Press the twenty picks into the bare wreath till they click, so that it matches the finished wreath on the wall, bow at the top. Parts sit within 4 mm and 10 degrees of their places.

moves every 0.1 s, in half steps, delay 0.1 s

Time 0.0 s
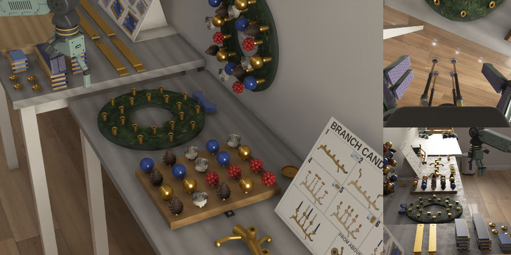C534 R414728656500600500573500432120e330690681

hold
B501500495
B504500483
B509500467
B513500451
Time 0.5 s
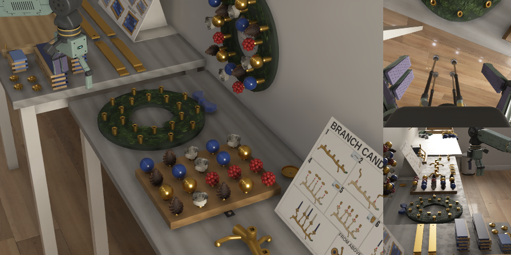C534 R417728653500600500571500430120e333690681

B515500441
B517500433
B518500431
B517499433
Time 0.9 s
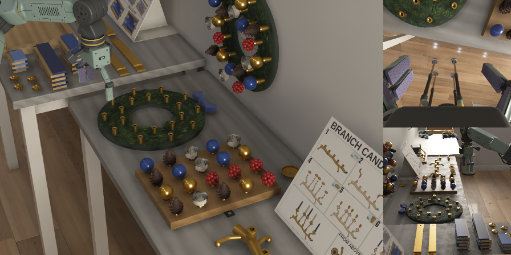C534 R437728637500600500558500418120e356690680

B515499442
B512500454
B508500469
B503500485
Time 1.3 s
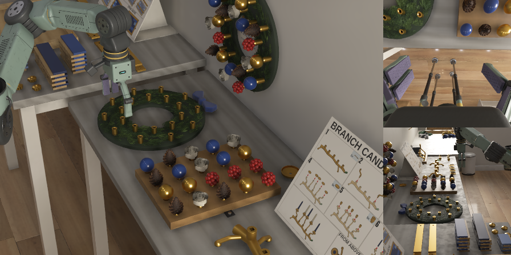C534 R452728620500600500544500410120e381689674

hold
hold
hold
hold
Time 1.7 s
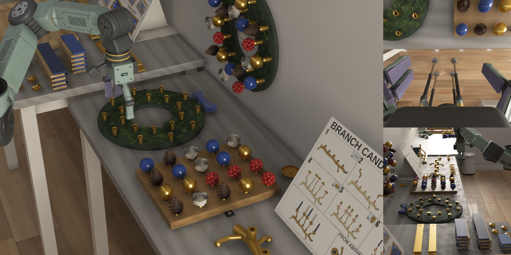C534 R453728618500600500543500410120e385689673

hold
hold
R506492500505492489500
R511486499511482478500
R511482499514478473500
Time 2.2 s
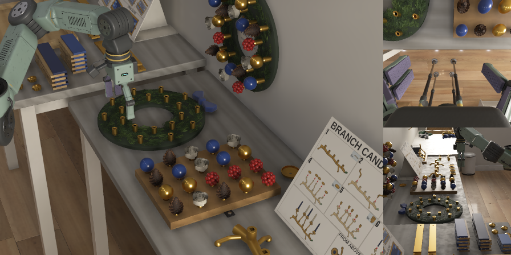C534 R454727618505600502546500411120e383688673

R511484499516478474500
R511486499518478474500e492480491
R511486499518478476500e506492495
R510486501520478477500e508488494
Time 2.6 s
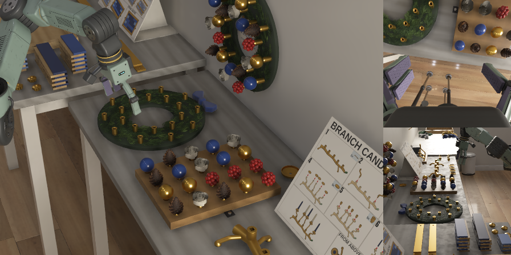C534 R456724618520597514558500419120e380683671

R510486501520478477500e512482489
R508484500521478477500e521482487
R510484501523478478500e520472481
R511482499523478478500e517458472
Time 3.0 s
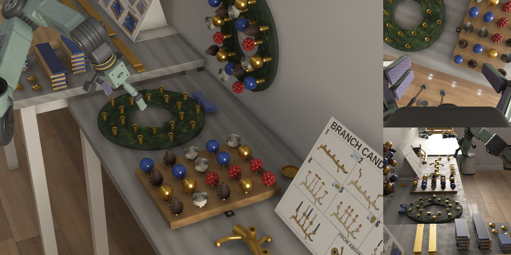C534 R458721618532589532571500429120e383681669

R511482499522480482500e523462471
R506488500514488488500e520480483
Re510496495
hold
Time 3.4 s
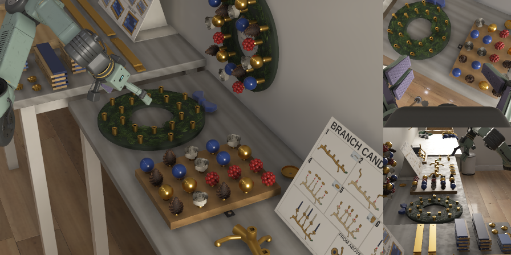C534 R460718618538579549579500439120e387674664

R500500500
R505502497499500502460
R525514487497504503460e543526504
R550530473494510505460e572540505
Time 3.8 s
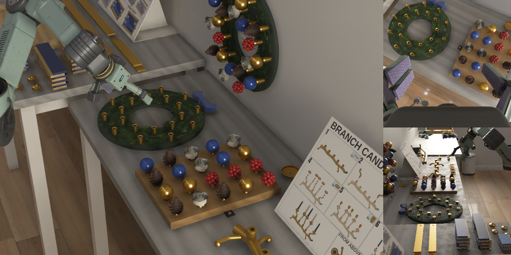C534 R460718618538579549579500439120e388674664

R575548460491518508460e582542498
R587554455489524509460
R590556450488528513460
R594556451486530512460
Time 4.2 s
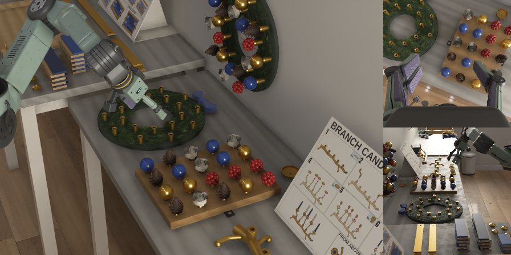C534 R473726611538583540572500431091e403682663

R594556451487530515468
R594558451487532515500
R592560452488530513500
R586564459490526512500
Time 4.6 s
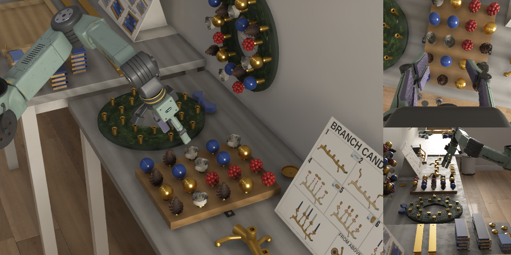C534 R493738601534591525556501417066e419690659

R571568473493518508500
R550564488496512505500
R525540499
R508516500
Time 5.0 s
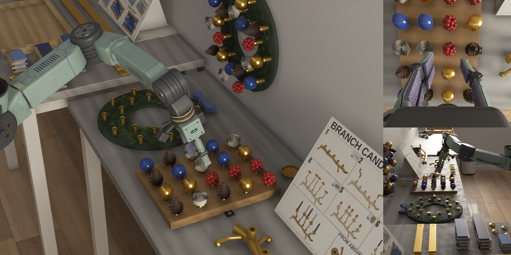C534 R507752595530594516545501411050e430699654

hold
hold
hold
hold
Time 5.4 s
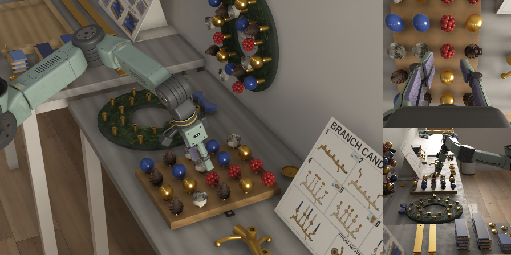C534 R508754595531594515544500410050e430700654

R501498502
hold
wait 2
R510526503
R519554508
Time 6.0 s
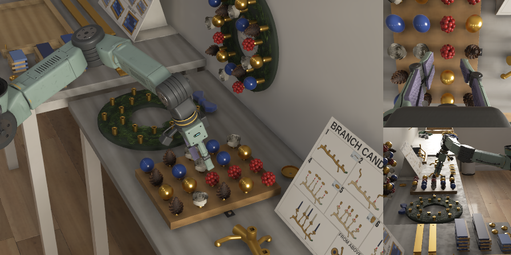C534 R508754595531594515544500410050e430700654

R524574511
R522572509e511546503
R519560508e510542503
R513544506e506524500
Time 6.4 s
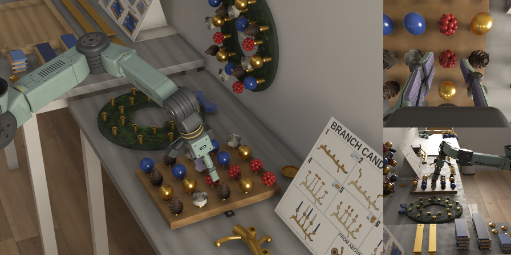C534 R513766597530594515544500410050e433707654

R507524504
hold
hold
R500498500500502500483
hold
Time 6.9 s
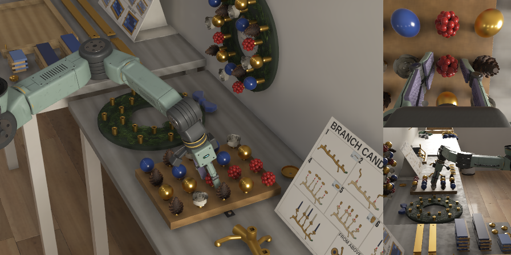C534 R514772598531594515544500410050e433711654

hold
hold
hold
hold
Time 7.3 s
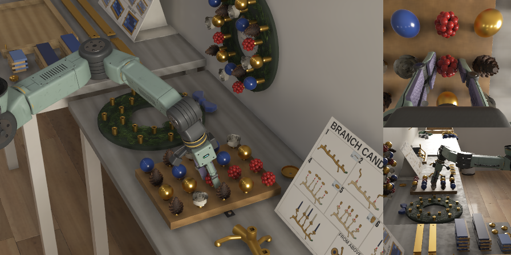C534 R515772598531594515543500410040e433711654

hold
hold
R500496500
R500472500
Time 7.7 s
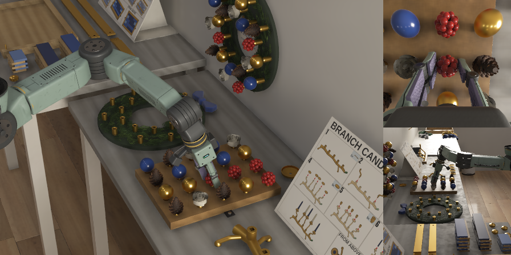C534 R515772598531594515543500410040e433710654

R500440500
R498412501500498500500
R491398508
R470408524500496500500
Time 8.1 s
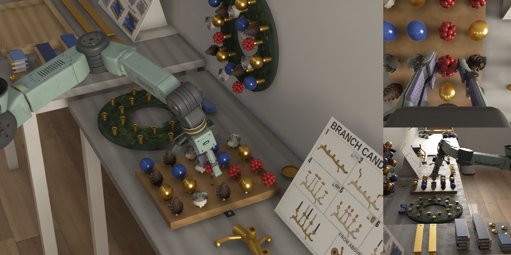C534 R514756598531594515544500410040e432702653

R445430544500492500500
R426460559500490500500e431484550
R417484567499490502500
R412498570499488502500
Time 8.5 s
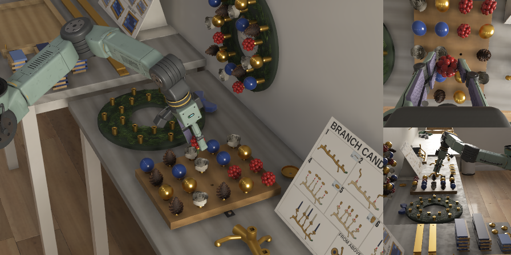C534 R502746607531594517548500412040e422698660

R410502571499488502500
R410502571499488502500
R410502571499486502500
R410502569499486502500
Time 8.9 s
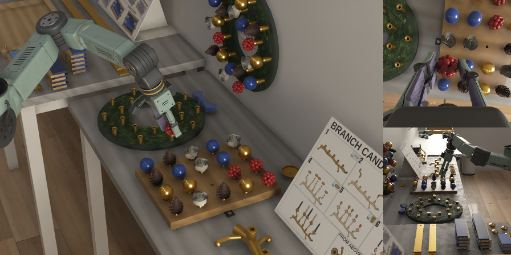C534 R484745622529594519555499417040e403698671

R410504569501486502500
R409502573501486502500
R410502571499486502500e390524519
R410502571499486502500
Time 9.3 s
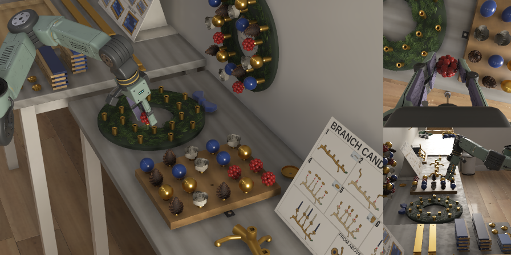C534 R466745636527594522563500422040e381699677

R410504571499488502500
R407502572499488502500
R415502568500490500500
R427512562500492500500
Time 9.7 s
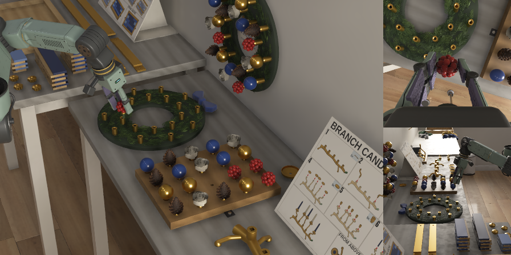C534 R445746653525594524570499428040e351707678

R442522554
R467532540501496502500
R491534522
R503524509
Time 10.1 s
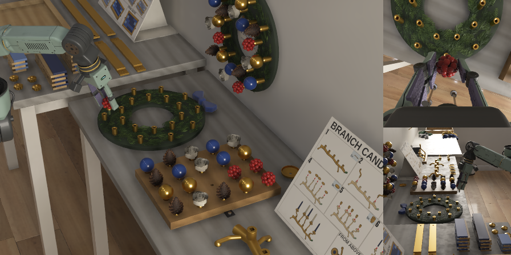C534 R437750661524594524572500430040e340713675

hold
R500500500
hold
hold
hold
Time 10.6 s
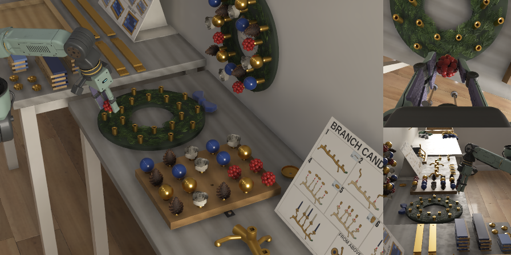C534 R438753662524594525572500430040e340714675

R507524506
R511548512
R512560510
R507556506
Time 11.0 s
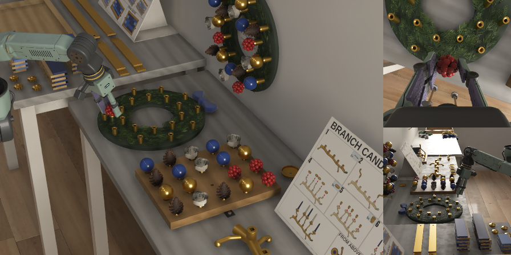C534 R439759663523594525572500430040e340716676

R504546501
R502536501e498524501
R500532500e498528501
R501530502e496520501
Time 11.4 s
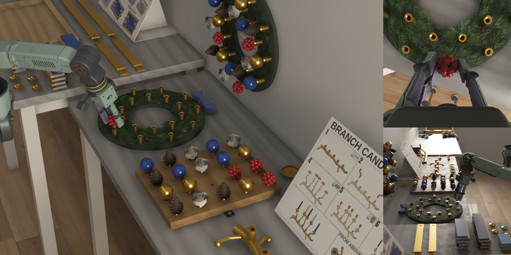C534 R440768664524594525572500430040e340721676

R501524502
R503524503
R501510502
R500496500
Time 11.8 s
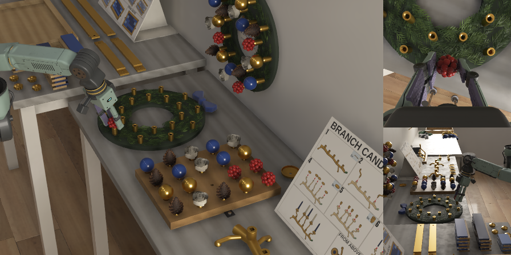C534 R440769664524594525572500430040e340723676

R498494499
hold
hold
R500494500500500500510
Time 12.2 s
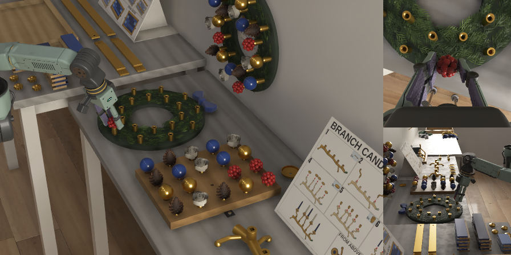C534 R440769664524594525572500430040e340722676

R500494500500500500508
hold
hold
R495486494
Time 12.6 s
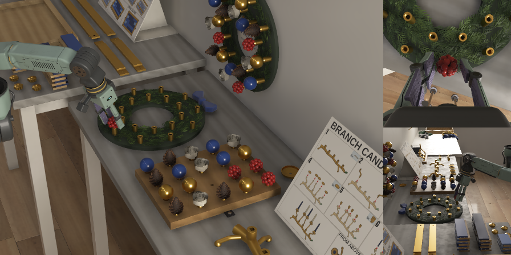C534 R440768664524594525572500430048e340722676

R489456488
R490428476
R500414465500498500500
R530428450500492500506
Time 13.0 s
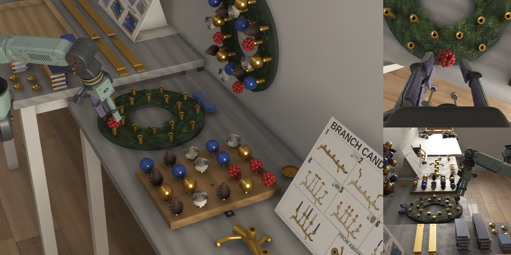C534 R438758660524594525572500430048e340717676

R565460442498488499500
R592486438499484502500
R601500436499482502500
R603502435500480500500e654466496
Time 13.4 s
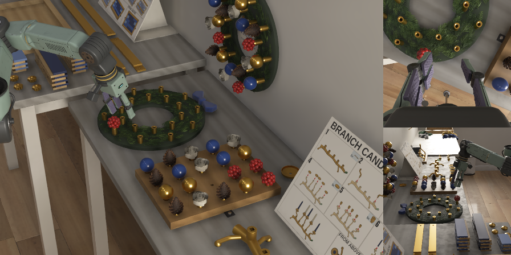C534 R452750649521594527578501438054e358706679

R603504437501478498500
R602504439501478498500
R600502438499478498500
R598502440499480498500
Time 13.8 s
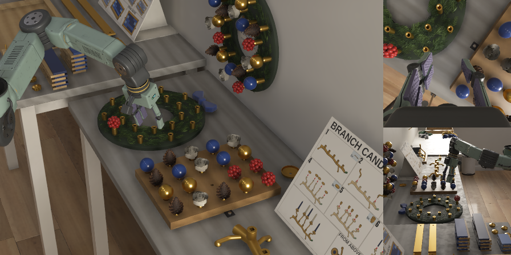C534 R473751636516594530587501450054e390699675

R602504439501480498500
R595520449501482498500
R586546465501484498500
R563570492501488498500
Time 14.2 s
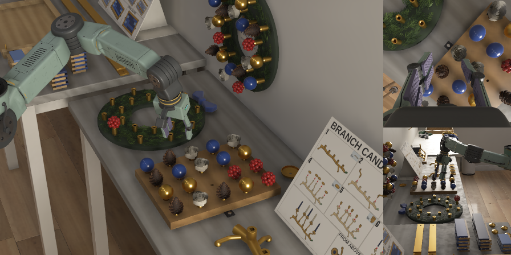C534 R493754624512594532593501463054e415696664

R538582513
R516578524
R508562523
R504538514e495526511
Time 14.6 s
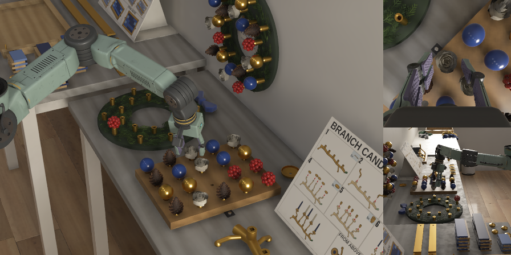C534 R500769626511594533594501467054e423704661

R500516506
hold
hold
hold
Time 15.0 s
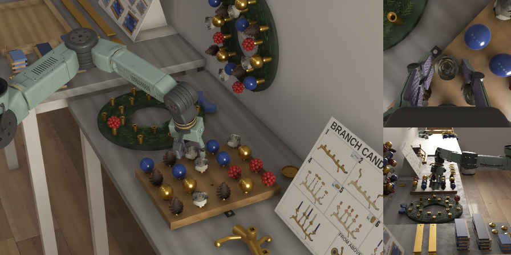C534 R500772627511594533594500467054e422707663

R500500500498500499482
hold
hold
hold
hold
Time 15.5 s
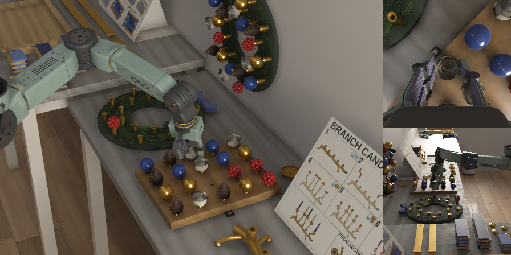C534 R500772627512594532594499467043e422707663

hold
R500502500500500500493
hold
R500486500
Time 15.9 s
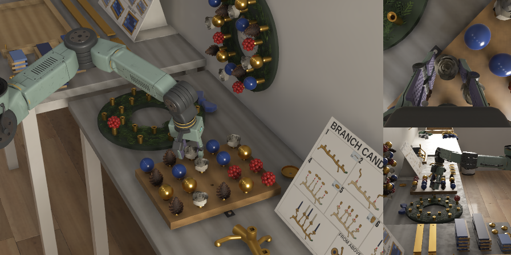C534 R500772627512594532594499467042e422707663

R500456500
R499422502
R497402503
R481402515
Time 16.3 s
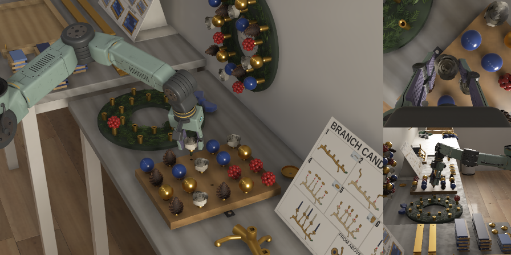C534 R500761627512594532594499467042e421703663

R452418534501502502500
R427446553
R414474562500502500500e406498547
R409492567500502500500e396506548
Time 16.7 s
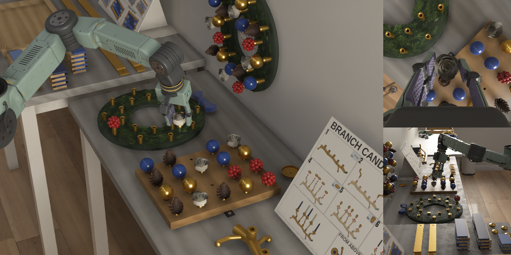C534 R489746635512594532594500466042e411694666

R406500568499504502500e391510542
R404502567
R407502566499504502500
R407502566
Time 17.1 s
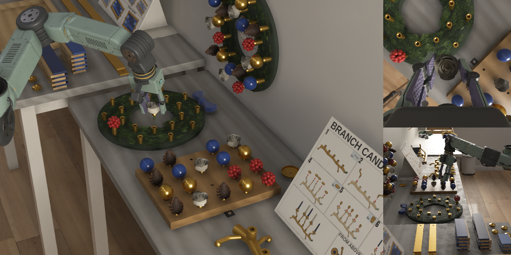C534 R470746649513594532593499463042e388696675

R405502565499504502500
R404502567
R404502569501502502500
R409502567502502501500
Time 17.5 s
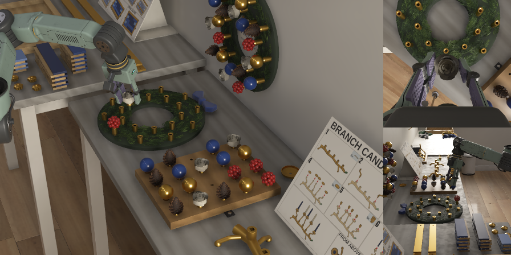C534 R451746663514594531592499461042e363700678

R409500565500502500500
R414506562499502502500e401536476
R429516556e421538478
R450528548
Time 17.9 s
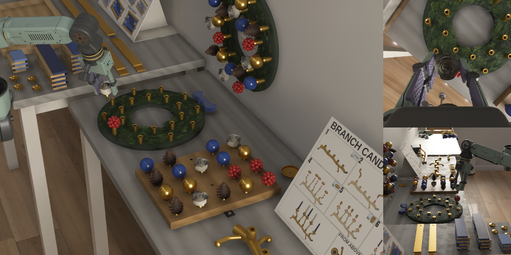C534 R433746676514594531591500459042e339706674

R478534533
R495530517
hold
hold
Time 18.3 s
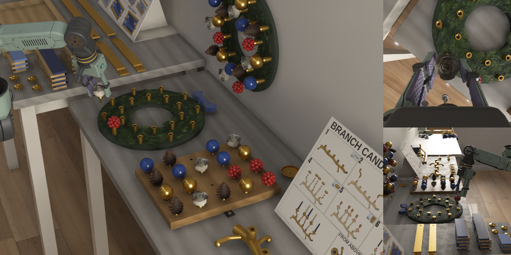C534 R428753682514594531591500459042e332712672

hold
hold
R506524508
R510548516
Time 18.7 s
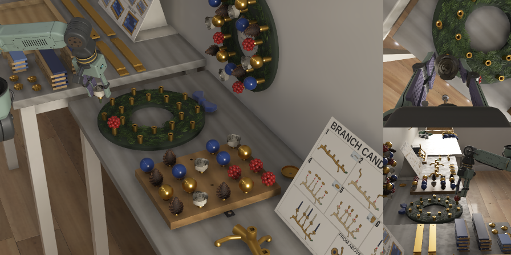C534 R428753682514594531591500459042e332712672

R508560515
R505556510501502498500
R501546504
R499538502
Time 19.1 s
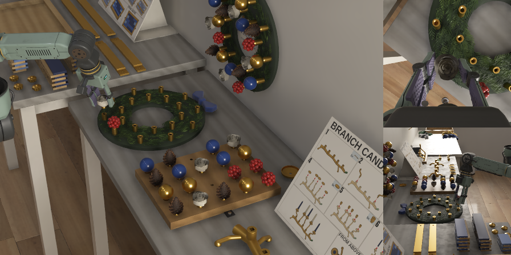C534 R430764685514594531591500459042e332717673

R501532502
R501530502
R501524502
R501524502
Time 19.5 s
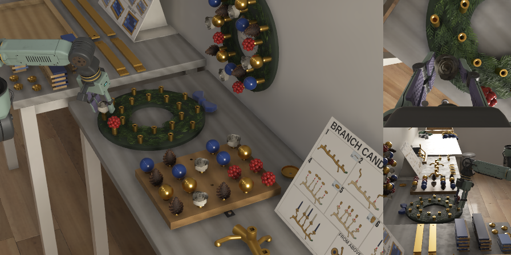C534 R430769685515594532591500458042e331720672

R502510501
R501496498
R501494498e506500502
Re506500502
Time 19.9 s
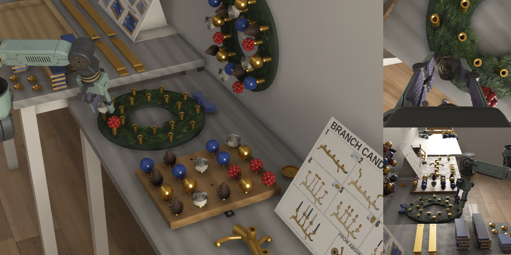C534 R430769685515594532591500459042e331720672

hold
R500494500
R500494500500500500510
hold
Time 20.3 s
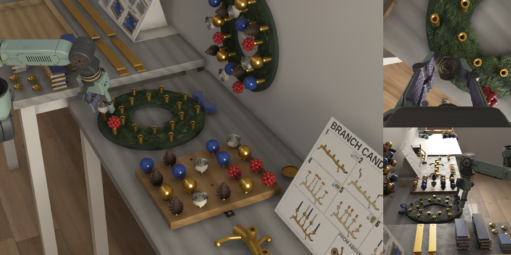C534 R430769685514594531591500459042e331721672

hold
hold
R499496498
R495472490
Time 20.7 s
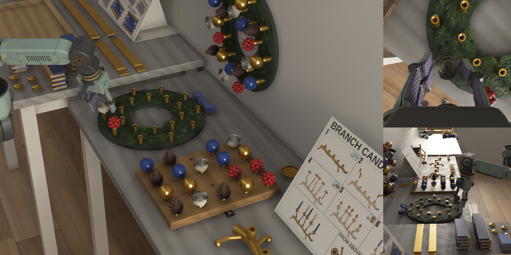C534 R430768685514594531591500459052e331720673

R492444479
R495422463
R502418444499500502497
R523440423e543460515
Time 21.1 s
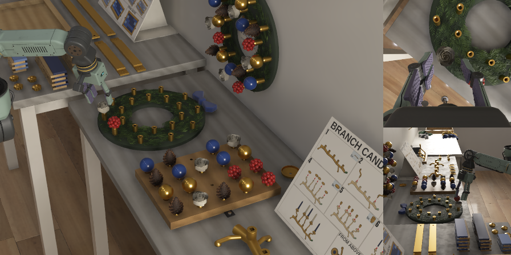C534 R429756679515594532591500459052e331715672

R541470406e566466524
R552494397
R555500395
R556504398
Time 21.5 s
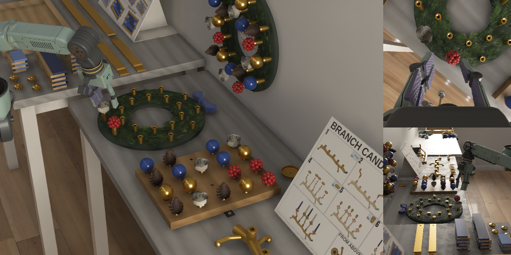C534 R437750660514594532591500459049e343706675

R556504398
R556504396
R553502399
R553502399
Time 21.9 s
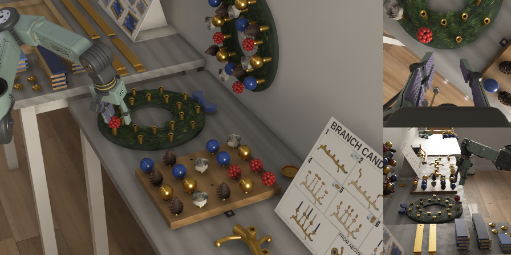C534 R448751639513594532591501459049e367698677

R555502400
R555504400
R555508400
R551532421
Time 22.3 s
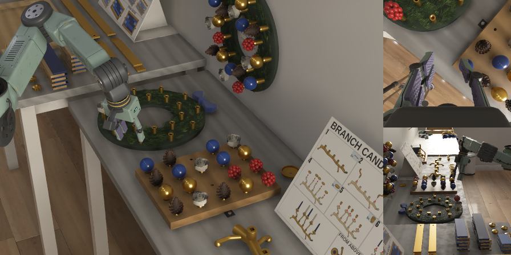C534 R459751618513594532591501459049e393691672

R547560449e581524474
R533578487
R520582510
R511566520
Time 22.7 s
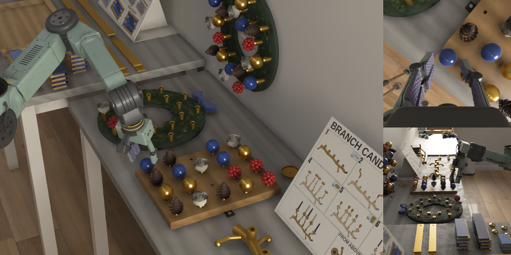C534 R468764609513594532591501459049e411693665

R505546518
R503524509
hold
hold
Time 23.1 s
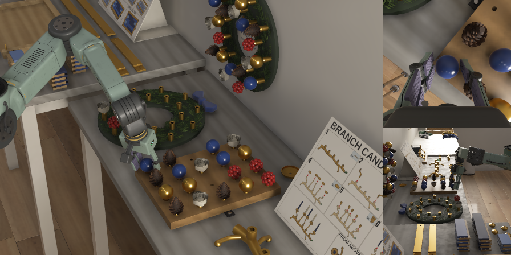C534 R469772612514594531591500459049e411699667

hold
R499500502500500500482
hold
hold
hold
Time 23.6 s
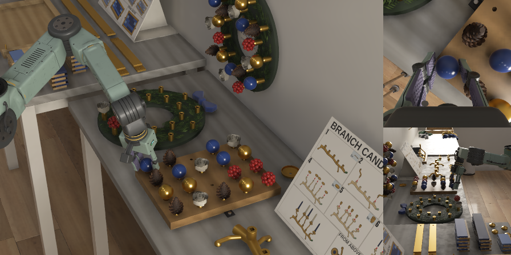C534 R469772612514594531591500459039e411699667

hold
hold
hold
hold
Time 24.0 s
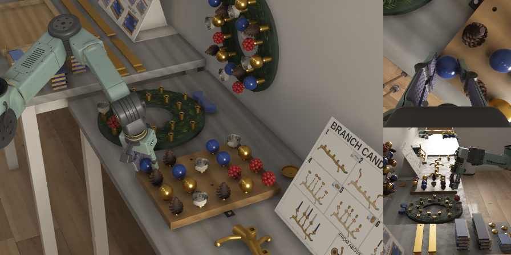C534 R469772612514594531591500459037e411699667

R500484500
R500454500
R499424502
R498402506
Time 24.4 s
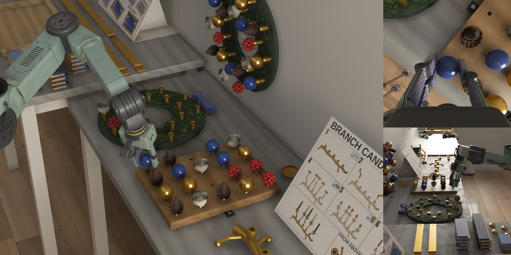C534 R469766612514594531591500459037e410697667

R491402524500498500500
R477416556
R464446583500496500500
R458476598500494500500
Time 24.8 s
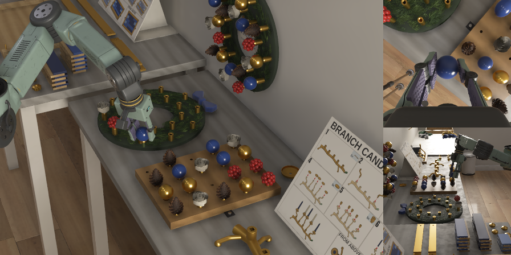C534 R466747620514594531591500459037e400689668

R455492608502494501500e395526535
R455500608502494501500
R455500608
R455500608502496501500
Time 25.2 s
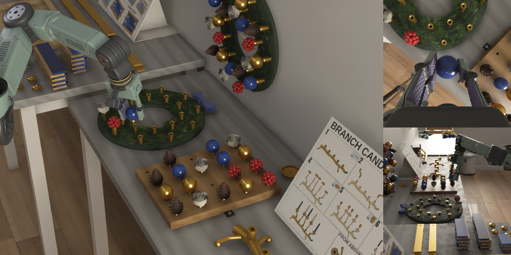C534 R455746644513594532593500463037e373695676

R456500606500494500500
R456500606
R459506601502496501500
R465516590502496501500
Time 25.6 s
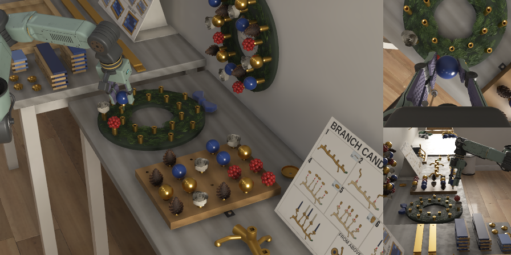C534 R448746663512594531594499466037e359699677

R477528568
R491534543
R500530521
hold
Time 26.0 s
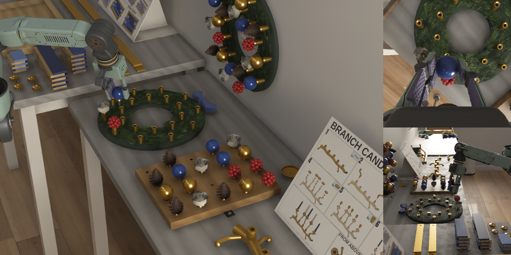C534 R444751676511594532594500467037e349704677

hold
hold
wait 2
R501502498
hold
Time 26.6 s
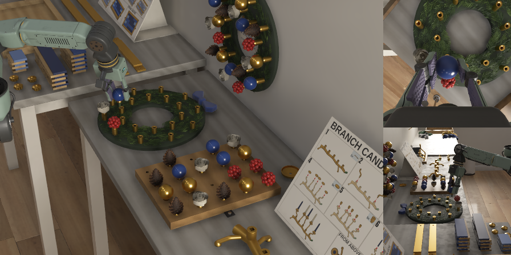C534 R444752676512594532594500467037e349705677

hold
hold
R503524509
R507548517
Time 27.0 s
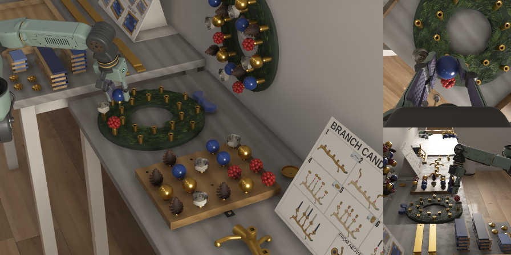C534 R444753676512594532594500467037e349705677

R506560516
R503554511e498534506
R501544504
R501538502
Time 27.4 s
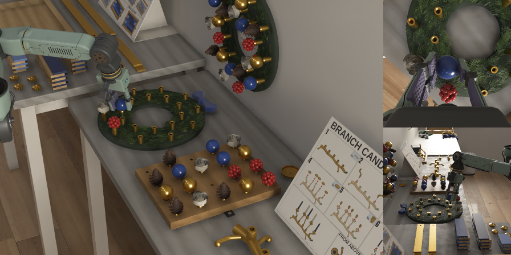C534 R445764679512594532594500467037e350711678

R502534501
R501530502
R501524502
R501524502
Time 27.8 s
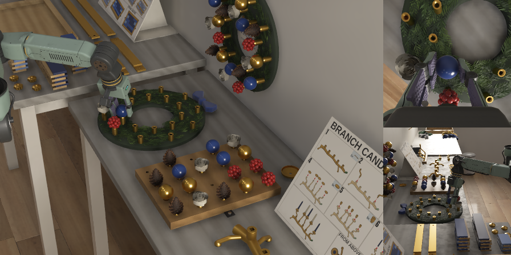C534 R445769679512594533594500467037e350714678

R499510502
R500496500
R501494498
R501492498
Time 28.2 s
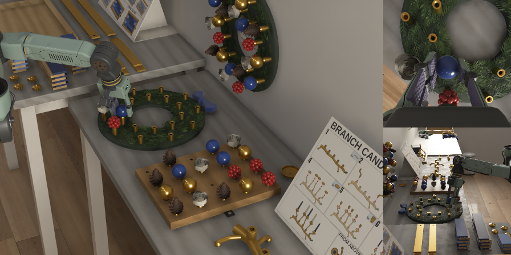C534 R445769679512594532595499467037e349714678

hold
hold
R498494499
R498494499500502500510
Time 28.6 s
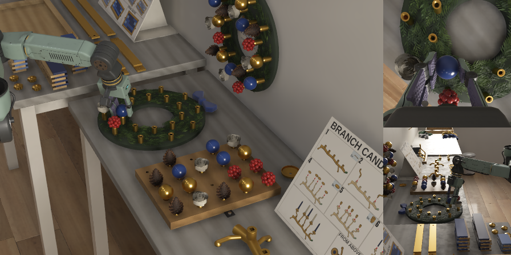C534 R445769679512594532595500467037e350714678

hold
hold
hold
R499496498
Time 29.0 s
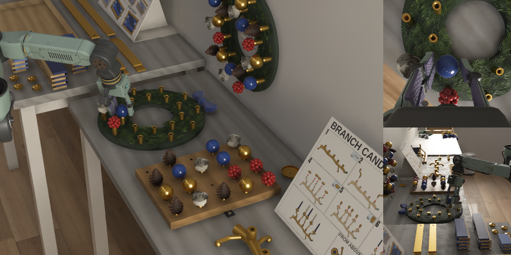C534 R445768679512594532594499467047e349713678

R497470489
R494442477
R498422460499502502500
R507420443499508502500
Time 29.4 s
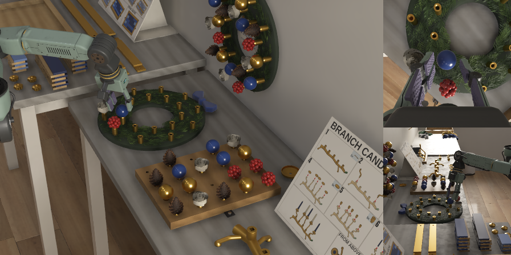C534 R444760676512594532594499467047e349710678

R530444421500516500500e547472504
R547474408500522500500
R560494399499528502500
R562500398500530500500
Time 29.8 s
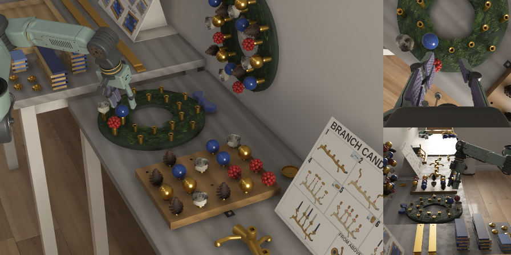C534 R451750659515594531590500455047e357703678

R560504397500534500500
R559504401498534499500
R561502401498536499500
R562502400498536499500
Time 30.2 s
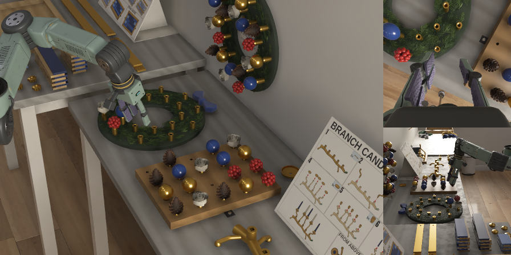C534 R463751638522594526577500436047e376700678

R560504399500534500500
R559504401500532500500
R560502399498532499500e597504469
R561510403498530499500
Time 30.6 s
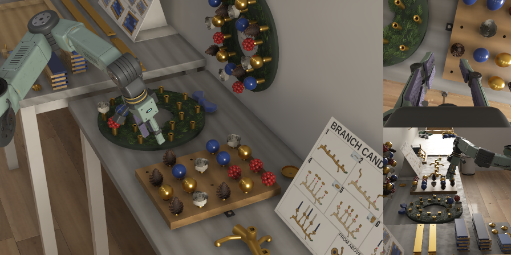C534 R476751617527594521559501419047e396698673

R558536426499526498500
R557562448499522498500
R546580480
R534582500500506500500
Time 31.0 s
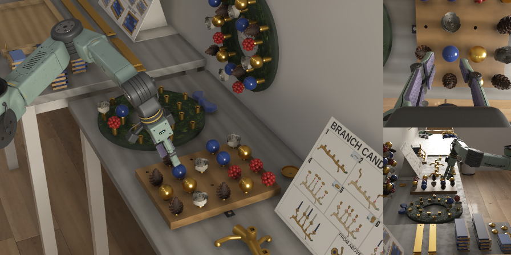C534 R487760603530594515544500410047e413702667

R520564510
R514544510
R507520506499498498500
R501508502
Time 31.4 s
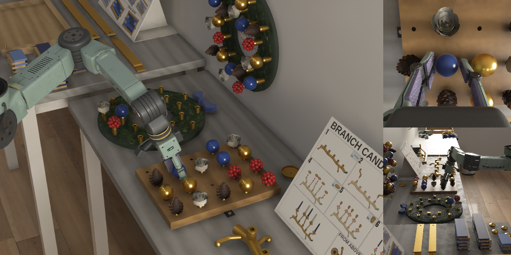C534 R492772605530594515543501410047e417708666

hold
hold
R500500500500500500484
hold
hold
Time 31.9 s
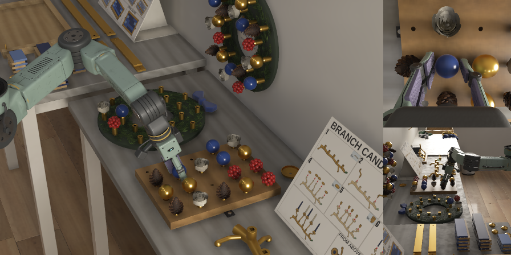C534 R491772605531594515544500410047e417709667

hold
hold
hold
R500492500500500500493
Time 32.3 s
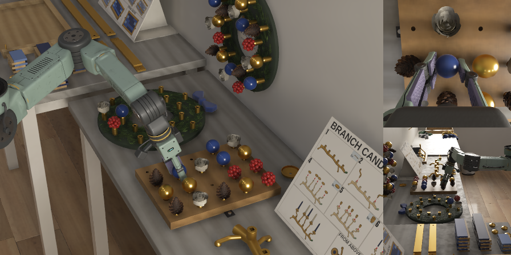C534 R491772605531594515544500410037e417709667

R500466500500500500504
R499434502
R499406504e490464497
R490398512
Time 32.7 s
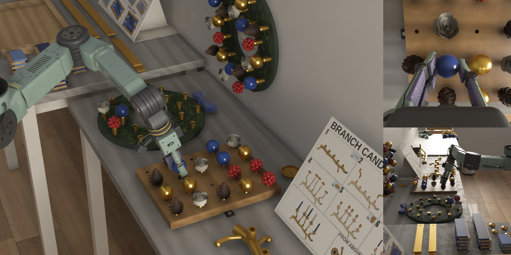C534 R491765605531594515543500410037e416706666

R470412537499496502500
R449436566500492500500
R435468583500488500500
R429488589502488501500
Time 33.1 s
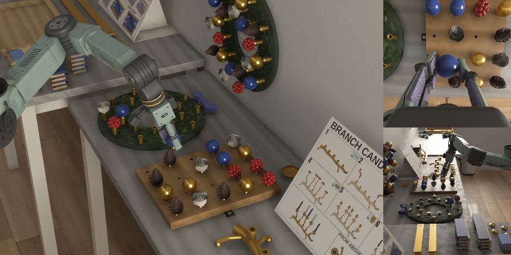C534 R486747612531594515546499411037e407699670

R427498591501488502500
R427500591499488502500
R426502593499488502500
R429504591500490500500
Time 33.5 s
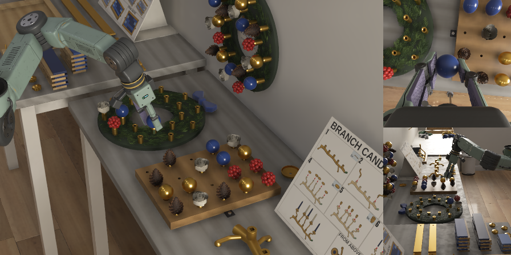C534 R471746630529594518553500415037e384701677

R440512582502492501500
R454522568501494502500e427532505
R478534546e461532505
R496536526
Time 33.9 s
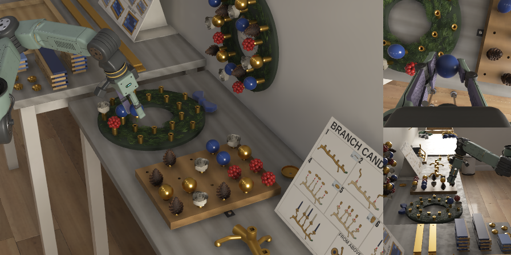C534 R459748647528594520558500418037e364707679

R503524509
hold
hold
hold
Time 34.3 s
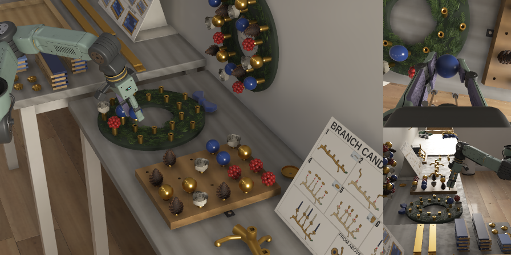C534 R458753651527594520558500419037e362710680

R507524504
R514548510
R514560510
R508556507
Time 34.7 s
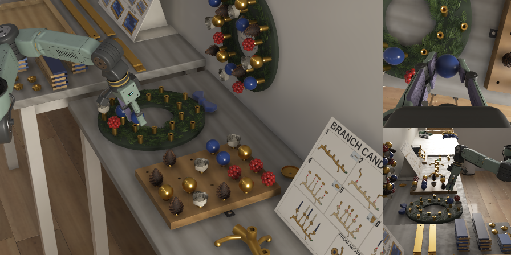C534 R460759652527594520558500419037e363712680

R503546503501500498500
R502538501
R502532501
R502532501
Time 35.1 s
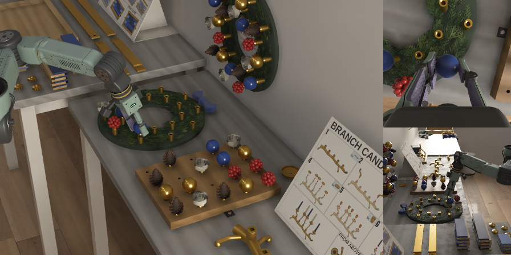C534 R461768653528594520558500419037e363717681

R502524501
R501524502
R500510500
R498496499
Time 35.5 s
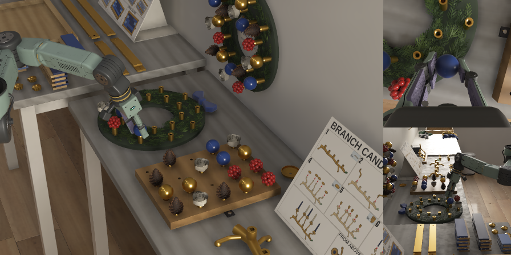C534 R461770653529593521558500419037e363718681

R498494499
hold
hold
R501494498500500500510
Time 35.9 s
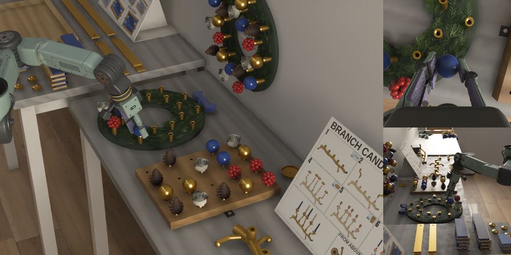C534 R461769653528594520558500419037e363718681

hold
R498496499
hold
R500500500
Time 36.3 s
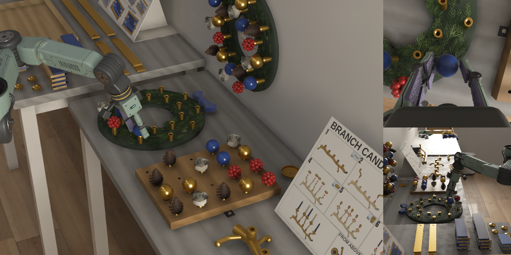C534 R461769652528594520558500419047e363717681

R495482496e498498499
R488456490
R484430478
R485416466500498500500
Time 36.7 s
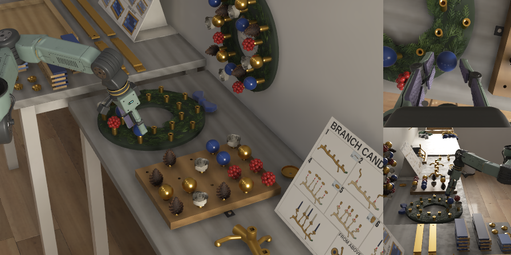C534 R459763651528594520558500419047e362716681

R505432447
R533460424499496502500
R556488412499494502500
R562500412500494500500
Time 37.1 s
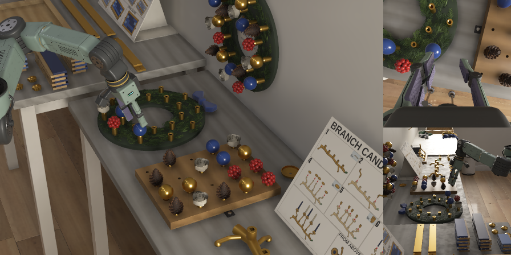C534 R462751639527594521560500420047e370706679

R565504411498494499500
R565508411498494499500e618482469
R560532432500494500500e600502472
R554562460501496498500
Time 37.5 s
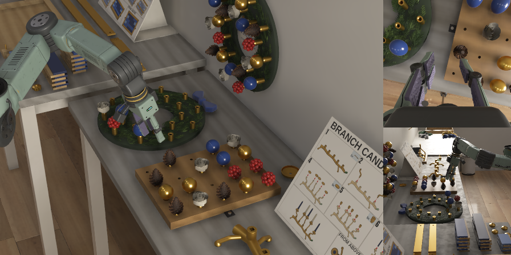C534 R475752621526594522564500423047e395700674

R543580488
R529578507
R519566514498500499500
R513548512
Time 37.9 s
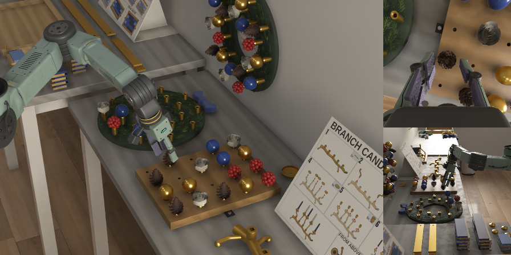C534 R483767618526594523565500424047e407705671

R508528509
hold
R499502502
hold
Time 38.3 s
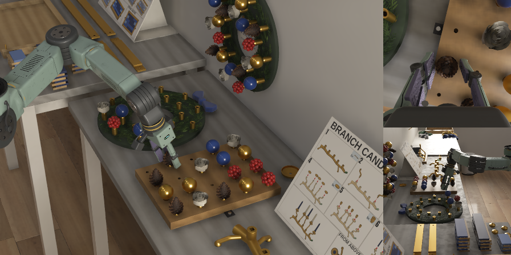C534 R484772620526594522565500424047e407709672

hold
hold
R500500500500500500481
hold
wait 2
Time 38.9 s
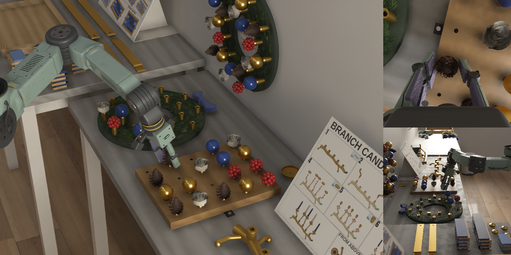C534 R484772620526594522565500424040e407709672

hold
hold
R500500500500500500492
hold
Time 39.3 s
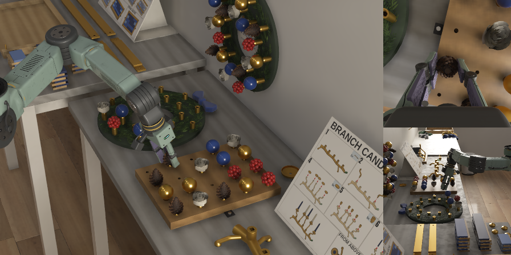C534 R484772620526594522565500424035e407709672

R500492500
R500464500
R500434500
R498406501
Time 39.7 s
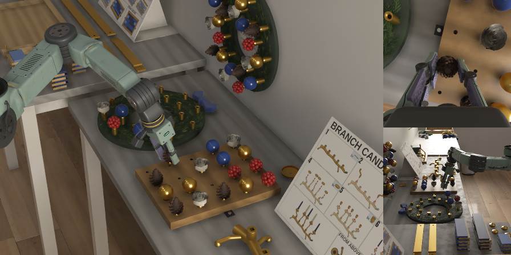C534 R485767620526594522565500424035e406707672

R492400514e480460498
R475414541
R457436566
R443466585
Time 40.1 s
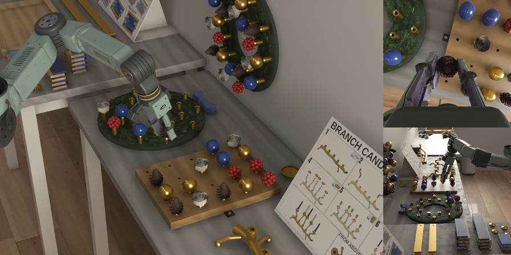C534 R481749625526594522565500424035e401699672

R439486592
R438498594
R438500594
R438502596
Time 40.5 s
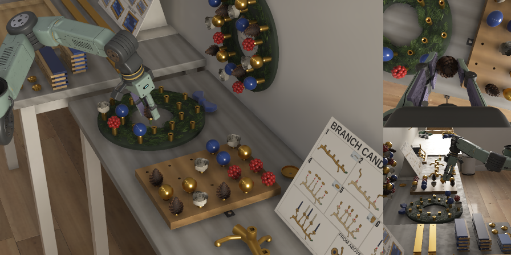C534 R469746644526594522565499424035e380701678

R438500594e403532504
R438500594
R436500595
R438500596
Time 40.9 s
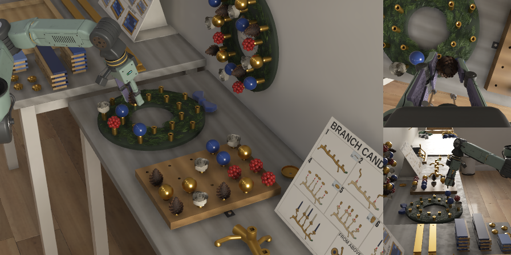C534 R456746664526594522565499424035e359708679

R438500594
R438500594
R438500596
R438500596
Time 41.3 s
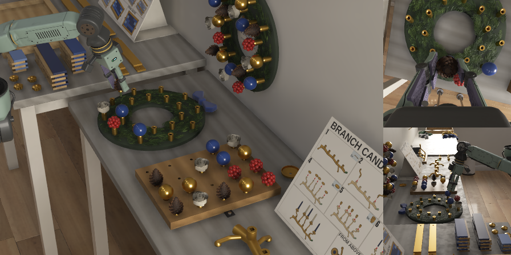C534 R443746683526594522565499424035e342713676

R442504589
R450514583
R465524567
R485532543
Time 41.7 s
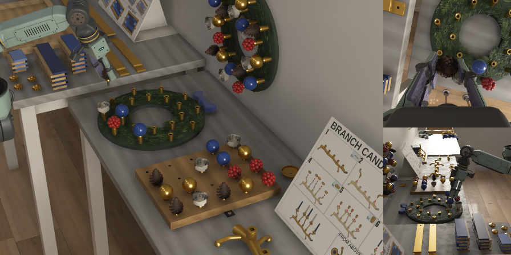C534 R432748701526594521565499424035e332717673

R500532521
R504520507
R504506501
hold
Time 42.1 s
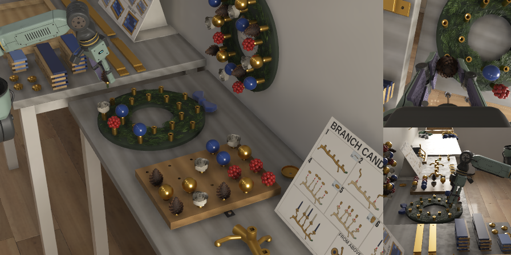C534 R431753706526594522565500424035e331721672

hold
R507524506
R512548510e507532506
R514560510
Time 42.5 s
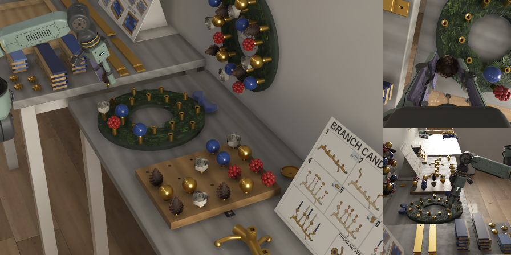C534 R432756706526594522565500424035e331721673

R508556507
R503546503
R500538500
R500532500
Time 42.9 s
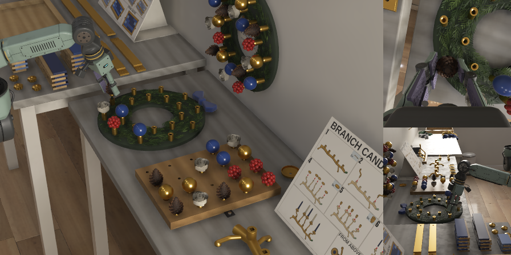C534 R434767708526594522565500424035e332728673

R502530501
R502524501
R502526501
R502510501
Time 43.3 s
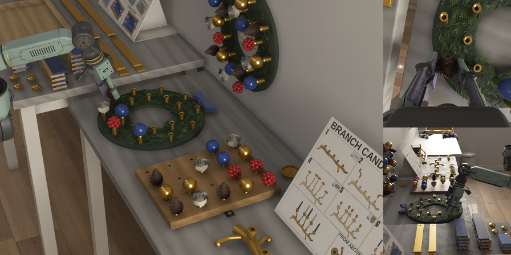C534 R433769708527594523565500424035e332730673

R501496498
R499494498
hold
hold
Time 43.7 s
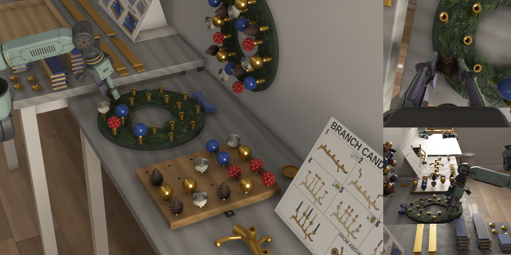C534 R433769708526594522565500424035e331730673

hold
R500494500500500500510
R500494500500500500509
hold
hold
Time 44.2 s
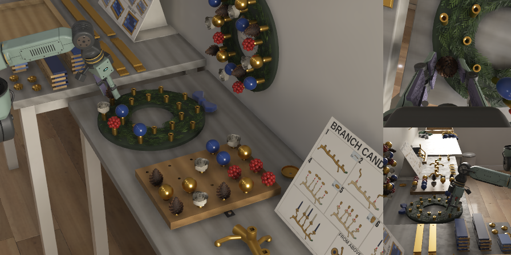C534 R433768708526594522565500424041e331729673

R499496498
R492472491
R484444485
R482422470
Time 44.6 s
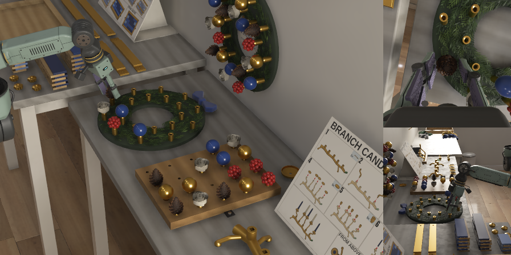C534 R433766707526594522565500424044e331728672

R490418451500500500503e495460496
R509438423500500500503e504470501
R525468403
R537492390
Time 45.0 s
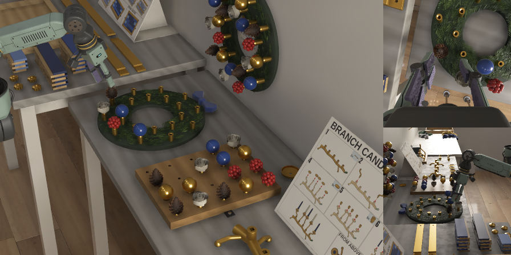C534 R431751697526594523565500424047e329721672

R541500391
R544504390
R543502392
R544502390
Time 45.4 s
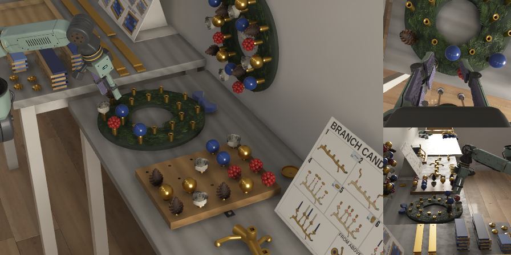C534 R439750675526594523566500424047e336716674

R543502392
R541504391
R541502393
R542502389e606470509
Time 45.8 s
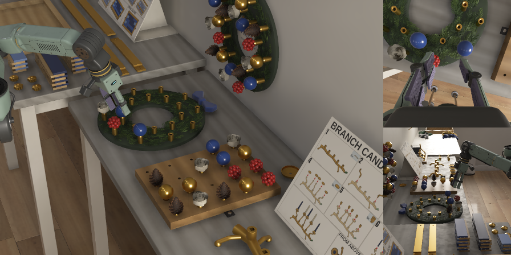C534 R447751653526594523566500425047e352709678

R543502394
R543502392
R543502394
R541502393
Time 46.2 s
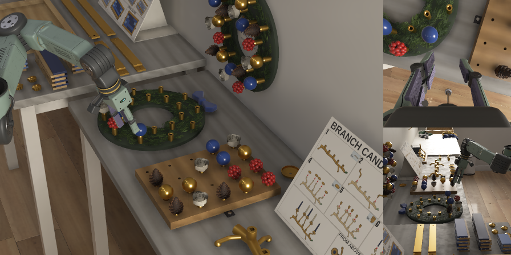C534 R456751630526594523566500424047e375702678

R541502391
R543502394
R543506394
R544532415
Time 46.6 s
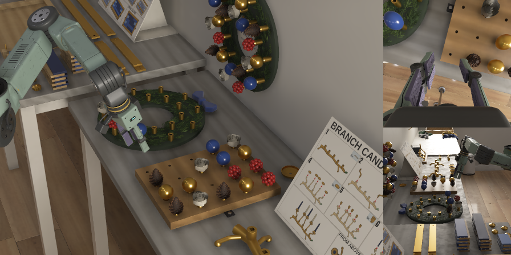C534 R464752608526594523566500424047e401694670

R545560442
R538578478
R528578504e524546503
R518566516
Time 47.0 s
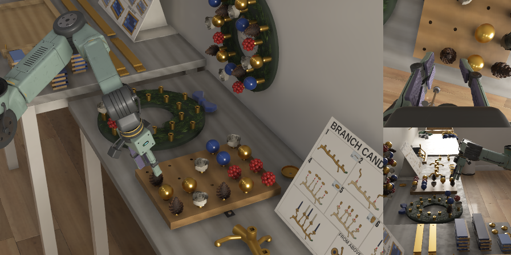C534 R473762595526594523566500424047e418695662

R511548514
R506524508
hold
hold
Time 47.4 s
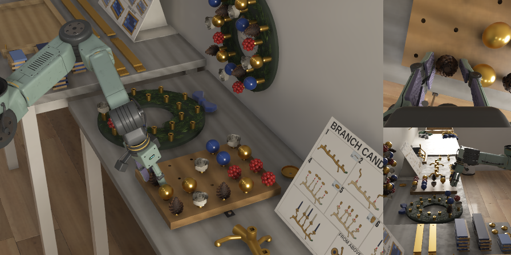C534 R476772597526594522565500424047e420701663

hold
R500500500500500500481
hold
hold
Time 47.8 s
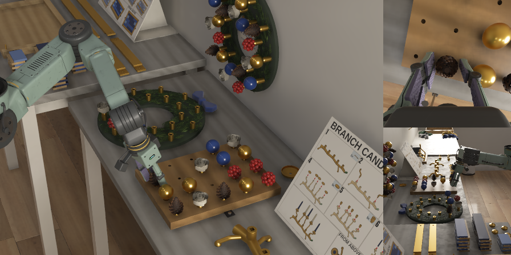C534 R476772597526594522565500424044e419701663

hold
hold
hold
R500500500500500500492
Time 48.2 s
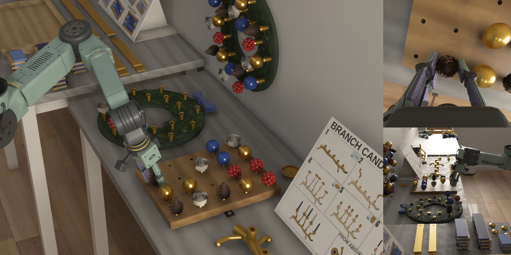C534 R476772597526594522565500424035e419701663

hold
R500496500
R500474500
R500444500
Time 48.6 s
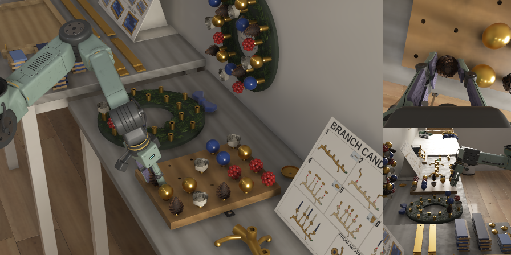C534 R476771597526594522565500424035e419701663

R499418502
R498404508
R488408532
R478428560
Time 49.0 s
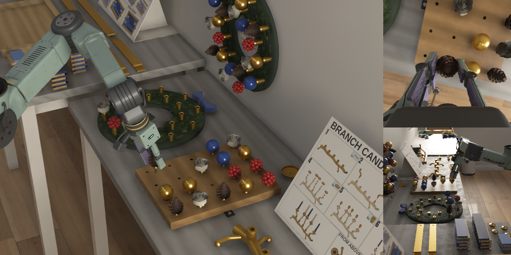C534 R476754598526594522565499424035e416694663

R468454584
R465478596
R463494602e401530543
R461500601e401536539
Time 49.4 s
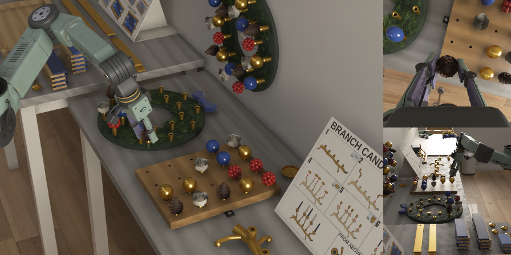C534 R469746615526594522565499424035e398693671

R461500601
R462500599
R464500600
R464500600
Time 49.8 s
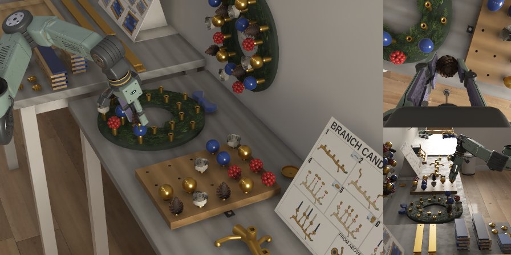C534 R461746636526594522565499424035e377700678

R463500602
R464502598
R472512587
R481524571
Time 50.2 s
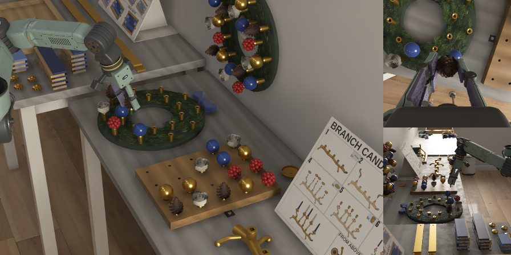C534 R453747659526594522565499424035e355708679

R494532546
R503532526
R503522509
hold
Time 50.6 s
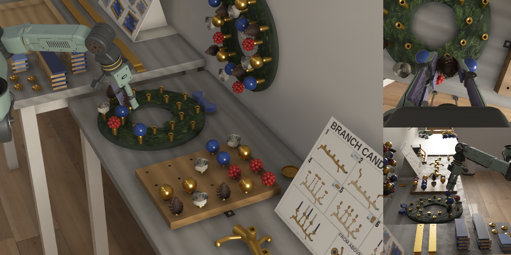C534 R453752666526594522565500424035e352712679

hold
hold
R509524505
R515548511
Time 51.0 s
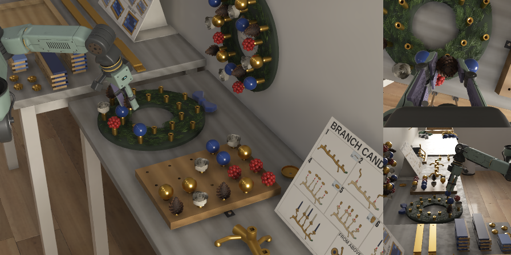C534 R453753666526594522565500424035e352712679

R514560510
R508554507e503532503
R503544503e499528502
R502538501e498522501
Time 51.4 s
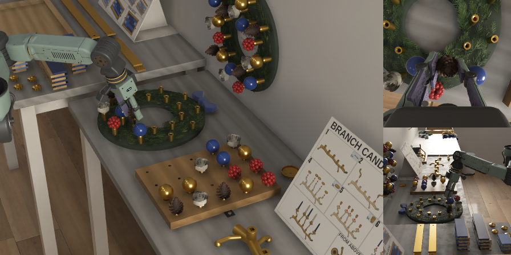C534 R456764668526594522565500424035e354717680

R500532500e500516500
R502530501e502518501
R501524502
R503522503
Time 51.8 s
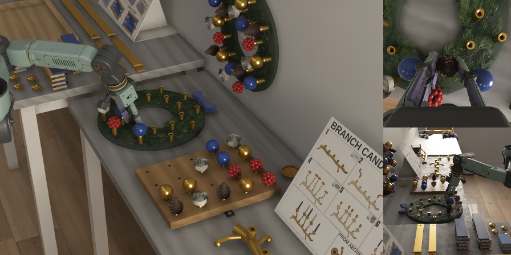C534 R456769668526594523565500424035e354721680

R502510501
R501496498
R499492498
hold
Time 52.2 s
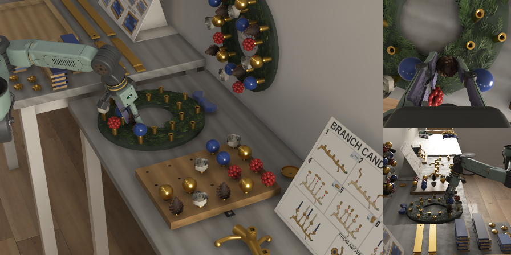C534 R456769668526594522565500424035e353721680

hold
hold
R500494500500500500510
R500494500500500500509
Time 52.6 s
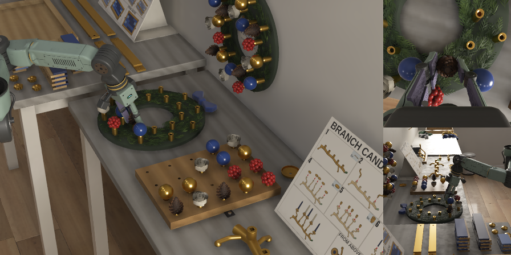C534 R456769668526594522565500424035e353721680

R498496499
hold
R498498499
R492474493
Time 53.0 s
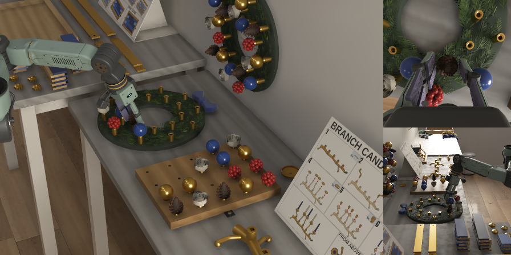C534 R456768668526594522565500424044e353721680

R488446486
R493422475500502500500
R506414466500502500505
R542440458499504502500
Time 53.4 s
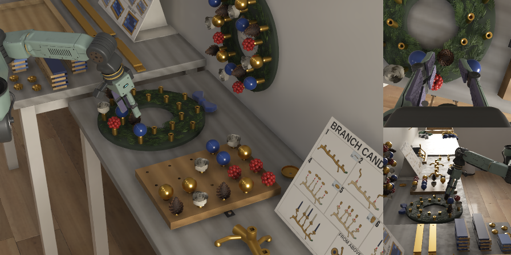C534 R454756664527594522565500424044e353715679

R579470453499506502500
R601494449500508500500
R605500450500510500500
R600500453501510498500e609496491
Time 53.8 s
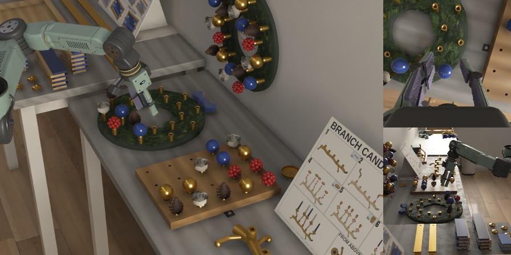C534 R470750654527594521562500421049e370708680

R604502452501510498500
R604504452501510498500
R602502453501510498500
R602502452501512498500
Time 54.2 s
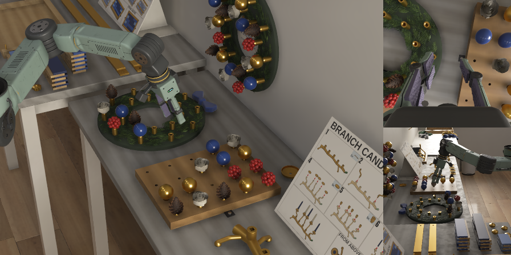C534 R491751644528594519556500417049e392706677

R602504452501512498500
R604504452501510498500
R604502454501510498500
R601504455501510498500
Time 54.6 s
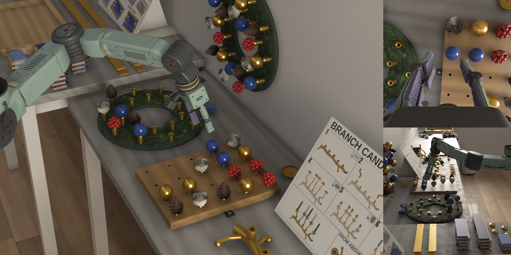C534 R512751634529594517550500413049e413706668

R601510457501508498500
R593536470501508498500
R576566485501506498500
R554582502e534554479
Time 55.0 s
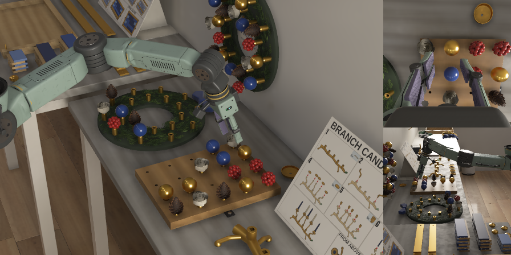C534 R531756626530594515544501410049e430707656

R537578509e517552491
R522564511e509540497
R514546508e505524497
R507524506e500508500
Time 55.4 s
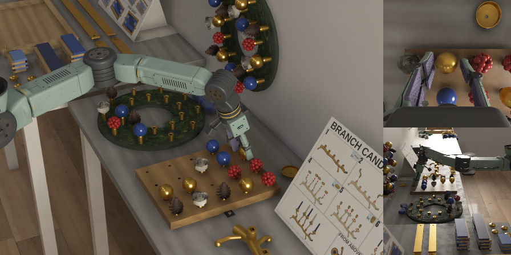C534 R538770627530594515544500410049e436717652

Re498502501
hold
hold
R500500500500500500482
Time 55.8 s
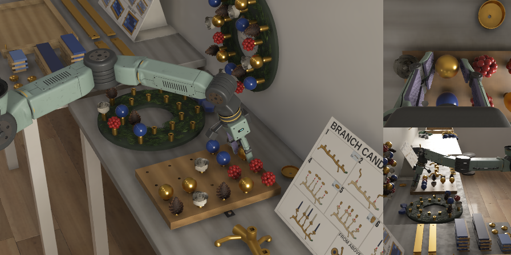C534 R539772628531594515544500410049e436718652

hold
hold
hold
hold
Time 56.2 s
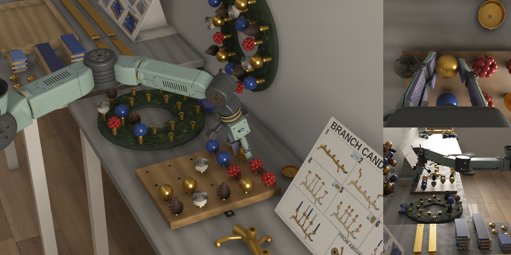C534 R539772628531594515544500410038e436718652

hold
R500494500
R500468500
R500436500
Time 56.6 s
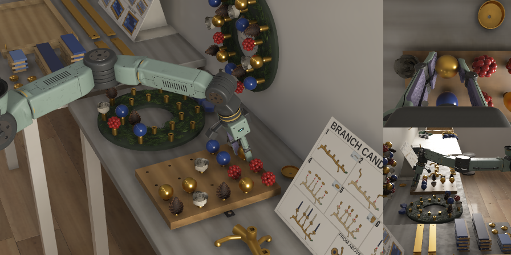C534 R539771628531594515544500410037e436718652

R497408503
R489398507
R461408524500498500500
R433432542500496500500
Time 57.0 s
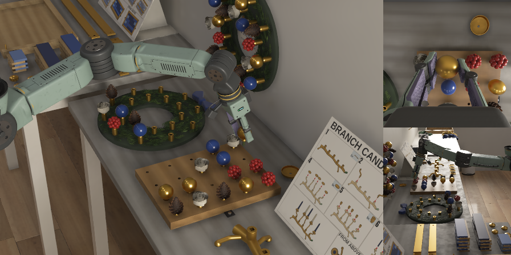C534 R537753629531594515544500410037e435709651

R412464557500494500500
R402486560499492502500e415496566
R400498562499492502500
R397502563499492502500
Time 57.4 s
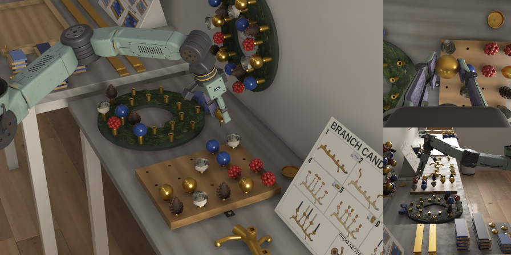C534 R519745640531594517548500412037e421704663

R397504563499492502500
R398504561497490503500
R397502563499490502500
R400500562499492502500
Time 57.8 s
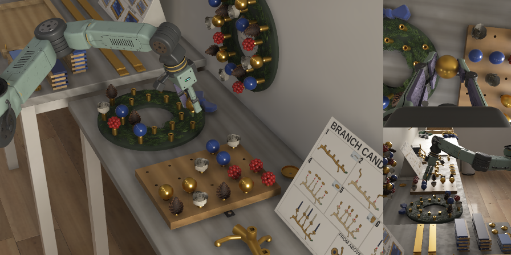C534 R496745655530594519554500416037e395705676

R400502562499492502500e399514524
R400502562499490502500
R397504563499490502500
R400502562499492502500
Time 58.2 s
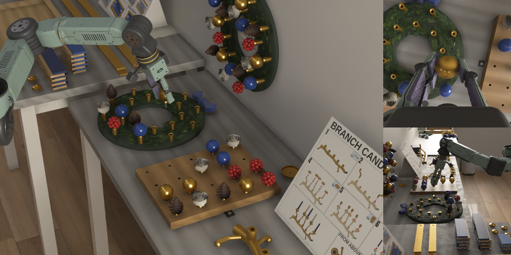C534 R478745666528594520558500419037e378707679

R400502562499492502500
R397500563499492502500
R398500561500492500500
R402502560500494500500
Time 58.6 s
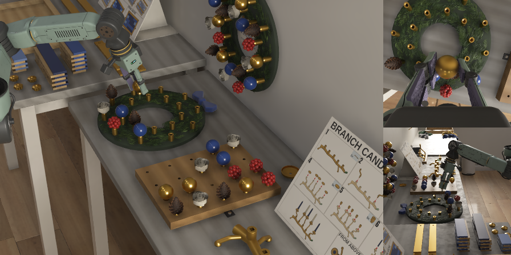C534 R457746679527594522563500422037e356710679

R414510558499494502500
R430520552
R462532537e463532491
R487536523
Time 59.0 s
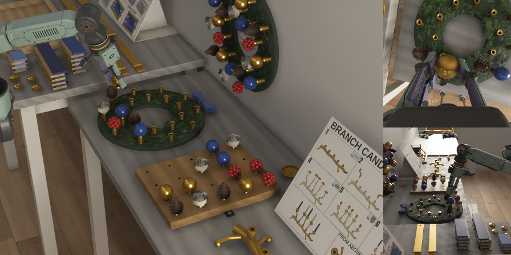C534 R440748690526594522565500424037e339714675

R501526511
hold
hold
R501500498
R502504501
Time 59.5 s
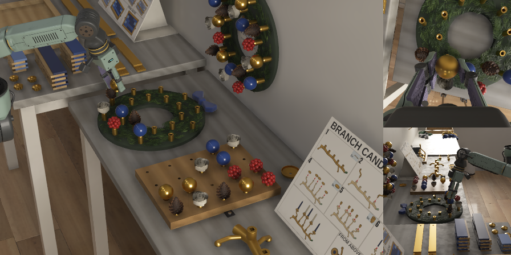C534 R440752692526594522565500424037e337718675

R507524504
R512546510
R512558510
R508558507
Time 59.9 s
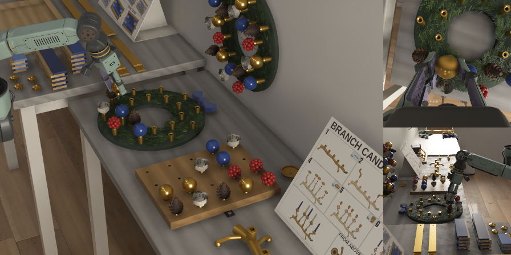C534 R441757693526594522565500424037e338720675

R504546501
R502538501
R500532500
R502532501
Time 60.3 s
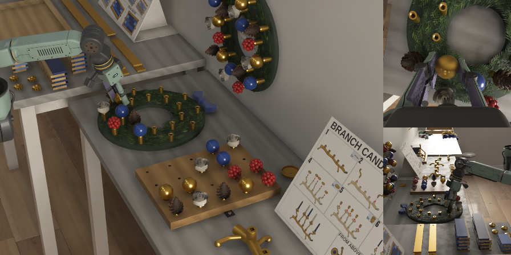C534 R443767694526594522565500424037e338725675

R502524501
R502522501
R500510500
R499496498
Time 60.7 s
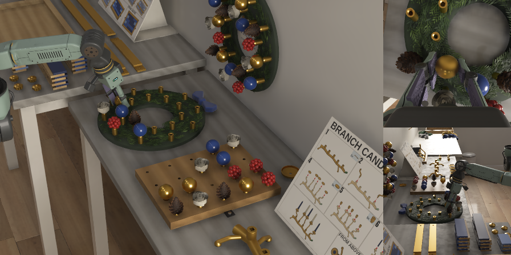C534 R442769694526594523565501424037e337726675

R499492498
hold
hold
hold
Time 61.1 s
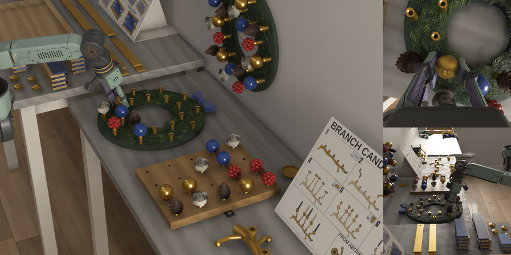C534 R442769694526594523565501424037e337726675

R498492499498500499510
hold
hold
R500500500500500500500
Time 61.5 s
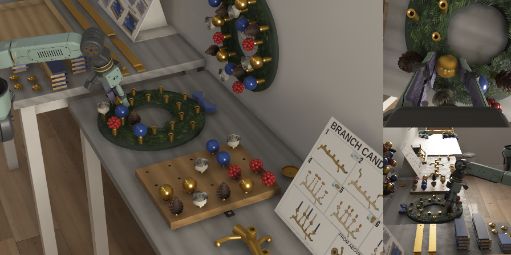C534 R442768694526594522565500424045e337725675

R500498500
R492474491
R486446483
R486422471e497464497
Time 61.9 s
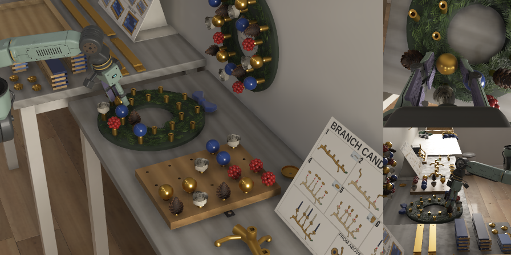C534 R441765693526594522565500424047e337724675

R497416455500500500507e508460500
R524440434
R551470419
R566492411
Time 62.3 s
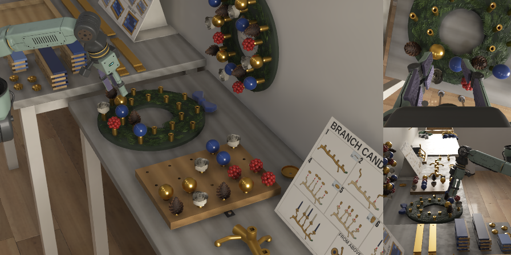C534 R443751682526594523566500424054e338716675

R571500411
R571502411
R573502411
R570502413
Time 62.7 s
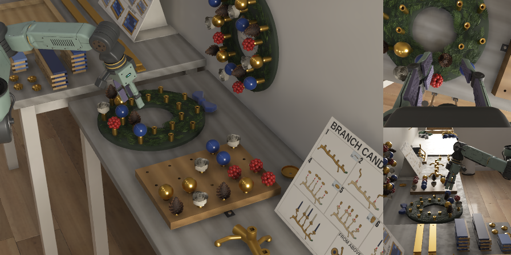C534 R458750664526594523566501425054e356710679

R570502413
R570502413e606484494
R570502413e610488487
R570502413
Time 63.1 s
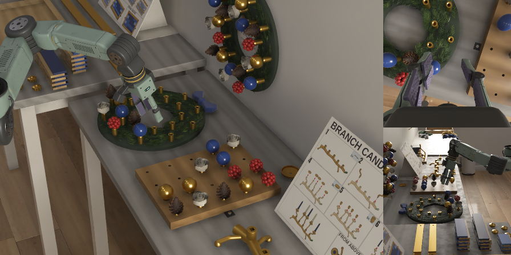C534 R472751645526594523566501425054e378705679

R570502413
R571502411
R570502413
R570502413
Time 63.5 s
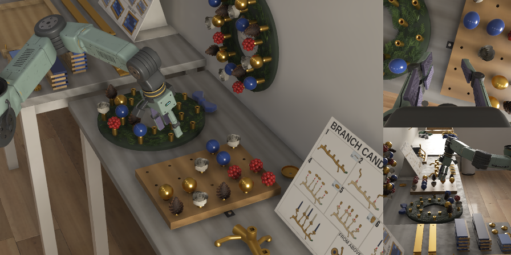C534 R487751627525594523566501425054e401701673

R569508416
R565534436
R560564460
R545580490e535546488
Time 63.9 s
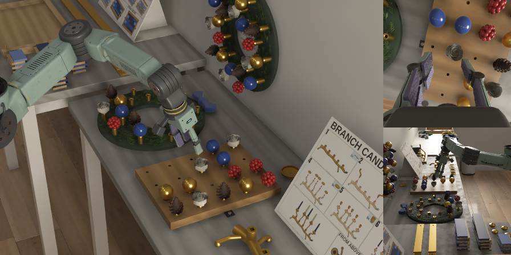C534 R501756611525594523566501425054e420700662

R531578509e516550501
R518562516
R511546512
R505524506
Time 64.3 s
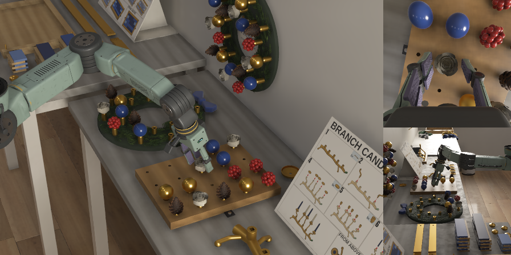C534 R507770612525594523566500425054e426709660

R501508504
hold
hold
R500500500500500500482
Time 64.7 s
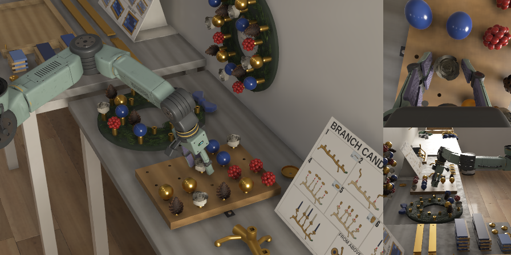C534 R507772613526594523565500424054e426711661

hold
hold
hold
hold
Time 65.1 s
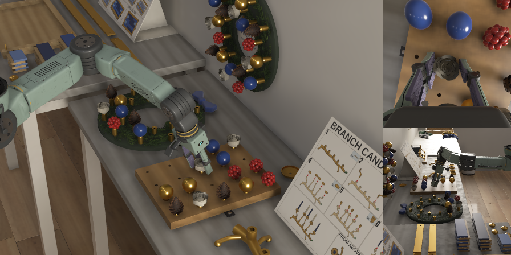C534 R507772613526594523566500424043e426711661

hold
hold
R500500500500500500493
R500496500
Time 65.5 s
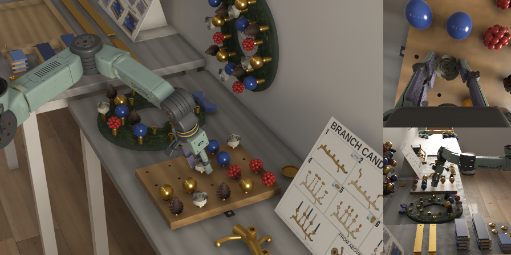C534 R507772613526594523566500424042e426711661

R500472500
R500440500
R499410502500502500500
R493398508
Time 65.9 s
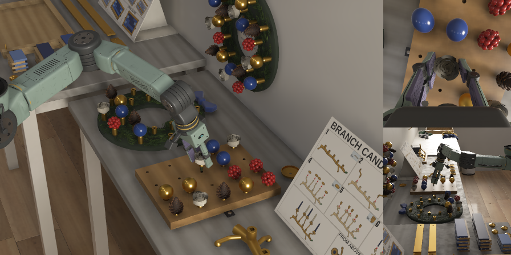C534 R507764613526594523565500424042e425708661

R476406530500504500504
R455430553500508500500
R438460573499512502500
R431482584499514502500e404514557
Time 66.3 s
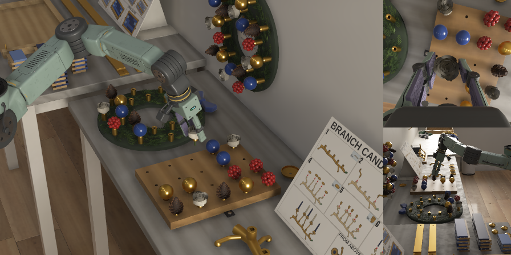C534 R501747620528594521562500421042e418699664

R428498585499514502500e398524553
R428502587500514500500
R425500588500514500500
R428500587499514502500
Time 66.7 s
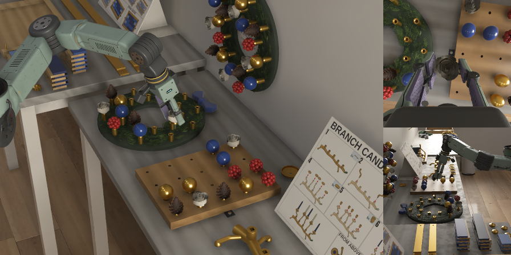C534 R486746638530594518553499415042e396702675

R428502587501514502500
R431504584501512502500
R439510578500510500500
R455520566500506500500
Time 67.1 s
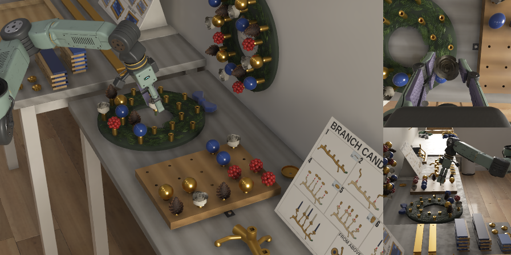C534 R472746656531594515545500411042e374708680

R478532544
R497536522
R503524509
R501508502
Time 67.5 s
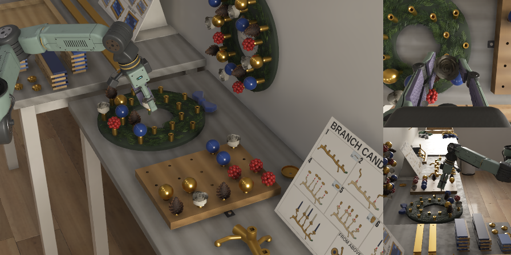C534 R468752663531594515543500410042e364713680

R500500500
hold
R502504501
R509524505
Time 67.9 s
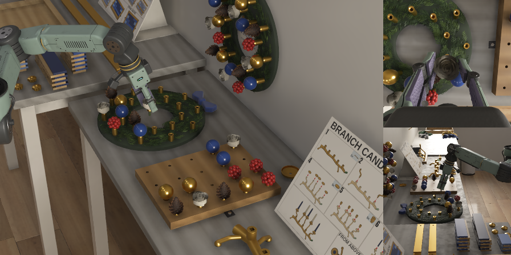C534 R468753664531594515543500410042e364713680

R517546507
R515558507e511536503
R509556505
R504548501
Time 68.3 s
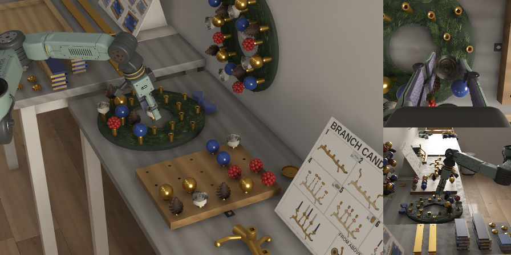C534 R471762665531594515544500410042e366718681

R502536501
R502534501
R502530501
R502524501
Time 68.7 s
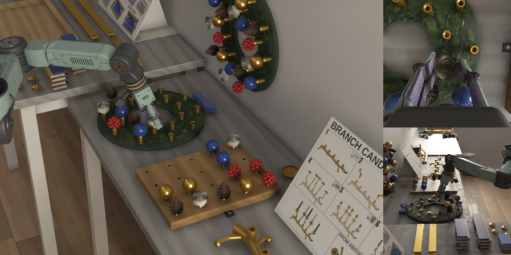C534 R471769665531594515544500410042e366722681

R504522501
R502510501
R498496499
R498492499
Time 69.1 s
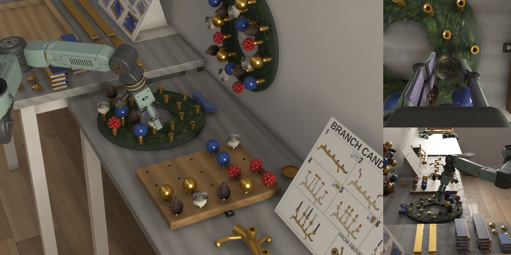C534 R471769665532594516544500410042e366723681

hold
hold
hold
R500492500500500500510
hold
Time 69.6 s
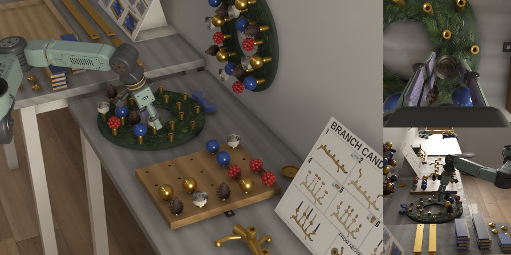C534 R471769665531594515543500410042e366722681

R498494499
hold
R498498499
R491472495
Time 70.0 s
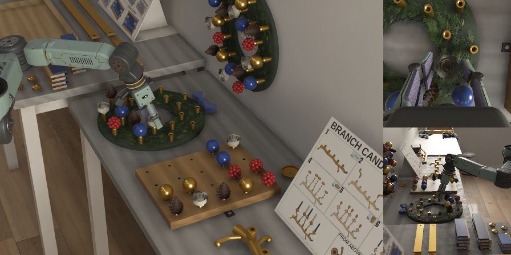C534 R471768665531594515543500410052e366722681

R483442488
R485420473
R498416458499498502497
R533442439499494502500
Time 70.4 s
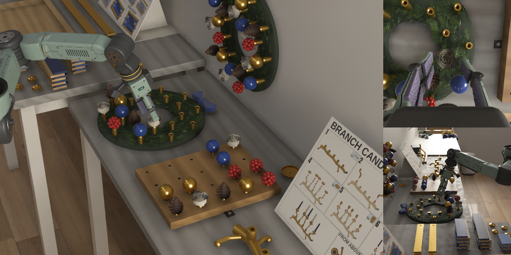C534 R468758663531594515544500410052e365716681

R565472423500492500500e598470494
R580496415500492500500
R585502413500490500500
R582504414500490500500
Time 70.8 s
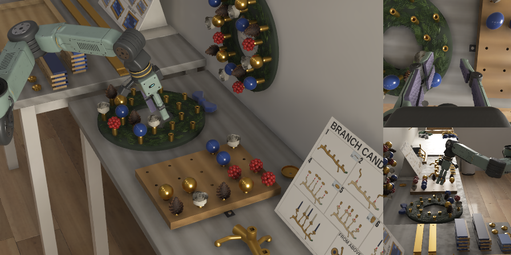C534 R479750648530594517548500412049e382709679

R584502415498490499500
R584504415498488499500
R582502414501488498500
R584502415501490498500
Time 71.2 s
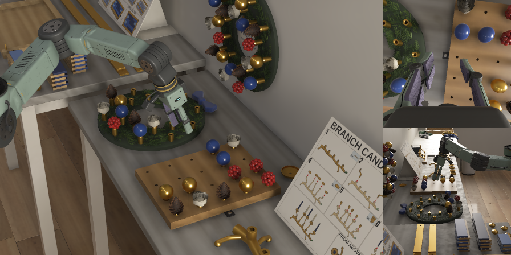C534 R496751631528594518555500416049e406704671

R584502417501490498500
R584504417501490498500e600502426
R581508418501490498500
R578532434499492498500
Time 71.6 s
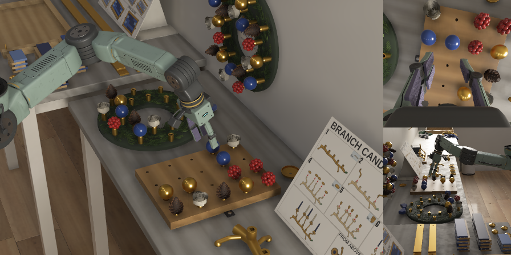C534 R513751613526594521561501421049e427702657

R571558459499494498500
R554580487501496498500
R537584509501498498500
R522570517
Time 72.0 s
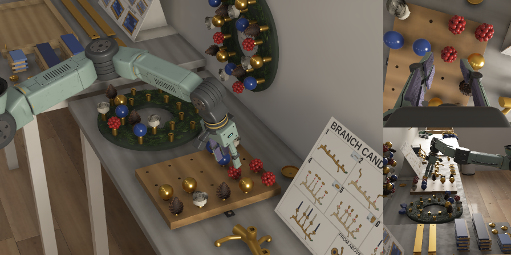C534 R527761603525594522565501424049e440707645

R512550514
R506526508
hold
R499502502
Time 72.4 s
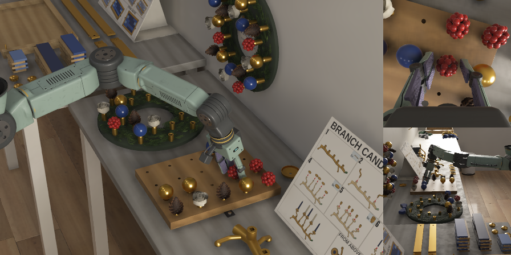C534 R530772605526594522565500424049e442713645

hold
hold
hold
R500500500500500500483
hold
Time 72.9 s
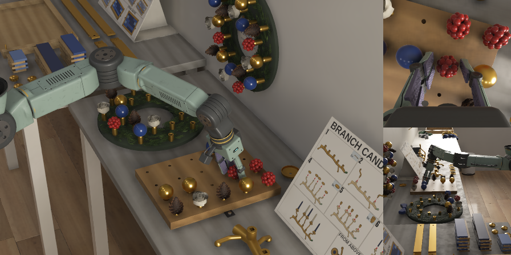C534 R530772606526594522565500424049e441713645

hold
hold
hold
hold
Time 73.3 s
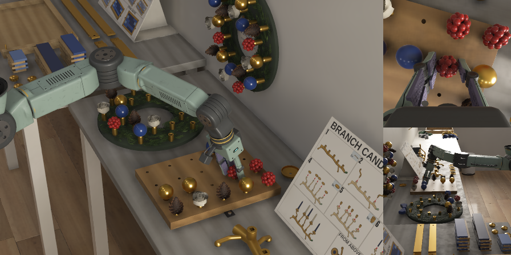C534 R530772605526594522565500424040e441713645

R500500500500500500492
hold
R500482500
R500452500
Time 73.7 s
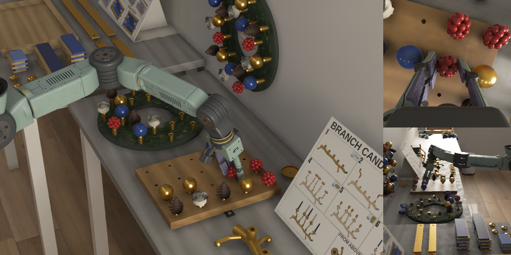C534 R530772605526594522565500424039e441713645

R499420502
R496398505
R481402521e480458511
R458420548
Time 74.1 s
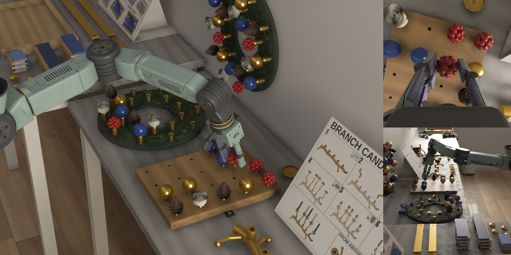C534 R530758606526594522565500424039e440706645

R438448573500502500500
R429476583
R423494590499502502500
R420500591499502502500
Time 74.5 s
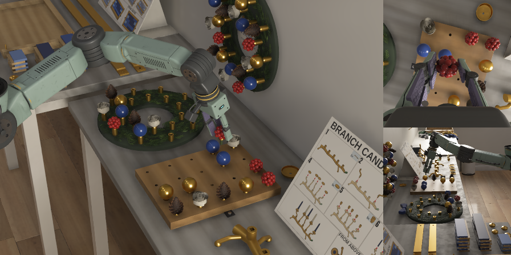C534 R519746619527594522564499423039e429700656

R422502587499502502500
R423502588499502502500e408514556
R422502591499502502500
R422502591499502502500
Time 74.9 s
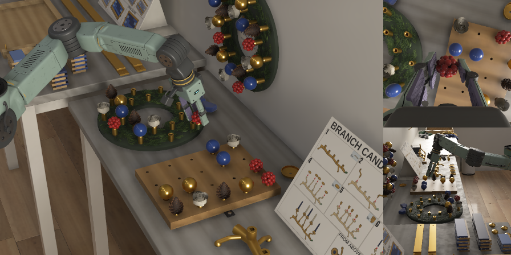C534 R503745637527594521563499422039e409701669

R421502589501502502500
R421502589501502502500
R423502590500502500500
R423500588500502500500
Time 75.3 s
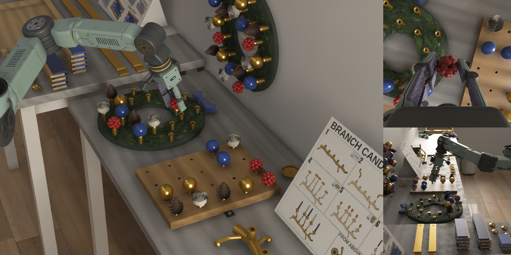C534 R487746656527594521562500421039e388704677

R423500588499502502500
R423500588499502502500e410524506
R423502588500502500500e416528502
R421500589502502501500
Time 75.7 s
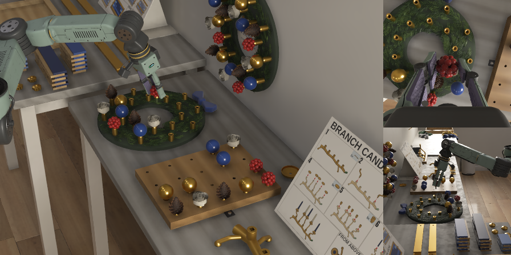C534 R471746674527594520560500420039e368708680

R423500590502502501500
R423500588
R428506585500502500500
R439514578
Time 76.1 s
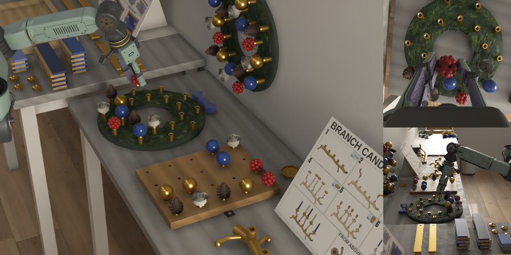C534 R455746692528594520559500419039e351713679

R461526559
R485534535
R501530517
R505516506
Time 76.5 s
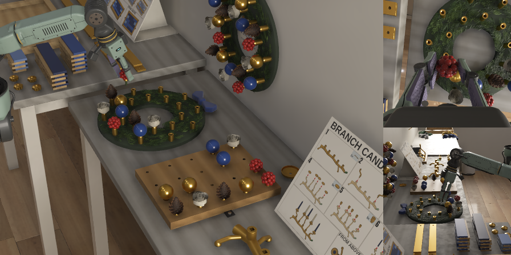C534 R446750705528594520558499419039e343717677

R502504501
hold
hold
R507524504
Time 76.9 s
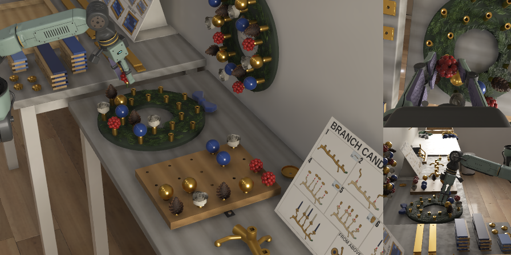C534 R447753706528594520558500419039e344718677

R514548508
R514560510
R508556507
R503546503
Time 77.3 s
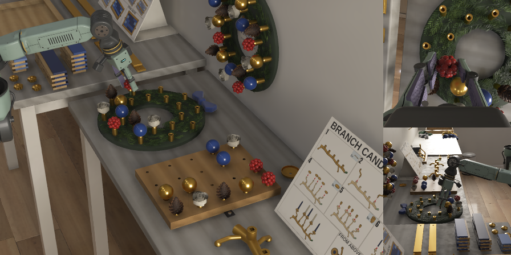C534 R449762707528594520558500419039e345722678

R502538501
R500534500e498524499
R502532501
R502524501
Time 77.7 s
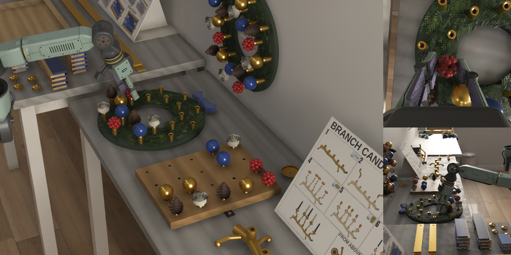C534 R450769707528594520558500419039e345726678

R504522501
R500510500
R498496499
R499492498
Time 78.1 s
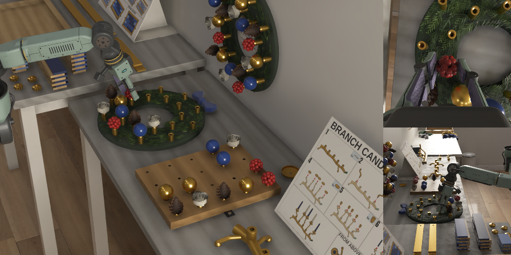C534 R449769707528594520558500419039e345727678

hold
hold
R500492500
R500492500500500500510
R500492500500500500509
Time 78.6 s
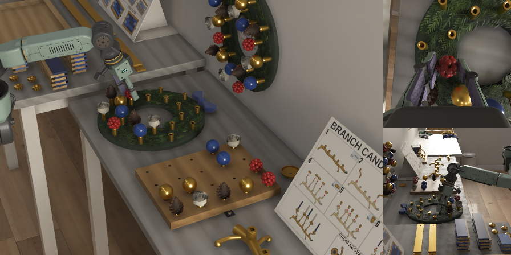C534 R449769707528594521558500419039e345727678

hold
R498500499498500501500
R498498499
R492474493
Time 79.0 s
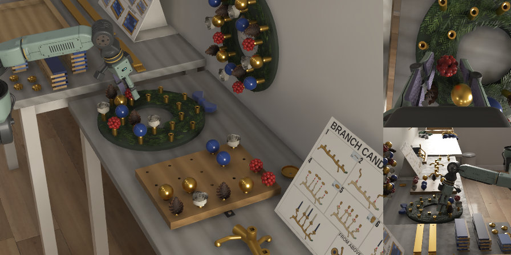C534 R449768707528594520559500419048e345726678

R484444485
R480420469
R487416452500498500500
R509440428500494500500
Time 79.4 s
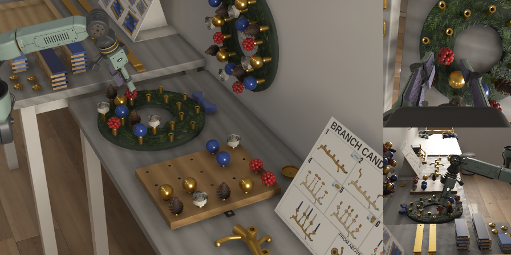C534 R446756703528594520559500419048e343721677

R531468405500490500500
R544492394500490500500
R544500394498490501500
R546502395498488501500e565480511
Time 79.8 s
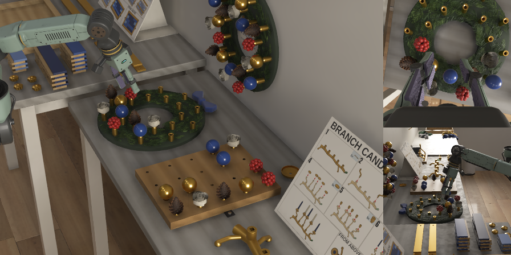C534 R452750684527594523564500423048e347713677

R546502395498486499500
R549502394500486500500
R546502395500486500500
R547502393498486499500
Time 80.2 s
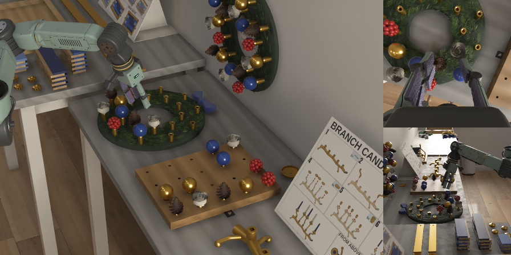C534 R462750662524594525571501430048e362708679

R547502393498486499500
R547502393500486500500
R547502393500484500500
R547502393498484499500e614478468
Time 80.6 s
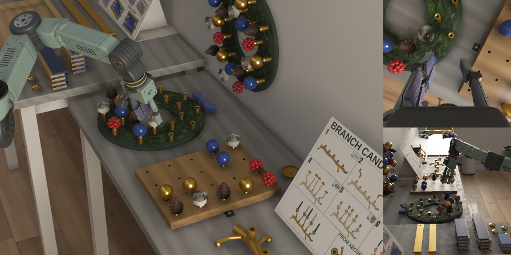C534 R471751640521594527578500438048e382701677

R546502397498486499500e610484462
R547502393498486499500
R547502393500486500500
R546500395500486500500
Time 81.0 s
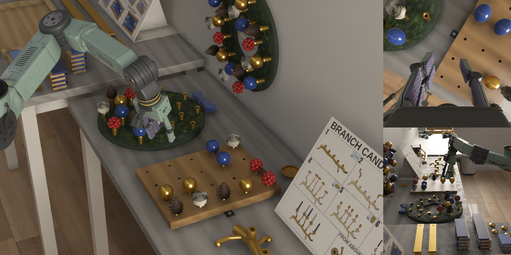C534 R481751618518594529585500447048e406696668

R546500395500488500500
R546502395498488499500
R546508397499490498500
R546532418499490498500
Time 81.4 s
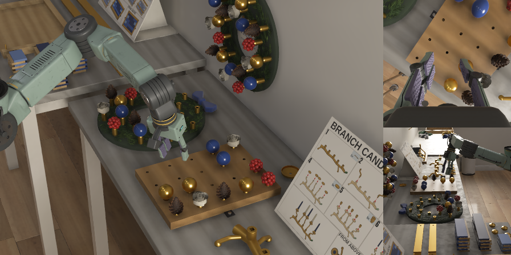C534 R490751596515594531589501455048e426693653

R541560446501492498500
R530580484
R520580510
R510566522498500499500
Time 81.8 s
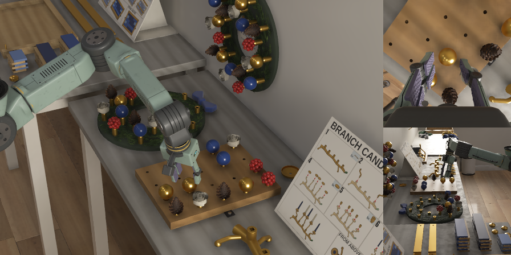C534 R498764587514594532591501460048e439697642

R507548519
R503524509
hold
hold
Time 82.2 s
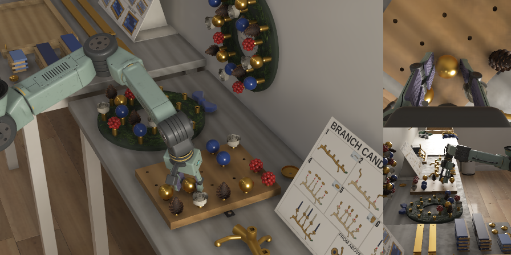C534 R499772590514594531591500460048e439702644

hold
hold
R500500500500500500483
hold
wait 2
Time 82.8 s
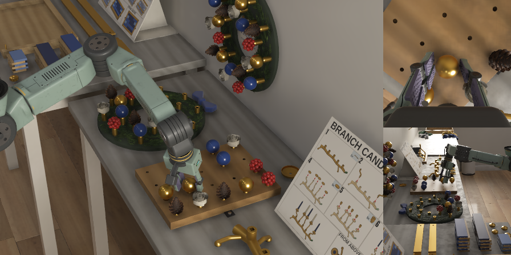C534 R499772590514594531591500459045e439703644

hold
hold
hold
hold
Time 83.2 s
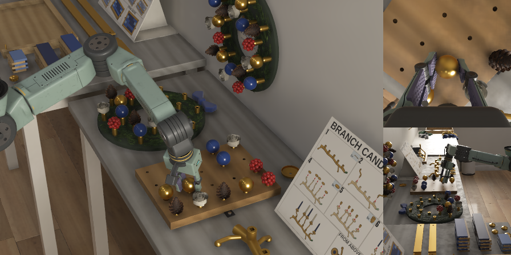C534 R499772590514594531591500459037e439703644

R500494500
R500470500
R499442502e492478500
R499414504e488466498
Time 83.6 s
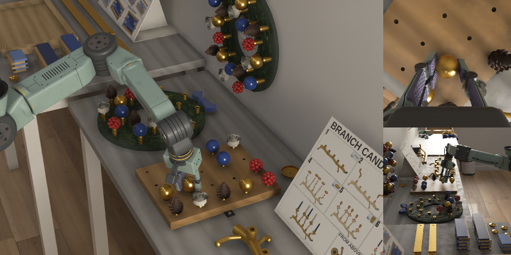C534 R499770590514594531591500459037e439701644

R497400510500502500500e481458501
R490408534500504500500
R480430565500506500500
R474458592500508500500
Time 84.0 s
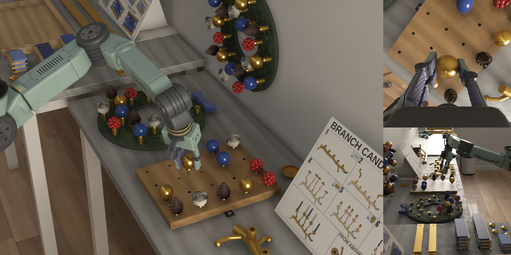C534 R498752593515594531591500458037e434694646

R469482603501508502500
R468496607501508502500
R468500605500510500500
R468500607500510500500
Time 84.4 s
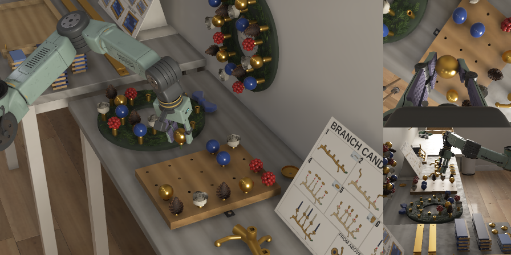C534 R492746613516594530588500453037e419692659

R468500607502510501500
R470500608502508501500
R469504603500508500500
R476512595
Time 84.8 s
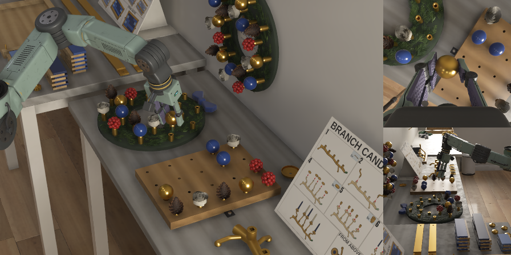C534 R486746635518594529585500447037e401695670

R483520576502504501500e453528523
R493530550
R501534530
R505524512
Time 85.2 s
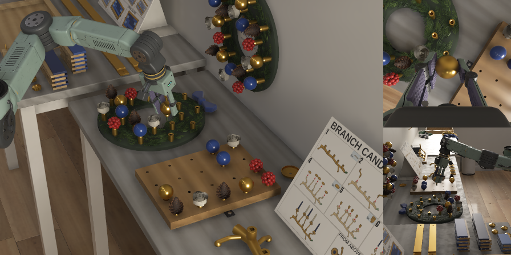C534 R482750651519594528583500444037e390700675

hold
hold
hold
R504524507
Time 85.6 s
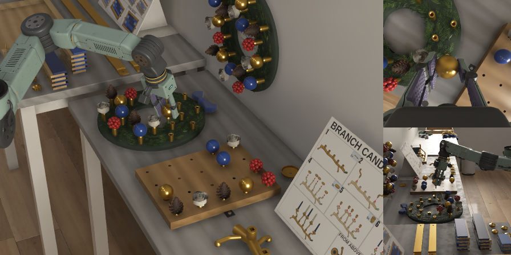C534 R483753653519594529583500444037e390702676

R508548515
R510560516
R508556509
R503546503
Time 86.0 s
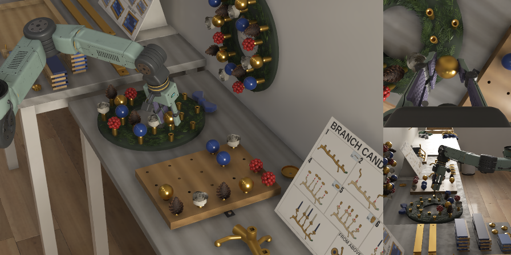C534 R484762656519594529583501444037e391705677

R500538500
R500532500
R501530502
R501524502
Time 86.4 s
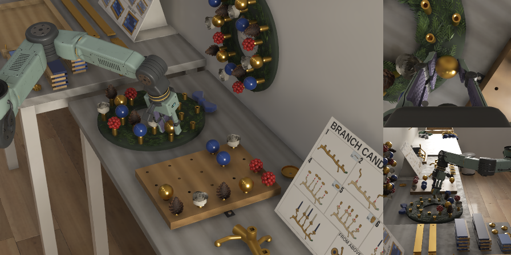C534 R484769656519594529583500444037e391709677

R501522502
R500510500
R498496499
R499492498
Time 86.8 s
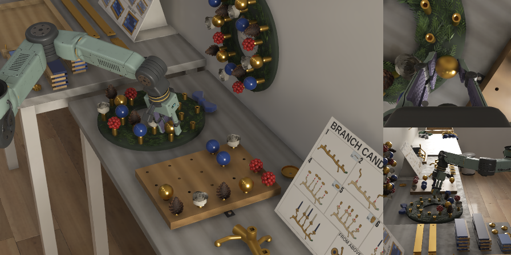C534 R484769656519594529583500444037e391709677

hold
hold
hold
R498494499498500499510
hold
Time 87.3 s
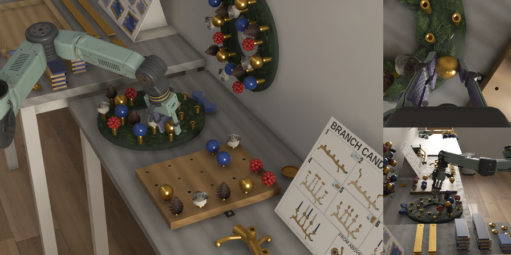C534 R484769656519594529583500444037e391709677

hold
hold
R500500500
R496480493
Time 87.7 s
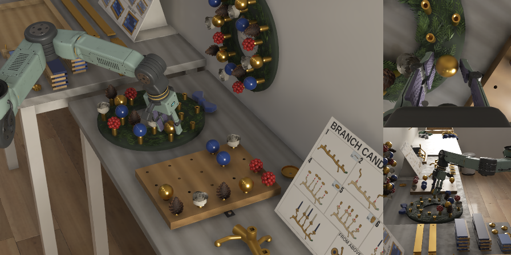C534 R484768656520594528583499444047e390709677

R492452485
R497426474
R510414467500502500507
R545430461499508502500e553470476
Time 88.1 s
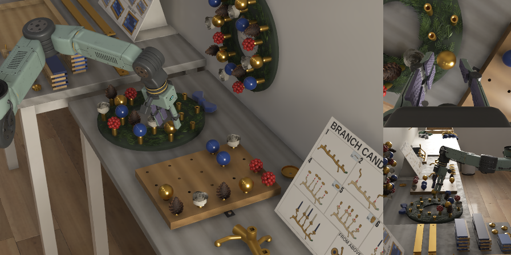C534 R483760653520594528583499444047e390704676

R582466464501514502500e580490472
R610492466500516500500e598506465
R616502470500518500500
R613506471500520500500
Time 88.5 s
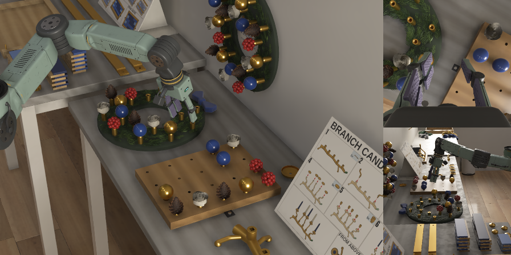C534 R498750645521594526578500437054e405701671

R615508472501520498500
R606528480501518496500
R590556494501516496500
R567578508501510498500
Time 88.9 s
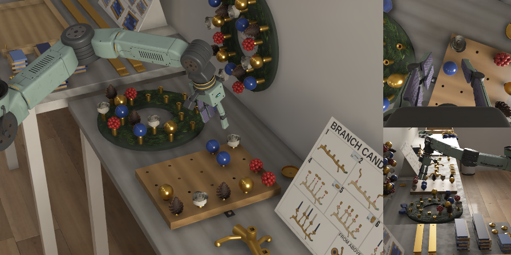C534 R520753640524594523569500428054e423704661

R545586518
R526574518
R514556515
R508532509
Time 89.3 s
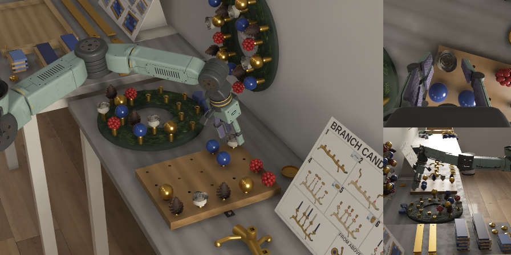C534 R531768642525594522566500425054e430713657

hold
R500502500
hold
hold
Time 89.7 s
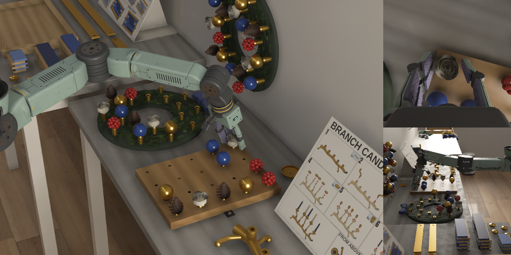C534 R532772643526594522566500425054e430715658

hold
R500500500500500500482
hold
hold
hold
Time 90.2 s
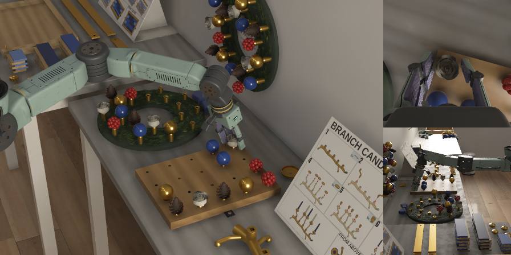C534 R532772643526594522566500425049e430715658

hold
hold
R500500500500500500492
hold
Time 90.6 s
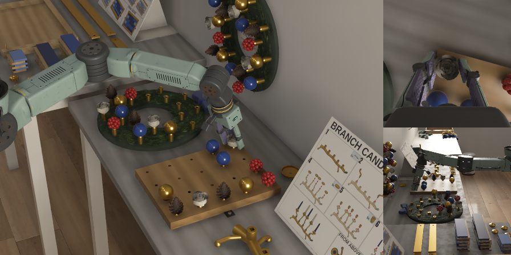C534 R532772643526594522566500425042e430715658

R500492500
R500464500500500500504
R499432502
R497404503
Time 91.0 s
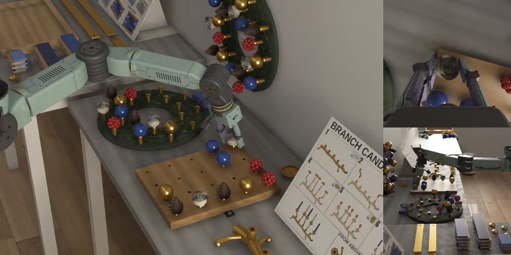C534 R532769643526594522566500425042e430713657

R486400512
R463414533
R440440555e440476540
R422466571e421490554
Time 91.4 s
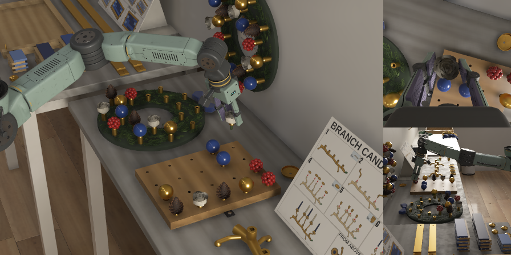C534 R528750646526594522566500425042e426704658

R414486576
R412498576
R414500576
R414502576
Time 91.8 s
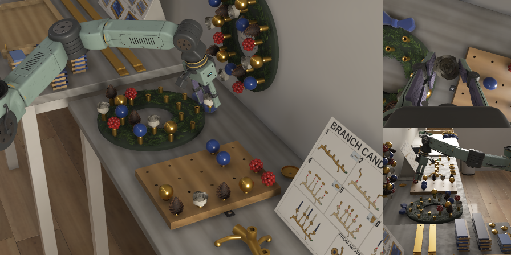C534 R512745661526594522566500425042e409702669

R414502576
R414502576
R414502578
R414502578
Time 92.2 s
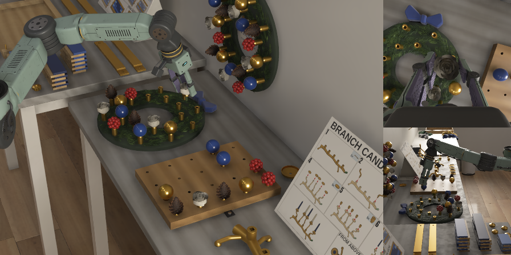C534 R494746677526594522566500425042e390703676

R414502576
R412500578e418518509
R415500575
R414500576
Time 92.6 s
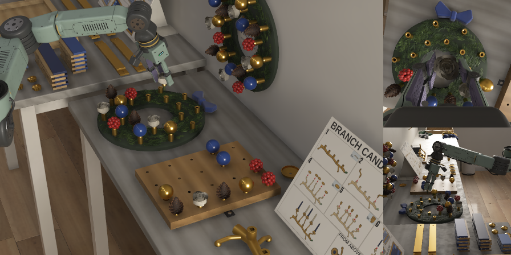C534 R476746693526594522566499425042e371706679

R414500576
R412500578
R417504575
R429512570
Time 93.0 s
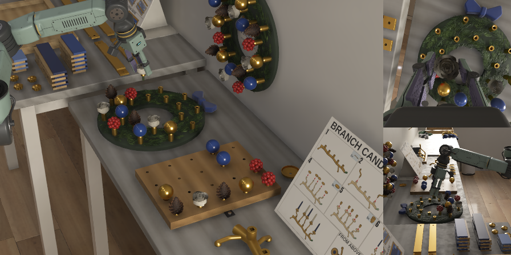C534 R458746708526594522566499425042e356709679

R447522559
R476532539
R496534520502500501500
R502522507
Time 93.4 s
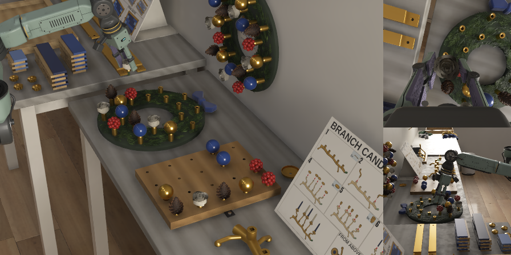C534 R447750721526594522566499425042e348713678

hold
hold
hold
R508524507
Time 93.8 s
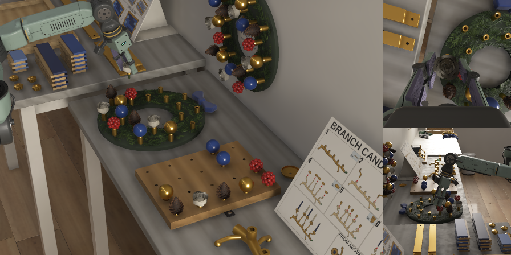C534 R447753721526594523566500425042e348714678

R515548511
R515560511
R508556507
R503546503
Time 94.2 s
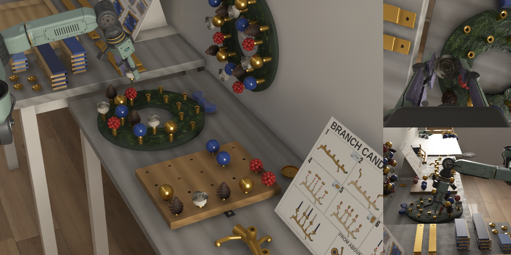C534 R450760723526594522566500425042e350718679

R500538500
R502532501
R501532502
R502524501
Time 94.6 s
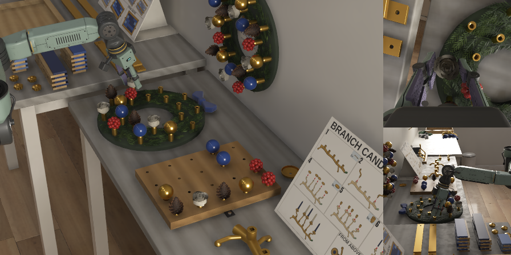C534 R450769724526594523566500425042e350722679

R502524501
R500512500
R500496500
R499494498
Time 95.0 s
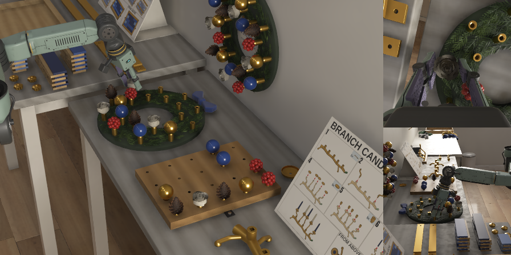C534 R450769724527594523566500425042e349722679

hold
R501492498
hold
R500494500500500500510
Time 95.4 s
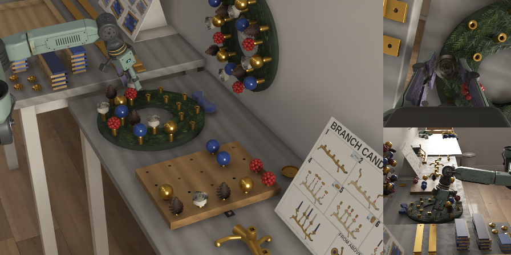C534 R450769723526594523566500425042e349722679

hold
hold
hold
R499496498
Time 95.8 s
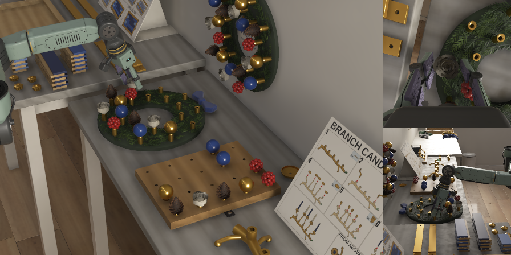C534 R450768723526594523566500425052e350721679

R492472491
R486442483e490480497
R488418469e491468495
R500418452500500500497e495460494
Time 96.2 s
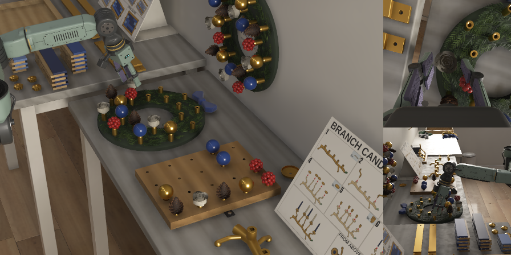C534 R449762722526594523566500425052e348719678

R529440431499500502497e515462498
R558470417499502502497e536472505
R575494412
R577502412498500499500
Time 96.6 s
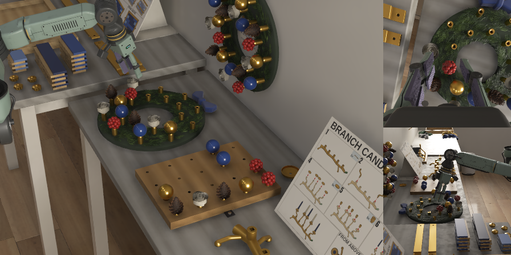C534 R454750709526594523566500425049e351712678

R579502411
R577502412
R577502412
R577500410
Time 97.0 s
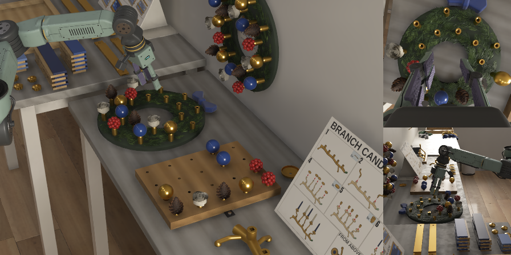C534 R469750690526594522566500425049e365709680

R577500412
R579502411
R577502412
R577502410
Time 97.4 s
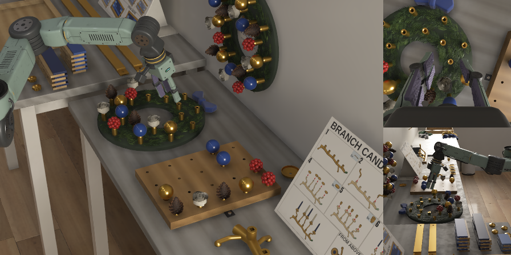C534 R485751672526594522566500425049e382705678

R577500410
R578502409e598498467
R577502412e595502462
R579502411
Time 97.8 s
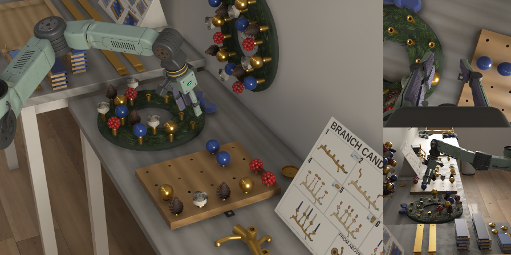C534 R501751653525594522566500425049e402703672

R579500411
R577500410
R577500410
R577502412
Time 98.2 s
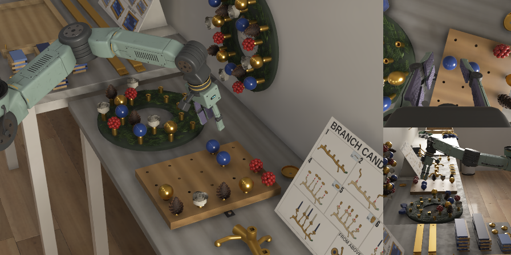C534 R518751635525594522566500425049e422703661

R577502412
R575506416
R573530432
R568558456
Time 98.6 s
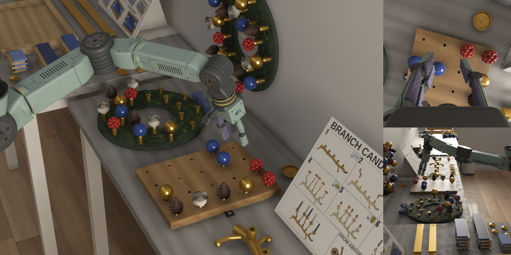C534 R533752617525594522566500425049e439703645

R552580486
R535582508
R520568517
R512550514
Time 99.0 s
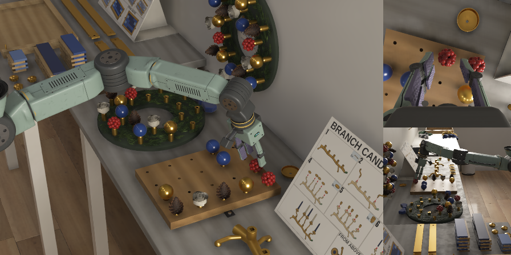C534 R544765611525594522566500425049e447711636

R506526508
R503510505
hold
hold
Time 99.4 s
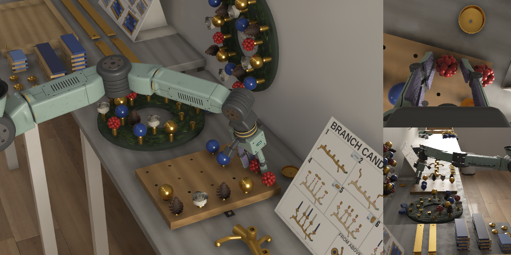C534 R546772613526594522566500425049e448715636

hold
hold
R500500500500500500483
hold
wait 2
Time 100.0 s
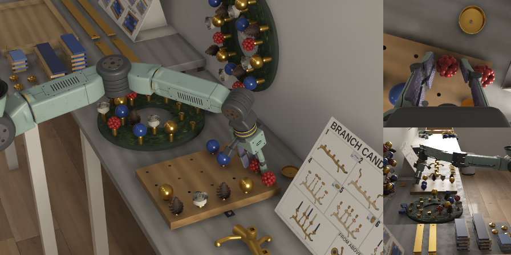C534 R546772613526594522566500425045e447715636

hold
hold
R500500500500500500492
hold
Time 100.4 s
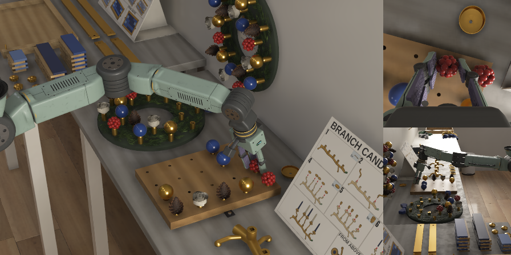C534 R546772613526594522566500425039e447715636

R500484500
R500458500
R499426502
R498404501
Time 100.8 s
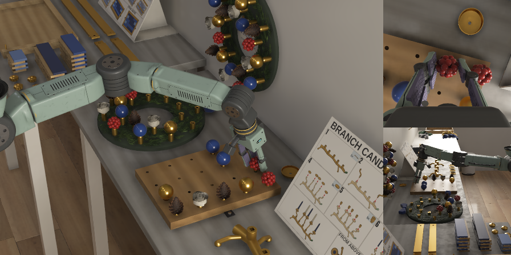C534 R546769613526594522566500425039e447713636

R484402512
R461418532502496501500e470462531
R438442552500494500500
R425470563499494502500
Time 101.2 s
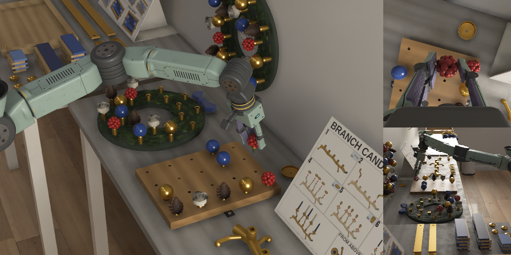C534 R542750616526594523566500425039e444704638

R418488571499494502500
R417498569499492502500
R414502570499492502500
R414502570499492502500
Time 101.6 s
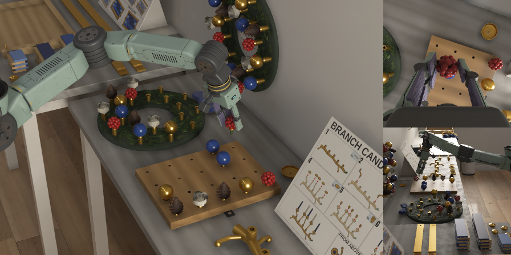C534 R526746630525594524570500428039e430700654

R415502573499492502500
R415502573499492502500
R417502569499492502500e417506548
R414502570499492502500
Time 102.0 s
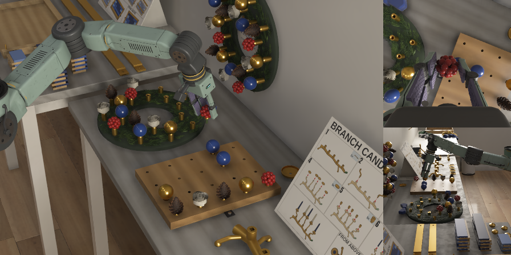C534 R509746644524594525573500432039e413699666

R417502569499494502500
R416502571499494502500
R421506568499494502500
R436516560
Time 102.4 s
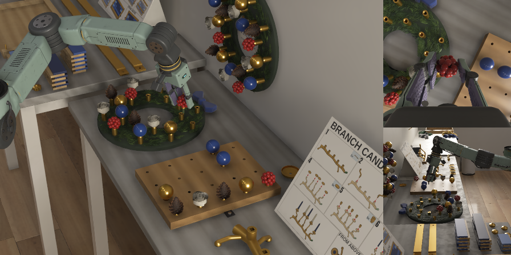C534 R492746659522594526576500435039e394700674

R461528545500498500500
R484536531
R498530514
R503516505
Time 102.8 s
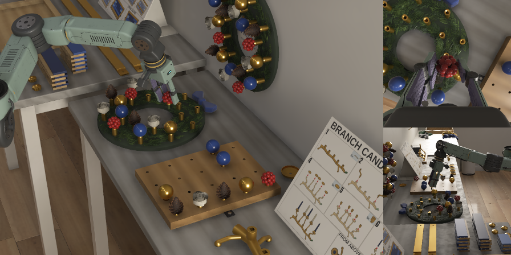C534 R482751669522594526578500437039e383703678

hold
hold
R506524508
R511548514
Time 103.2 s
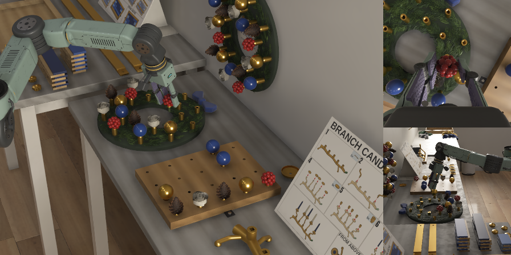C534 R483753669522594527578500437039e383704678

R511560514
R506554508
R501546502
R500538500
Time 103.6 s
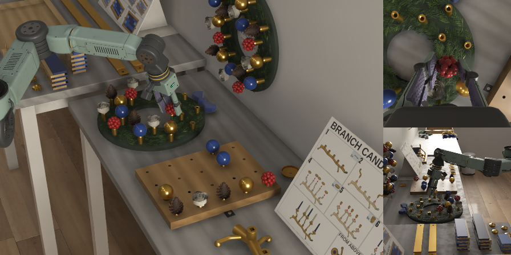C534 R485763672522594527578500437039e384709679

R502532501
R501532502
R501524502
R503522503
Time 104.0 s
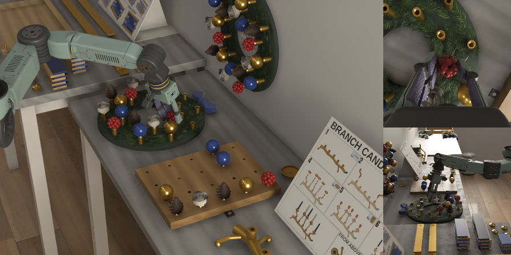C534 R485769672522594527578500437039e384712679

R501508502e498508501
R500496500e500504500
R498492499
hold
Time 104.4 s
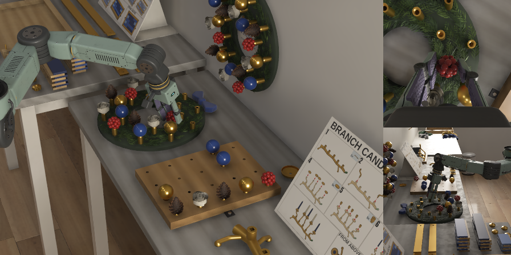C534 R485769672522594527578500437039e384713679

hold
hold
R500492500500500500510
R500492500500500500509
hold
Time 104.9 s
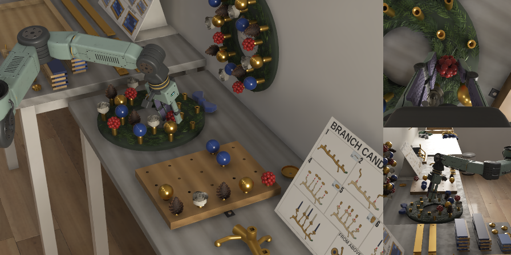C534 R485769672522594527578500437041e384713679

hold
R495488494
R489460486
R485432474
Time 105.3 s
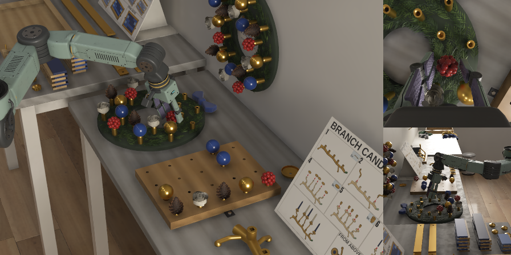C534 R484766671522594527578500437048e383710679

R482418461500498500500
R483426438499496502500
R489454413499494502500
R497480393500494500500
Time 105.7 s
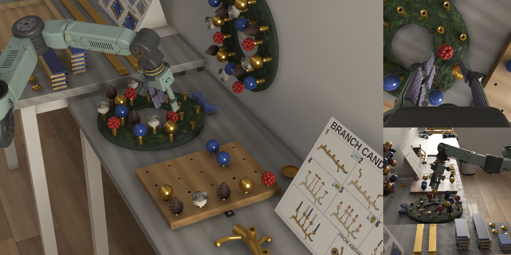C534 R481753664522594527579500438048e383704678

R499496387500492500500
R500502389499492502500
R501504385499490502500e570486477
R501504385500490500500
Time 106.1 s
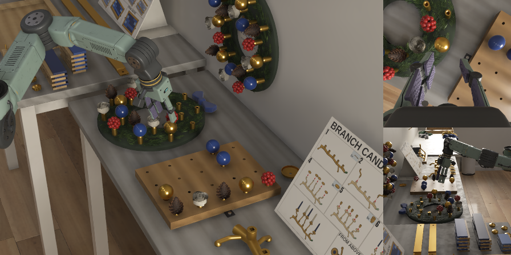C534 R480750642520594528582500442048e393698674

R500502389498490499500
R501502387498490501500
R502502388499490502500
R501504385500490500500
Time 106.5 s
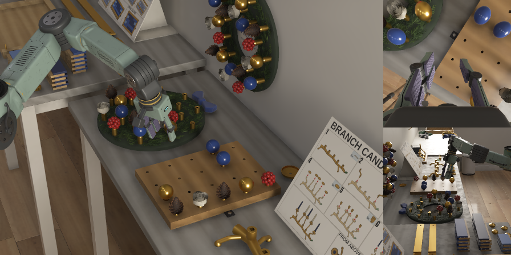C534 R480751618518594530586500449048e408694667

R500502389500490500500
R500502389498490499500
R501502387498492499500
R502520402498494499500
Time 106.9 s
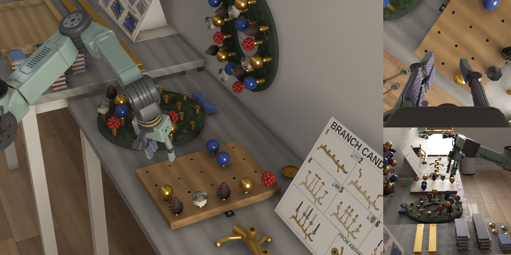C534 R480751595515594531589500455048e425690653

R507550429500494500500
R512576468
R513582500498498499500
R510572516
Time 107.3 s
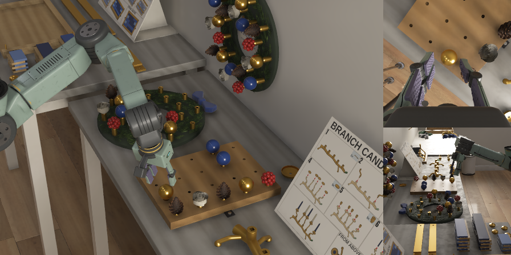C534 R481760579514594532591500459048e437692642

R507552519
R505532512
R503514505
hold
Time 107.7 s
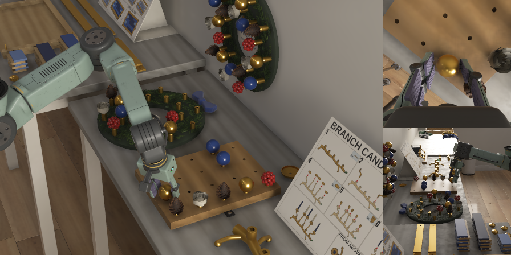C534 R483772582514594531591500460048e438698644

hold
R500500500500500500483
hold
hold
hold
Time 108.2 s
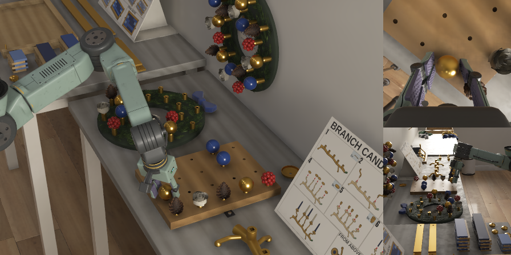C534 R483772582514594531591500459044e438698644

hold
hold
R500494500
R500468500
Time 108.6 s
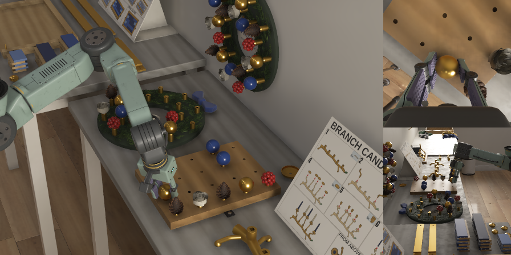C534 R483772582514594531591500459037e438698644

R499438502
R499408504
R498396514e472460508
R493408544499502502500
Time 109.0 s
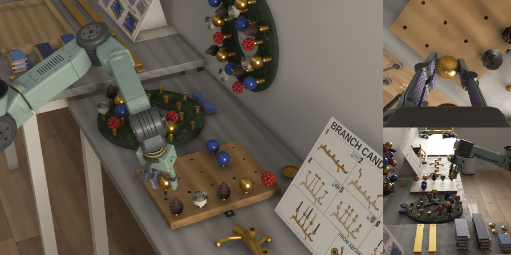C534 R483761583515594531591499459037e435693644

R487434578
R481464603502504501500
R479486613502504501500
R477498616502504501500
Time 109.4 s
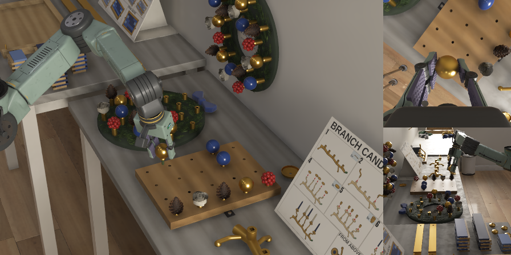C534 R481746596515594531591500458037e423688654

R479500619500504500500
R478500615500504500500
R480500615502504501500
R478500615502506501500
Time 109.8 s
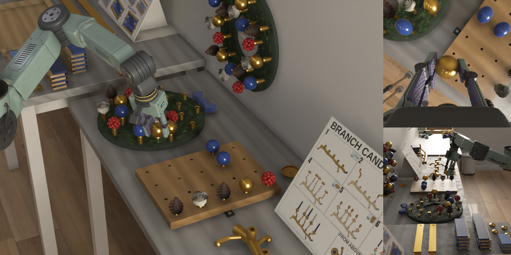C534 R476746621516594530589499455037e404692667

R479500617502506501500
R478500615500504500500
R478500615500504500500
R479500617500504500500e427532520
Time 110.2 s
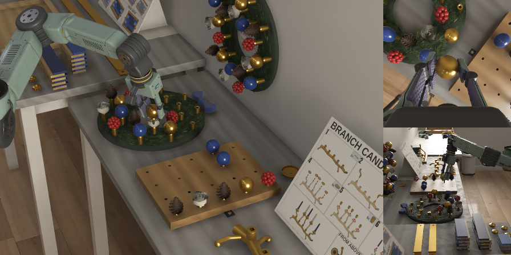C534 R472746644517594530587500451037e386696675

R479500617502506501500
R479500617
R477500616502504501500
R478500615501504498500
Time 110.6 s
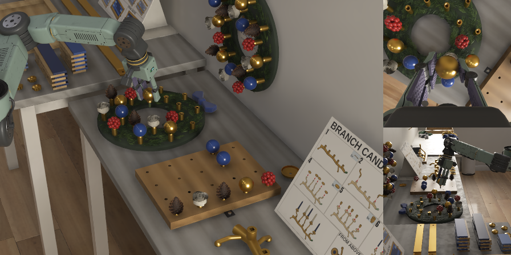C534 R468746668517594529585500448037e372702678

R478500615501504498500
R479500617502504501500
R480502613502504501500
R483510604
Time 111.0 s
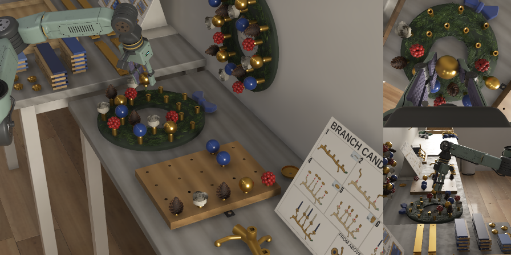C534 R463746692519594528584500445037e363706679

R488520588
R497530558
R505534531
R505524510
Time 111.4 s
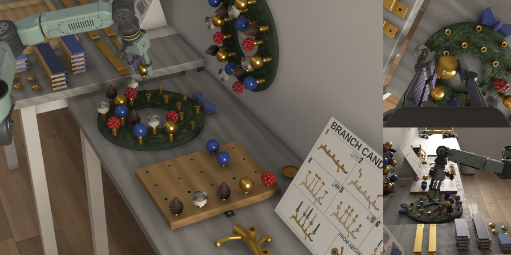C534 R461749710519594528583500444037e362709679

R503510503
R500502500500502500500
hold
hold
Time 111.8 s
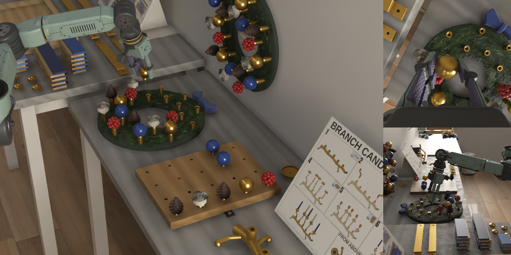C534 R462752712519594528583500444037e362711680

R507522506
R511548512e511530505
R511560512e505540506
R506556508e499536504
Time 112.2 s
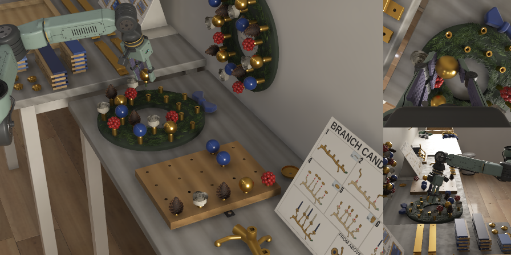C534 R463757713519594528583500444037e363714680

R503546503e499520502
R502538501e496518501
R501532502
R501530502
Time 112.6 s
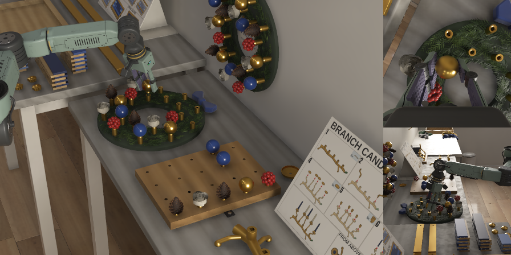C534 R463767714519594528583500444037e363719681

R501524502
R501522502
R500508500
R499494498
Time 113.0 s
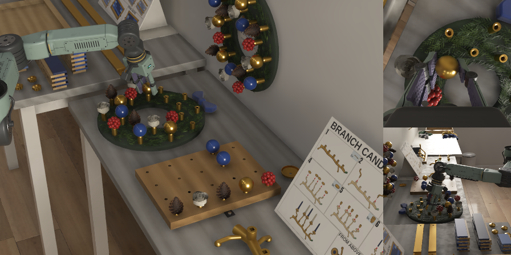C534 R463769714519594529583500444037e363721681

R499492498
hold
R501492498500500500500
hold
R501492498500500500510
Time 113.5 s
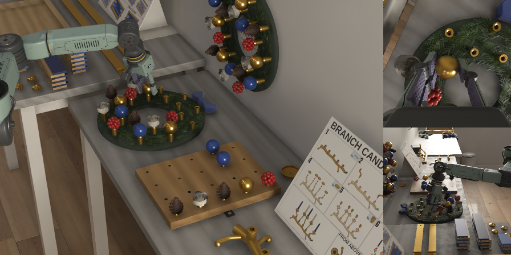C534 R463769714519594528583500444037e363720681

hold
hold
hold
R498498499
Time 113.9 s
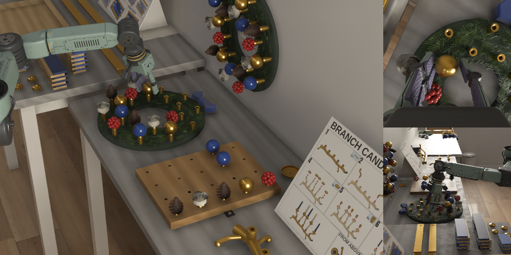C534 R463768714519594528583500444047e363720681

R492472491
R489442480
R492420464
R502416446500498500500
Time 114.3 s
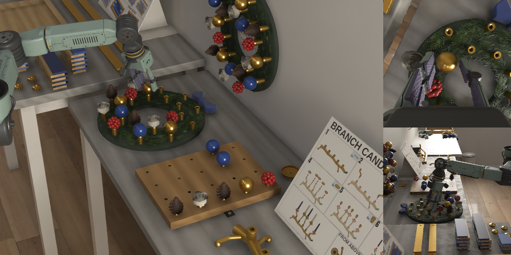C534 R462763712519594528583500444047e362717681

R524442426500496500500
R548470410
R563494402499496502500e567486499
R567500403499494502500e576490498
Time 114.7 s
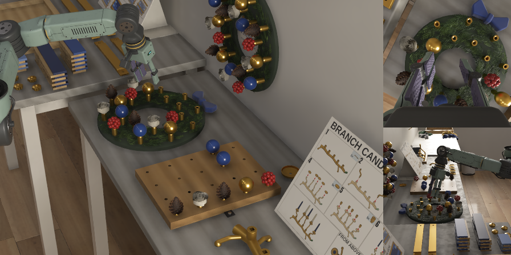C534 R466750698519594529584500446047e366708680

R567504403500494500500
R564502405500494500500
R565502403498494499500
R567502401498492499500
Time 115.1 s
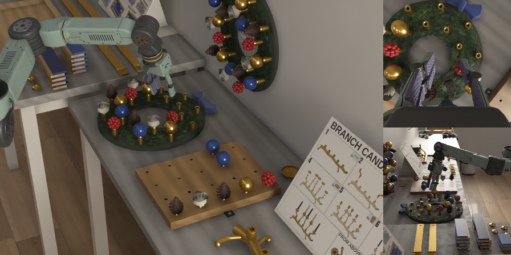C534 R480750678517594530586500449047e382706678

R565504401500492500500
R564502405500494500500
R564502405500494500500e592500465
R564502405498494499500e592502459
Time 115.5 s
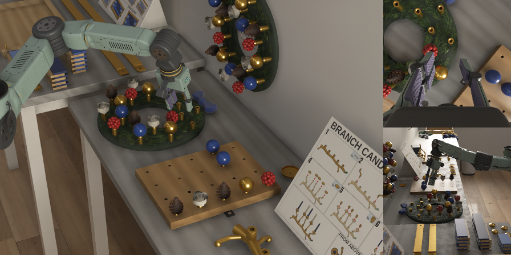C534 R493751658515594531589501454047e401703673

R565504403498496499500
R564506406501496498500
R560532426501496498500
R554560454501496498500
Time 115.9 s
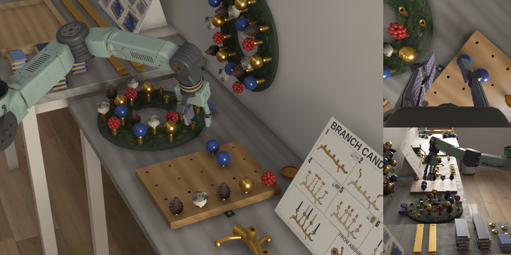C534 R507752638514594531590500457047e420703663

R538580486
R522582511
R510566522
R507548517
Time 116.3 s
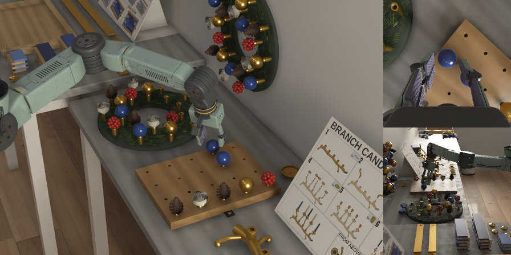C534 R515766633514594532591501459047e428709658

R503524509
R501508504
hold
hold
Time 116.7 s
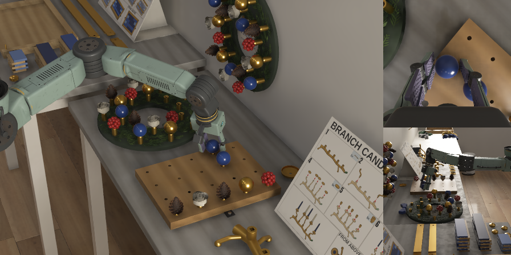C534 R516772635514594531591500459047e428712659

R500500500500500500484
hold
hold
hold
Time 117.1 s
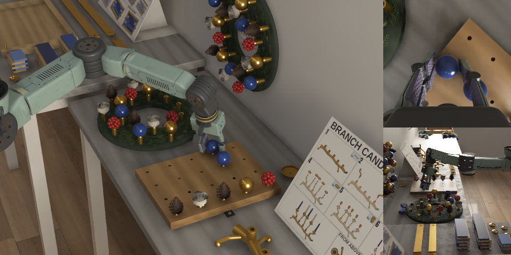C534 R516772635514594531591500459042e428712659

hold
hold
R500494500500500500494
R500470500
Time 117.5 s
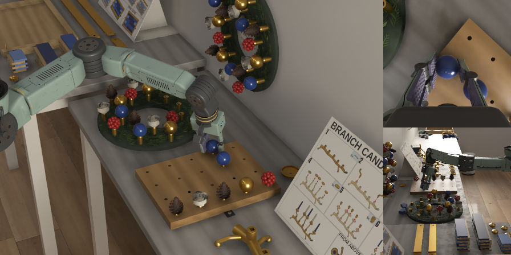C534 R516772635514594531591500459037e428712659

R500440500
R498410501
R493398508e491456495
R479408535499506502500e469464514
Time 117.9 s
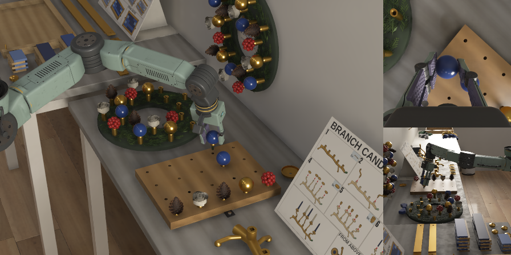C534 R516761635515594531591500459037e427707658

R462432564499512502500e446474532
R450462583500514500500
R443482591500516500500
R442496595500518500500
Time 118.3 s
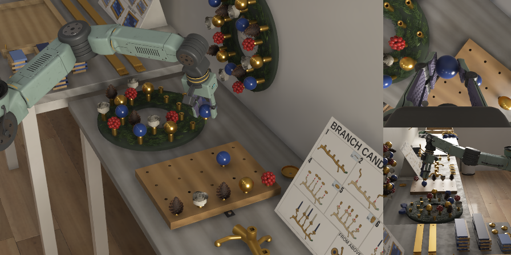C534 R509746646516594530588500453037e417701664

R441500597499518502500
R439502599499516502500
R442502595500514500500
R452510584500512500500
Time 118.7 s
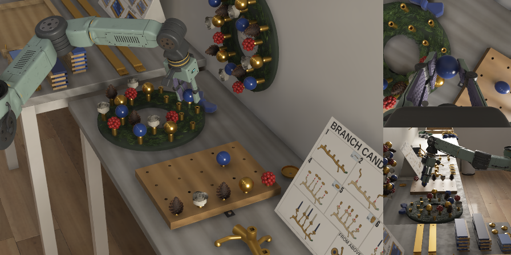C534 R497746666520594528582500442037e399703673

R463522573502508501500
R483532549e476526511
R495534530
R503522511
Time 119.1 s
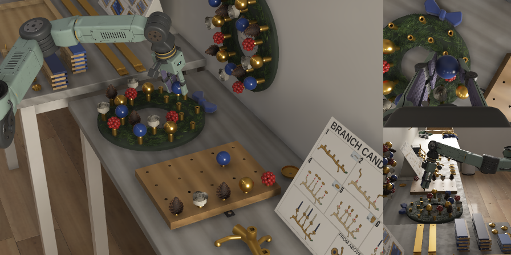C534 R489750681522594527578500437037e388707677

R501508502500500500500
hold
hold
R507526506
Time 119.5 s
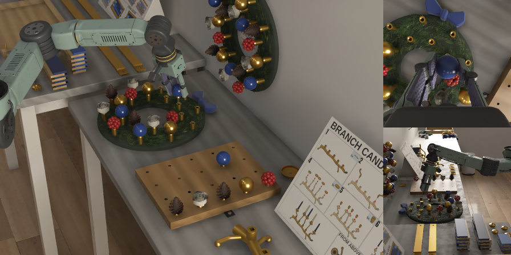C534 R489752683521594527578500437037e388709678

R512550514
R512560514
R508554509
R503544503
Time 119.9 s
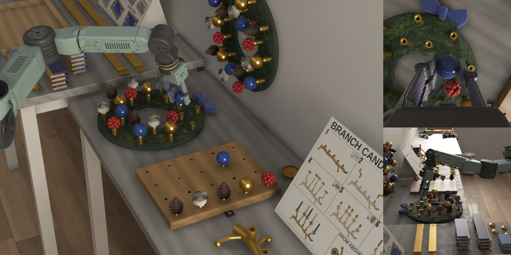C534 R491762685521594526578500437037e389712678

R501538502
R501534502
R501532502
R502524501
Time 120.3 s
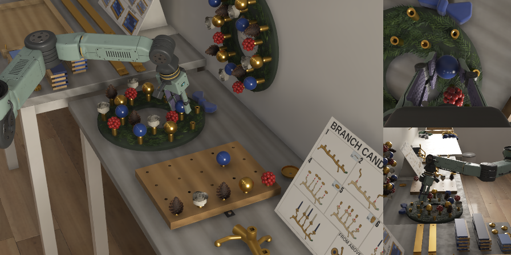C534 R492769686522594527578500437037e389716679

R502524501
R500510500
R498494499
R499492498
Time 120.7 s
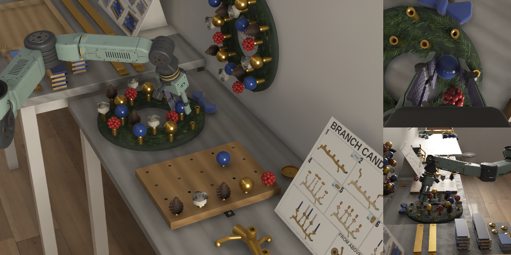C534 R492769685522594527578500437037e389717679

hold
hold
R498492499500500500510
hold
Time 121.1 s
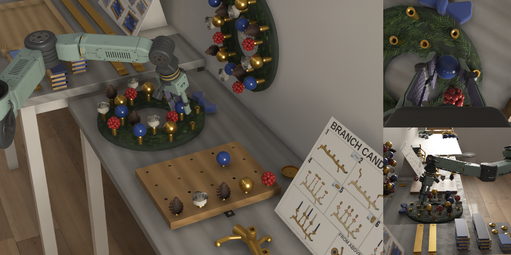C534 R492769685522594527578500437037e389716679

hold
hold
hold
R497482495
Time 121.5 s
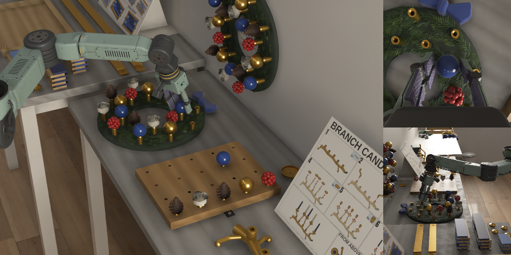C534 R492768685522594527578500437047e388716679

R489454486
R486428471e495468496
R486414456e495462494
R497430432499502502500
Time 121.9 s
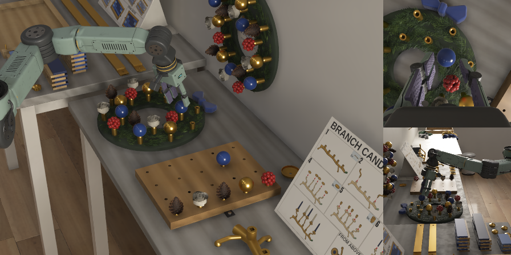C534 R490758681522594527578500437047e387712679

R513458408499504502500
R526486393499504502500
R531496390500504500500
R532500388500506500500
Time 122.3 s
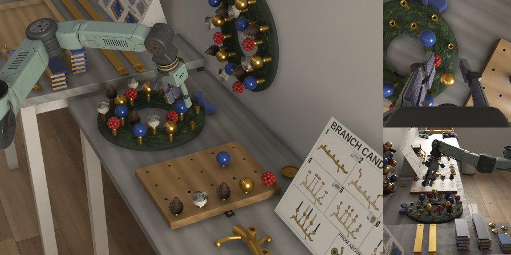C534 R492750662522594526576500435047e393706676

R532502388498506499500
R532504386498506499500
R532504388500506500500e570500469
R531502390500508500500
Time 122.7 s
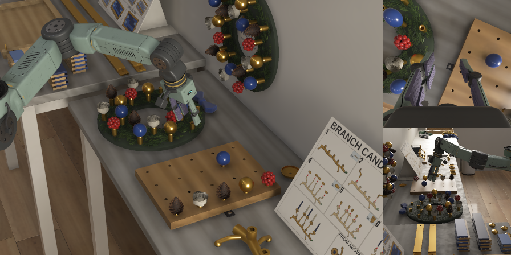C534 R499750639523594525574500432047e406703671

R533502391
R532502388500506500500
R532502388500506500500
R532502388498508499500
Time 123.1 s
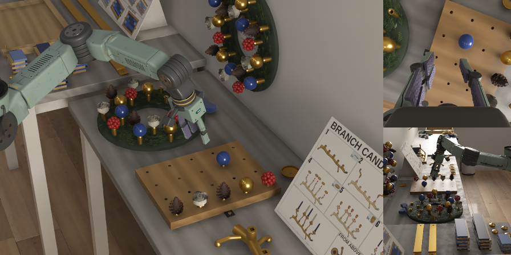C534 R505751616524594525571501429047e421702662

R532502393498506499500
R533502391500506500500
R532502386500506500500
R534520402
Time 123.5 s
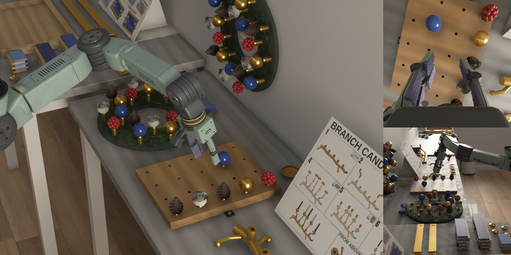C534 R512751593525594524568501426047e435701648

R537552427499504498500
R536576465e534546471
R530582497
R521572513
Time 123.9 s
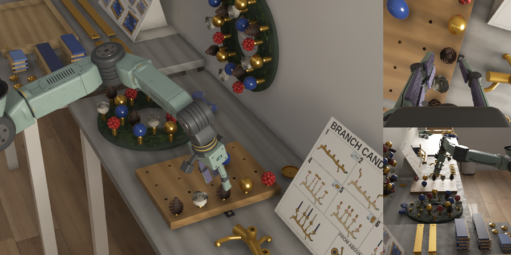C534 R519762581525594523566500425047e445705637

R515554513
R508534509500502500500
hold
hold
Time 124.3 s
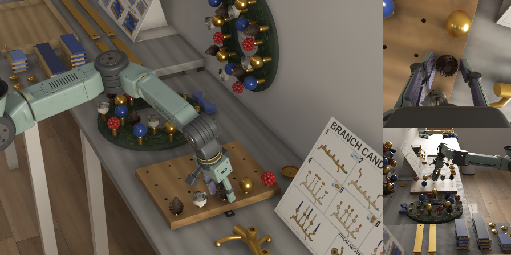C534 R522772583526594523566500424047e447711637

hold
R500500500500500500481
hold
hold
hold
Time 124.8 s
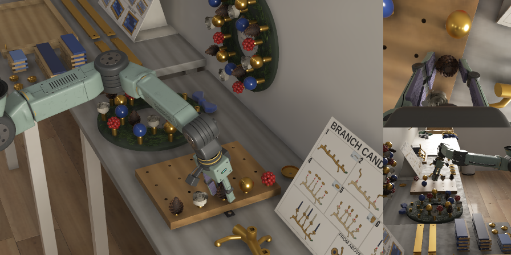C534 R522772583526594523565500424040e446712637

hold
hold
R500500500500500500492
R500482500
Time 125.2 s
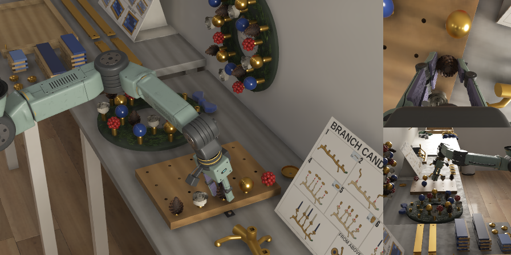C534 R522772583526594523565500424035e446712637

R500452500
R499420502
R498398506
R490404526
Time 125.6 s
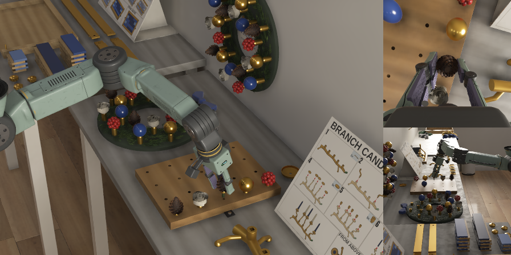C534 R522763583526594522565500424035e446707637

R479420554500502500500
R469448583500504500500e447482564
R462476597500506500500e440498574
R460492605499506502500
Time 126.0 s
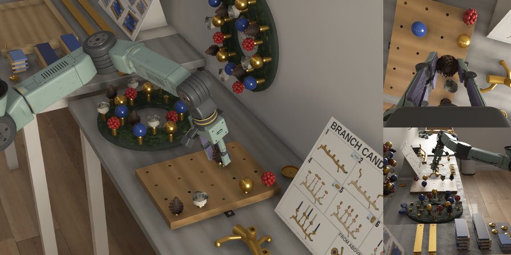C534 R518747593527594522564500423035e439699644

R460500605499506502500
R459500607500506500500
R461502603502506501500
R460500605501506502500
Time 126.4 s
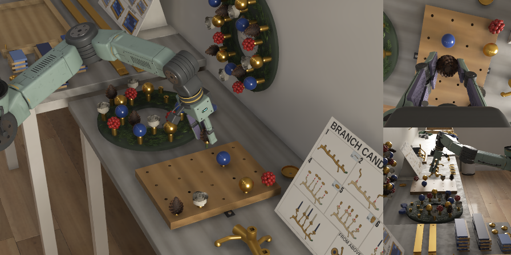C534 R509746617528594520560499420035e420701662

R460500605499506502500
R457500606500508500500
R458500604500508500500e420524543
R460500605500506500500
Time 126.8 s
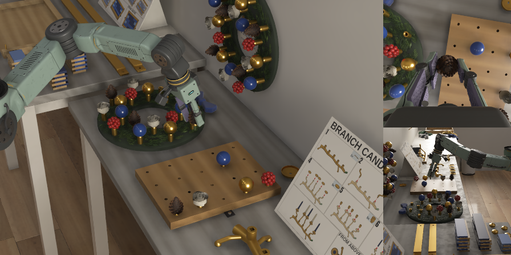C534 R501746636529594519556500417035e407703670

R459500607500506500500
R459500607502506501500
R457500606502506501500
R459500607500506500500
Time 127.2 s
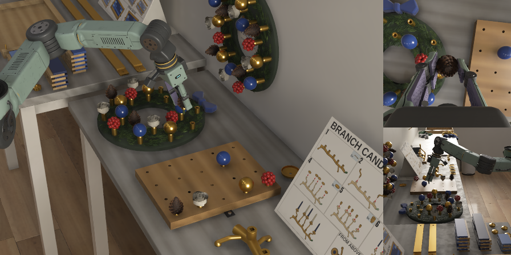C534 R493746658530594518552500415035e391707677

R460500605500506500500
R460500605502506501500
R459500602502506501500
R457500606500506500500
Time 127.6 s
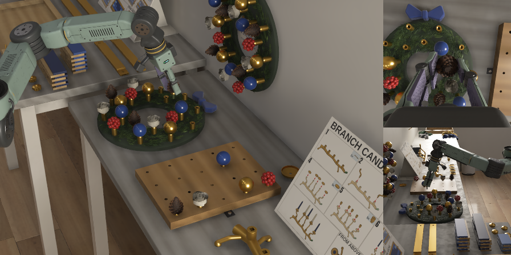C534 R483746683530594516547500412035e376711680

R460500605500506500500e467520505
R464506598
R475518582502502501500
R488528561
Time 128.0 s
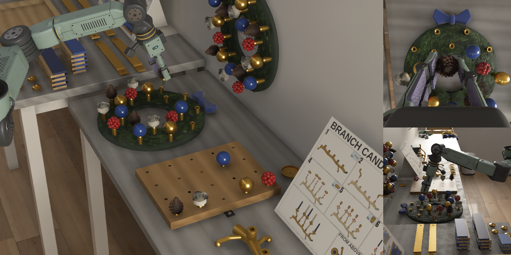C534 R476746701531594514544499410035e372714681

R500536535
R506528514
R505514504
hold
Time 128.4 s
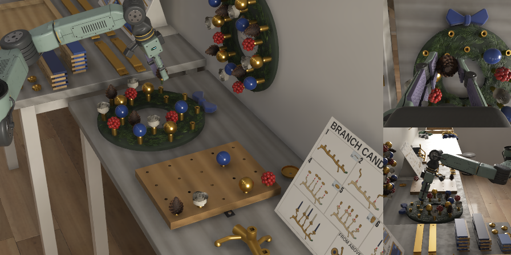C534 R475752710531594515544500410035e371717681

hold
R500504500
R508524502
R515548507
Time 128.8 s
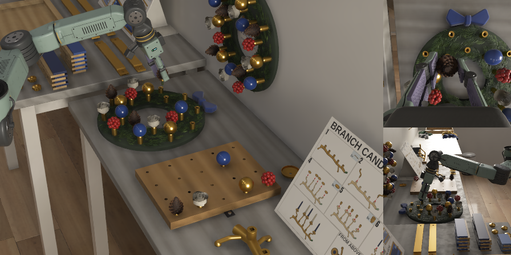C534 R476753710531594515544500410035e371717681

R515560507
R510556503
R504544501
R502538501
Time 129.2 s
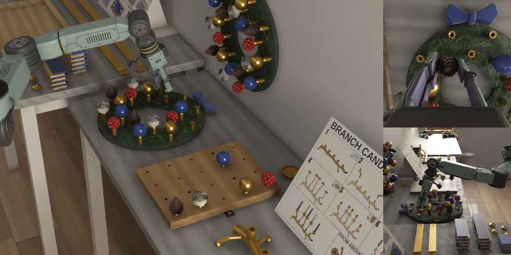C534 R478764711530594515544500410035e373722681

R499532502
R502530501
R502524501
R502524501
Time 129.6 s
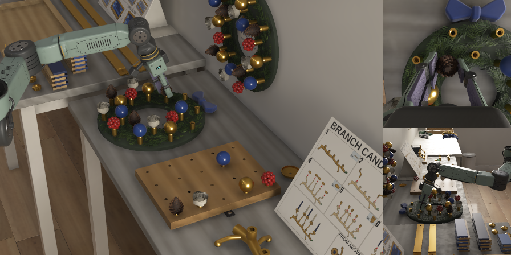C534 R478769711531594516544500410035e373726681

R500510500
R498496499
R499492498
hold
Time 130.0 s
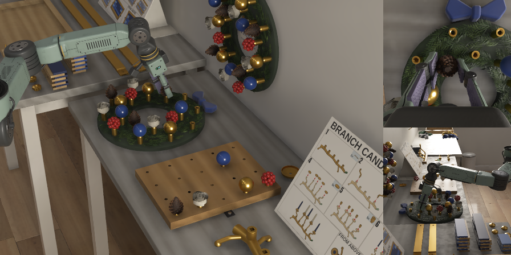C534 R478769712531594515544500410035e372725681

hold
hold
R499492498500502500510
R498492499500502500509
R498496499
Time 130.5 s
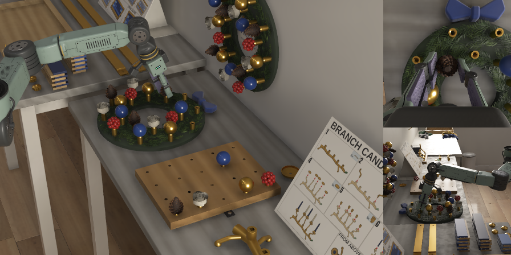C534 R478768711532594515544500410040e372725681

hold
R497486497
R485456493
R477430480
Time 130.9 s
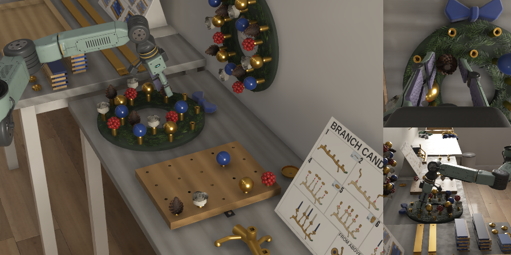C534 R478766711531594515543500410044e372724681

R474416463499498502500e478464497
R481426438
R494454408500496500500
R504486390500496500500
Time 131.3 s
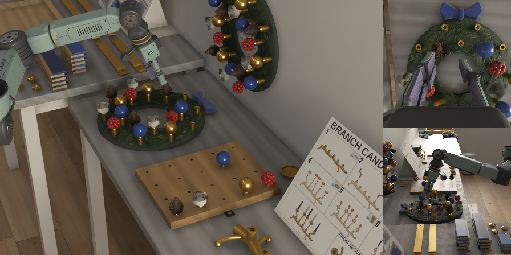C534 R473751701531594516544500410044e368717681

R508498383499494502500
R511502382498494501500
R512504383498494499500
R512504383498496499500
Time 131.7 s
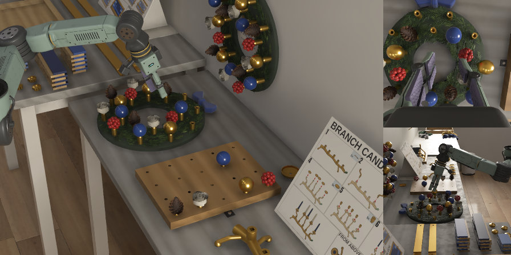C534 R475750678530594517548500412044e369714681

R512502378498494501500
R511502382498494501500
R511502380499494502500e561482491
R512502385500494500500
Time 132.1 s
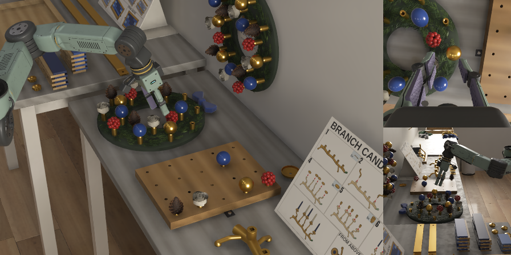C534 R477750653529594518552500415044e377710680

R512502383498494499500
R511500382498494499500
R511502382498494501500
R511502382499494502500
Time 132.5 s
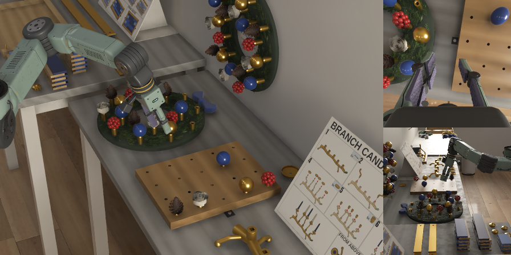C534 R479751629529594519556500417044e391705676

R512502383500492500500
R511502380500494500500
R510502384498494499500e593482442
R511502382498494499500e592486436
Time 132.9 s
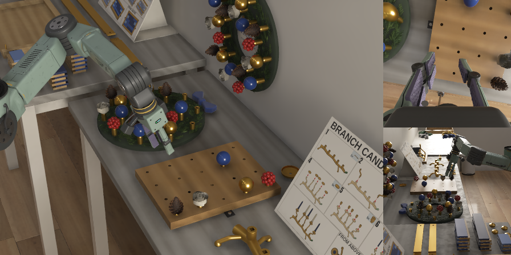C534 R481751605527594521560501420044e410698667

R512500385498494499500
R512500383500496500500
R511502382500496500500
R513518393500496500500
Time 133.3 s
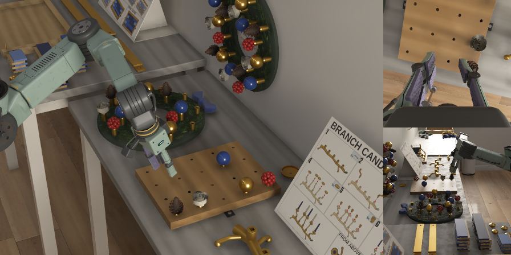C534 R483751580526594522563501423044e429695652

R520544418498496499500
R525568451
R525582487498498499500
R522578509
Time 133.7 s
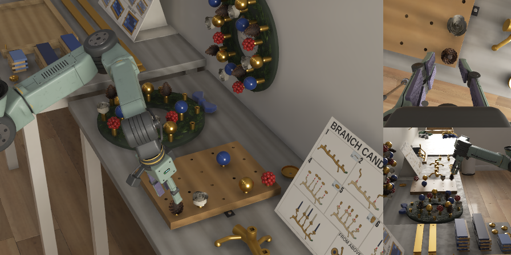C534 R488764565525594523566501425044e443698636

R516558515
R509536511
R505516506
hold
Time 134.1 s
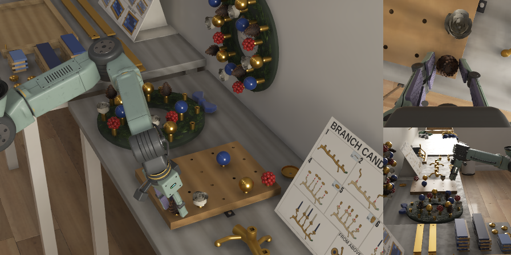C534 R490772568526594523566500425044e444702638

hold
hold
R500500500500500500484
hold
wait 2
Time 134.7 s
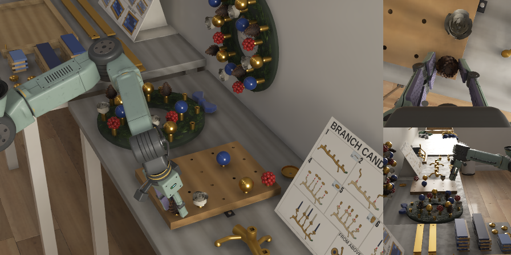C534 R490772568526594523566500425039e444703638

hold
hold
R500500500500500500492
hold
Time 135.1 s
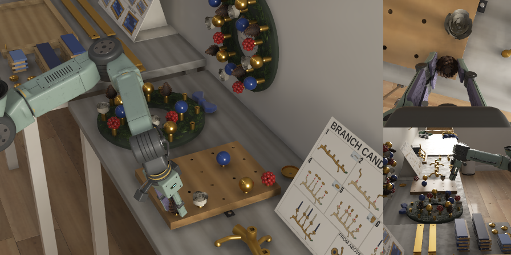C534 R490772568526594523566500425035e444703638

R500484500
R500454500
R499422502e489470503
R501402504
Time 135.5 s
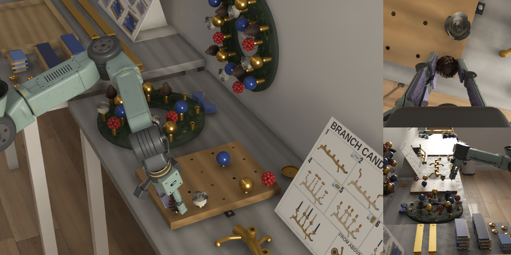C534 R490768568526594523566500425035e443701638

R503402526500502500500
R504420557
R504446589500502500500
R506472606
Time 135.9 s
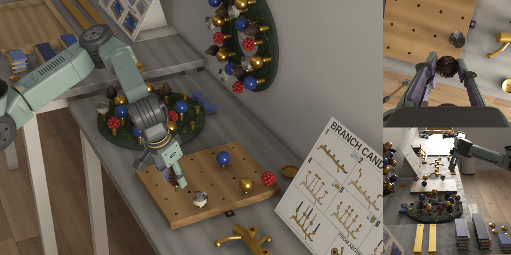C534 R491749573526594522565500424035e437693642

R506492612502502501500
R507498615502502501500
R505500614500504500500
R505500614
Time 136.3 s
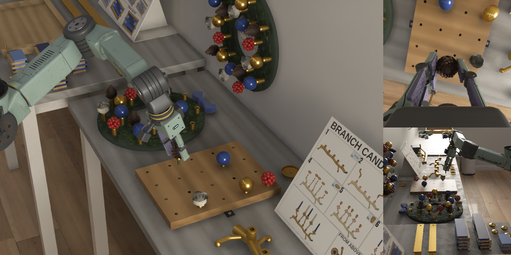C534 R492746596526594522564500423035e424694656

R505500616500502500500e434524551
R506500612502502501500e441524543
R507502615502504501500
R507500615
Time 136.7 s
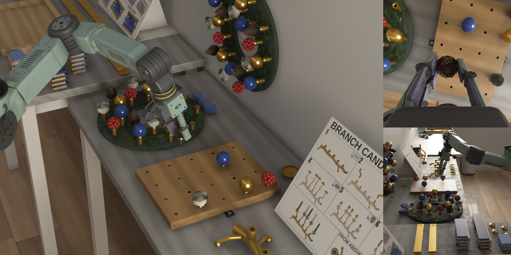C534 R493746619527594521562500422035e411699667

R506500611501502498500
R506500612501502498500
R505500616502504501500
R505500616
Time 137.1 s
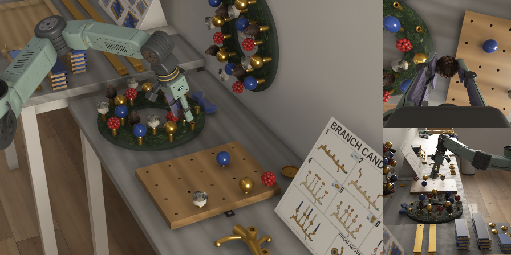C534 R495746642527594520560499420035e400703673

R507504607
R510516593501500498500
R511528568
R511534539
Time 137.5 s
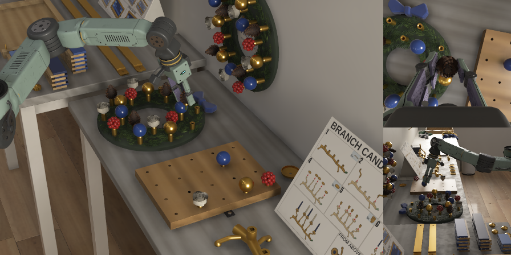C534 R496747665527594520559500419035e394706676

R510528516
hold
hold
hold
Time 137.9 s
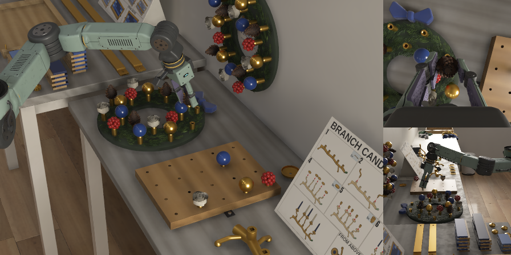C534 R498753670528594520559500419035e394709677

R500500500
R502504501
R507524504
R514546508
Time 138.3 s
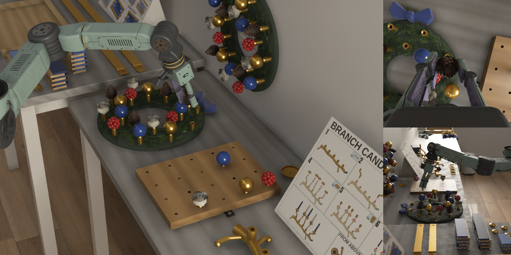C534 R498753670528594520559500419035e394709677

R514558510e510536503
R508556507
R503546503
R502538501
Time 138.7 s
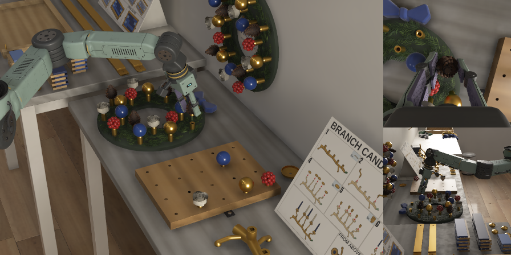C534 R501764672528594520559500419035e395716677

R500532500
R500532500
R502524501
R502522501
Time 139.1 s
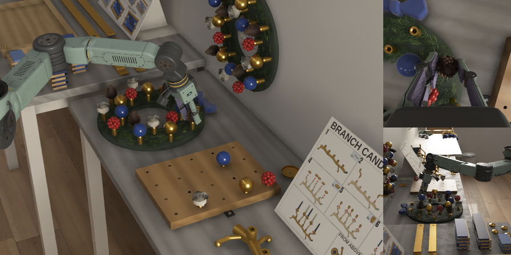C534 R501769672528594520559500419035e395718677

R500508500
R498496499
R498492499
hold
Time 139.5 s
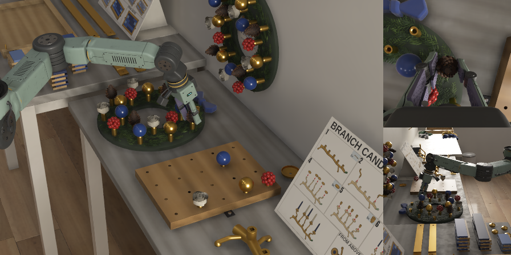C534 R501769672528594520559500419035e395718677

hold
R500492500500500500510
R498492499500500500509
R499494498
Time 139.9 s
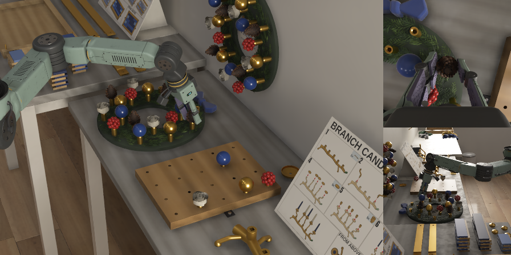C534 R501769672528594520559500419038e395718677

hold
hold
R495484496
R486456492
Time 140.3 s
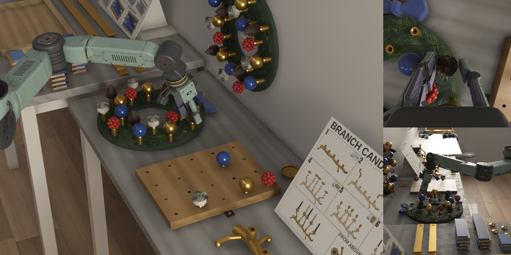C534 R500768671528594520559500419044e395717677

R481430480
R484416464499502502505
R498428439499504502500
R519460418500506500500
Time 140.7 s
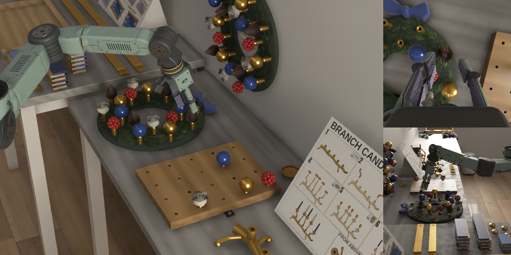C534 R497754666528594520558500419046e393710677

R536486400500510500500e556488479
R544498396500510500500e568496475
R544502396500510500500e569498471
R544504394500512500500
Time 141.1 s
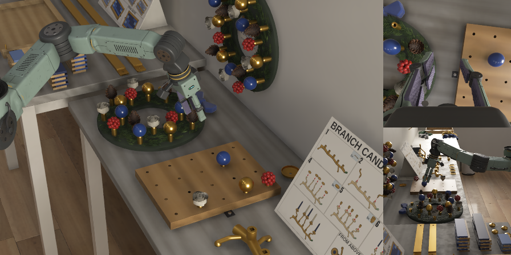C534 R504750646529594518553500415049e403707673

R543506398500512500500
R545506399498510499500
R544526415498508499500
R546556439500508500500
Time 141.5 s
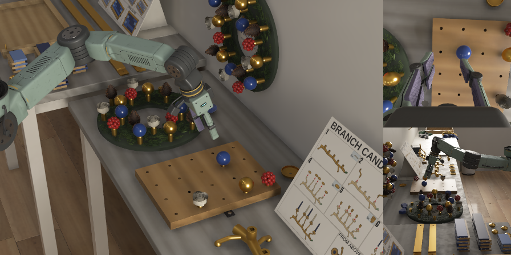C534 R513752625530594516547500412049e418706665

R543576469500506500500
R535580494
R525570508
R516552509
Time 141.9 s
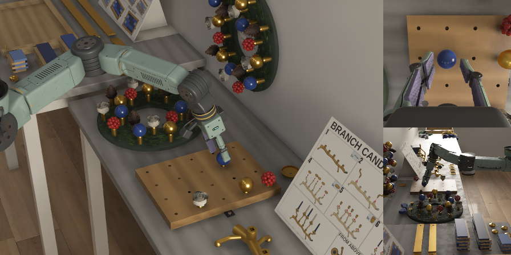C534 R521767619530594515544500410049e427712660

R508530507
R503514503
R501502502
hold
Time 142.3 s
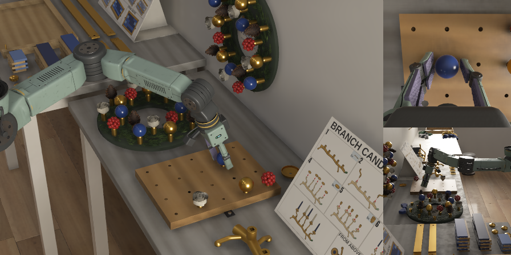C534 R523772620531594515544500410049e428715659

hold
hold
R500500500500500500482
hold
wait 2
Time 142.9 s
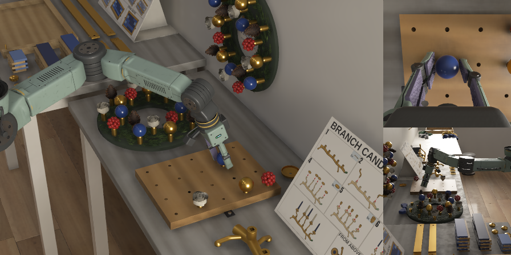C534 R523772620531594515544500410042e428715660

hold
hold
hold
hold
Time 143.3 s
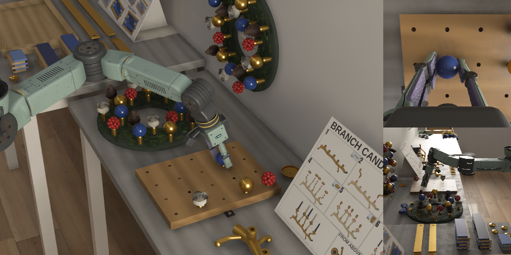C534 R523772620531594515544500410037e428715660

R500492500
R500466500
R500434500e499478498
R497408503e497462495
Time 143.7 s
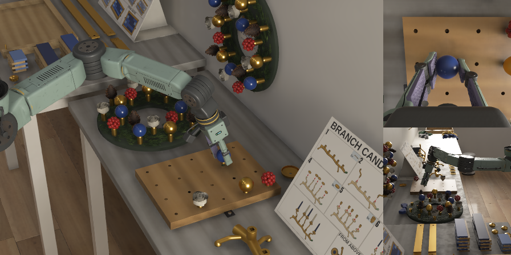C534 R523768620531594515544500410037e428714659

R492398514e490452497
R478412544500498500500e469458514
R463436573500496500500e449474531
R451464594500496500500
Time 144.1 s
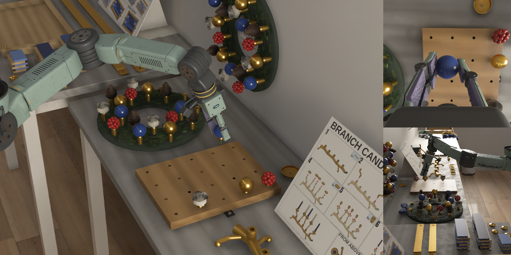C534 R520749626531594515544500410037e425706660

R445486600499496502500
R446498603500494500500
R446502603500494500500
R446500603500494500500
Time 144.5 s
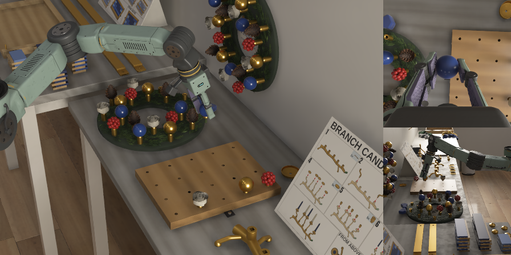C534 R509746646531594516547499412037e410705669

R444500604499494502500
R446500603501494502500
R446500603502494501500e437514521
R446500603502494501500
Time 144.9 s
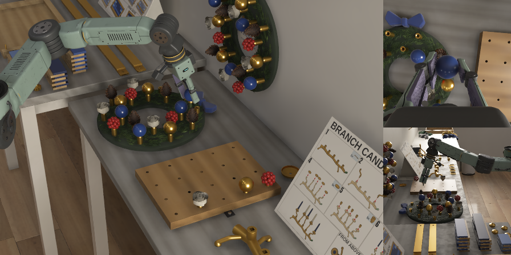C534 R498746668530594517551500414037e395706676

R444502602500494500500
R445500605500494500500
R445500607500494500500
R447500601500494500500
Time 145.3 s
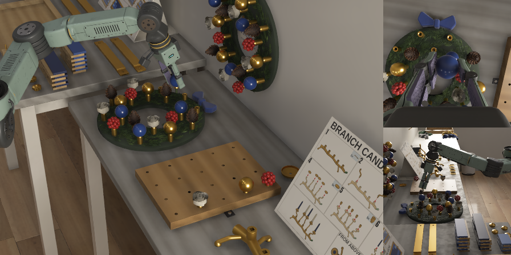C534 R487746689529594518554499416037e382709679

R444500602502494501500
R444500602502494501500
R447502601
R455512593500496500500
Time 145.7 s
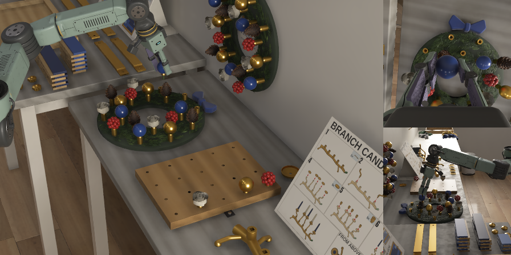C534 R476746710528594519557500418037e373711680

R466522578
R487532550
R501532525
R505522510
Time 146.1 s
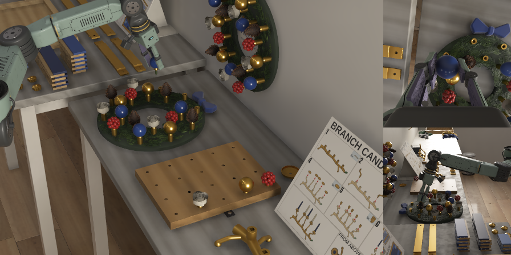C534 R470751724528594519558499419037e371714680

hold
R501500498
hold
R502506501
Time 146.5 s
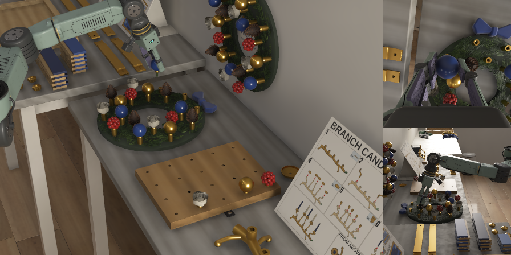C534 R471753725528594520559500419037e371715681

R509526505
R514548508
R515558507
R509556505
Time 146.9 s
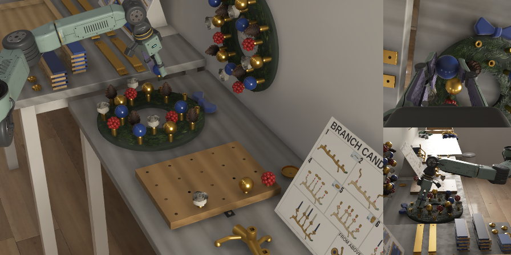C534 R473759726528594520559500419037e373717681

R503544503e499530502
R499538502
R500534500
R502532501
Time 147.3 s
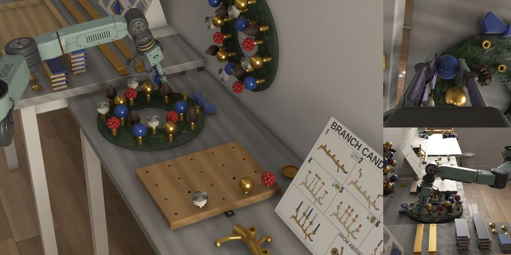C534 R473768727528594520559500419037e373723681

R502522501
R502524501
R501510498
R499494498
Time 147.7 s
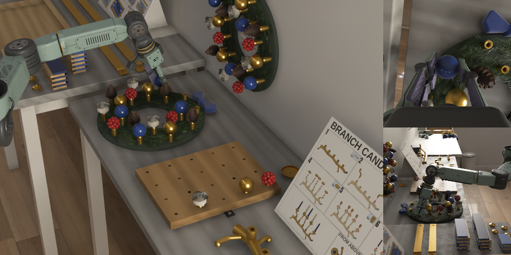C534 R473769727528594521559500419037e373724681

R499492498
hold
hold
R501492498500500500510
hold
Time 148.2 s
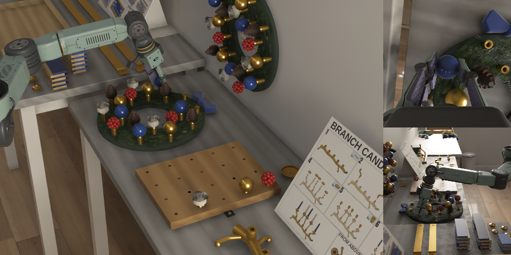C534 R473769727528594520559500419037e373724681

hold
R498502499499500502500
hold
R495482496
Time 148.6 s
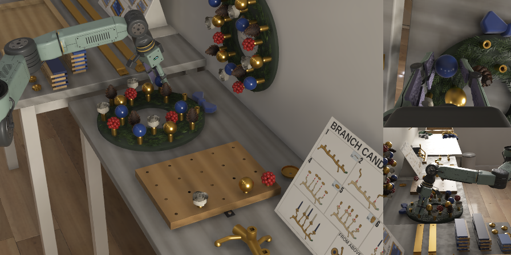C534 R473768726528594520559500419047e373723681

R486452490
R480426477
R479414458500500500507
R491428434
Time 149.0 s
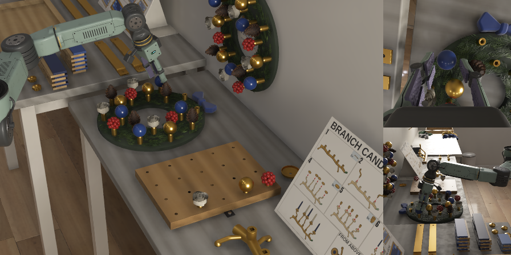C534 R471760724528594520559500419047e370719681

R505456407
R518486391498498501500
R524498386e511492499
R526502385e515498500
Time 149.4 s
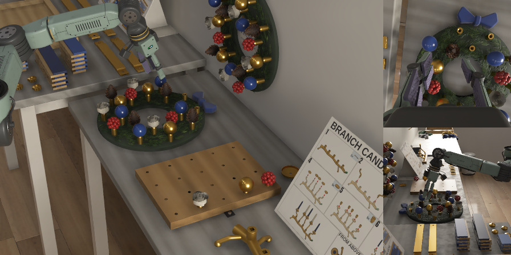C534 R471750707528594521559500420054e367713680

R527502383
R526502387500498500500
R526504385
R526504387498498499500
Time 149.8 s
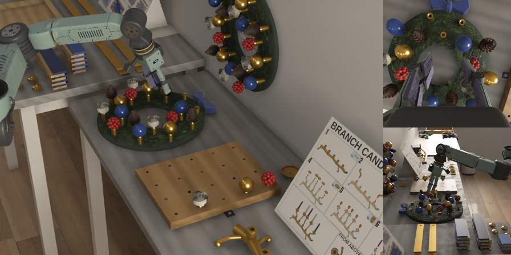C534 R476750683527594521560500420054e371711680

R526502385498498501500
R526502385
R526502387500498500500e566490489
R524502386498498499500e567492487
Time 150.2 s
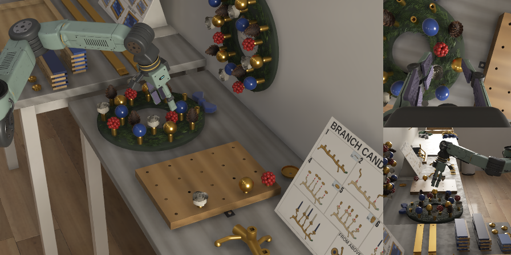C534 R481750660527594522561501421054e381707679

R524500386
R526500385498498499500
R527502383
R526502387500498500500
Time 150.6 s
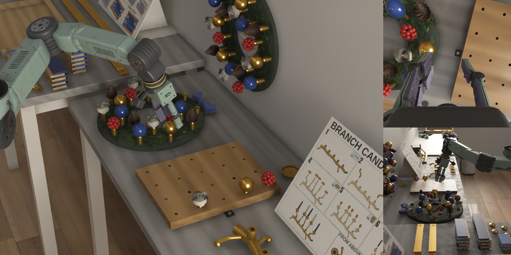C534 R486751636527594522563500422054e396704675

R524502386
R524502386500498500500
R525502389
R525502389
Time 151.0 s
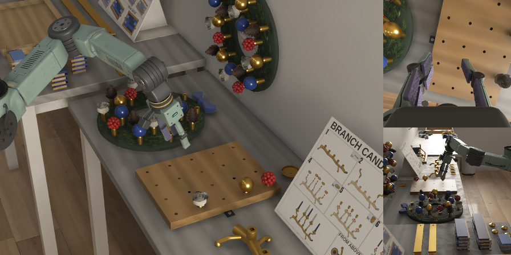C534 R491751612526594523564500423054e414699665

R526500387498498499500e583496433
R525500389
R526502387
R528520402500500500500
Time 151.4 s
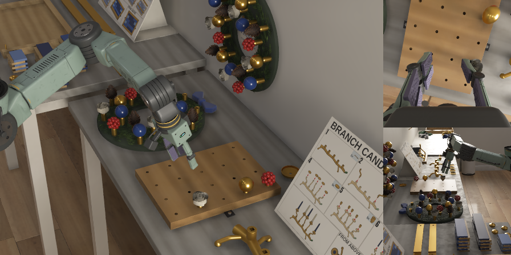C534 R496751589526594522565500424054e431698651

R532548422
R534574458
R528584492
R521574513
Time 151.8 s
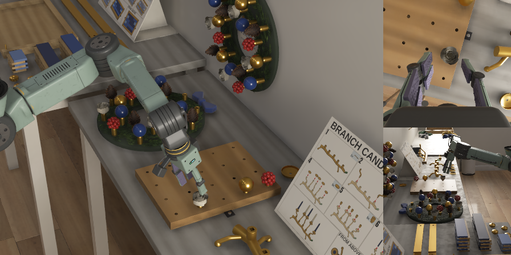C534 R503760573525594523565501424054e443701638

R514554515
R510532509
hold
hold
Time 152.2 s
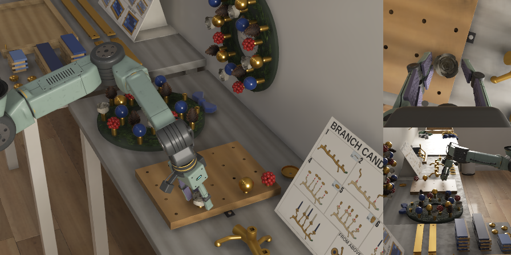C534 R506772575526594523565500424054e444706639

hold
R499500502500500500481
hold
hold
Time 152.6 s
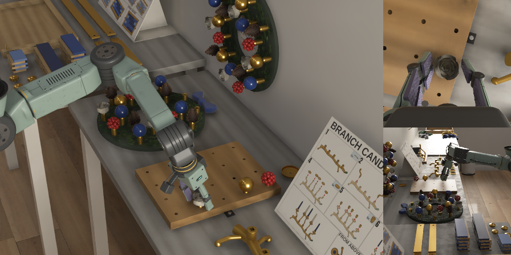C534 R506772575526594522565500424052e444707639

hold
hold
hold
R500500500500500500492
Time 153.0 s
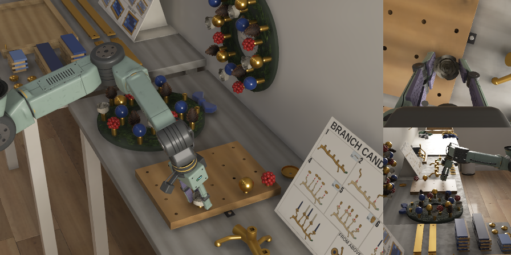C534 R506772575526594523565500424042e444707639

R500482500
R500454500
R499422502500500500504
R499400504
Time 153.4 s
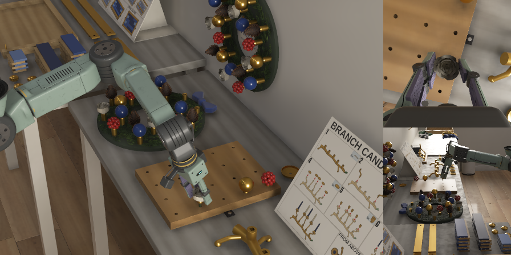C534 R506766575526594522565500424042e444705639

R496402526500498500500e478460512
R491422558e462470535
R485448590e447484557
R481474603500498500500
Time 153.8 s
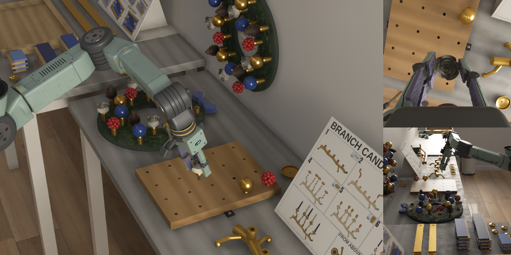C534 R505748583526594522566500425042e439696642

R480492609
R482500609501496502500
R480502613
R481500611
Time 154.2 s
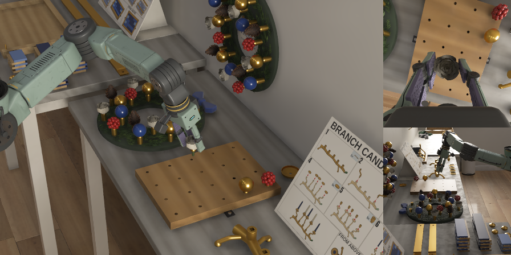C534 R501746606525594523567500426042e425696656

R480500609500498500500
R482500609500496500500
R482500609
R481500611502496501500
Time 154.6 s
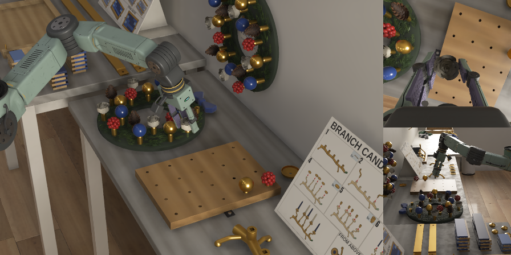C534 R497746629525594523568500427042e411698667

R480500609e440520532
R479500611500496500500
R480500613
R480500613
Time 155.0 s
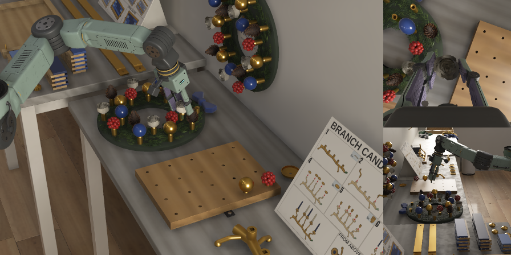C534 R493746651524594523570500428042e398702673

R481500611502496501500
R480500609
R480500609
R480500613501498498500
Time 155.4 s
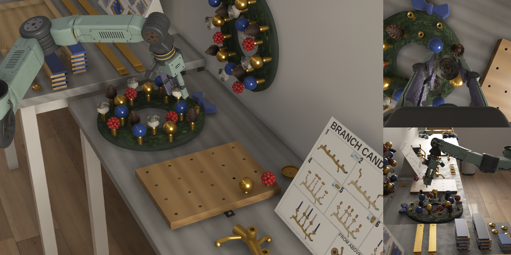C534 R489746674524594524571500430042e389704677

R484508602
R490518587
R497526564502498501500
R503534539
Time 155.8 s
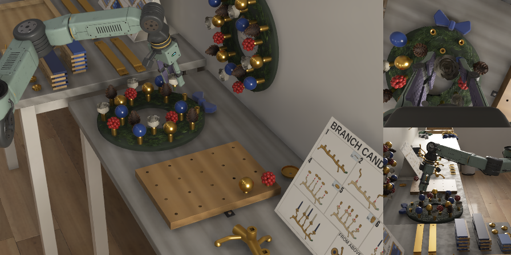C534 R486748695524594524572500430042e383707678

R506528514
R503514503
hold
hold
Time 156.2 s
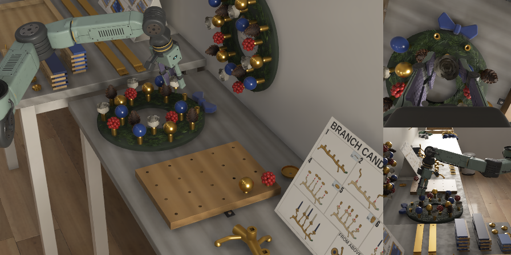C534 R487753698524594525572500431042e384710679

R502504501
R508524507
R513546512
R511558512
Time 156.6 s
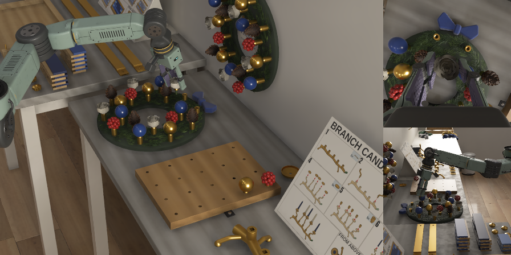C534 R488756699523594525572500431042e384711679

R508554509
R503546505e499532504
R501540502
R500534500
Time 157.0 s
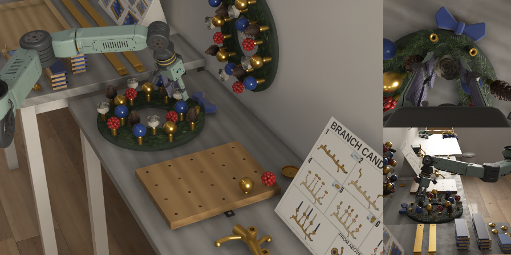C534 R489766700524594525572500431042e385717680

R502530501
R501524502
hold
R500512500
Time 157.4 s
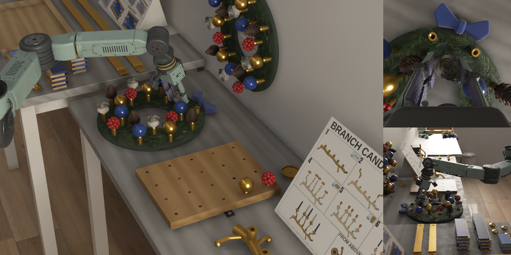C534 R489769700524594525572500431042e385719680

R501496498
R499492498
hold
hold
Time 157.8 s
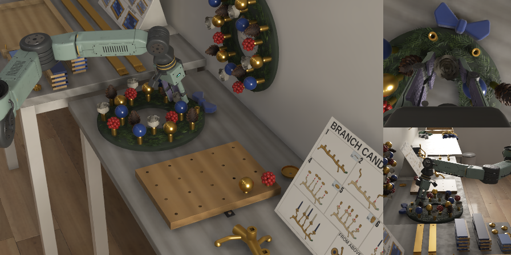C534 R489769700524594525572500431042e385719680

R500492500500500500510
hold
hold
hold
hold
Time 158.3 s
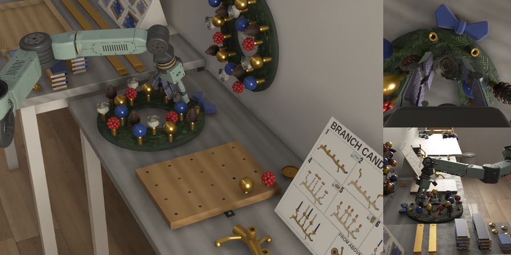C534 R489768700524594525572500431052e385718680

hold
R495486494
R489458488
R485428474
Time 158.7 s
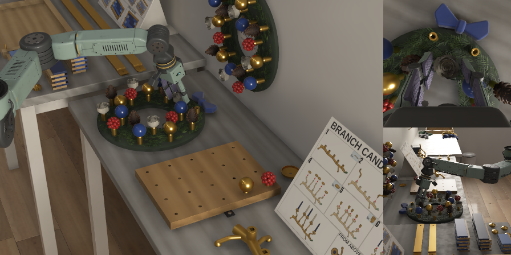C534 R489767700524594525572500431052e385718680

R486412456
R504424432500496500497
R525458411500494500500
R543486394499494502500
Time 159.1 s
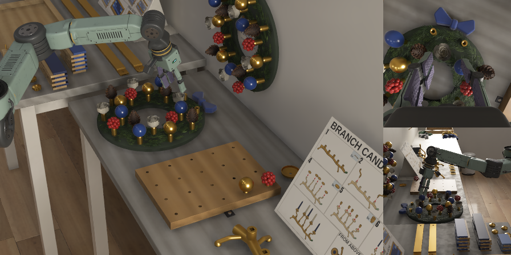C534 R487752692524594525573500431052e383709679

R548498391499492502500
R550500390498490499500e571492480
R549502394498490499500e574498476
R549502392500490500500
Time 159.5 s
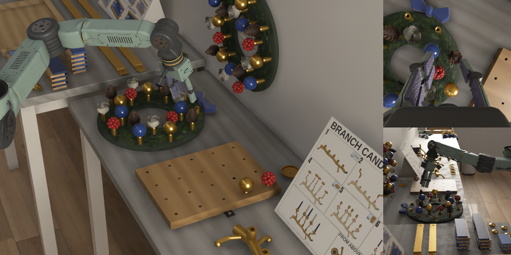C534 R496750670522594527577500436049e396705675

R549502392500490500500
R548502395500490500500
R549502394500490500500
R549502392500490500500
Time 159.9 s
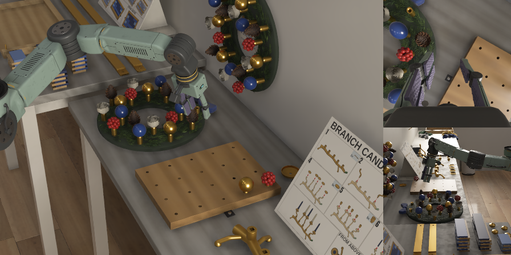C534 R506750648520594528581500442049e412703668

R549502394498490499500
R548502395498490499500
R548502391500490500500
R548500389501490498500
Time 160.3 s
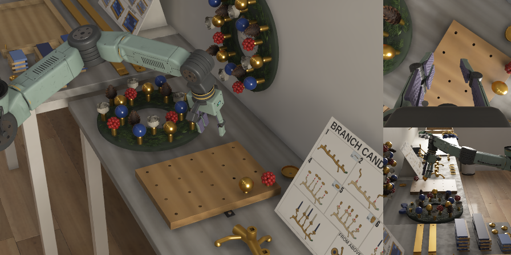C534 R516751626517594529585500448049e429702655

R549500394501490498500e571508417
R549502392500490500500
R549504392500492500500
R547518406501492498500
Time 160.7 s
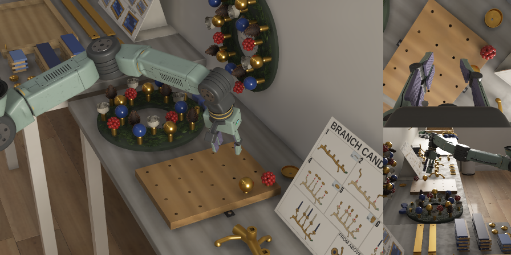C534 R526751603515594530589501455049e444703637

R545544426501494498500
R539570462501496498500
R528582498
R515578519499500498500
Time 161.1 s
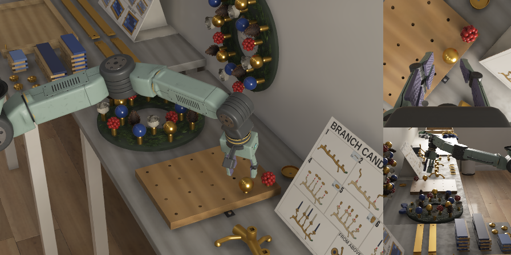C534 R535759587513594532591501459049e454707620

R508558521
R504536514
R502516507
R501504502
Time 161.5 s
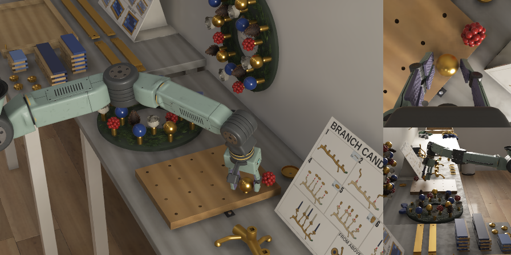C534 R537771590514594531591500459049e454714622

hold
hold
R500500500500500500482
hold
hold
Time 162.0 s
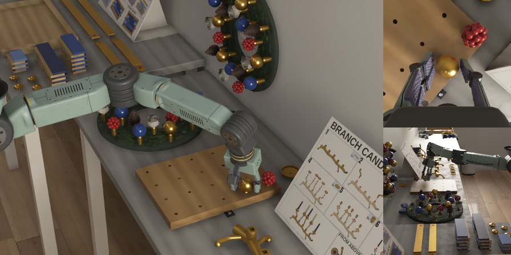C534 R538772591514594531591500459049e454714622

hold
hold
hold
hold
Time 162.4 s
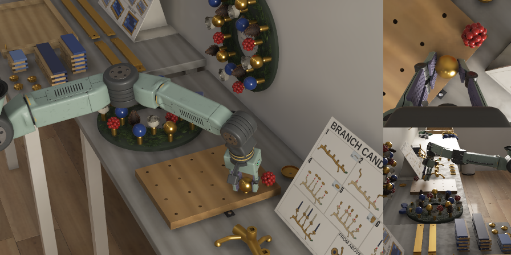C534 R538772591514594531591500459038e454714622

hold
R500482500
R500452500
R499420502
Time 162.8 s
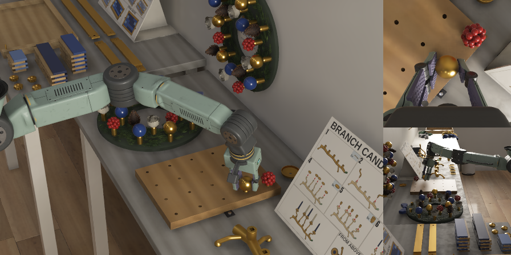C534 R538770591514594531591500459037e454713622

R498400506
R490402526
R478420558500498500500
R468448591
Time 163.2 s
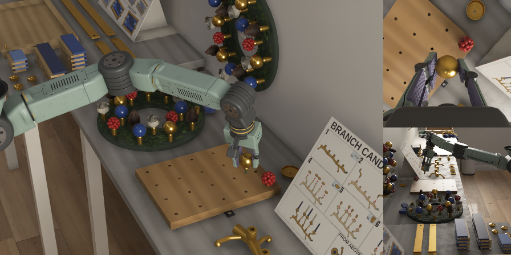C534 R536751594515594531591499459037e452704622

R464476604499496502500e458490577
R461494609
R460500611499496502500
R461500609
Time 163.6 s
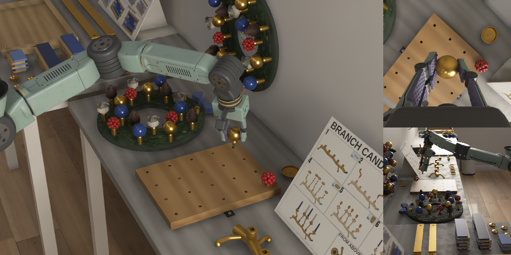C534 R529746616514594531592500461037e443701638

R460500611502496501500
R460500611502496501500
R461500607
R460500611499496502500
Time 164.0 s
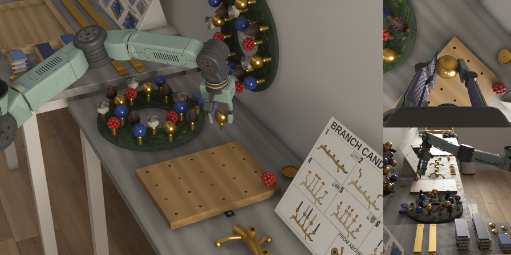C534 R521746638513594532593500463037e432700652

R461500609
R460500611500496500500e445508544
R460500611e446512542
R461502609500496500500
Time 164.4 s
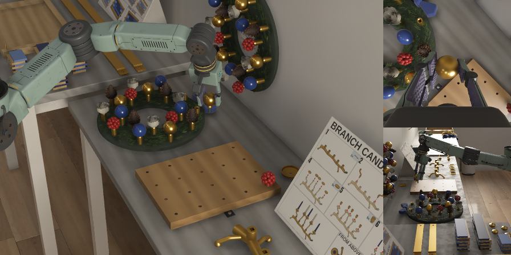C534 R513746661512594532594500465037e420700662

R461500609
R464506606502496501500
R469514595
R481526571
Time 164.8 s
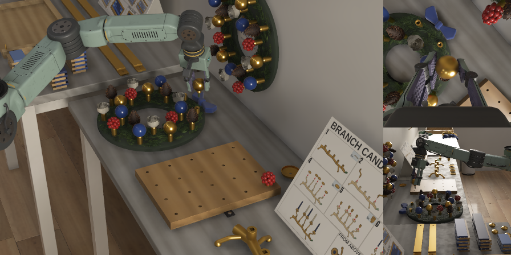C534 R505746683511594532595500467037e410702669

R493534544
R500530521
R502516507
hold
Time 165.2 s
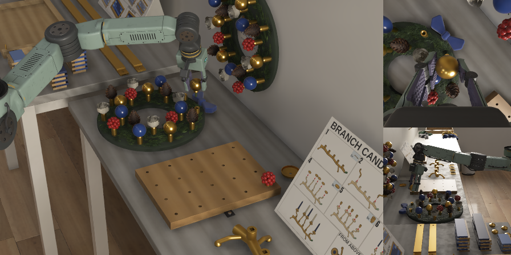C534 R504752692511594533595500467037e407706671

hold
R502524509
R506548516
R506562516
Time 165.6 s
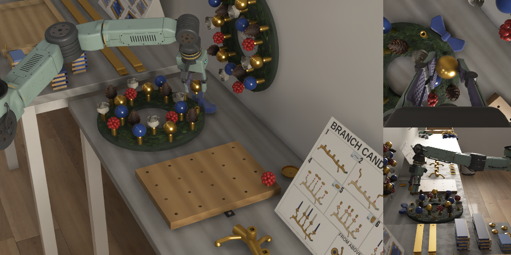C534 R504755693511594533595500468037e407706671

R503556509
R501546504
R499536502
R501534502
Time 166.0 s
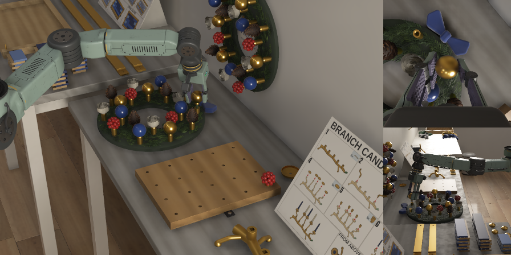C534 R505766695511594533595500467037e408712672

R501532502
R501524502
R501522504
R499510502
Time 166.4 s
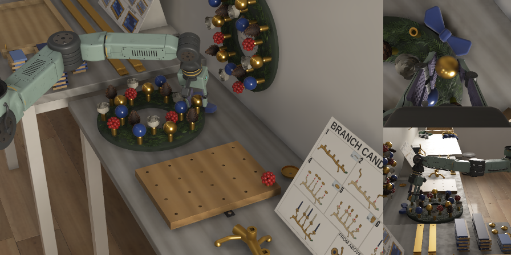C534 R505769695511594533595500468037e408714672

R500496500
R498492499
hold
hold
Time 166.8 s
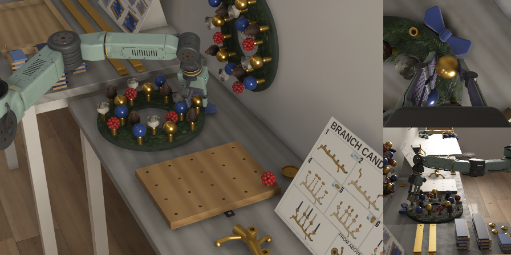C534 R505769695511594533595500468037e407714672

R500492500500500500510
hold
hold
hold
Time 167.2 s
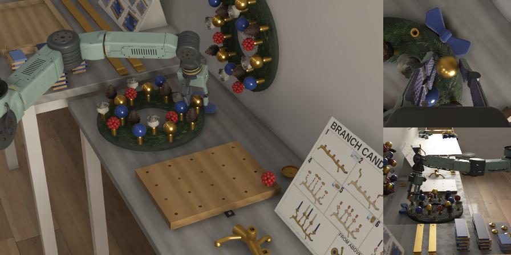C534 R504768695512594533595500468048e407713672

R498486493
R494458484
R495430469
R500416452e505462489
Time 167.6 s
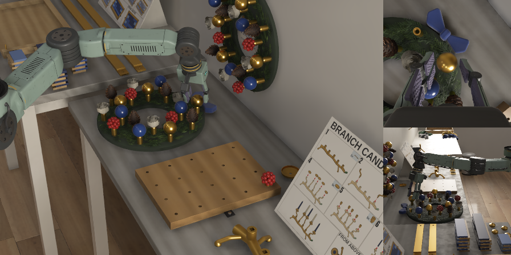C534 R504763693511594533595500468048e407711672

R513426431499500502503
R531456411
R546482397
R553496395
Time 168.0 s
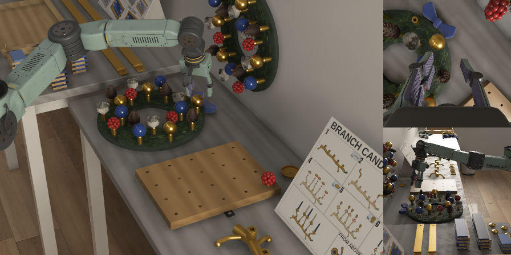C534 R508750677511594533595500467051e410704669

R552502397
R555504393
R555504393
R552502399
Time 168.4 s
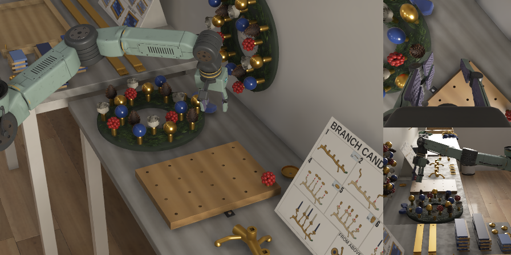C534 R519750655511594533595501468051e424703660

R552500397
R555502393
R552502397
R553502395
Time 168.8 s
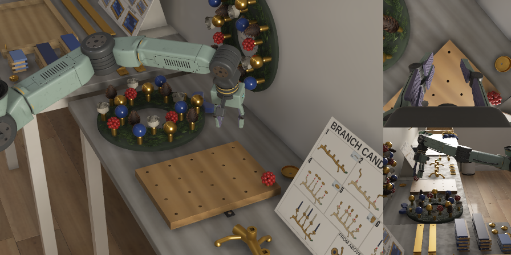C534 R530751634510594533595501468051e437703647

R552502399
R555502395
R555502395
R553502395
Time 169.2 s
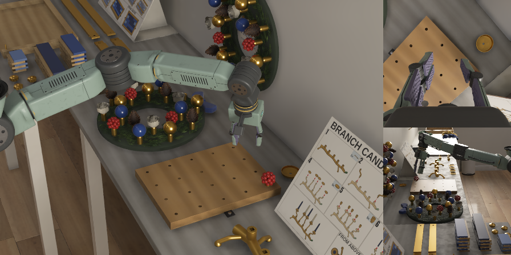C534 R541751612510594532595501468051e449704628

R551518409
R549546429
R540572466
R527584500
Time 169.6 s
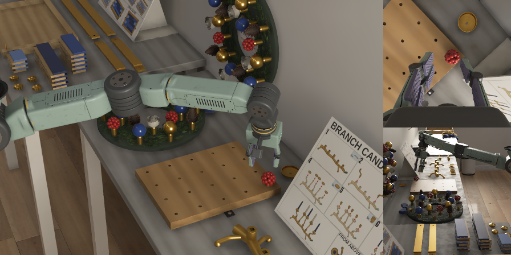C534 R550757595510594532595501468051e458709604

R515574521
R508558523
R504534514
R502516507
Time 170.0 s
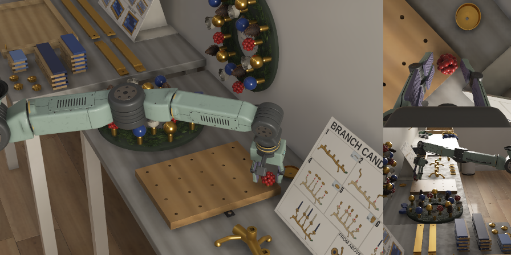C534 R553771598510594533595501468051e459717601

hold
hold
R500500500
R500500500500500500482
hold
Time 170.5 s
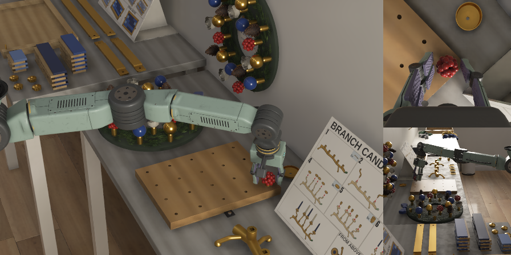C534 R553772598511594533595500468051e459718601

hold
hold
hold
hold
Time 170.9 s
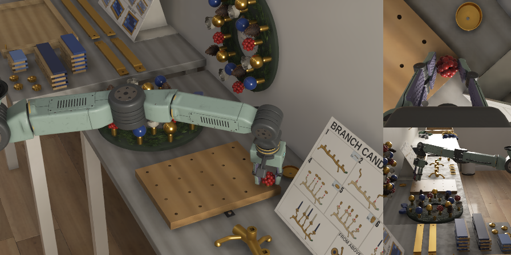C534 R553772598511594533595500468040e459718601

R500500500500500500492
hold
R500484500
R500454500
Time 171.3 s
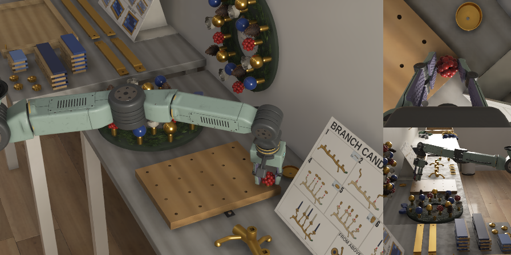C534 R553772598511594533595500468039e459718601

R499420502
R497396503
R487400523500502500500
R469420555500506500500
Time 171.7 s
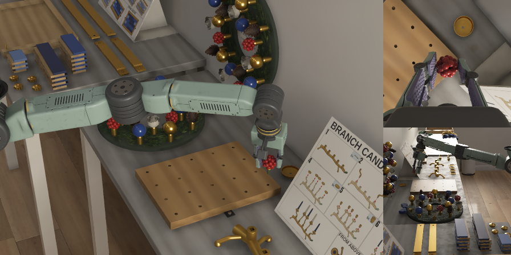C534 R553755599511594532594500467039e459711598

R453452586500506500500
R445476600500508500500e454480645
R442492602499508502500
R442500602498508501500
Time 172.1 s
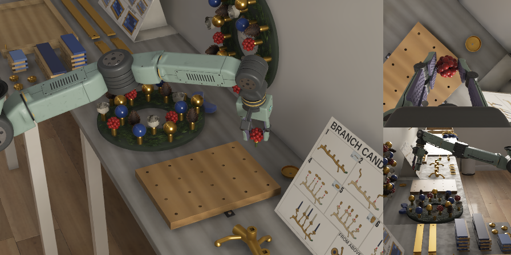C534 R544745616514594532593500462039e452703621

R442502604498508501500
R440502607499510502500
R439502605499510502500
R442502604499510502500
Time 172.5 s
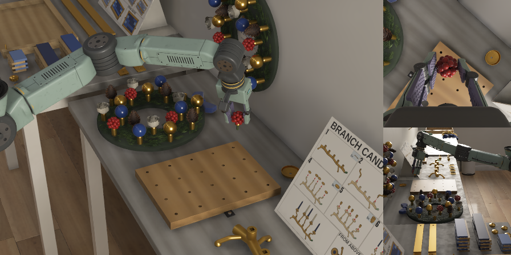C534 R532745637515594531590500456039e439702644

R442500604500510500500
R442500602500510500500
R442502604500510500500
R442502602499510502500
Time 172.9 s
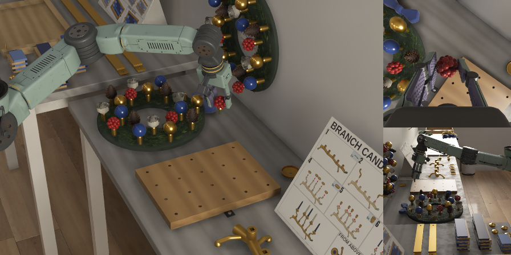C534 R520746658518594530586500450039e424701659

R444500602499510502500e430512546
R443498600499510502500e433514540
R442500602500510500500
R441500605500508500500
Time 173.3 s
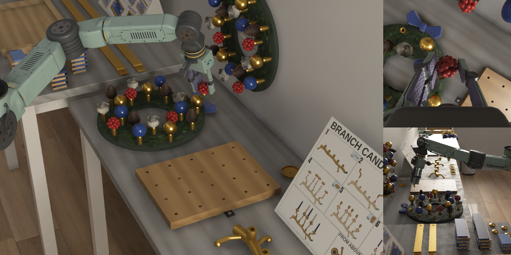C534 R508746679519594528582500443039e409703669

R444500602502508501500
R445500600502508501500
R448506595500506500500
R454516589500504500500
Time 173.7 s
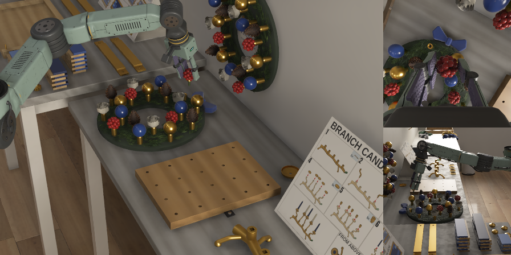C534 R496746701521594527579500438039e397705675

R474526565
R489534543
R501530519
R502518507
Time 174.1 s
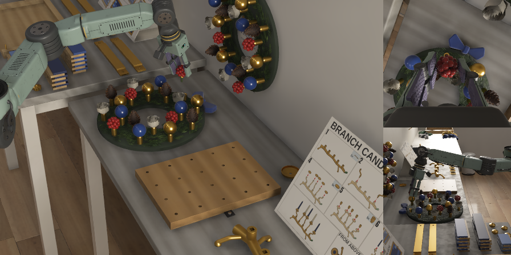C534 R492751713521594527578500437039e392708677

hold
hold
R507522506
R511546514
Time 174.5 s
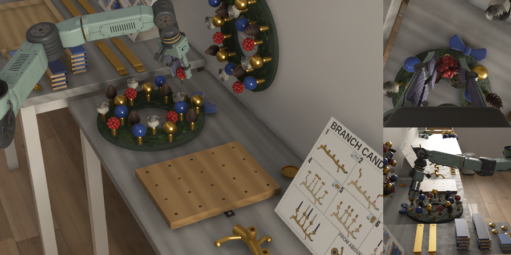C534 R492753713521594527578500437039e392709677

R511560514
R508556509
R505546504
R502538501
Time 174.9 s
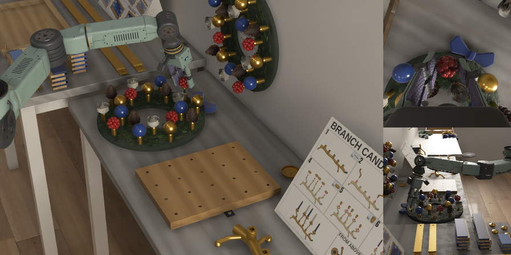C534 R494764716521594527578500437039e394714677

R499536502
R501530502
R501524502
R501524502
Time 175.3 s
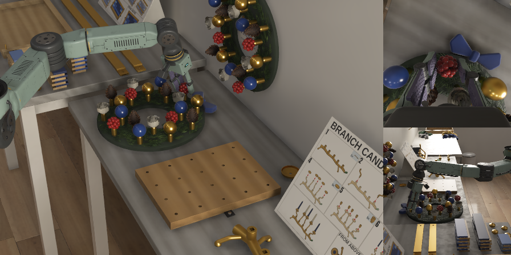C534 R494769716522594527578500437039e394717678

R500512500
R500496500
R498492499
hold
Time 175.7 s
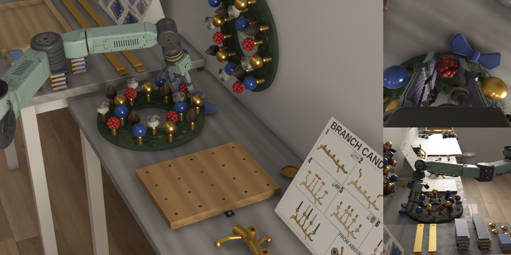C534 R494769716522594527578500437039e393717678

hold
R500492500500502500510
R500492500500502500509
hold
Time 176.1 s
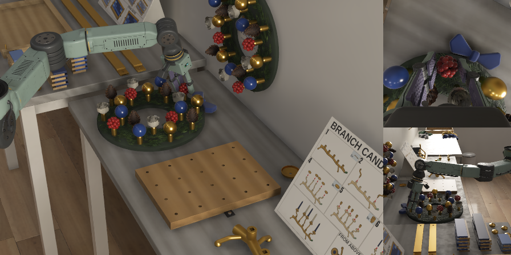C534 R494768716522594527578500437044e393717678

hold
R495488494
R489460486e489486501
R480430477
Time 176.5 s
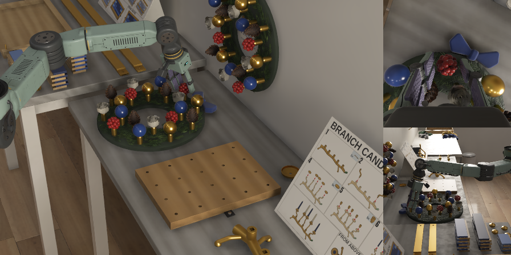C534 R494766715522594527577500437048e393716678

R470412468
R456412458497504503540
R443418447491510508540
R432432442486518511540
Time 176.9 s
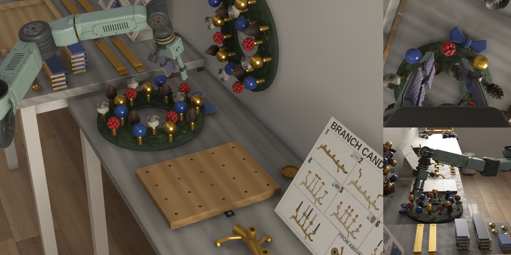C534 R486749708521594526576500435050e387709678

R423440435483522514540
R422446435485524516540
R422446435484526518540
R426450440485524516540
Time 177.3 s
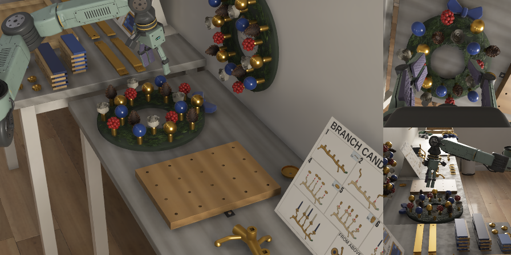C534 R471737695516598514566500424082e376702678

R436458447488518513533
R455472463493510510500
R478488483
R495498494497502503500
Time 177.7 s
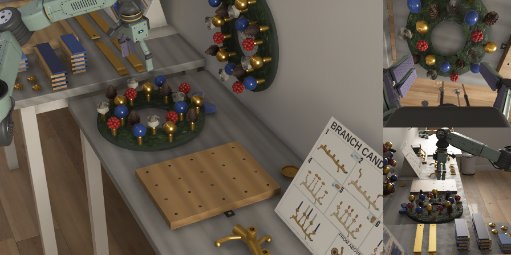C534 R459729686509599507557500418117e369698677

hold
hold
hold
hold
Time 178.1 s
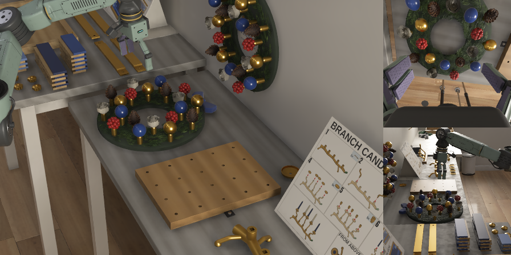C534 R459729686508599506557500418120e369697677

hold
hold
hold
hold
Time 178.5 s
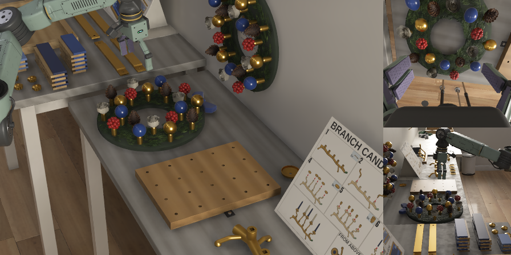C534 R459729686508600506557500418120e369697677

hold
hold
hold
hold
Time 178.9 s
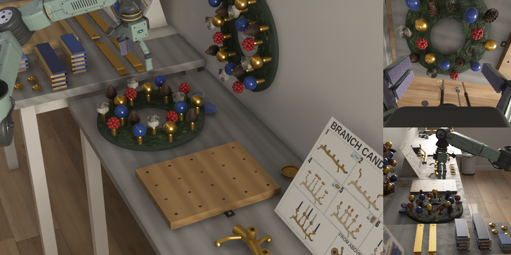C534 R459729686508600506557500418120e369697677

done
